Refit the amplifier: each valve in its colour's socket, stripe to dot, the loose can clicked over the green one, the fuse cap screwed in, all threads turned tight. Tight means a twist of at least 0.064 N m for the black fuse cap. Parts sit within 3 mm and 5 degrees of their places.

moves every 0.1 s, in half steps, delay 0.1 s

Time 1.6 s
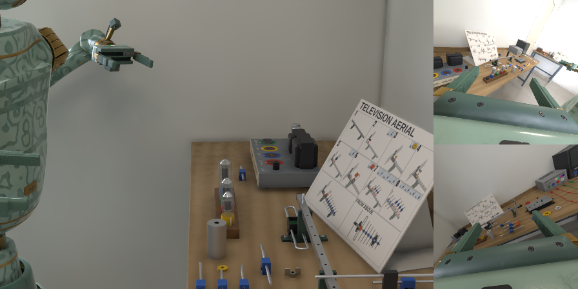C517 R423602539599508507504530405110e335647574 L442590744562512423423490437110e347621772

hold
B502499500
B508498500
B516496500
B523494500
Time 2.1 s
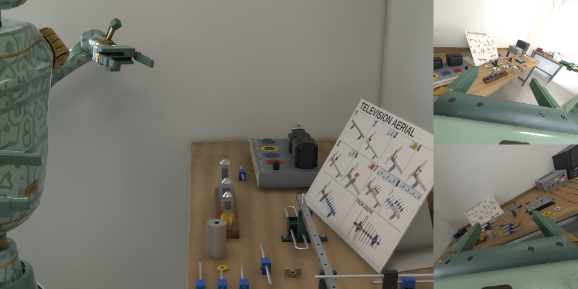C517 R425601538599508507504530405110e336647573 L444590743562512423423490437110e348621772

B528493500
B532492500
B533492501
B531492501
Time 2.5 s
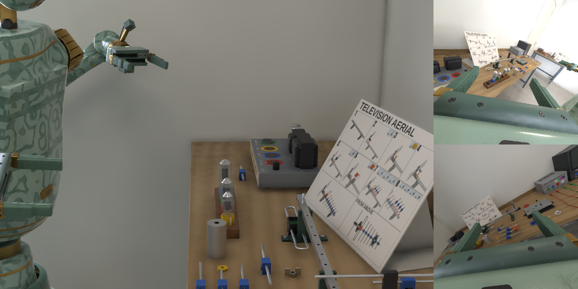C517 R436601532599508507504530405110e346647568 L455590736562512423423490437110e358621766

B527493500
B522494500
B515496500
B507498500
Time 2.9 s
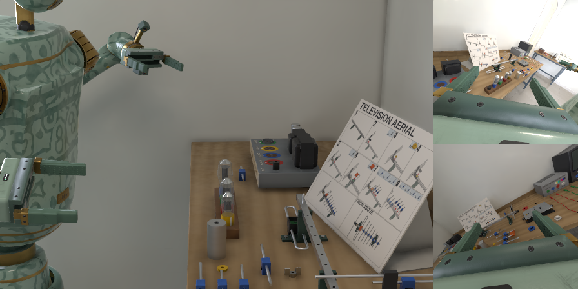C517 R447602526599508507504530405110e357647562 L465590731562512423423490437110e369621760

hold
hold
hold
hold
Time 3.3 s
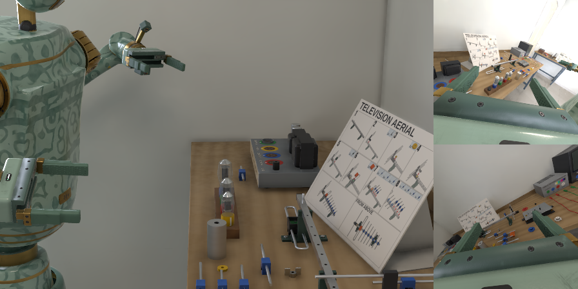C517 R447601526599508507504530405110e358647561 L466590731562512423423490437110e370621759

R500500500
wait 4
L498498495497502501500
L497494488489508504500
L495490478481516507500
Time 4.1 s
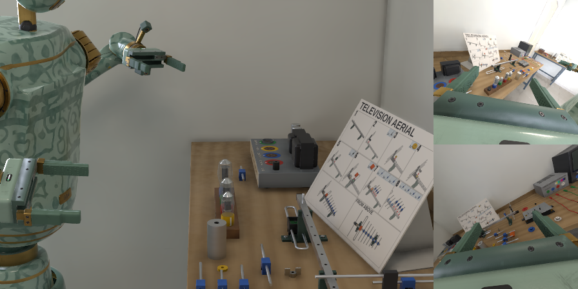C517 R447602526599508507504530405110e358647561 L466590730562512422423490437110e370621759

L495486469476522509500
L492480461468528512500
L489476457465534514500
L486474458461538517500
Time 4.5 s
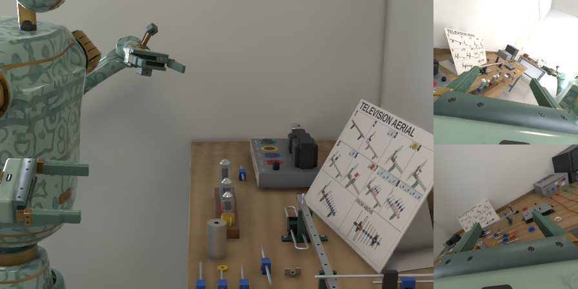C517 R447602526599508507504530405110e358647561 L465587724548501413416475453110e375623761

L490476460463540518500e552524507
L495480460465542519500e561530502
L503488460470540517500e567532498
L512496455476538513500e569532495
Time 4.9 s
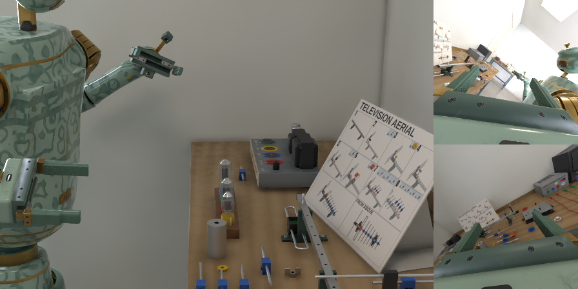C517 R447602526599508507504530405110e358647561 L463582715523481404412455488110e386628762

L520506448484532510500e575534487
L527512438489530508500e582534481
L531518429497528505500e589532475
L532520418503528504500e592526473
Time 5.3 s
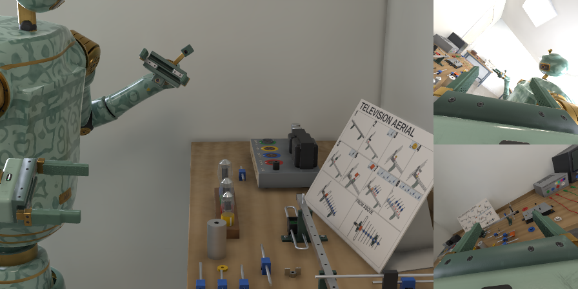C517 R447602526599508507504530405110e358647561 L467583704500469405417447517110e402635760

L526518406506528501500e595518472
L521518399512528499500e598510471
L514520394517528497500e600500470
L506522392522528495500e601490468
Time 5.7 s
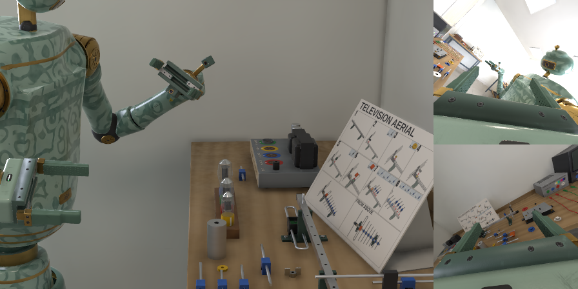C517 R447602526599508507504530405110e358647561 L473587685480472406423445533110e423639754

L500524392528528491500e600480470
L493530397532526488500
L490538403535524488500
L489544411538520485500e587454475
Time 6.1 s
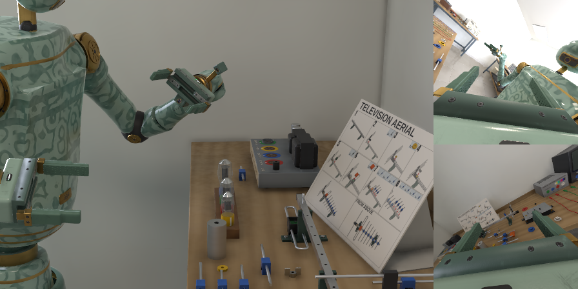C517 R447602526599508507504530405110e358647561 L473593663459491409428442539110e445636747

L492552419542516480500e584444477
L497558432543512474500e576438478
L505566443545508470500e570436478
L516570457544504468500e564432481
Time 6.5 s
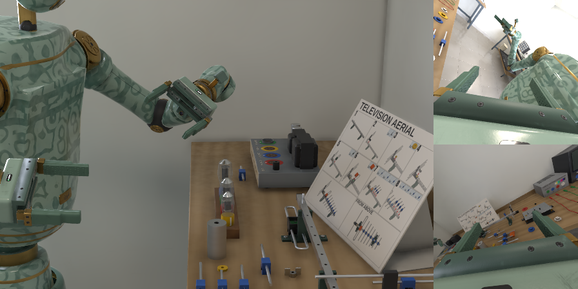C517 R447602526599508507504530405110e358647561 L472603645448522418426440531110e462625741

L526570468543502465500e557430482
L537568482542500462500e550428484
L545564493538498461500e543430485
L553558505536496462500e534432489
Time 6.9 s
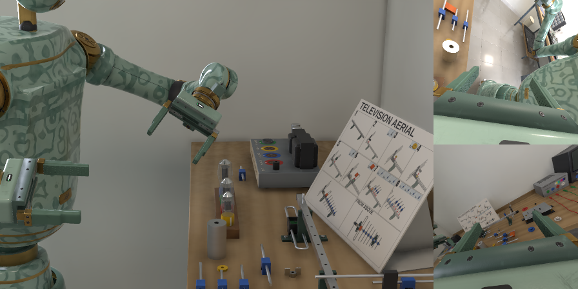C517 R447602526599508507504530405110e358647561 L477618638455558432414452516110e475610737

L558550514536496462500e529434489
L560540522532496464500e522438491
L561532526529496467500e517442492
L558524527525494470500e513448495
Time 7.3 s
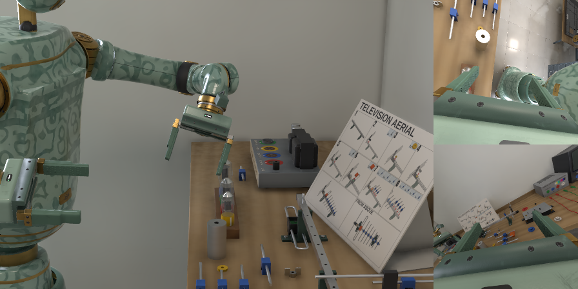C517 R447602526599508507504530405110e358647561 L489629640475582449404473504110e481597735

L553516527522494473500e511454496
L547510527519496478500e507462499
L542506524516496481500e505468498
L530504521511496485500e503476499
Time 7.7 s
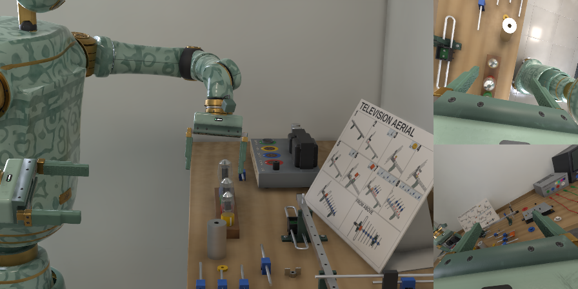C517 R447602526599508507504530405110e358647561 L501633646494593463400492497110e483587734

L522502515507498490500e502482501
L512500508504498495500
hold
hold
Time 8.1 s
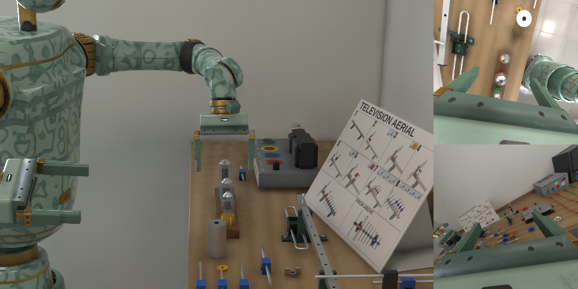C517 R447602526599508507504530405110e358647561 L506634649501595469400500495110e484583735

hold
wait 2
L497498501
hold
hold
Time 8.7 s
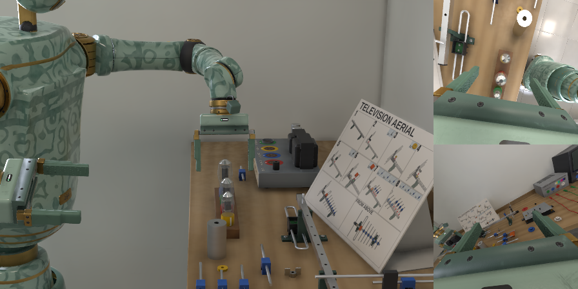C517 R447602526599508507504530405110e358647561 L505634649501595469400500495110e484583734

L500500500500500500460
L500500500500500500460
L498500499500500500460
L497498501500500500479
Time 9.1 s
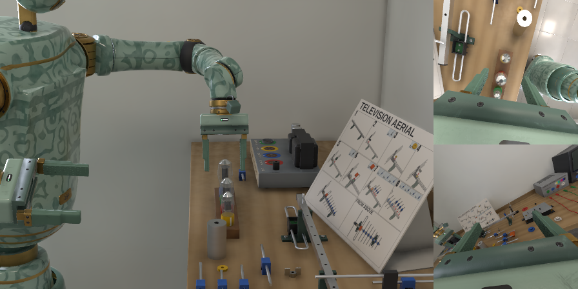C517 R447602526599508507504530405110e358647561 L506634649501595469400500494062e484583734

hold
hold
L500500500
L504510506
L506524516500502500500
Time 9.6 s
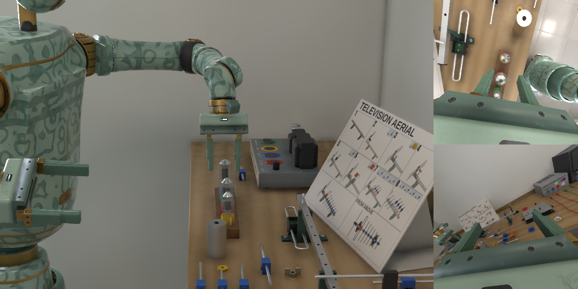C517 R447602526599508507504530405110e358647561 L505634650501595469400500494051e484583735

L505540518497502501500
L502552510
L501558503
L500560500
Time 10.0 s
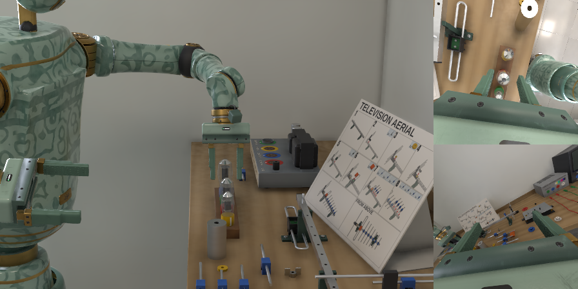C517 R447602526599508507504530405110e358647561 L506642652501595468400499495051e482587737

L497552501
L497540501
L500522500
L498510499
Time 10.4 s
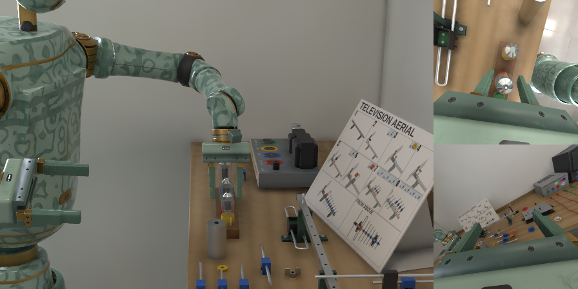C517 R447602526599508507504530405110e358647561 L507653652501595468400499495051e481593736

hold
hold
L500498500500500500478
hold
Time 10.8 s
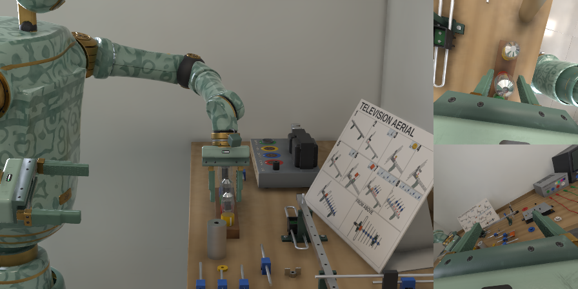C517 R447602526599508507504530405110e358647561 L506654652501595468400499495051e481594736

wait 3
L499498502500500500492
hold
hold
L500496500
L500474500
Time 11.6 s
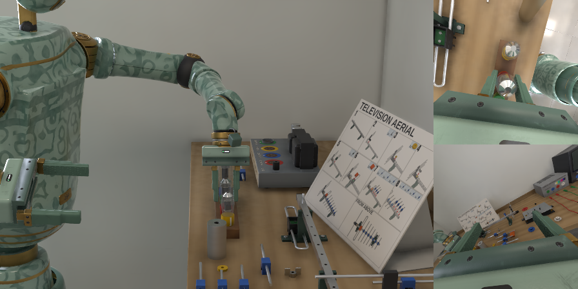C517 R447602526599508507504530405110e358647561 L506654652501595468400499495035e481594736

L502448501
L505420504500496500500
L512404512502490501500
L532400531504476500500
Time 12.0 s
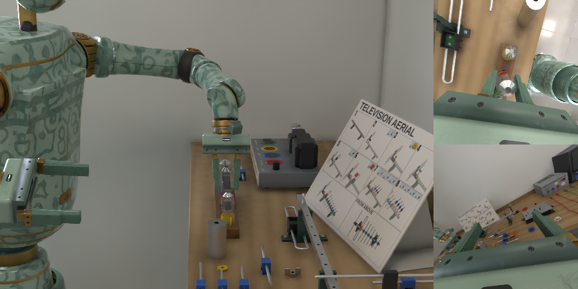C517 R447602526599508507504530405110e358647561 L507644653501595468400499494035e482589737

L552410549506460501500
L573436570504442500500
L586466585504430500500
L592488596503422499500
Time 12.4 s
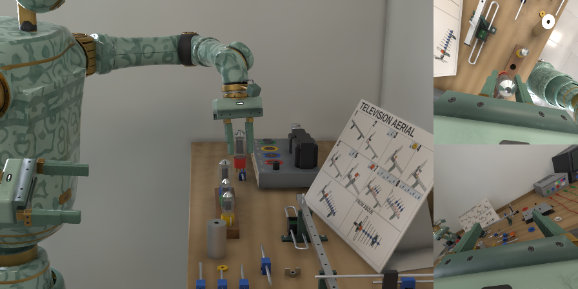C517 R447602526599508507504530405110e358647561 L517626662509596472406499467035e481579742

L589500606501418498500
L576508615501418498500
L563510625501416498500
L545510630501416498500
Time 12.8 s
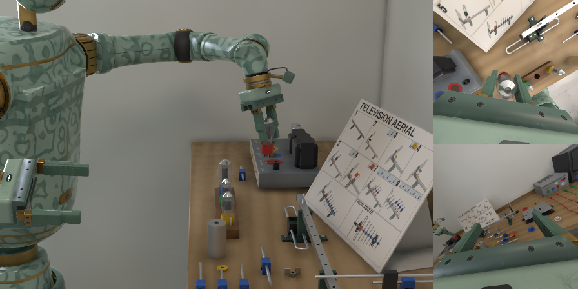C517 R447602526599508507504530405110e358647561 L535625685522596482440499420035e477578749

L532512634499416497500
L520512635499420497500
L513514632499424497500
L508512610502436496500
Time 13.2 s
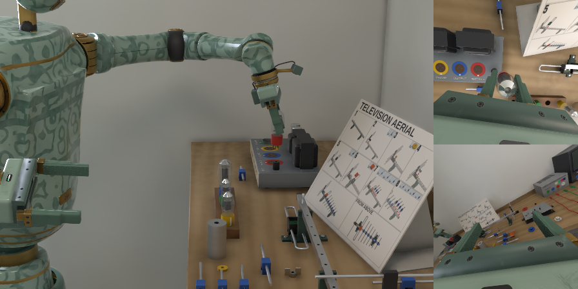C517 R447602526599508507504530405110e358647561 L542628713529596497497498400035e470580758

L505514584502452496500
L501526554502470496500
L500534529501484498500
L499524511
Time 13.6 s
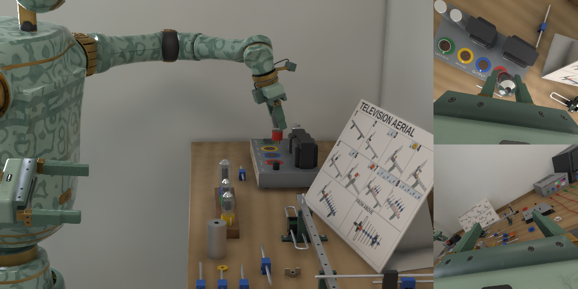C517 R447602526599508507504530405110e358647561 L543631732530595508533498406035e465581763

hold
L498500499
hold
hold
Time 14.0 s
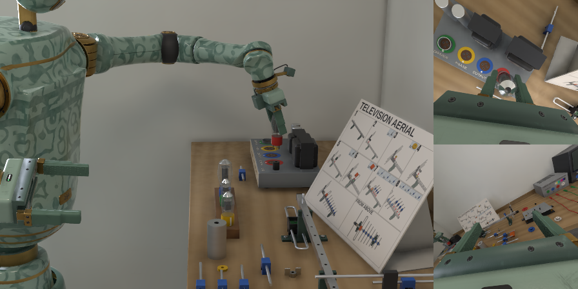C517 R447602526599508507504530405110e358647561 L543635733530595509536498407035e465582763

hold
hold
L494514499496496498500
L487530500495492497500
L488538501
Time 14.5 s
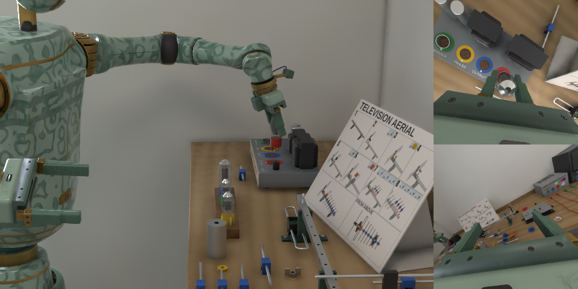C517 R447602526599508507504530405110e358647561 L542637733530595509538497407035e464583764

L496534498
L499522497
hold
hold
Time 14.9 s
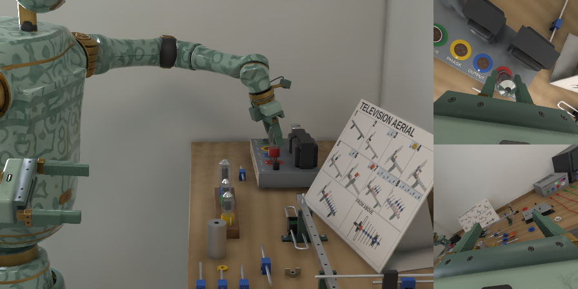C517 R447602526599508507504530405110e358647561 L541643733530595509539496408035e463585764

hold
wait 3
L501504503
L501510503
L500514500
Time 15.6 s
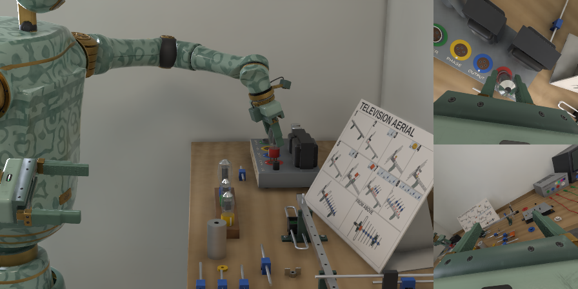C517 R447602526599508507504530405110e358647561 L542644734530595509539496408035e463585765

L500514500
L500516500
L500522500
L502528501
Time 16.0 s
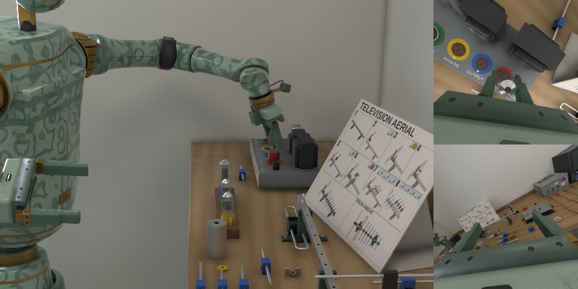C517 R447602526599508507504530405110e358647561 L542646734531595509539496408035e464586764

L502530501
L501530503
L501520503
L499510502
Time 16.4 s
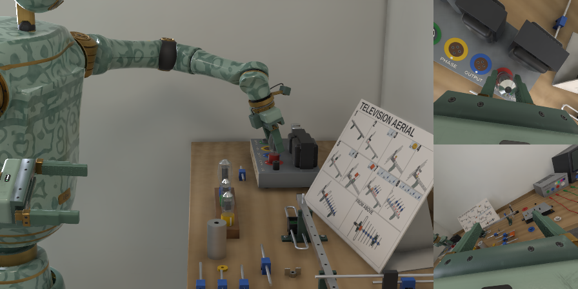C517 R447602525599508507504530405110e358647561 L542648733531595509539495408035e464587764

L496502503
L497496501
L497492501
hold
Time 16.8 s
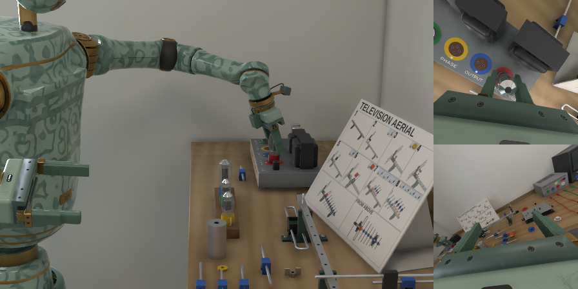C517 R447602526599508507504530405110e358647561 L542648733531595508539496408035e463587764

hold
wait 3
L499492502502500501510
hold
hold
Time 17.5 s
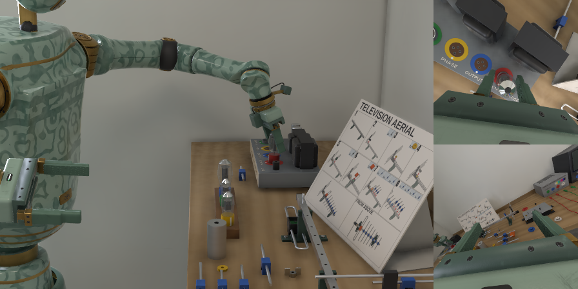C517 R447601526599508507504530405110e358647561 L542647734530595508539496408045e464587764

hold
hold
hold
hold
L498474499
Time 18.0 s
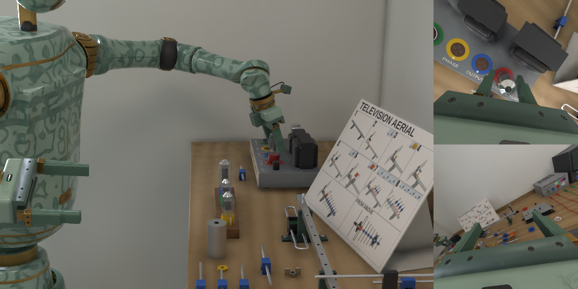C517 R447602526599508507504530405110e358647561 L542647734530595509539496408045e464587764

L500446500
L499422502
L497420496502502501500e502466501
L493432481504514500500
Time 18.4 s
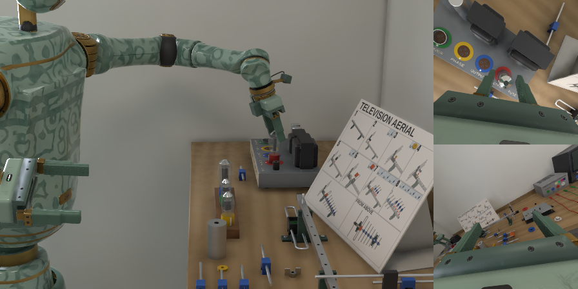C517 R447602526599508507504530405110e358647561 L542637734530595509539496408045e463584765

L487448463506528501500
L478474443507544503500
L474492424512558503500
L467502405514572502500
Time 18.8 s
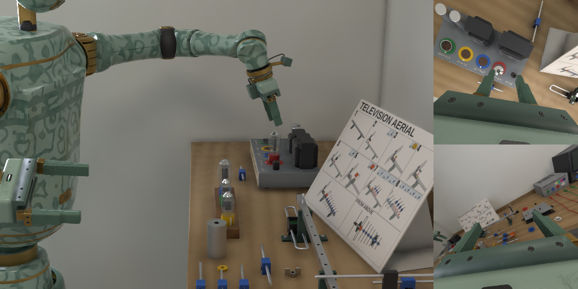C517 R447602526599508507504530405110e358647561 L539626726531595506521500402045e464579764

L460504393516580503500
L456504387518584504500
L457504385519588502500
L458508387520586505500
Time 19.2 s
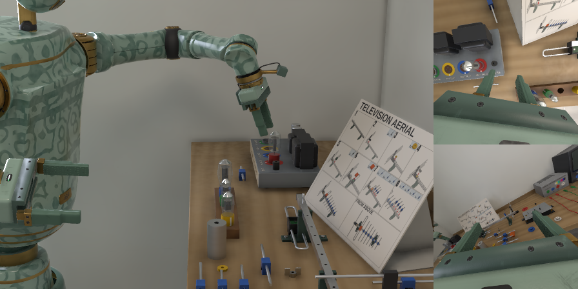C517 R447602526599508507504530405110e358647561 L532627704531595500464512408045e469578759

L456510387521586508500
L456510387520586509500
L454512390521586512500
L453514392520586514500
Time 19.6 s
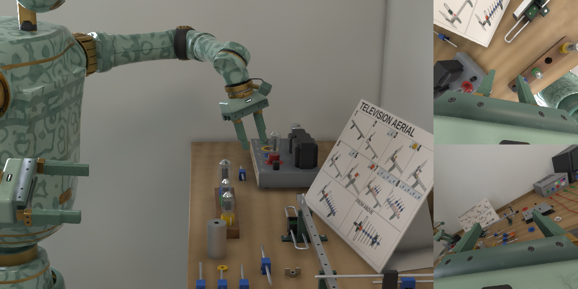C517 R447602526599508507504530405110e358647561 L523629679525597497416520450045e479576746

L454514395518586517500
L455514397516584518500
L456514400513582519500
L463516414509568518500
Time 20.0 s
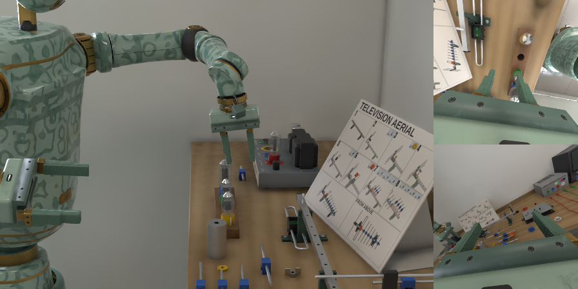C517 R447602526599508507504530405110e358647561 L514632656512599498402512513045e486573725

L472516434505554513500
L481526460500534509500
L490532480500518504500
L495524491499508502500
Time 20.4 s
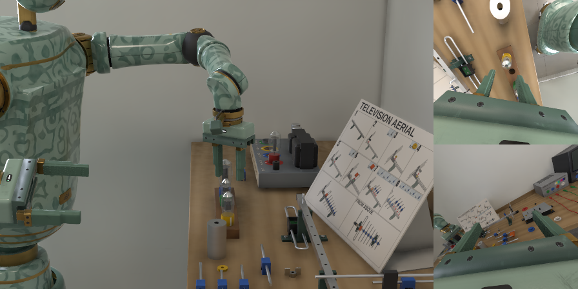C517 R447602526599508507504530405110e358647561 L508636641501600500414501552045e488574710

hold
L499500502
hold
hold
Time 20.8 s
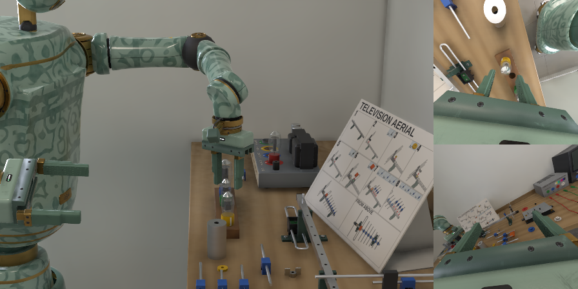C517 R447602526599508507504530405110e358647561 L507640640500600500416500555045e488575708

hold
L498522499
L498546499
L500560500499500502500
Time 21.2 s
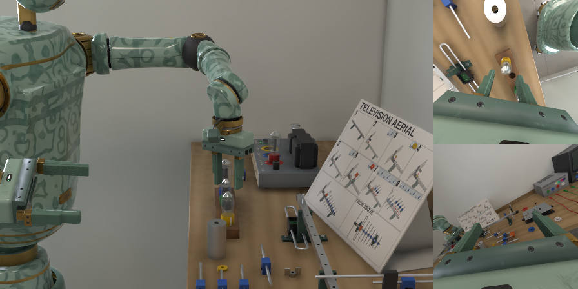C517 R447602526599508507504530405110e358647561 L507641640500600500416500555045e489576708

L500560500
L498548499
L498534499
L500516500
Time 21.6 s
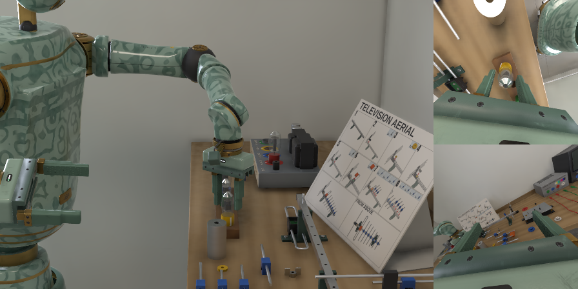C517 R447602526599508507504530405110e358647561 L507654640499600500416499555045e488584707

hold
hold
L498500499500500500479
hold
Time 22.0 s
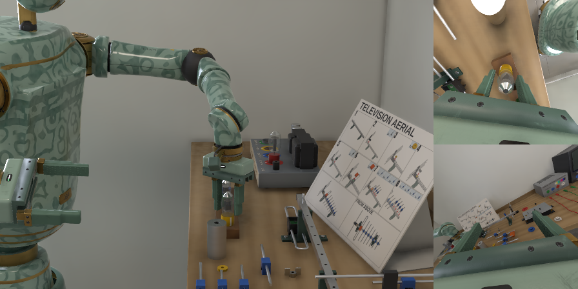C517 R447602526599508507504530405110e358647561 L507656640499600500416500554045e488585707

hold
hold
hold
L499500502500500500492
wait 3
L500474500
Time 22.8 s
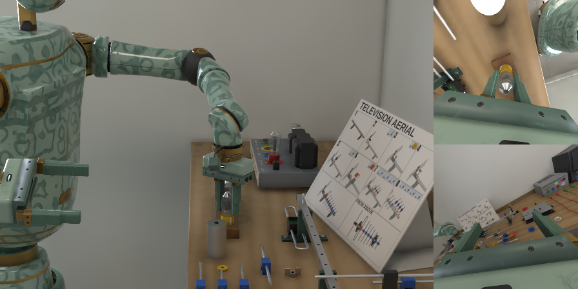C517 R447602526599508507504530405110e358647561 L507656640499600500416499554030e488585707

L501450503500498500500
L503434512499488497500
L508434526500474496500
L515444544499456493500
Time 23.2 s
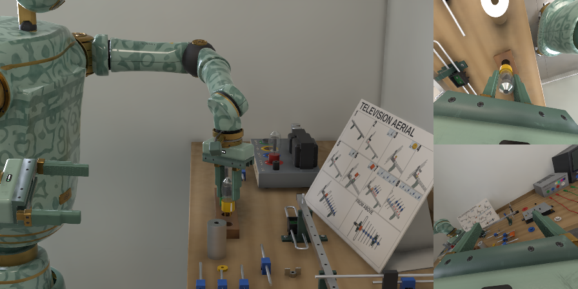C517 R447602526599508507504530405110e358647561 L508646642501600499413501549030e488580709

L518460561497440492500
L522468576496426489500
L525466587493416486500
L526464590491410487500
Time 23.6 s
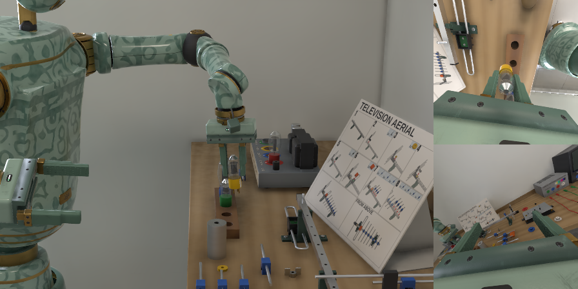C517 R447602526599508507504530405110e358647561 L512637656508600499400508504030e487575722

L526464590488410488500
L528464591486410487500
L527466592485410489500
L526468592482412491500
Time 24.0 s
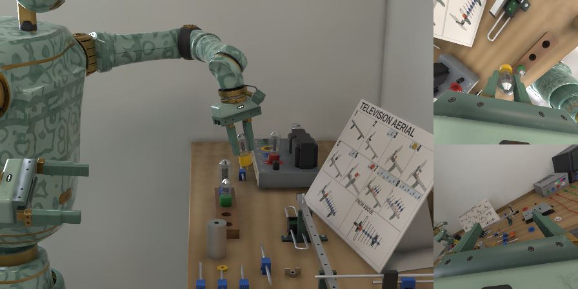C517 R447602526599508507504530405110e358647561 L517629675518598498420514441030e481575740

L526470592482410491500
L525472589480412495500
L525474589479412497500
L524476591478412499500
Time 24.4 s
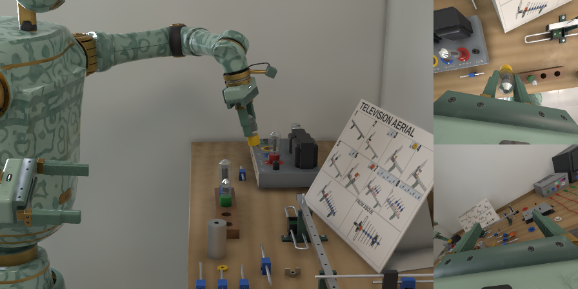C517 R447602526599508507504530405110e358647561 L522623695524597498474504404030e473576754

L525478593479410501500
L523482592479412503500
L523482592480410504500
L521484592481410507500
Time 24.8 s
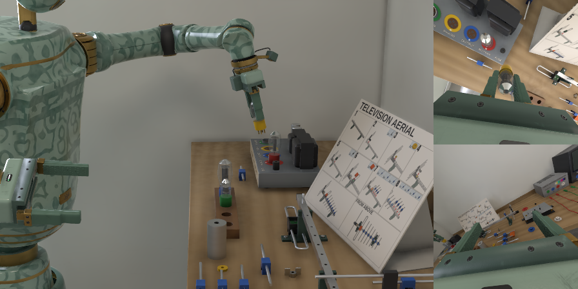C517 R447602526599508507504530405110e358647561 L527619715523597498539489408030e465577764

L521486592482412509500
L521490592483412512500
L521490592485412513500
L521490592490410513500
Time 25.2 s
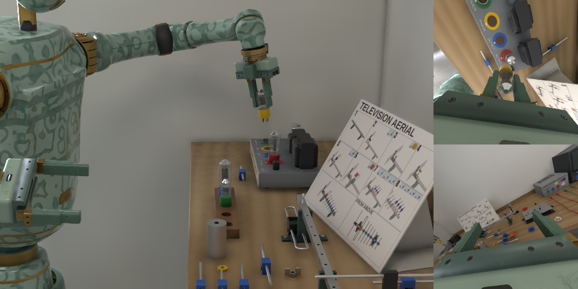C517 R447602526599508507504530405110e358647561 L531616734516599498587485454030e461577767

L520490589492412512500
L519490586494414513500
L519492582497420512500
L516506569498430510500
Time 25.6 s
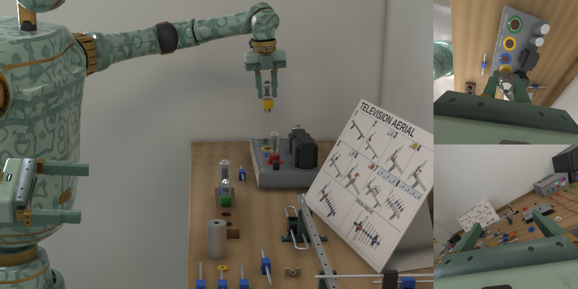C517 R447602526599508507504530405110e358647561 L535615753507600498598494517030e462576766

L511524556500444509500
L508544539502462505500
L505556522501478503500
L501562507
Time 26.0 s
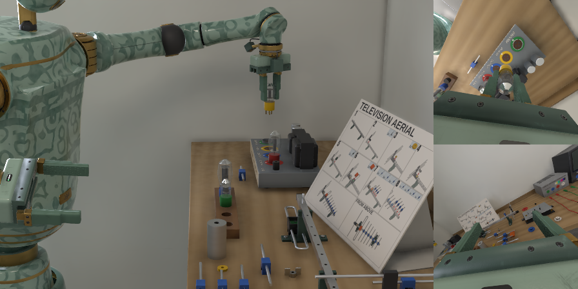C517 R447602526599508507504530405110e358647561 L537621764501600499586500552030e466577762

L499564502
L500564500
L498564499
L498556499
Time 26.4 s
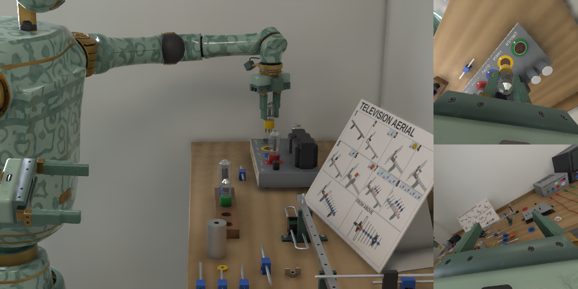C517 R447602526599508507504530405110e358647561 L538635765501600499585500553030e466583762

L498548499
L498528499
L500508500
hold
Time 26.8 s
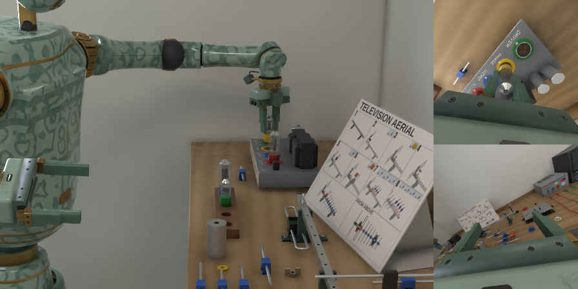C517 R447602526599508507504530405110e358647561 L538643765501600499585499553030e465587762

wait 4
L501504498
L504508497
L504512497
L501512498
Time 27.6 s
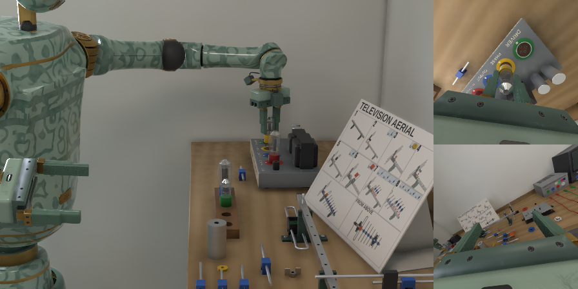C517 R447602526599508507504530405110e358647561 L538644764501600499585499553030e466587762

L498514499
L498514499
L500518500
L500524500
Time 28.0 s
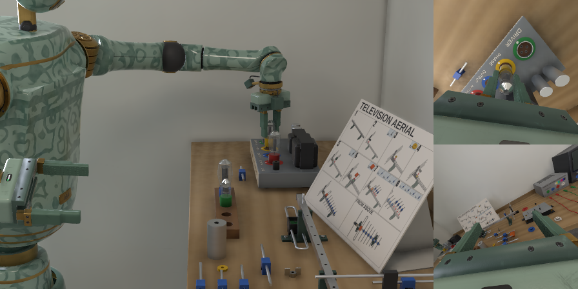C517 R447602526599508507504530405110e358647561 L538647764502600499585499553030e466588761

L500526500
L497532501
hold
L497522501
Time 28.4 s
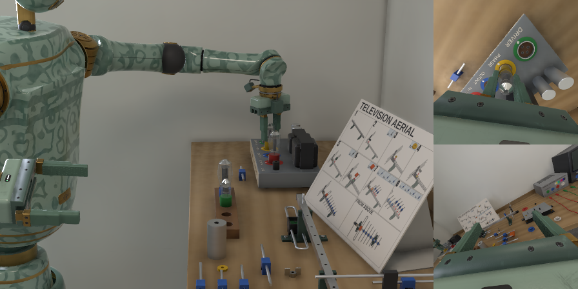C517 R447602525599508507504530405110e358647561 L538649764502600499585498553030e466590761

L497512501
L497504501
L497498501
L497494501
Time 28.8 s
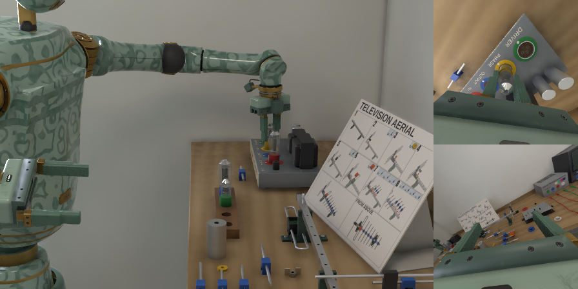C517 R447602526599508507504530405110e358647561 L539649764502600499585499553030e466590761

hold
hold
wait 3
L498494499500498500510
hold
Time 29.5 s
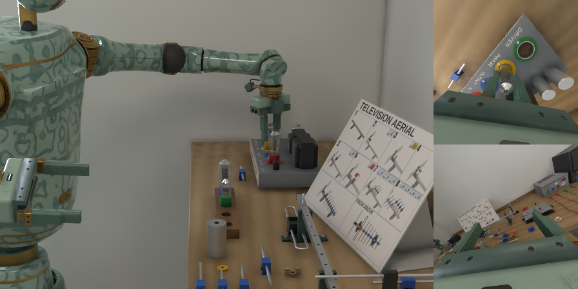C517 R447601526599508507504530405110e358647561 L539649764502600499585499553030e466589761

hold
hold
hold
hold
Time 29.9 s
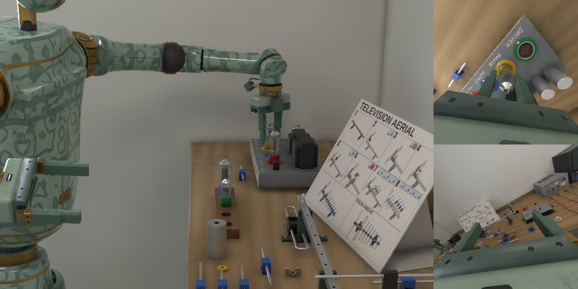C517 R447602526599508507504530405110e358647561 L538648764502600499584499554040e466589761

hold
L499472502
L499444502
L500426500500502500500
L497422496500506500500
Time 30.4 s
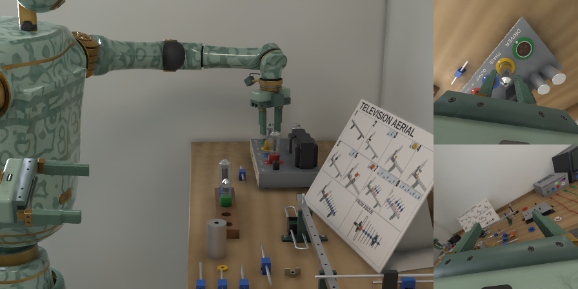C517 R447602526599508507504530405110e358647561 L538643764502600499584499554040e466587762

L495436487501520498500
L490458475503538495503
L485478462503556493500
L480492453504570491500
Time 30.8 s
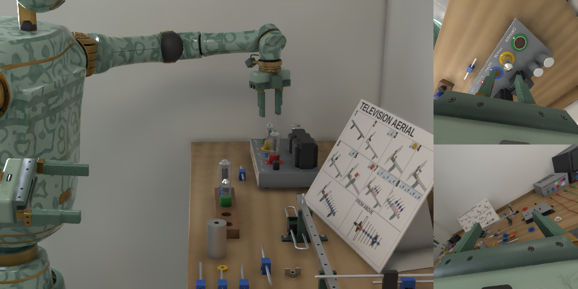C517 R447602526599508507504530405110e358647561 L537630761504600499591497541043e464582764

L479500446507580490500
L477500441510586489505
L474500437511590490500
L473500439513590491500
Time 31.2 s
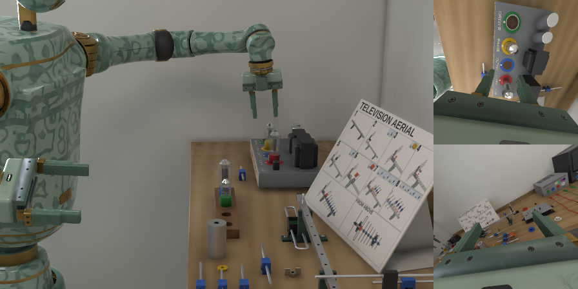C517 R447602526599508507504530405110e358647561 L533629750512599501598488484048e459581769

L476500438515588492500
L474498437517590492503
L474498437520590496500e500492500
L473498439521590499500e506490496
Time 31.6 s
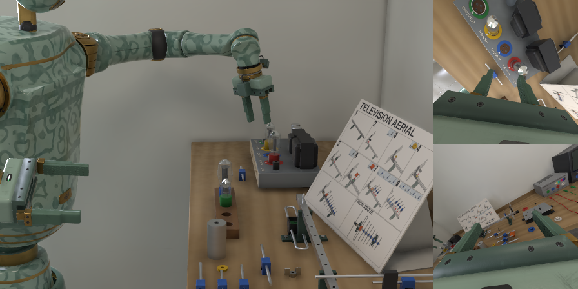C517 R447602526599508507504530405110e358647561 L528629737520598503566488426051e456581771

L474498437520590500500
L472500436519588502500
L472500438520588505500
L470500437519590507503
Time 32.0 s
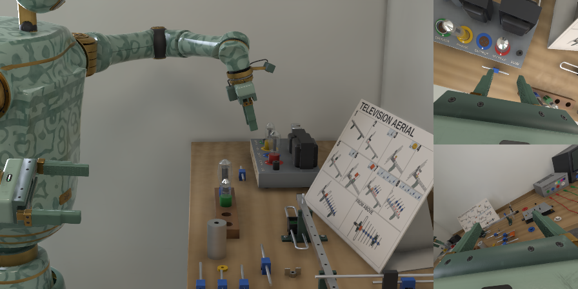C517 R447602526599508507504530405110e358647561 L523629723523597504506502400051e458580770

L470498437518590509500
L472500438516590512500
L471500440516588514500
L470500437513590515500
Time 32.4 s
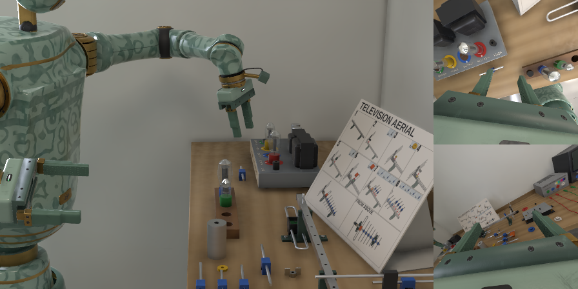C517 R447602526599508507504530405110e358647561 L517629710519598503443513419054e463579765

L469500439510590516500
L469500439508590515500
L469500439507588514500
L471500440504586515500
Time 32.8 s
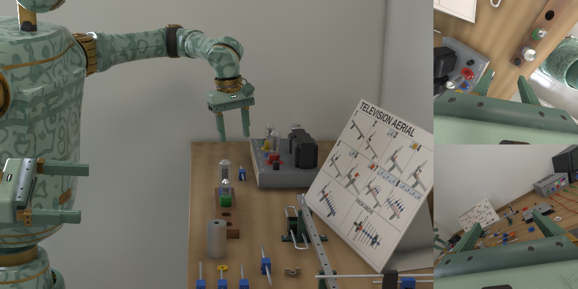C517 R447602526599508507504530405110e358647561 L511629697510600501404510472054e470576758

L475500451503574512500
L480506462500558509500
L485520475499538506500
L492532485498520504500
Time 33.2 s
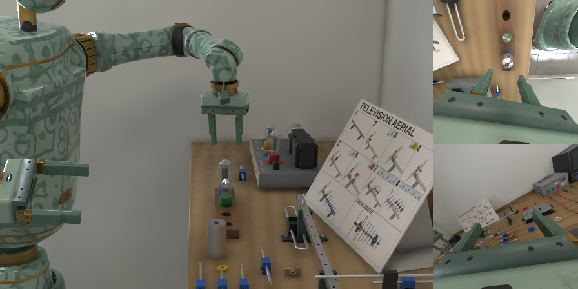C517 R447602526599508507504530405110e358647561 L506630685502600501404502527054e476575750

L496524494499510502500
hold
hold
hold
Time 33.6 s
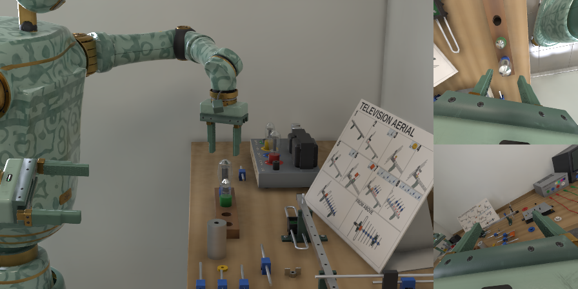C517 R447602526599508507504530405110e358647561 L505634683500600500407500536054e477577749

hold
L502516501499498502500
L504536502
L502552501497500501500
L500556500
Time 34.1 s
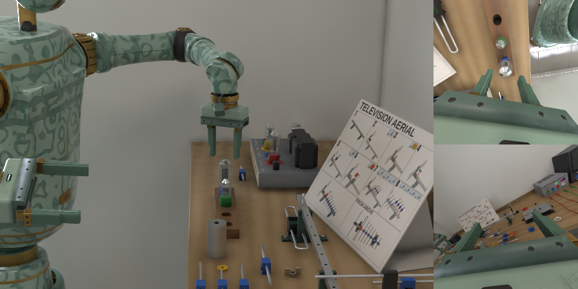C517 R447602526599508507504530405110e358647561 L505638684499600500407499536054e477578749

L500556500
L498550499
L498540499
L500528500
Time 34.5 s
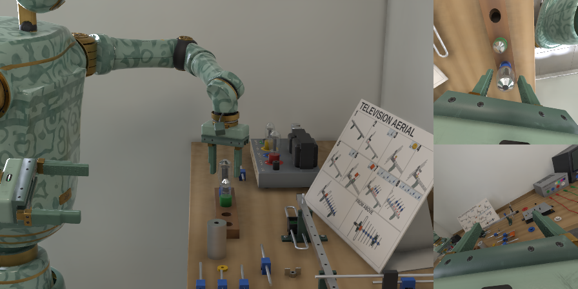C517 R447602526599508507504530405110e358647561 L505650684499600499407500536054e477584748

L500514500
hold
hold
L499500502500500500478
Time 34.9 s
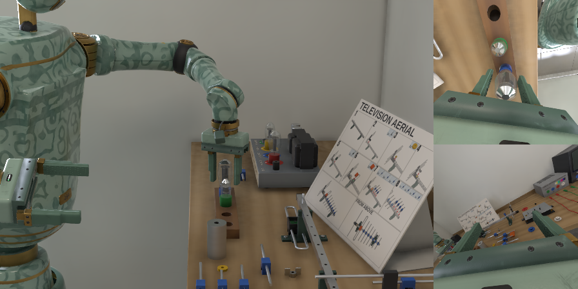C517 R447602526599508507504530405110e358647561 L506654684499600499407500536054e477586748

hold
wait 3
L500498500500500500492
hold
hold
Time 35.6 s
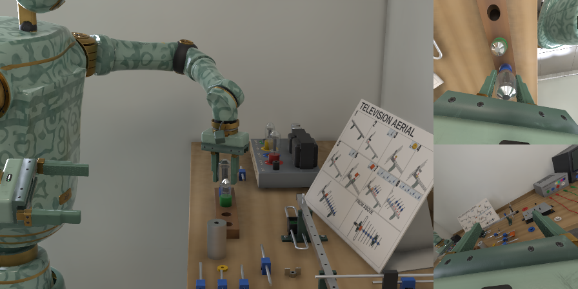C517 R447602526599508507504530405110e358647561 L506654684499600499407500536038e477586748

L498500499
L498496499
L500474500
L501450503500498500500
L501436512501486498500
L501436521502472496500
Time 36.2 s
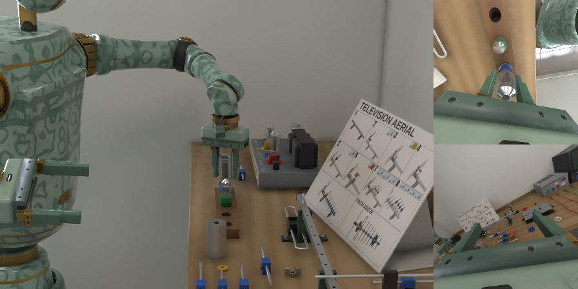C517 R447602526599508507504530405110e358647561 L506649684499600499406500535038e477584749

L504448533500456496500
L506468545499440493500
L507474556498424490500
L505474564498414490500
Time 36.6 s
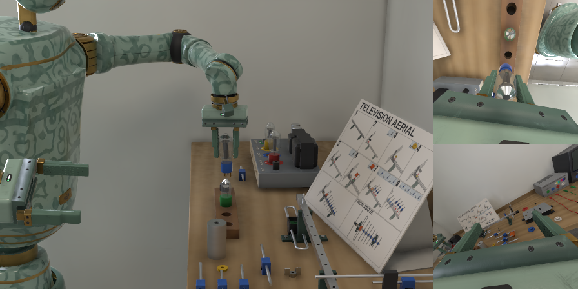C517 R447602526599508507504530405110e358647561 L506638690503600499400503505038e473580755

L508472568496410489500
L509474566494412489500
L510476564493412488500
L512476563492410489500
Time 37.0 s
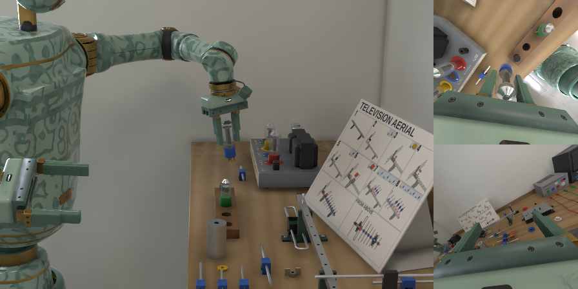C517 R447602526599508507504530405110e358647561 L508632704511599501418510444038e464579764

L516478560489412490500e464492530
L521478559488410492500
L525480556486412496500
L529482556484410497500
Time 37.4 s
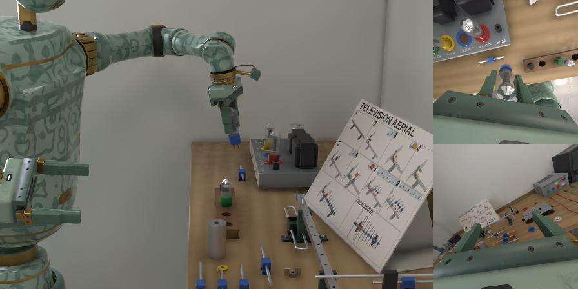C517 R447601526599508507504530405110e358647561 L511628718517599502470507405038e456578771

L533486553486410498500
L534486549487410500500
L538488546486412502500
L543490545488410503500
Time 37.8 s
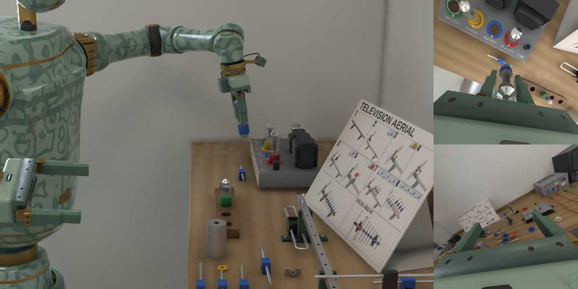C517 R447602526599508507504530405110e358647561 L517624729516599502536496407038e454579772

L546492544489412506500
L549492541489410506500
L550492539490412507500e529494476
L548492540492412507500
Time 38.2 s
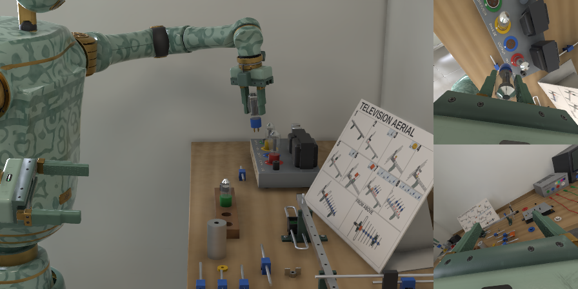C517 R447602526599508507504530405110e358647561 L527623738510599500586492449038e458579769

L543496536495422506500
L537508530497432505500
L527528522498448504500
L519546516498464504500
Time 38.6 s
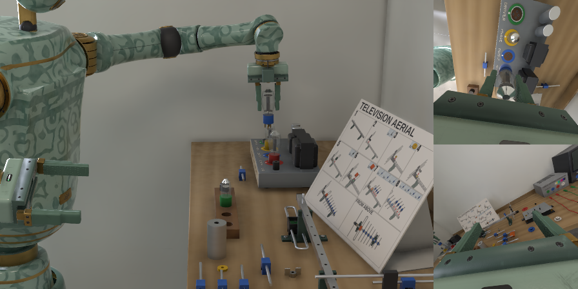C517 R447602526599508507504530405110e358647561 L536623746504600499600496506038e465578763

L511558510499480502500
L505562504
L500558500
L498548499
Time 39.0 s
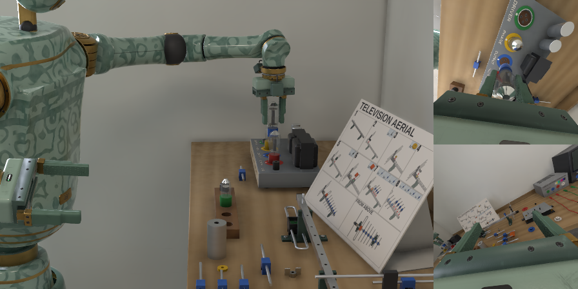C517 R447602526599508507504530405110e358647561 L539634749502600499597498524038e468583760

L498528499500500500500
hold
hold
hold
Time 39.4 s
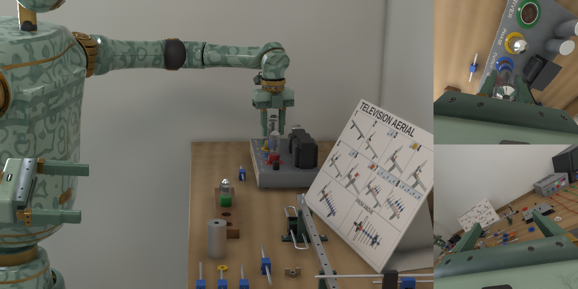C517 R447602526599508507504530405110e358647561 L539641748502600499597498524038e467586760

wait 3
L497504501
L496510500
L497512501
L497514501
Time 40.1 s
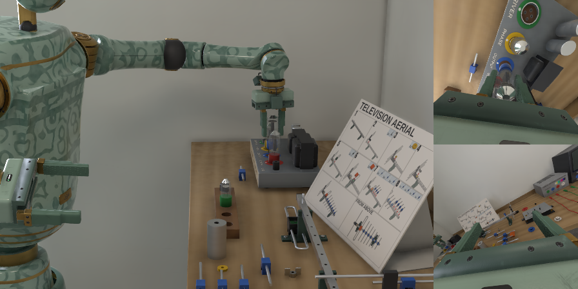C517 R447602526599508507504530405110e358647561 L539642749502600499597498524038e467587760

L498514499
L500514500
L500518500
L500524500
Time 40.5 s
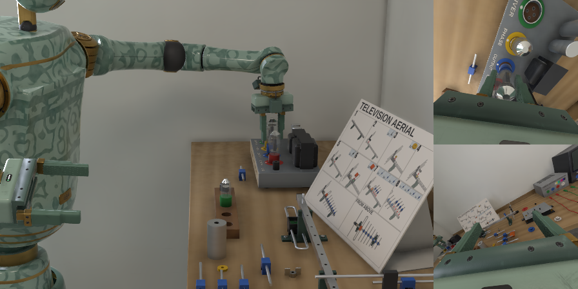C517 R447602526599508507504530405110e358647561 L539645749502600499597498524038e467588760

L499526502
L499530502
L499528502
L499520502
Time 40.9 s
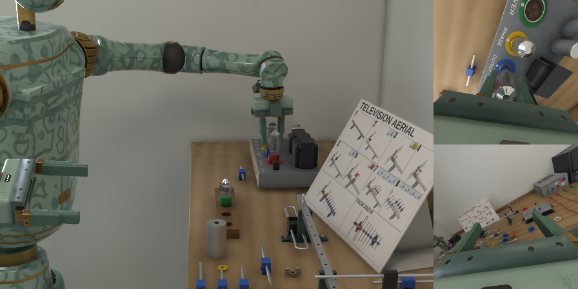C517 R447602525599508507504530405110e358647561 L539647748503600499597497524038e467589760

L499512502
L498502504
L498496504
L498494504500500500500
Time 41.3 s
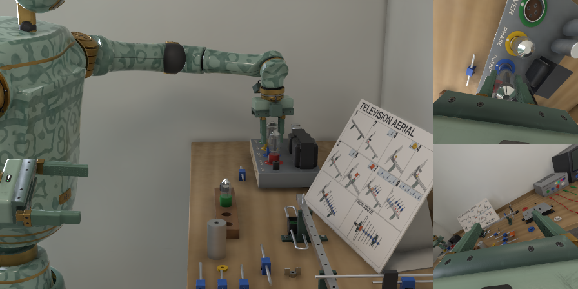C517 R447602526599508507504530405110e358647561 L539647748502600499597498524038e467589760

L499492502
hold
hold
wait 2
L497492501500500500510
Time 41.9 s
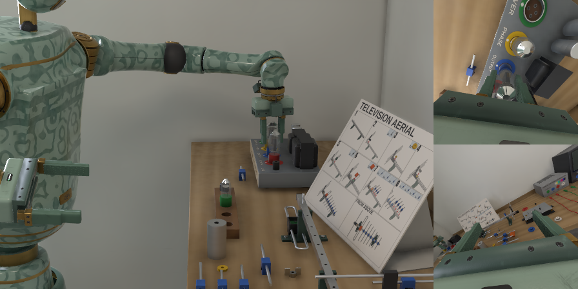C517 R447601526599508507504530405110e358647561 L539647748502600499597498524038e467589760

hold
L497496501
hold
hold
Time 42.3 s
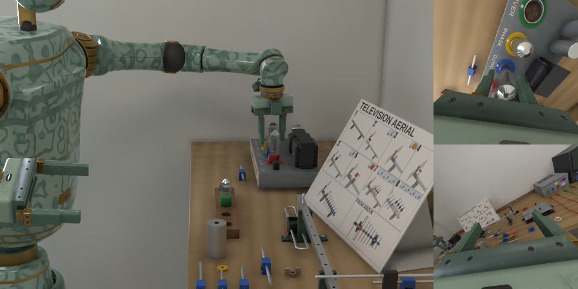C517 R447602526599508507504530405110e358647561 L539646749502600499597498524048e467588760

hold
hold
L500474500
L500446500
L499424502501500498500
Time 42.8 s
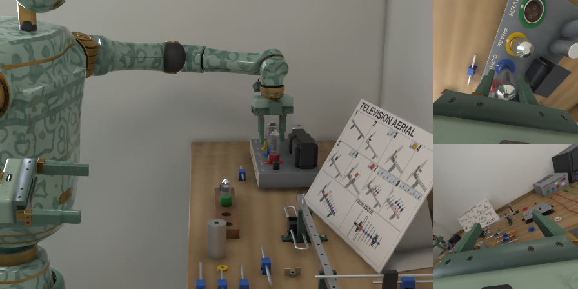C517 R447602526599508507504530405110e358647561 L539645749502600499597498524048e467588760

L498416499501502498500
L496426489501512498500
L491444476502524496500
L486470465503540495500
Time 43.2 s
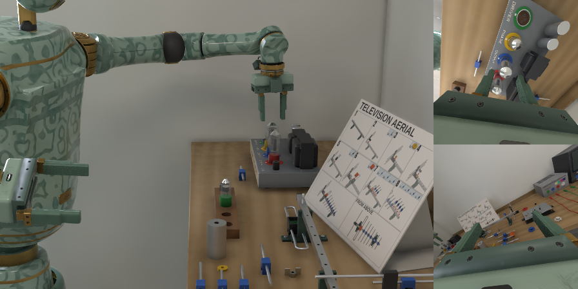C517 R447602526599508507504530405110e358647561 L539628748503600499598497520048e467581762

L481490456503552493497
L477502441505568489500
L473504430507580486500
L469504424509586486500
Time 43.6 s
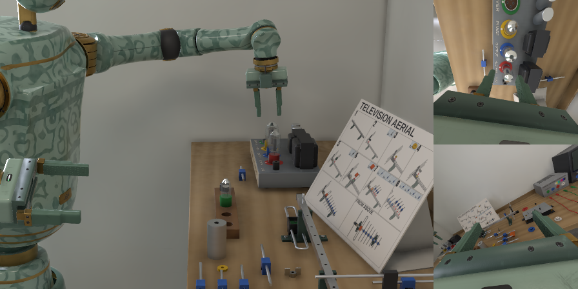C517 R447602526599508507504530405110e358647561 L535625738510600500598490483045e464580764

L469504421513586486500
L469506421514586489500
L470506422513586491497
L469508421512586493500
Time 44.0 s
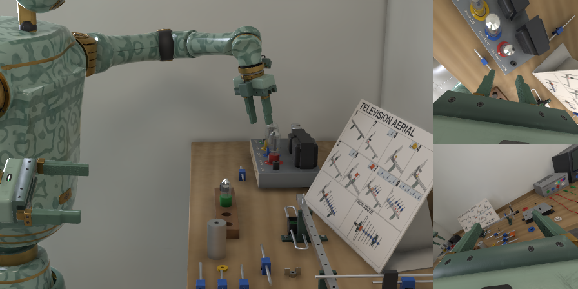C517 R447602526599508507504530405110e358647561 L529626722520598500567487427045e463581766

L468510423511584494500
L466512422511586496500
L465512419508588497500
L465514419505588498500
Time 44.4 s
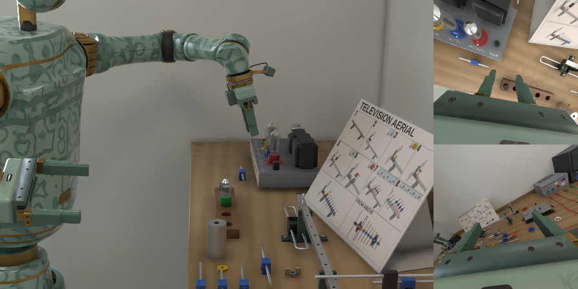C517 R447602526599508507504530405110e358647561 L523628705524597496510493401042e465581763

L464516421504586500500
L464518421503584499500
L462518420499586497500e522502473
L463518423495584496500
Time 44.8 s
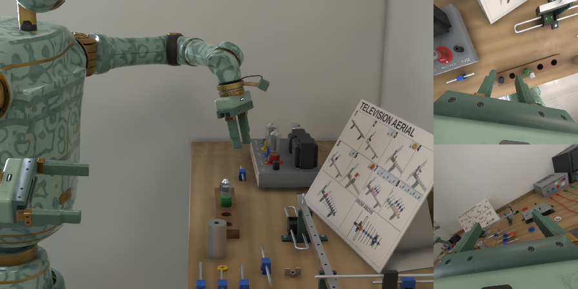C517 R447602526599508507504530405110e358647561 L516632687519597485448497415042e470583757

L467518425494582495500
L471518435494570495500
L475518449494554495500
L484526468495534496500
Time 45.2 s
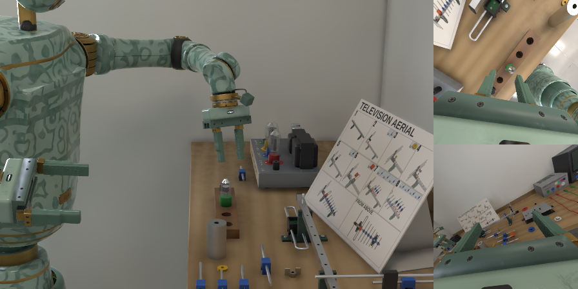C517 R447602526599508507504530405110e358647561 L509636672510596474409498458042e475584751

L491534482497520496500
L496524494
hold
hold
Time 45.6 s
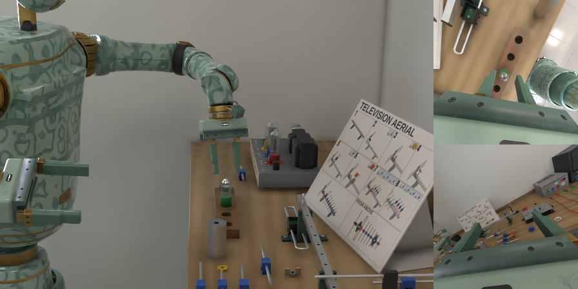C517 R447602526599508507504530405110e358647561 L507642667508595470403500474042e476587749

hold
hold
L498520499
L498542499499500502500
L500554500
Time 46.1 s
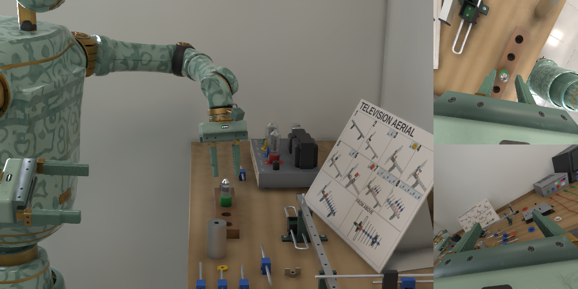C517 R447602526599508507504530405110e358647561 L507645667508595470403500474042e476588749

L499552502497500501500
L497542501
L497530501
L500516500
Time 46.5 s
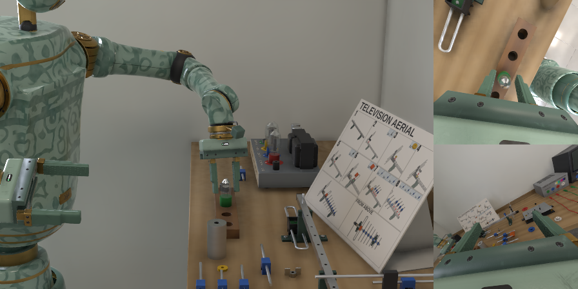C517 R447602526599508507504530405110e358647561 L507655667507595469403499474042e475593749

hold
hold
L500498500500500500477
hold
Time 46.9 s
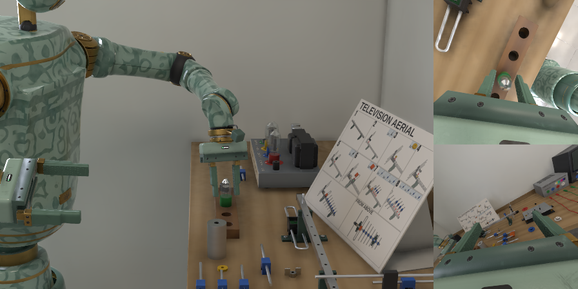C517 R447602526599508507504530405110e358647561 L507656667507595469403499474040e475594749

hold
hold
L497498501500500500492
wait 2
L500500500
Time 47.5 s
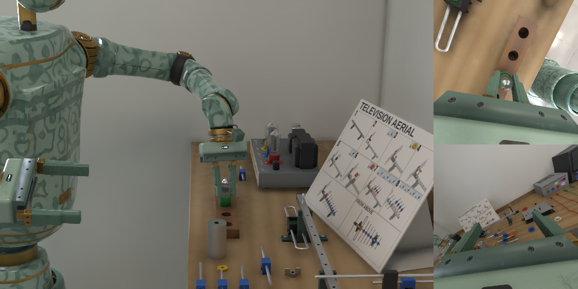C517 R447602526599508507504530405110e358647561 L507656667507595469403499474025e475594749

hold
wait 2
L500476500
L501454503
L504448515502492501500
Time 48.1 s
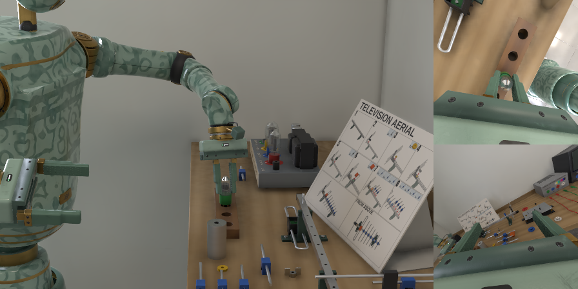C517 R447602526599508507504530405110e358647561 L507653667507595469403499474025e475594749

L509456528504484502500
L519458553504470502500
L525458578505456503500
L532452601506442501500
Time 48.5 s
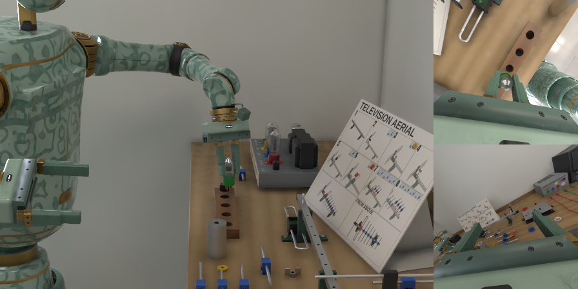C517 R447602526599508507504530405110e358647561 L510643675511596473409498459025e473589753

L535446614504434500500
L539444620503432499500
L540444622503430499500
L540448622503430499500
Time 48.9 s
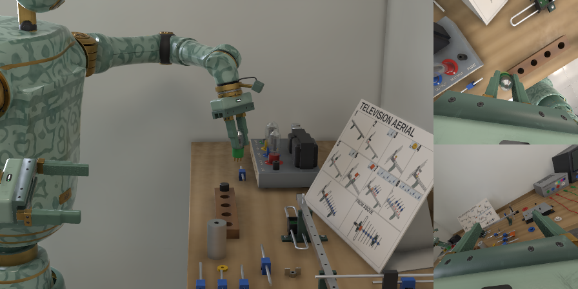C517 R447602526599508507504530405110e358647561 L517632700521596482438499422025e463583765

L539450624501430498500
L538456626501428498500
L539460629501426498500
L539466629500426500500
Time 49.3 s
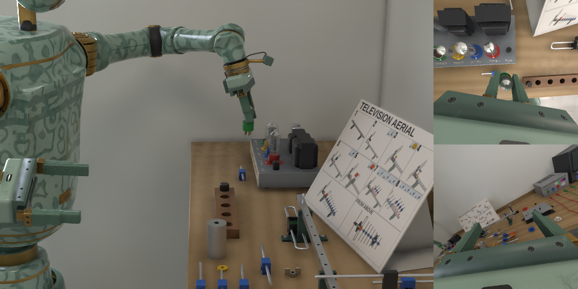C517 R447602526599508507504530405110e358647561 L524622726528596495485499401025e454579772

L538472631500426500500
L537478632500426500500
L537480632503426499500
L535484627504428497500e515486492
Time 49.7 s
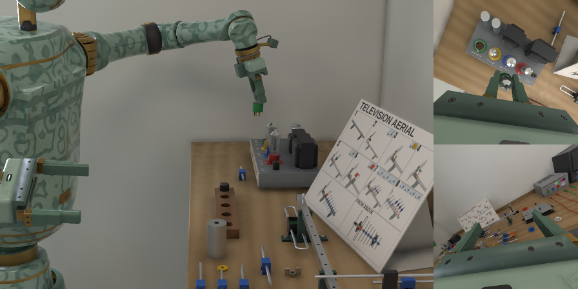C517 R447602526599508507504530405110e358647561 L531617754526596508539498408025e451577774

L531488612504434495500e519488487
L527502597504444495500
L521522578504458495500
L516542552504472495500
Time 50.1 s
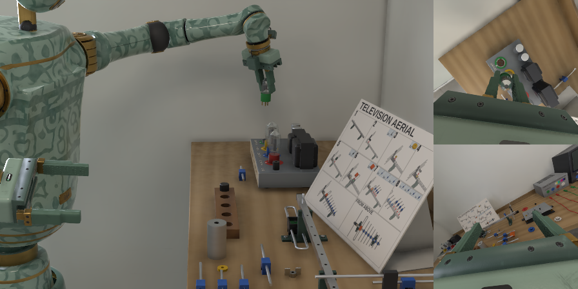C517 R447601526599508507504530405110e358647561 L537616776521596520575498434025e455576772

L509556528504484497500
L504562511503494499500
L501564503500498500500
L498566499
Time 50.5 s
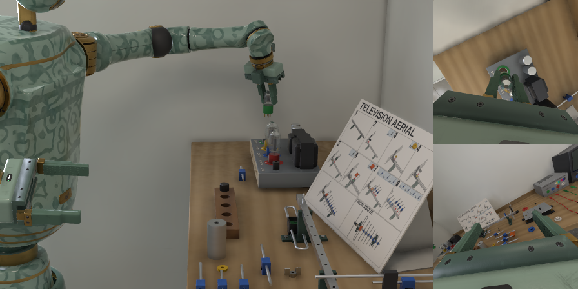C517 R447602526599508507504530405110e358647561 L538628782519595524582498443025e456579771

L498564499
L498558499
L498548499
L498528499
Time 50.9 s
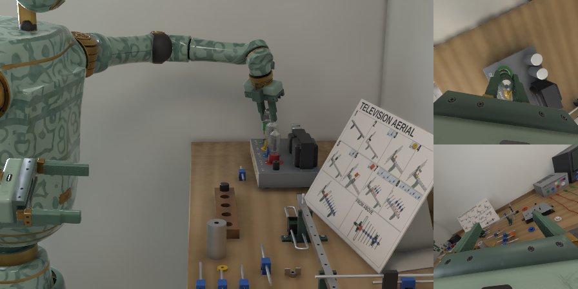C517 R447602526599508507504530405110e358647561 L538641782519595524582498443025e456583770

hold
hold
hold
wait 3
L501504503
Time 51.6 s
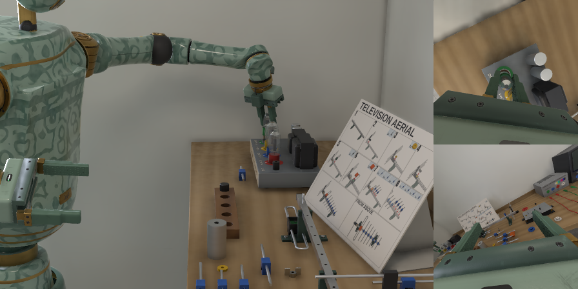C517 R447602526599508507504530405110e358647561 L538643782519595524582498443025e457584770

L503508504
L504512502
L502514501
L498514499
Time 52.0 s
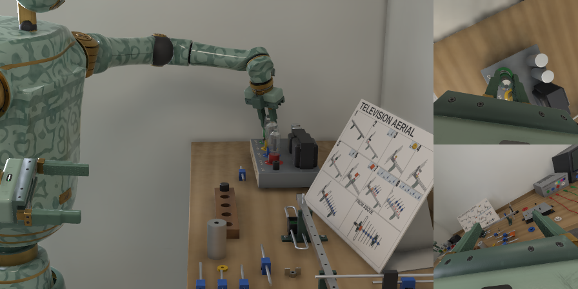C517 R447602526599508507504530405110e358647561 L539645783519595524582498443025e457585770

L498514499
L499520502
L501524503
L501526503
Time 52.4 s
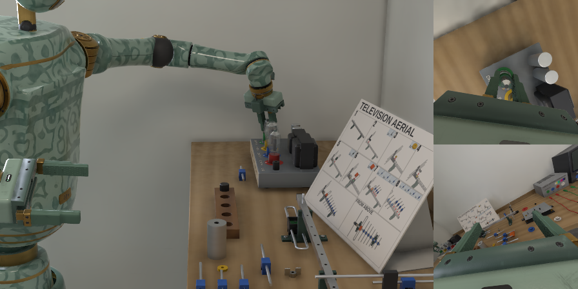C517 R447602526599508507504530405110e358647561 L539648783520595524582497443025e457586769

L501530503
L503528504
hold
L501512503
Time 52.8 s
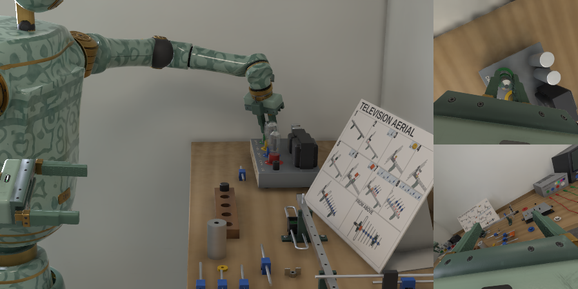C517 R447602525599508507504531405110e358647561 L539649782520595524582497443025e458587769

L499502502
L499498502
L499494502
hold
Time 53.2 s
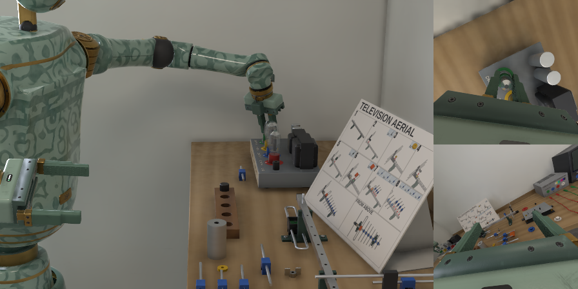C517 R447602526599508507504530405110e358647561 L539649782519595524582498443025e457587769

hold
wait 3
L499492502500500500510
hold
L498496499
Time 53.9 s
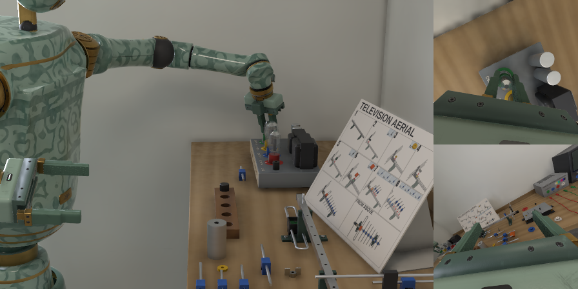C517 R447601526599508507504530405110e358647561 L539649783519595524582498443035e458586769

hold
hold
hold
hold
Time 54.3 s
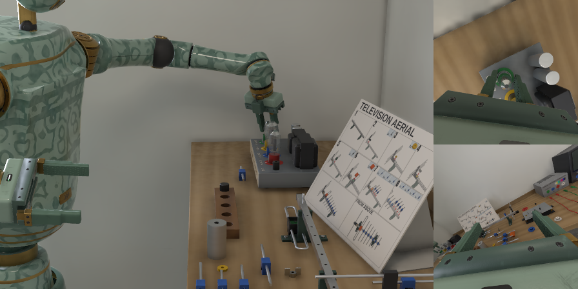C517 R447602526599508507504530405110e358647561 L539649783519595524582498443035e457586769

L500472500
L500442500
L499414497500502500500
L497402488500504500505
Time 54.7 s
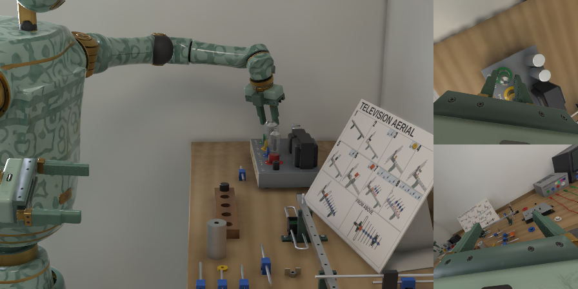C517 R447602526599508507504530405110e358647561 L539641782519595524582498443035e457584770

L491406463500512500500
L486420436499522502507
L480450411498532504500
L476478391498538504508
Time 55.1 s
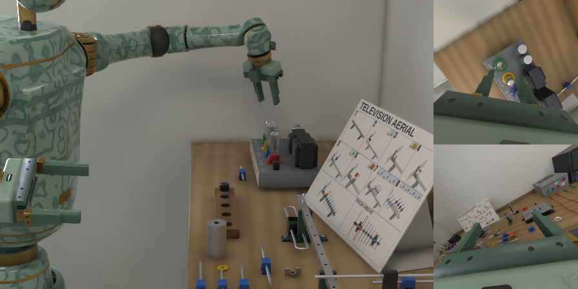C517 R447602526599508507504530405110e358647561 L537622773522595521574497433047e455579772

L473498375498542504500
L470504367498544504507
L470506362499548502500
L472508363499548502507e520498485
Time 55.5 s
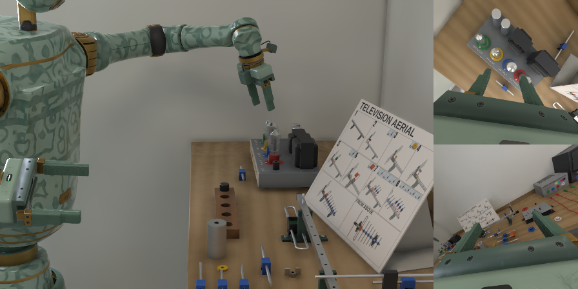C517 R447602526599508507504530405110e358647561 L532621746526596514551499414062e455578772

L470510362499546502500
L469508359500546500505
L469510364500546500500
L467512363499548502504
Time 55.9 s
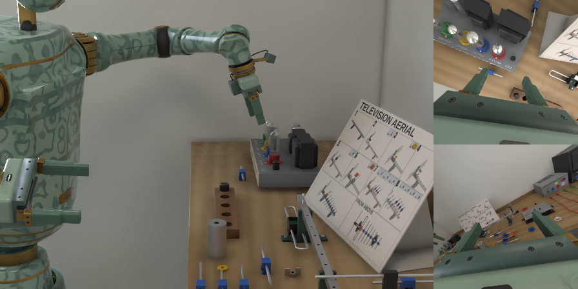C517 R447602526599508507504530405110e358647561 L526623718529596506519500402074e461579767

L467512363499548502500
L468512366500546500500
L467514363498546499500
L467516363497546501504
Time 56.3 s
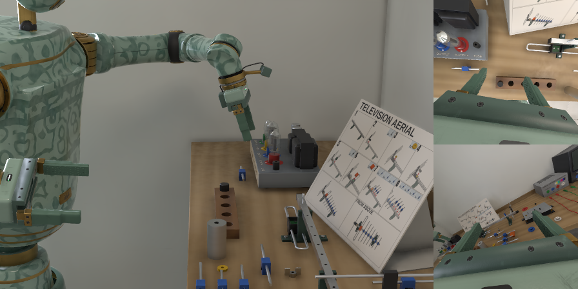C517 R447602526599508507504530405110e358647561 L520625689529596496485501401078e471580756

L468516366499546502500
L467516367500546500500
L466518365498546499500
L466518365497546501500
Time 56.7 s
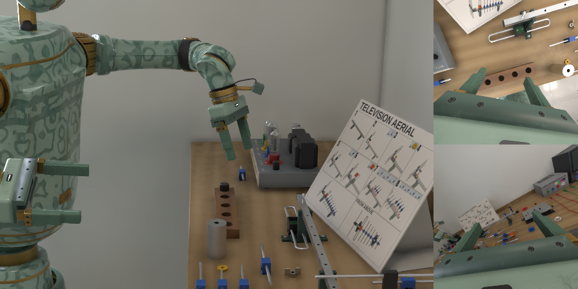C517 R447602526599508507504530405110e358647561 L514629660526596487453501412082e482583739

L467520367496546500500
L468520366496546498500
L469518368495546497500
L468516375495544497500
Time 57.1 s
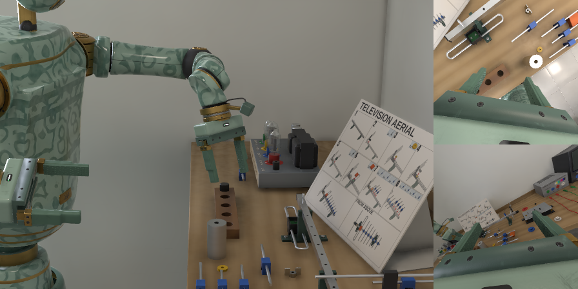C517 R447602526599508507504530405110e358647561 L508633632520595478426500433082e487586717

L473518397495536496500
L480520420495528496500
L488528450495518497500
L495534473496508498500
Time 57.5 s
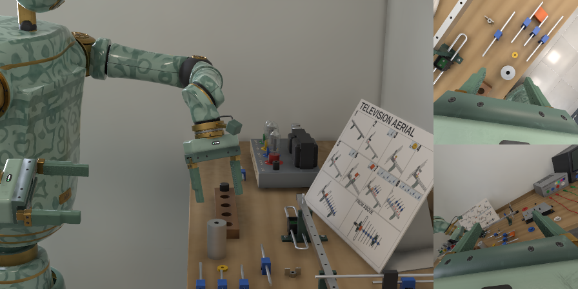C517 R447602526599508507504530405110e358647561 L503637611516594471412500453082e487588699

L498524490
L499508497
hold
L502498501500500500500
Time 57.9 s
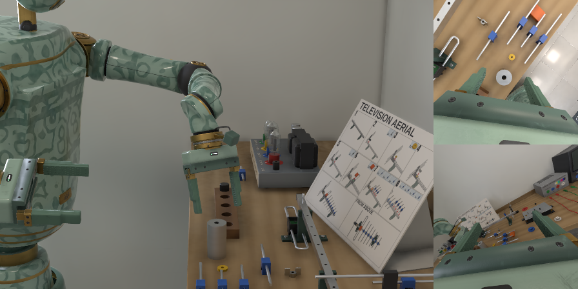C517 R447602526599508507504530405110e358647561 L502641609516594470411500454082e486591696

hold
hold
hold
L497520501
L499542502499500502500
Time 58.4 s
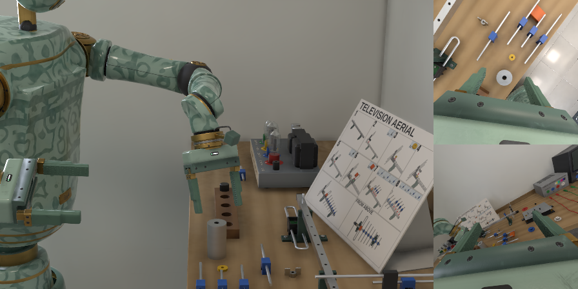C517 R447602526599508507504530405110e358647561 L503641609516594470411500455082e486591696

L500560500
L500564500499502502500
L498564499
L500556500
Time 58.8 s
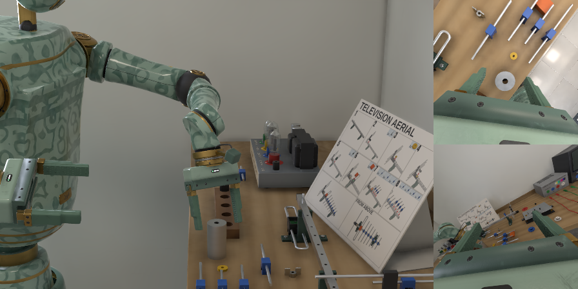C517 R447602526599508507504530405110e358647561 L503653609514594469411499455082e485598696

L498544499
L497530501
L497516501
hold
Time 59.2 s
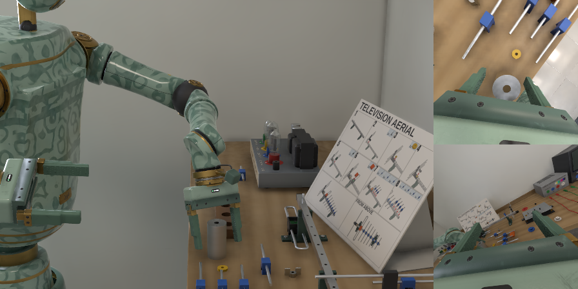C517 R447602526599508507504530405110e358647561 L503663609514594469411499455082e483604695

hold
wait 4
L502498501499500502500
hold
hold
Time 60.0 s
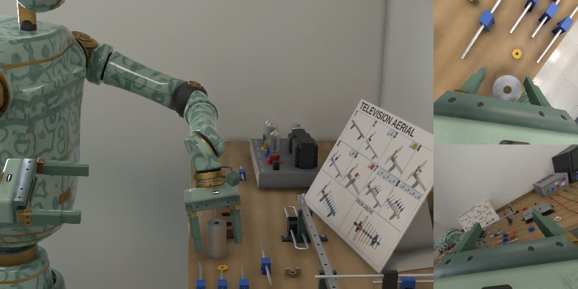C517 R447602526599508507504530405110e358647561 L503663609513594469411498455082e483604696

hold
L500500500500500500460
L500500500500500500460
L499500502500500500460
L499498502
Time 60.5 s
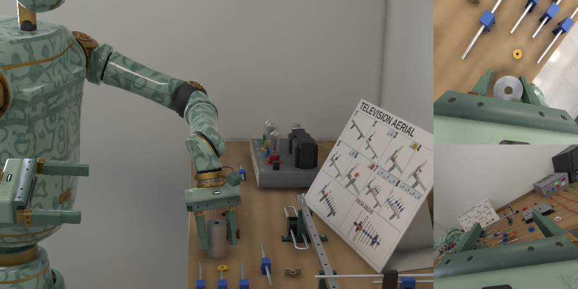C517 R447602526599508507504530405110e358647561 L503664609513594469411498455043e483604696

hold
hold
hold
hold
L499474502
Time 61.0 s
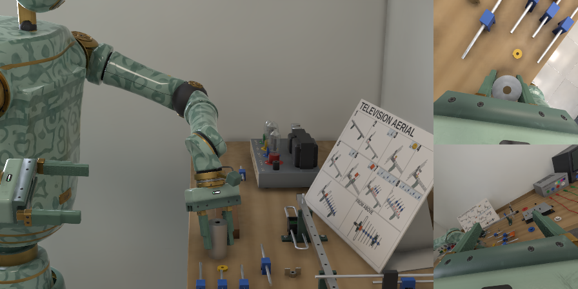C517 R447602526599508507504530405110e358647561 L503663609513594469411498455041e483604696

L500450509500496500500
L501444531500490500500
L500450555502486501500
L503458583504478502500
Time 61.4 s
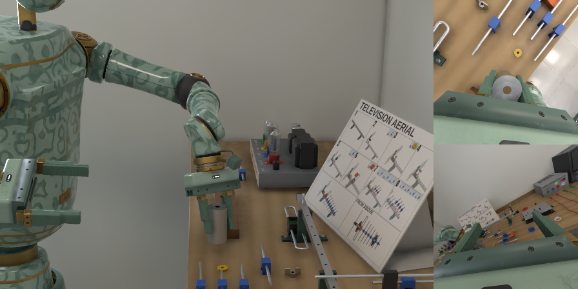C517 R447602525599508507504530405110e358647561 L503654613515594470413498451041e485600699

L503462605504472502500
L502464623504466502500
L504462632504464502500
L505462635504464502500
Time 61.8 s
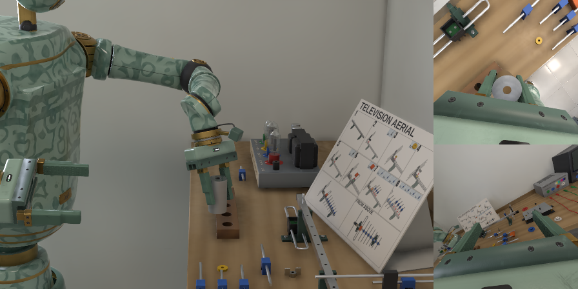C517 R447602526599508507504530405110e358647561 L503646636521595475425499434041e486594718

L505462635504462502500
L507462636504462502500
L509464637502462501500
L512466638502462501500
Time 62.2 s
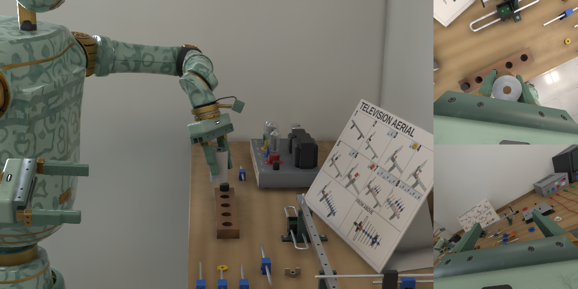C517 R447602526599508507504530405110e358647561 L504638664526595483445499416041e480588741

L517468638502462501500
L520470635502462501500
L525472635502460501500
L531476636502460501500
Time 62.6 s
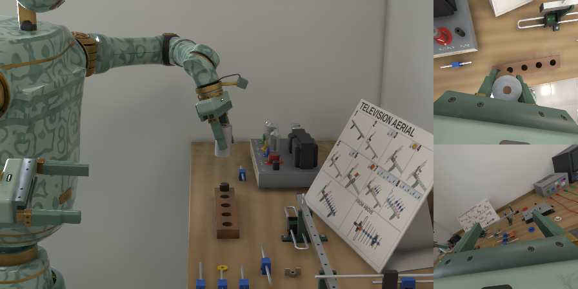C517 R447602526599508507504530405110e358647561 L507631693529595490470499404041e466583762

L537478639502460501500
L538482635503462499500
L543484635503460499500
L547486635503460499500
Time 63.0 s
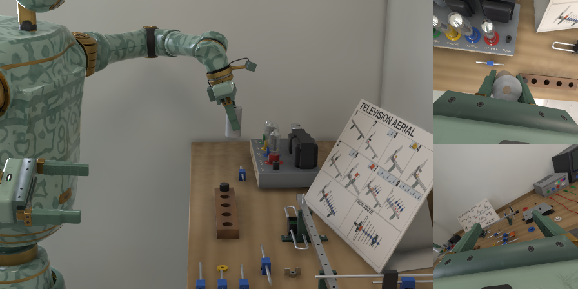C517 R447602526599508507504530405110e358647561 L514627722531595500499500400041e452580774

L549486631503462499500
L552488630503462499500
L553488631504460497500
L552490628504462497500
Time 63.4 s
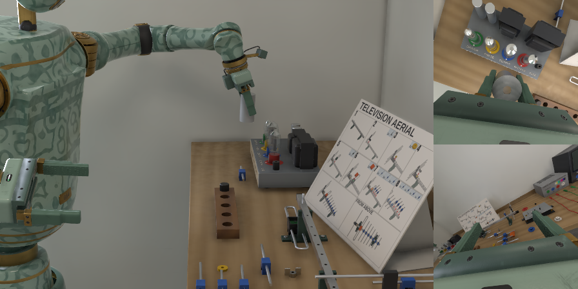C517 R447602526599508507504530405110e358647561 L524624750530595509527500404041e445578777

L549490622504464497500
L542492604503470495500
L533498580503476495500
L522516552504484497500
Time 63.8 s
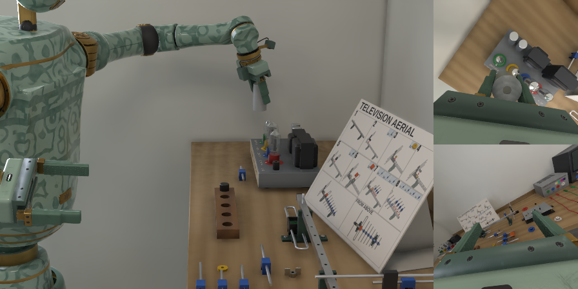C517 R447602526599508507504530405110e358647561 L533622774529594516549500413041e447579776

L511530527503492499500
L504524511
hold
hold
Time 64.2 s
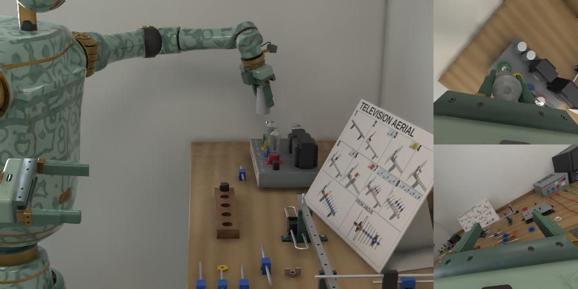C517 R447602526599508507504530405110e358647561 L536626779528594519554501416041e449580775

L500498500
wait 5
L498500499
hold
hold
hold
L511506510499498497500
L521512516497500496500
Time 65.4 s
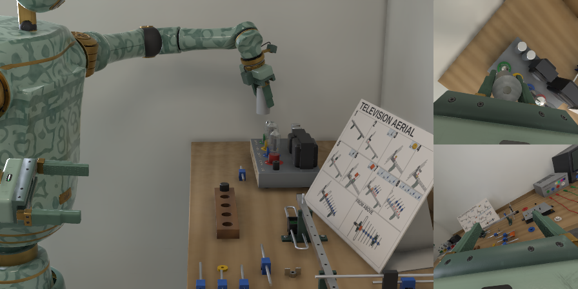C517 R447602526599508507504530405110e358647561 L536626779528594519554501416041e449580775

L520520514497500496500e510502493
L512526508e506500496
L503530504
L500532500
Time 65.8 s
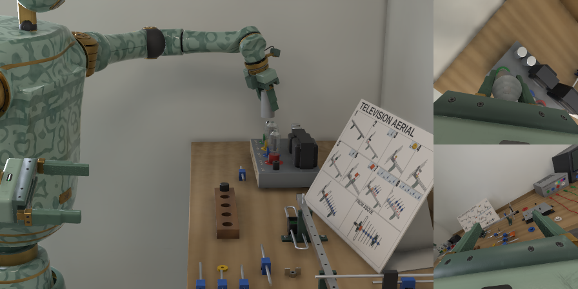C517 R447602526599508507504530405110e358647561 L539631782530594518554499416041e451580774

L498532499
L498534499
L498536499
L498542499
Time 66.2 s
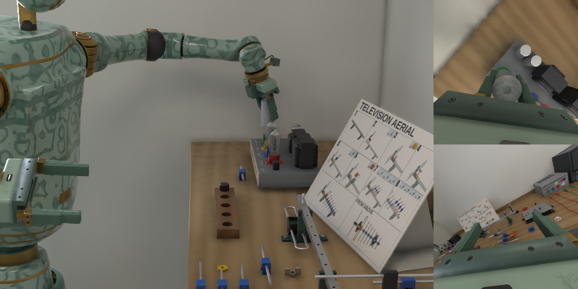C517 R447602526599508507504530405110e358647561 L539638782530594518555499416041e451582774

L498542499
L498536499
L498520499
hold
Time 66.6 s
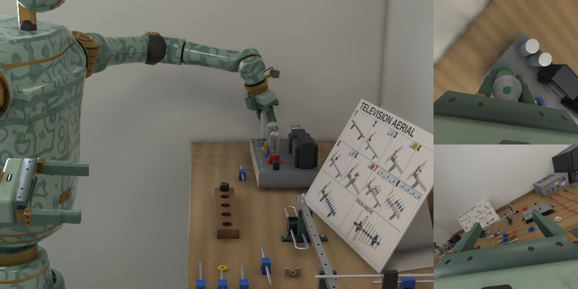C517 R447602526599508507504530405110e358647561 L539646782530594518555499416041e452585773

L500498500
L499498502
hold
hold
hold
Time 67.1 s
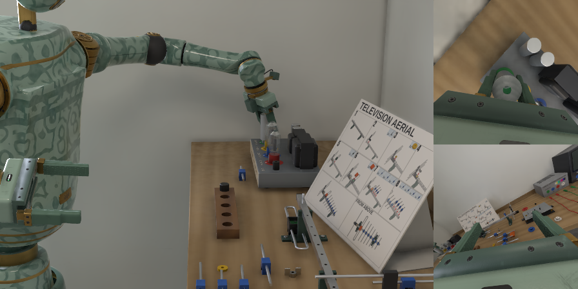C517 R447602526599508507504530405110e358647561 L539647782530594518555499416041e452585773

L502502501
L503504504497502501500
L503508504
L501510503500500500500
L500512500
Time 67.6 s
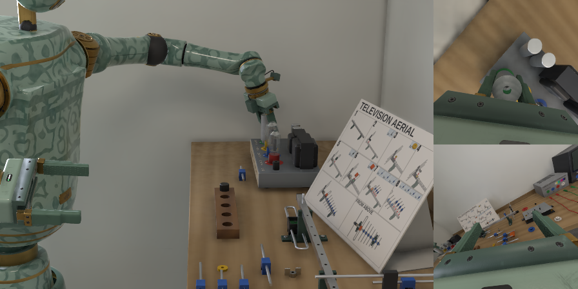C517 R447602526599508507504530405110e358647561 L540648782530594517554498416041e453585773

L500516500
hold
hold
hold
L501516498
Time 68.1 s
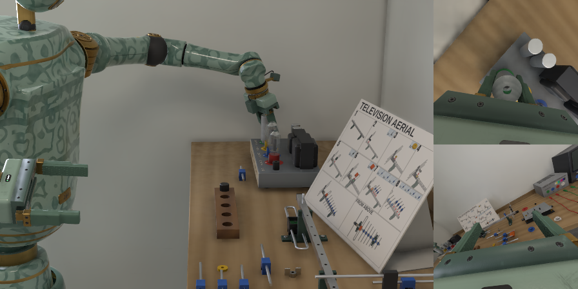C517 R447602525599508507504530405110e358647561 L540648782530594517554498416041e453585773

L502516501
L502518501
L501518503
hold
L498518504
hold
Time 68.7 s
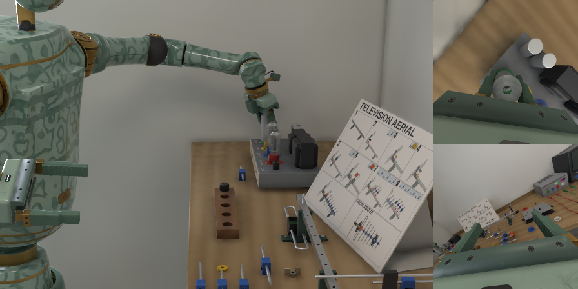C517 R447602525599508507504530405110e358647561 L540648783530594517554498416041e453586772

L497520501
L496520500
L496520498
L497522496
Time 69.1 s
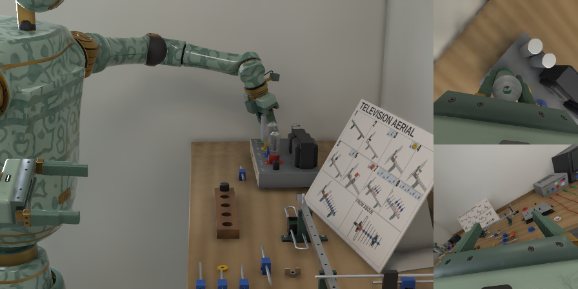C517 R447602525599508507504530405110e358647561 L540648783531593517554497416041e453585773

hold
L500522496
hold
L502524496
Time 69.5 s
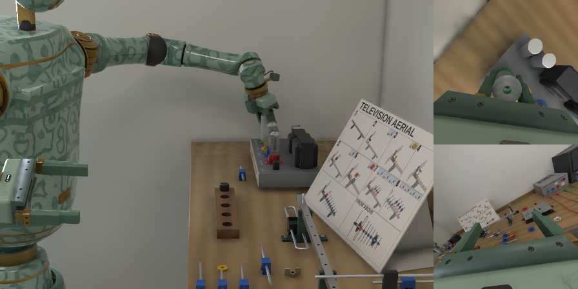C517 R447602526599508507504530405110e358647561 L540648782531594518554498416041e453585773

L504524497
L503524499
L502524501
hold
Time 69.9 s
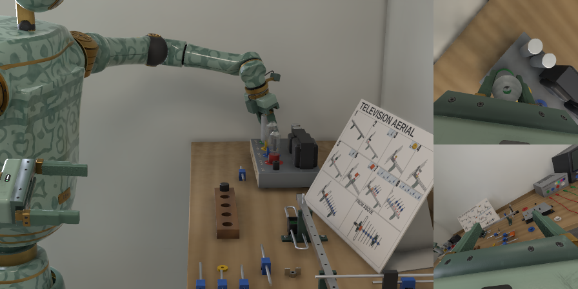C517 R447602525599508507504530405110e358647561 L540648782530594517554498416041e453586772

L500524500
hold
L498524499
hold
hold
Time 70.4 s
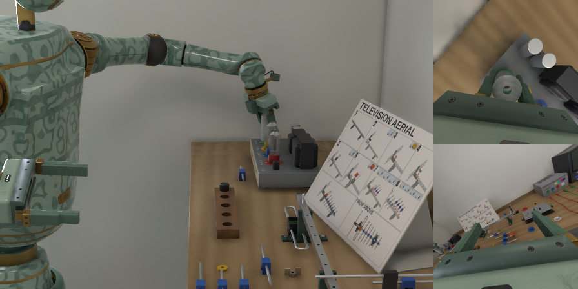C517 R447602525599508507504530405110e358647561 L540648782531594517554498416041e453586772

L500516500
L501510498
L501502498500500500500
L501494498
hold
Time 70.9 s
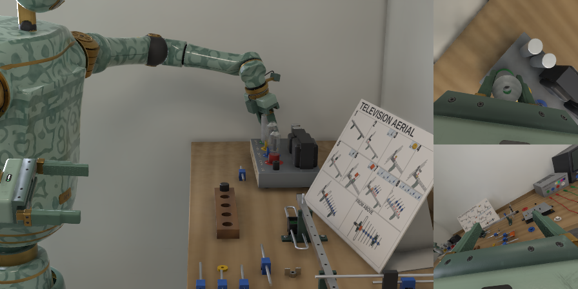C517 R447602526599508507504530405110e358647561 L540648782530594517554498416041e453585773

hold
hold
hold
hold
L498504499
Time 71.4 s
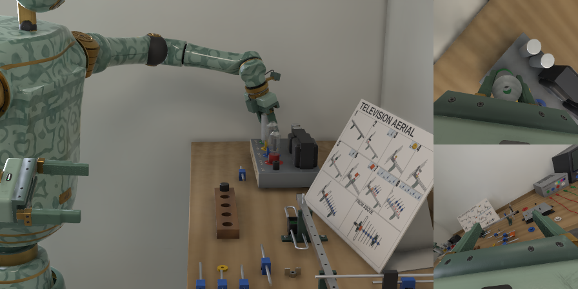C517 R447601526599508507504530405110e358647561 L540648782530594517554498416041e453585773

L498510499501500498500
L497512501
L497512501
hold
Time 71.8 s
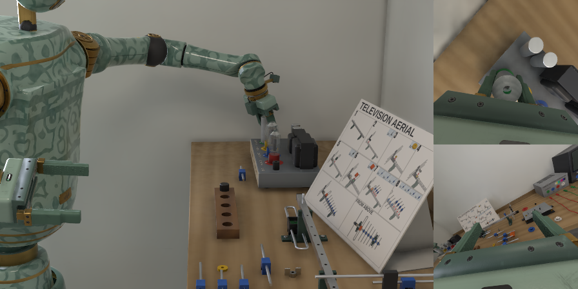C517 R447601526599508507504530405110e358647561 L540650782531593518554498416041e452586773

L499504502
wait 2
L501512503
L501518503
L503524504
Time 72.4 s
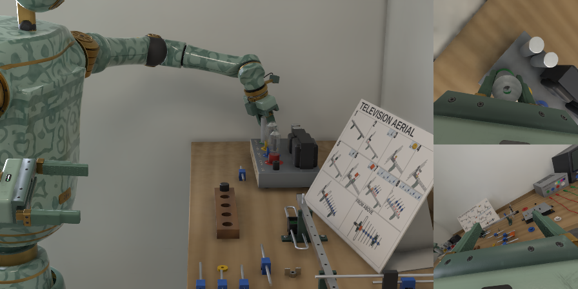C517 R447602525599508507504530405110e358647561 L540650782531593517554497416041e452586773

L503532504
L503536504
L503542504
L503540504
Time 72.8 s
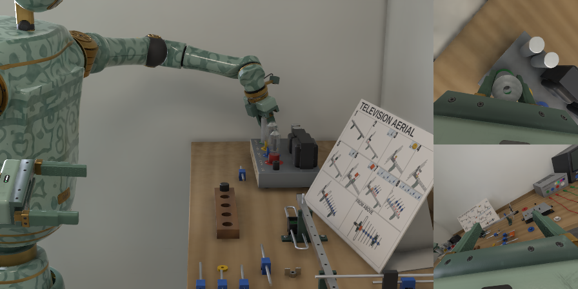C517 R446602525599507507504531405110e358647561 L540651782532593519554498416042e453586772

hold
L500522504
L498510504
L499508502
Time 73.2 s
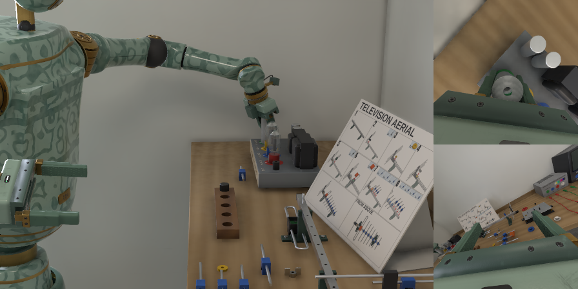C517 R447602525599508507504531405110e358647561 L540652782532593519554498416041e453587772

L499508502
hold
hold
L497504501
L497502501
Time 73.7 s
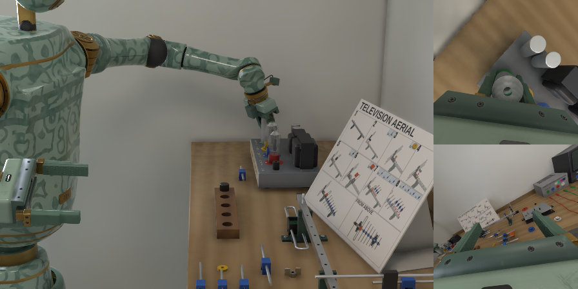C517 R447602525599508507504530405110e358647561 L540652782532593519554498416041e453587773

hold
L497500501
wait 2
L497496501
L497494501
L497492501
hold
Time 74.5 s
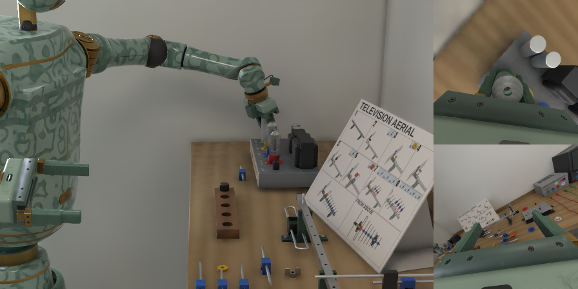C517 R447602526599508507504530405110e358647561 L540652782532593519554498416041e452586773

hold
L497492501497500501510
hold
hold
hold
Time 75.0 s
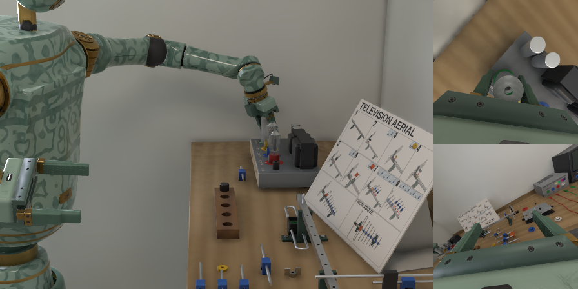C517 R447601526599508507504530405110e358647561 L540651783532593518554498416051e452586773

hold
hold
hold
L500472500
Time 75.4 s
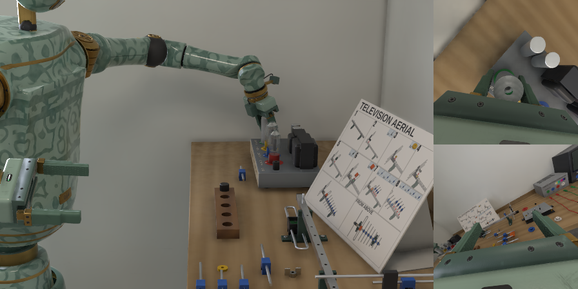C517 R447602526599508507504530405110e358647561 L540651782531593518554498416051e452586773

L500442500
L499420502
L497416496502502501500
L485430484504506502500
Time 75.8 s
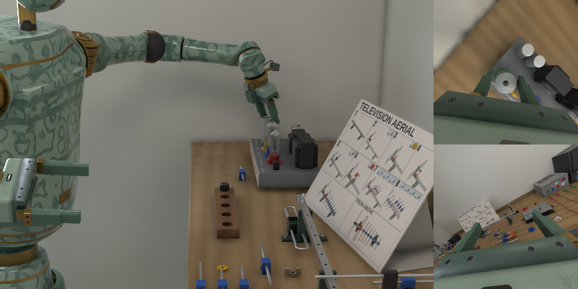C517 R447601526599508507504530405110e358647561 L540638782531593517554498416051e451583774

L471450467503512504497
L455476450503520504500
L441498433504526506500
L425510414506532507500
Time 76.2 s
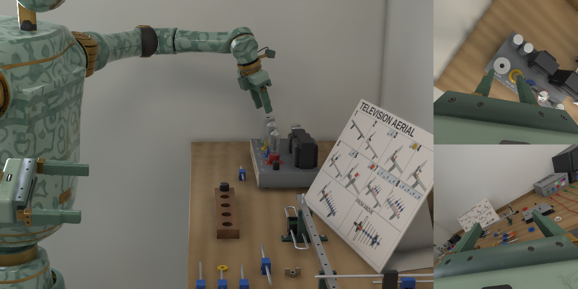C517 R447602526599508507504530405110e358647561 L533630774532593517544501410048e446580777

L416514401507538508497
L417518390506542511500
L423524382504542515500
L436530377503542517500
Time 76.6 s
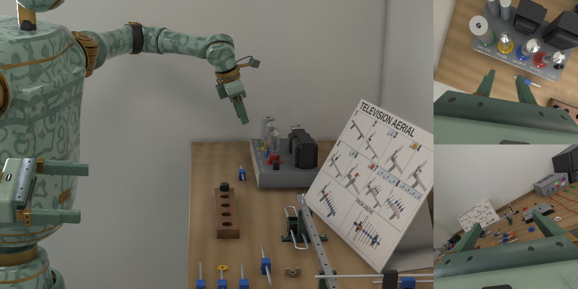C517 R447601526599508507504530405110e358647561 L517632752530595513518508402045e439578780

L448534372501544521500
L462538369500542524500e573522462
L473542366499542526500e586524450
L482542368497540525500e589526438
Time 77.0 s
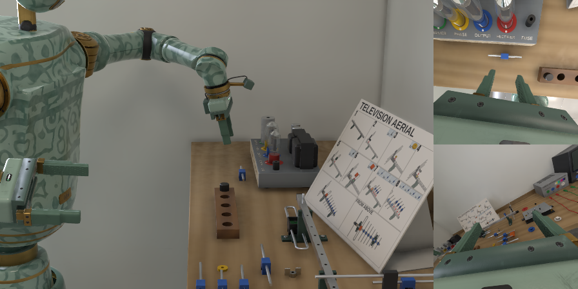C517 R447602526599508507504530405110e358647561 L507640725518598507486510402045e448582776

L484544373495538524500
L488538393495532520500
L492534419495526515500
L493536448496516509500
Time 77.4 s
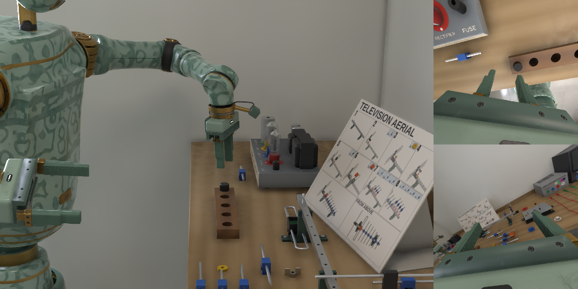C517 R447602526599508507504530405110e358647561 L505649701503600502460503408045e465587762

L496540471497508505500
L499526488
hold
L499500502
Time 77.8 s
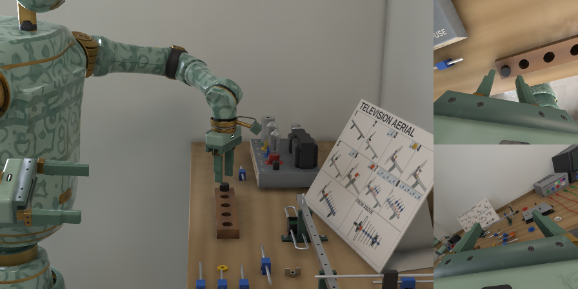C517 R447602526599508507504530405110e358647561 L505655695500600500455500411045e470591756

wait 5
L500498500
hold
L499498502
hold
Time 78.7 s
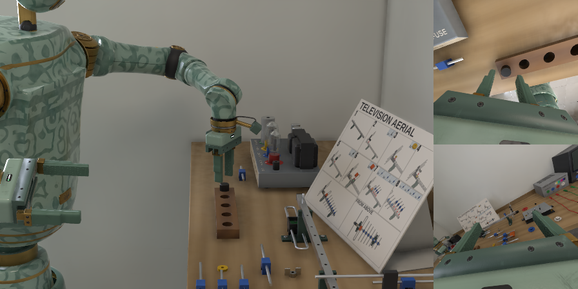C517 R447602526599508507504530405110e358647561 L505655695500600500455500411045e470591756

hold
L500516500499502502500
L502532501498502504500
L502534501
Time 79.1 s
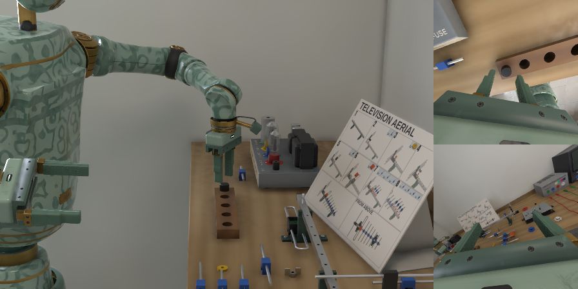C517 R447602526599508507504530405110e358647561 L505656695499600500454500411045e470592756

L500526500
L498516499
hold
hold
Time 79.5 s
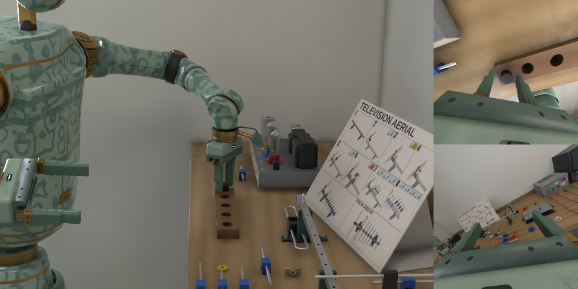C517 R447602526599508507504530405110e358647561 L505662695498600500454499411045e470595756

L500498500500500500472
hold
hold
hold
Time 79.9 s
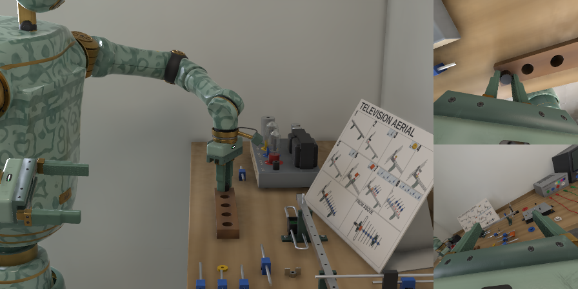C517 R447602526599508507504530405110e358647561 L505662695498600500454499411023e470595755

hold
L499500502500500500493
L499500502500500500504
hold
L498500499
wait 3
L500476500
L502454501500498500500
L505448503501490498500
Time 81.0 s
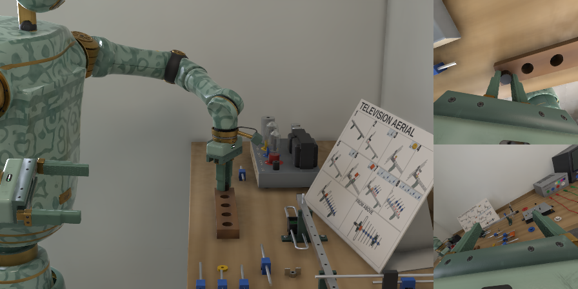C517 R447602526599508507504530405110e358647561 L505661695498600500454499411023e470594756

L508454506501478498500
L518464513501458498500
L527472517499442497500
L535474521500428496500
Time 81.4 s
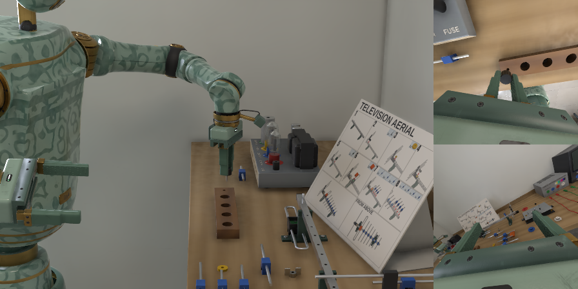C517 R447602526599508507504530405110e358647561 L507651697499600500470499405023e469590757

L538470522500416496500
L540470523498412495500
L542470524498412495500
L541472526498412495500
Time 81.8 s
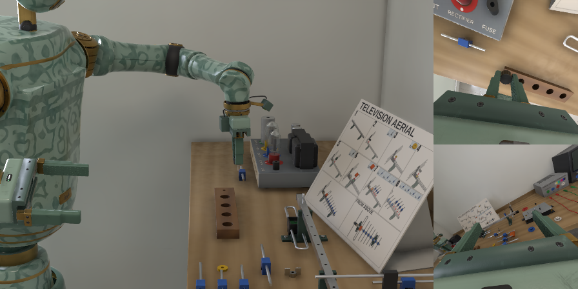C517 R447602526599508507504530405110e358647561 L515645701502600499527499404023e469590758

L539474525497410496500
L539478525496410498500
L540480523496412498500
L540484523496412498500
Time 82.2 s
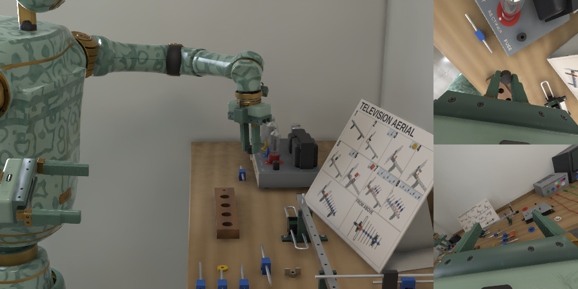C517 R447602526599508507504530405110e358647561 L523640707505600499580496440023e470590757

L539486525496412498500
L537488524497412501500
L537490524496412503500
L538492522497414501500
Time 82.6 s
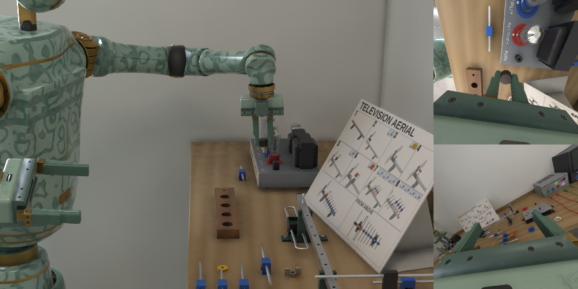C517 R447602526599508507504530405110e358647561 L532637712504600500600496502023e472590754

L535492523497418501500
L529494518497432501500
L522500515497448501500
L514516509500466500500e505498494
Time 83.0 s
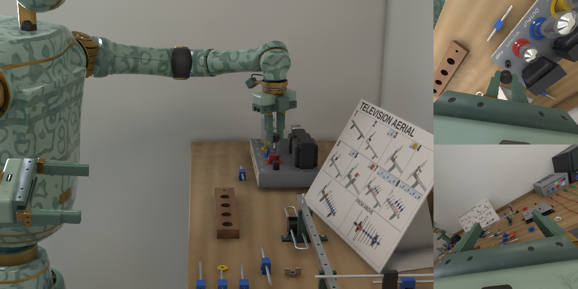C517 R447602526599508507504530405110e358647561 L539635717502600499582499557023e475591750

L508530506500480500500e501500498
L503522504
hold
hold
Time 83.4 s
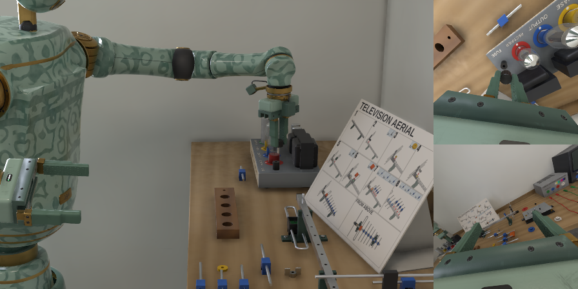C517 R447602526599508507504530405110e358647561 L541640718502600499571499571023e475591749

hold
hold
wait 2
L494510499
L490522498498500499500
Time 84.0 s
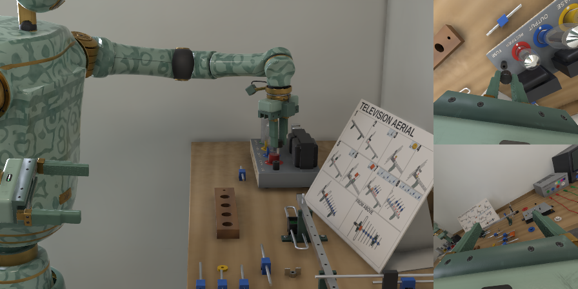C517 R447602526599508507504530405110e358647561 L541640718502600499571499570023e475591749

L492518498
hold
hold
hold
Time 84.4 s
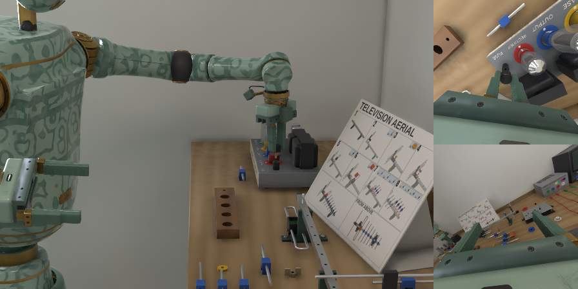C517 R447602526599508507504530405110e358647561 L540643718503600498571499570023e474593750

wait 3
L500504500
L500510500
L500514500
L500512500
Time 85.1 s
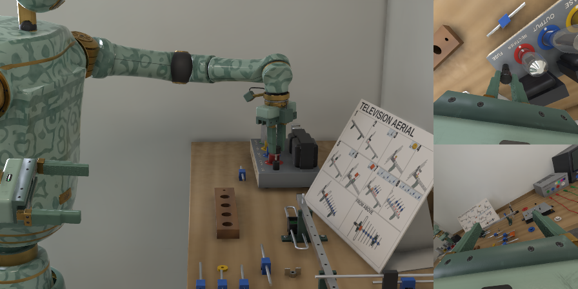C517 R447602526599508507504530405110e358647561 L540644718502600498571499570023e474594750

L500512500
L500512500
L500514500
L500514500
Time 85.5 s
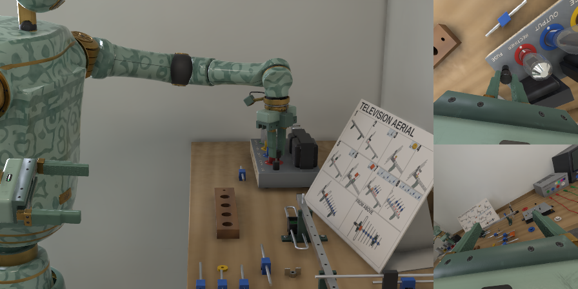C517 R447602526599508507504530405110e358647561 L540647718502600498571499570023e474595749

L498512499
L498512499
hold
hold
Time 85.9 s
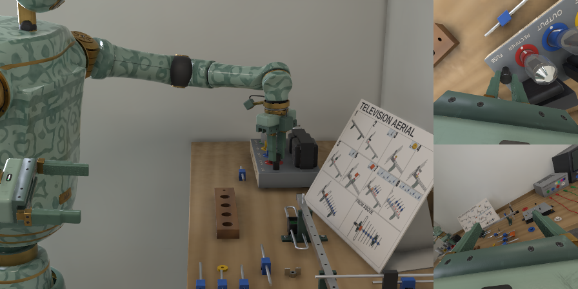C517 R447601526599508507504530405110e358647561 L540649718503600498571499570023e474596749

L499506502498500499500
hold
hold
L500506500500526500500
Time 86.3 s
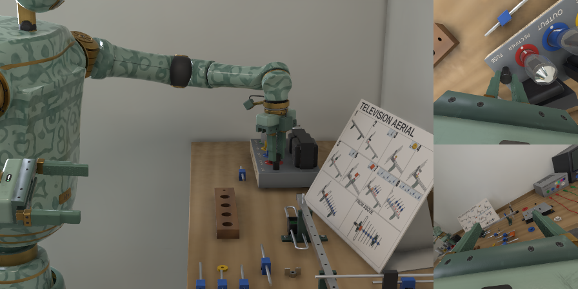C517 R447602526599508507504530405110e358647561 L540649718503600498571500570023e474597749

L499506502500556500500
L499506502500584500500
L499506502500602500500
L499506502500608500500
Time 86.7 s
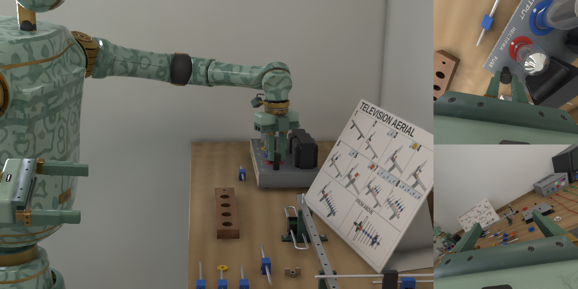C517 R447602526599508507504530405110e358647561 L540649718502600496595499532023e474595749

L500506504500610500500
L500506504501610498500
L500506504501610498500
L502506505500610500500
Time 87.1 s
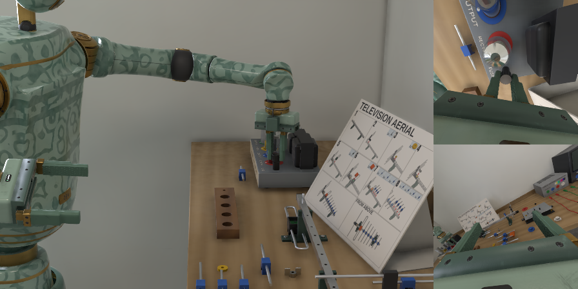C517 R447602525599508507504530405110e358647561 L540649718500600496589498455023e475592749

L502506505500612500500
L502506505501610498500
L502506505501612498500
L504506506500612500500
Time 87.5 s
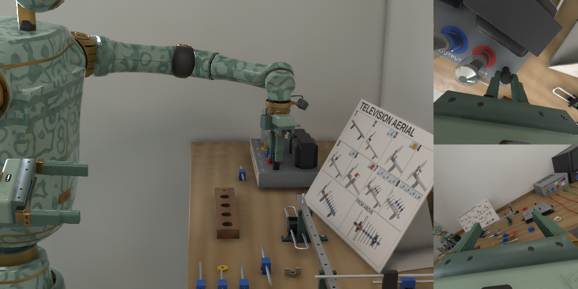C517 R447602525599508507504530405110e358647561 L540650718497600497529498404023e476589748

L505506504500612500500
L505506504500612500500
L505506504500610500500
L505506504500612500500
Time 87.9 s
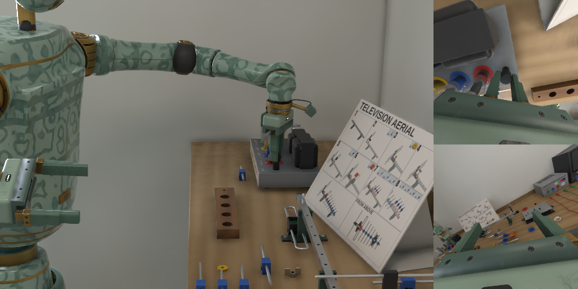C517 R447602526599508507504530405110e358647561 L540650718496600499451498413023e477586747

L505504504500610500500
L505504504500612500500
L505504503500612500500
L505504503500612500500
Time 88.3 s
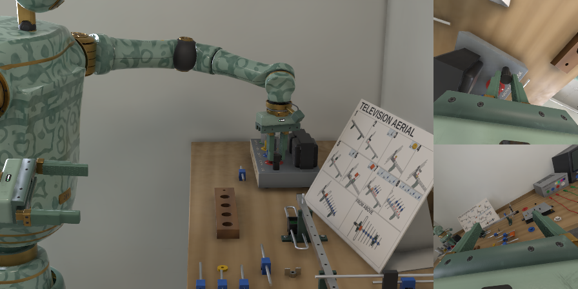C517 R447602526599508507504530405110e358647561 L540650718498600501403498476023e477584747

L504504502500610500500
L504504502500612500500
L504504502502608501500
L503504504502594501500
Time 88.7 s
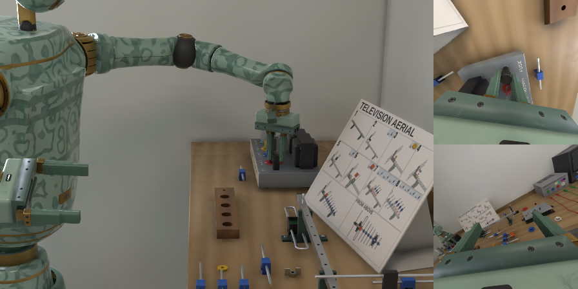C517 R447601526599508507504530405110e358647561 L540650718501600502415500553023e477582748

L501504503502572501500
L501504503502542501500
hold
hold
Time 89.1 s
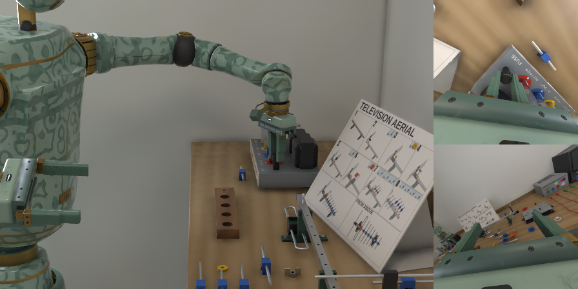C517 R447602526599508507504530405110e358647561 L540650718502600501445500584023e477581749

hold
L501504503502500501512
hold
hold
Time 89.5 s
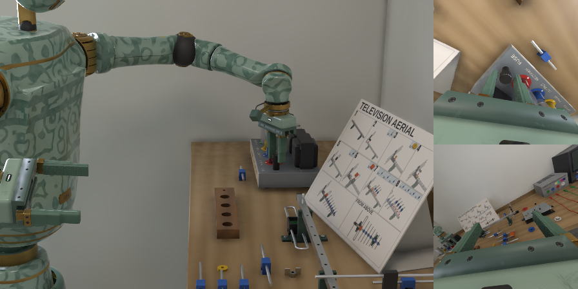C517 R447602526599508507504530405110e358647561 L540650718502600502445500584035e477581749

hold
L500498500500486500500
L500500500500460500500
L500500500500432500500
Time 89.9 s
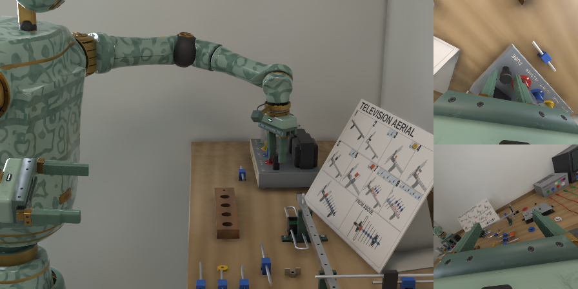C517 R447601526599508507504530405110e358647561 L541650718501600502439499579035e477581748

L499500502501408498500
L499498502501394498500
L500498500500390500500
L500500500498390499500
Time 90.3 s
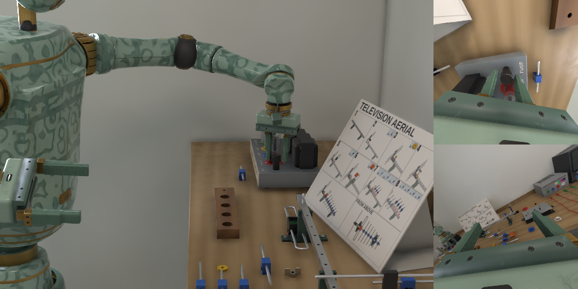C517 R447602526599508507504530405110e358647561 L541650718499600502403499523035e477582747

L498500499499390497500
L497500501501390498500
L497500501500390500500
L498500499500390500500
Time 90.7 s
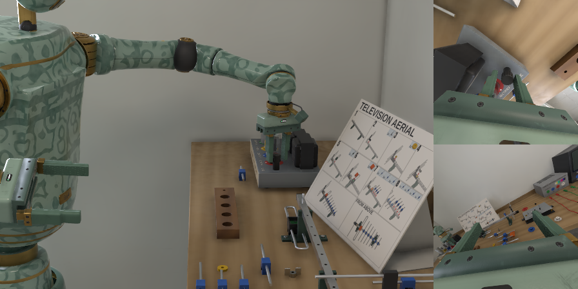C517 R447602526599508507504530405110e358647561 L540651719497600501416498446035e477584747

L500500500500390500500
L498500499500390500500
L498498499501390498500
L498498499501390498500
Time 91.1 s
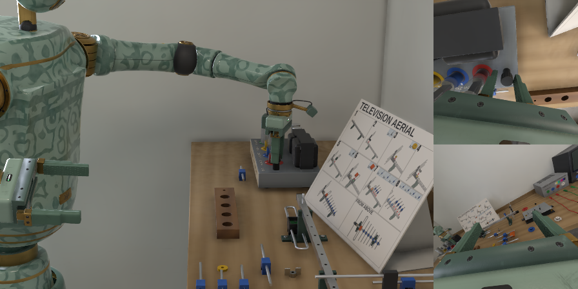C517 R447602526599508507504530405110e358647561 L540651718497600498481497402035e477587747

L500498500500390500500
L498500499500390500500
L498500499500390500500
L498500499500390500500
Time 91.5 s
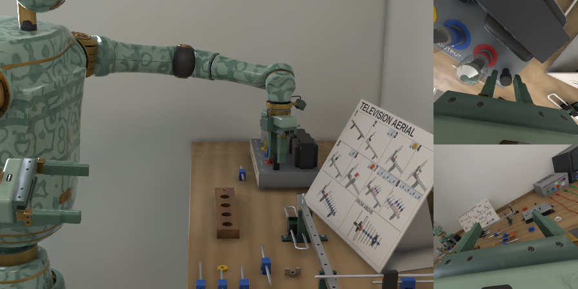C517 R447602526599508507504530405110e358647561 L540650718498600496558498418035e476589748

L500500500500390500500
L498500499500390500500
L498500499500388500500
L500498500500390500500e496522500
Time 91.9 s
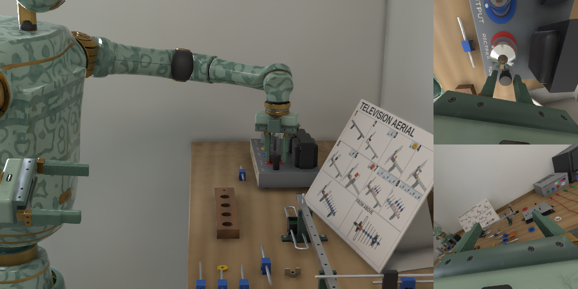C517 R447602526599508507504530405110e358647561 L540651718501600496599499486035e475592749

L501500498500390500500
L499500497500390500500
L500498500500390500500
L500498500500398500500
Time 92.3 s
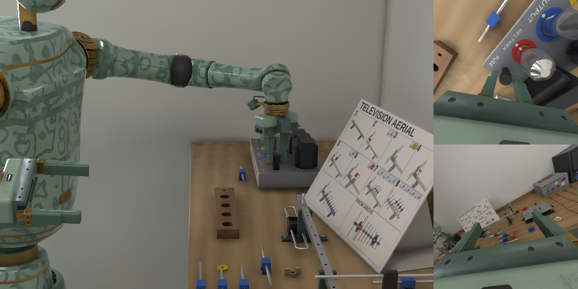C517 R447602526599508507504530405110e358647561 L540651718503600497578499562035e474596749

L500500500500416500500
L500500500500444500500
hold
L498500499500494500483
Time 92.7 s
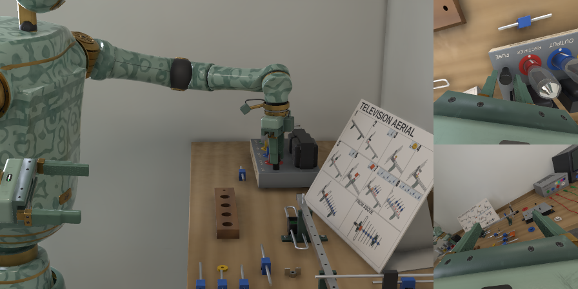C517 R447602526599508507504530405110e358647561 L540650718503600499536500593035e474598748

hold
hold
hold
L500498500500516500500
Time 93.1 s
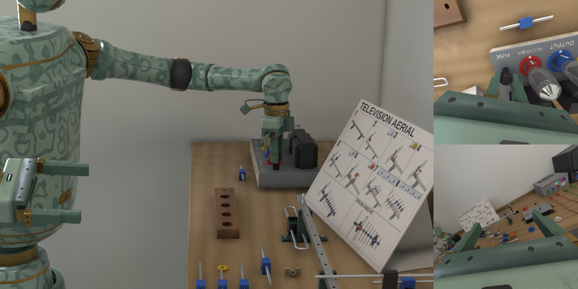C517 R447602526599508507504530405110e358647561 L540651718503600499536500593023e474599748

L500498500500542500493
L500498500500570500504
L500498500500592500500
L499498502500604500500
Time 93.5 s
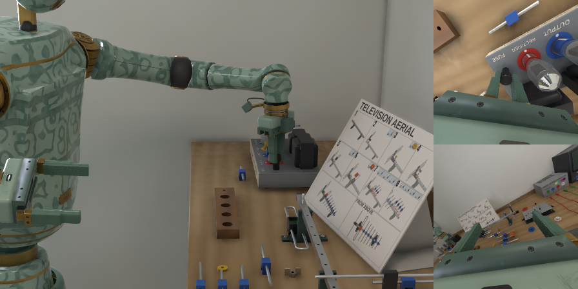C517 R447602526599508507504530405110e358647561 L540651718503600498567500574023e474597749

L499498502500608500500
L499498502500608500500
L499498502500612500500
L500498504500610500500
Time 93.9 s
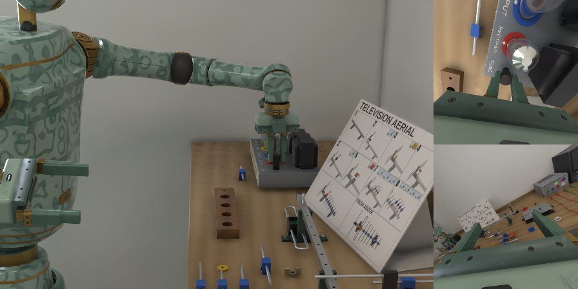C517 R447602526599508507504530405110e358647561 L540651718501600496600499504023e474594749

L500498504500610500500
L500498504501610498500
L502498505501610498500
L502498505500610500500
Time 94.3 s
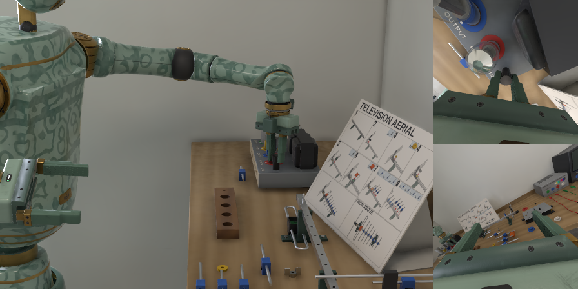C517 R447602526599508507504530405110e358647561 L540651718499600496572498430023e475591749

L502498505500610500500
L505498504501608498500
L505498504501610498500
L505498504500612500500
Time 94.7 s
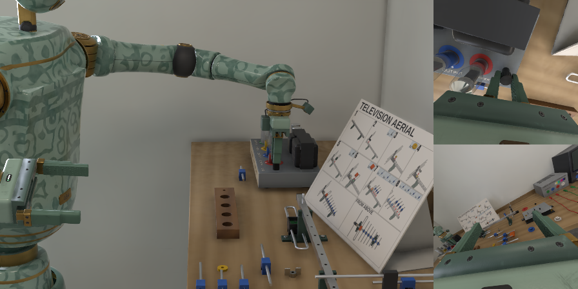C517 R447602526599508507504530405110e358647561 L540651718497600498499498400023e476588748

L505498504500610500500
L505498504500610500500
L505498504500610500500
L505498504500610500500
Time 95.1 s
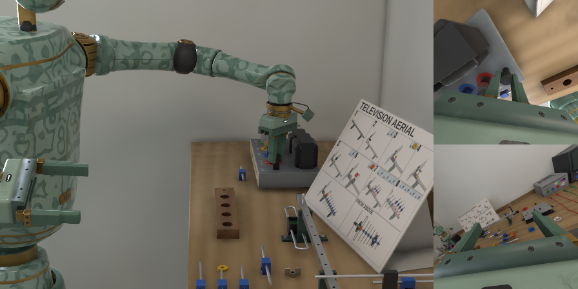C517 R447602526599508507504530405110e358647561 L540651718497600500427498432023e477586747

L505498503500610500500
L505498503500612500500
L504498502500610500500
L504498502500610500500
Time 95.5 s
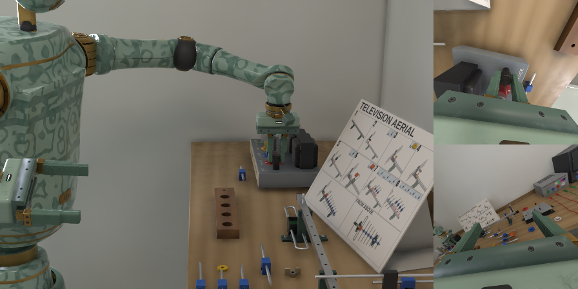C517 R447602526599508507504530405110e358647561 L540651718499600502400499506023e477584747

L504498502499610502500
L504498502501602503500
L504498502502584501500
L501498503502556501500
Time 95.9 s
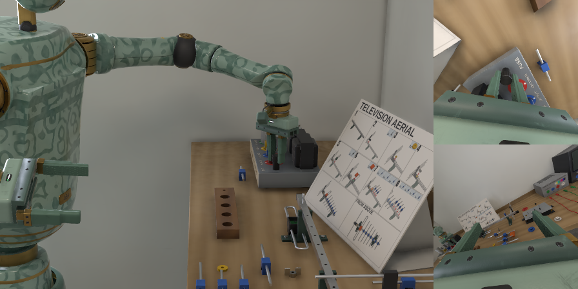C517 R447602526599508507504530405110e358647561 L540651718501600501431500573023e477582748

L501498503502526501500
hold
hold
L501498503503500499512
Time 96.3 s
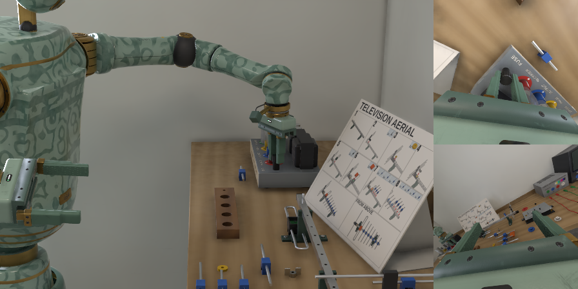C517 R447602526599508507504530405110e358647561 L540651718502600501446500584023e477581748

hold
hold
hold
L500498500500496500500
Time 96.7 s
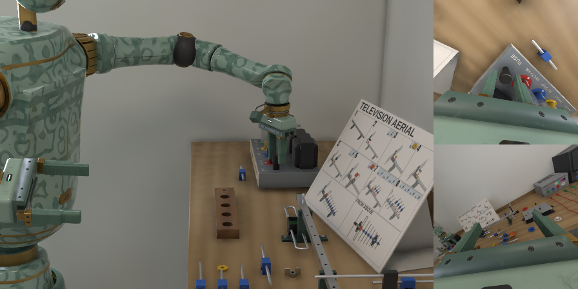C517 R447602526599508507504530405110e358647561 L540651718502600502446499584035e477581749

L500498500500474500500
L500500500500448500500
L500500500500424500500
L500500500500406500500
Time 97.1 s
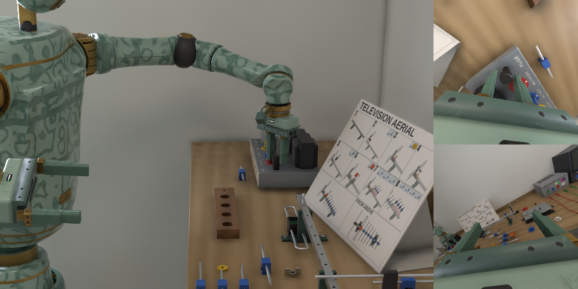C517 R447602526599508507504530405110e358647561 L541651718501600502426499568035e477582748

L499498502498398499500
L497498501499398497500
L497498501501396498500
L498500499500396500500
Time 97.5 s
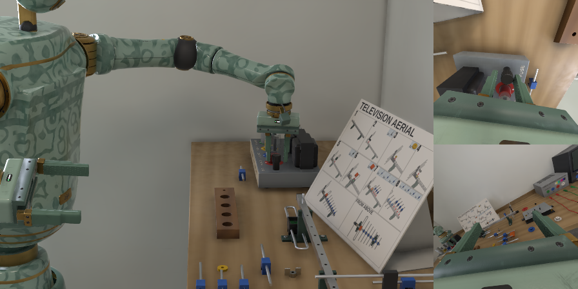C517 R447602526599508507504530405110e358647561 L540651718499600502400499500035e477583747

L500500500500396500500
L500500500500398500500
L498500499500396500500
L498498499501396498500
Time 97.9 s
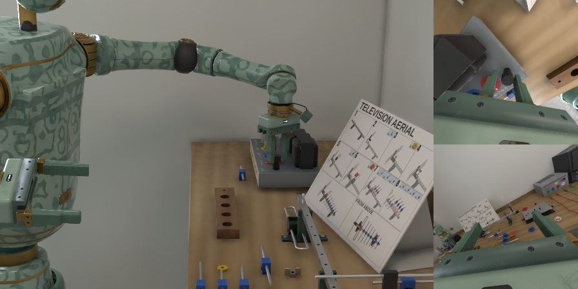C517 R447602526599508507504530405110e358647561 L541651718497600500428498431035e478585747

L498498499501396498500
L498500499500400500500
L498500499500414500500
L500500500500432500500
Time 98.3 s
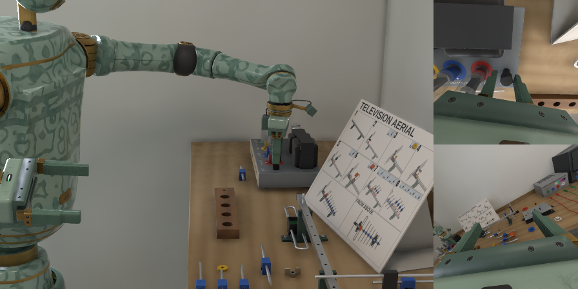C517 R447602526599508507504530405110e358647561 L540651718497600498493498400035e477587747

L499498502500462500500
L497500501500488500483
hold
L500500504501500498500
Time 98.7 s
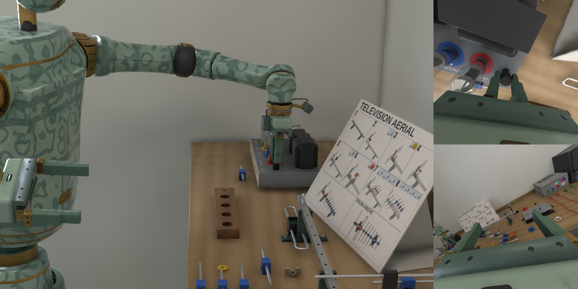C517 R447602526599508507504530405110e358647561 L540651718497600497517498401023e477588748

hold
L501500503500504500493
L501500503500526500504
L501500503500552500500
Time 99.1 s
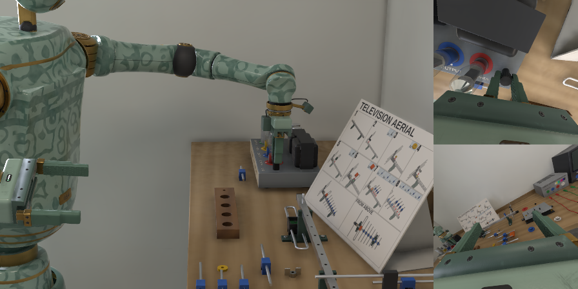C517 R447602526599508507504530405110e358647561 L540651718497600497514497401023e477588748

L500500504500576500500
L500500504500596500500
L500500504500604500500
L502498505500606500500
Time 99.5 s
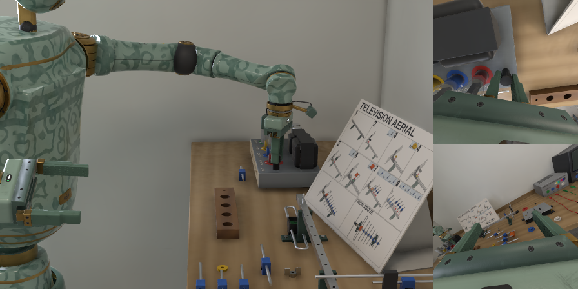C517 R447602525599508507504530405110e358647561 L540651718497600499457498410023e477587747

L502498505500606500500
L502498505500604500500
L502498505502606501500
L502498505502606501500
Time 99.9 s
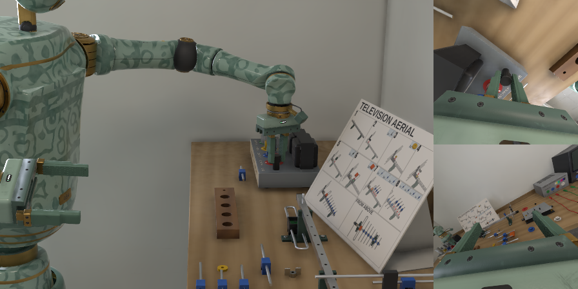C517 R447602526599508507504530405110e358647561 L540651718498600501407498464023e477585747

L504498506500606500500
L504498506502606501500
L504498506502604501500
L505498504502602501500
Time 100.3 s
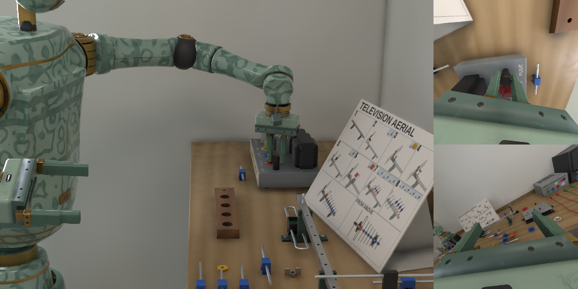C517 R447602526599508507504530405110e358647561 L540651718500600502408499538023e477583748

L505498504502590501500
L504498502502570501500
L500498500502542501500
hold
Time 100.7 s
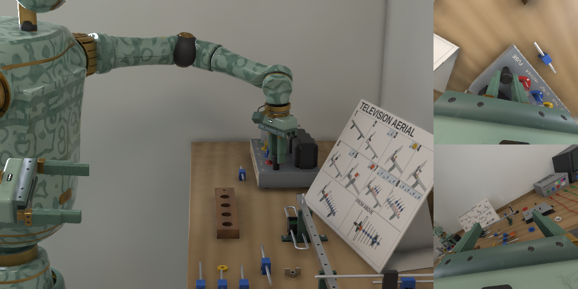C517 R447602526599508507504530405110e358647561 L541651718502600502443500582024e477581748

hold
L498498499499502502510
hold
hold
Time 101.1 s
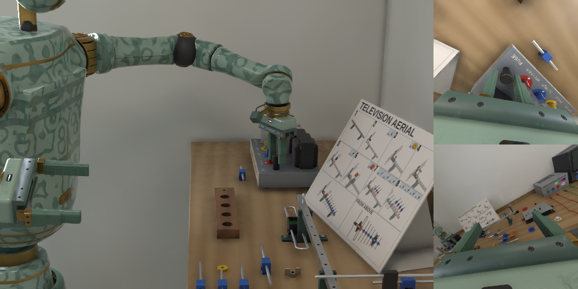C517 R447602526599508507504530405110e358647561 L541651718502600501445500584033e477581748

L499500502
hold
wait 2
L500476500
L498452499
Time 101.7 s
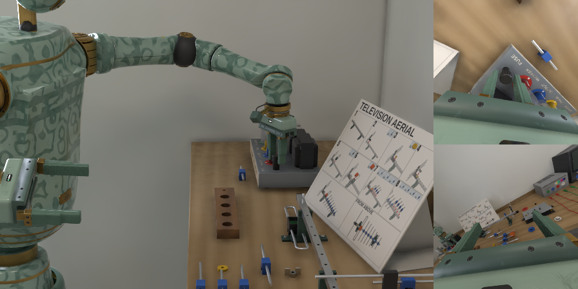C517 R447602526599508507504530405110e358647561 L541651718502600502446499584033e477581748

L493438501501500498500
L487434500500500496500
L471428500500500491500
L456424499500500487500
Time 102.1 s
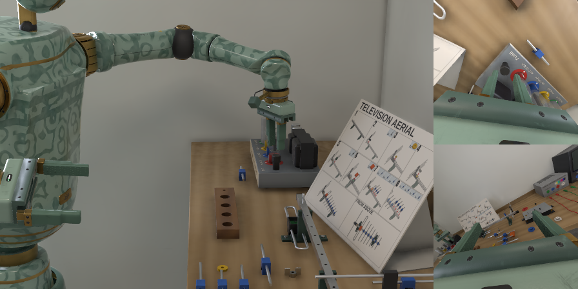C517 R447602526599508507504530405110e358647561 L539639718503600502446500584033e475575751

L444414498499500484500
L435410496500500482500
L427422496500500480500
L419438498500500480500
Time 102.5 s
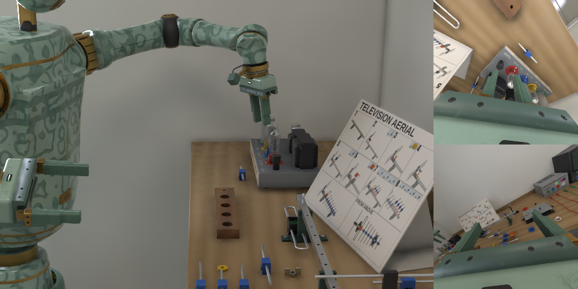C517 R447602526599508507504530405110e358647561 L528622717515599502447507584033e465569762

L426460498500500482500
L439478498500500487500
L461504497500500491500
L477522498500500496500
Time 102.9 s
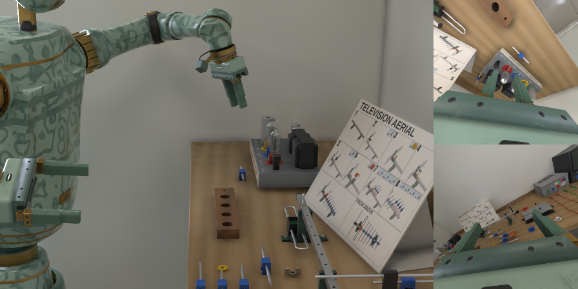C517 R447602526599508507504530405110e358647561 L513613717529596502448514584033e455569772

L489520499
L496508500500500500500
hold
hold
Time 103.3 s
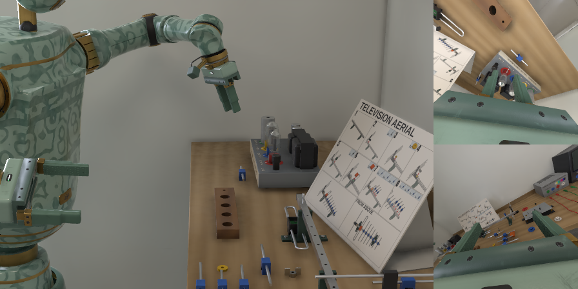C517 R447602526599508507504530405110e358647561 L510616716531595502448515584033e452571773

hold
hold
hold
hold
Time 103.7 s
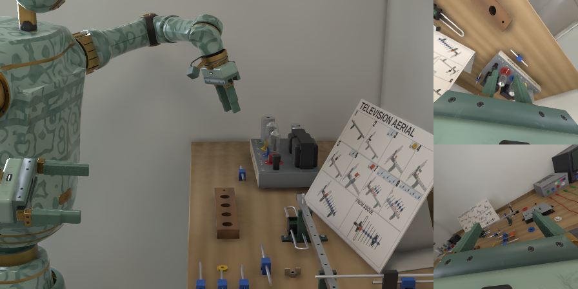C517 R447602526599508507504530405110e358647561 L510616716531595502448515584033e452571773

hold
hold
hold
hold
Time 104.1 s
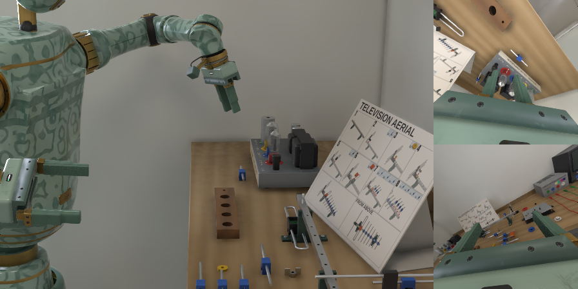C517 R447602526599508507504530405110e358647561 L510616716531595502448515584033e452571773

done
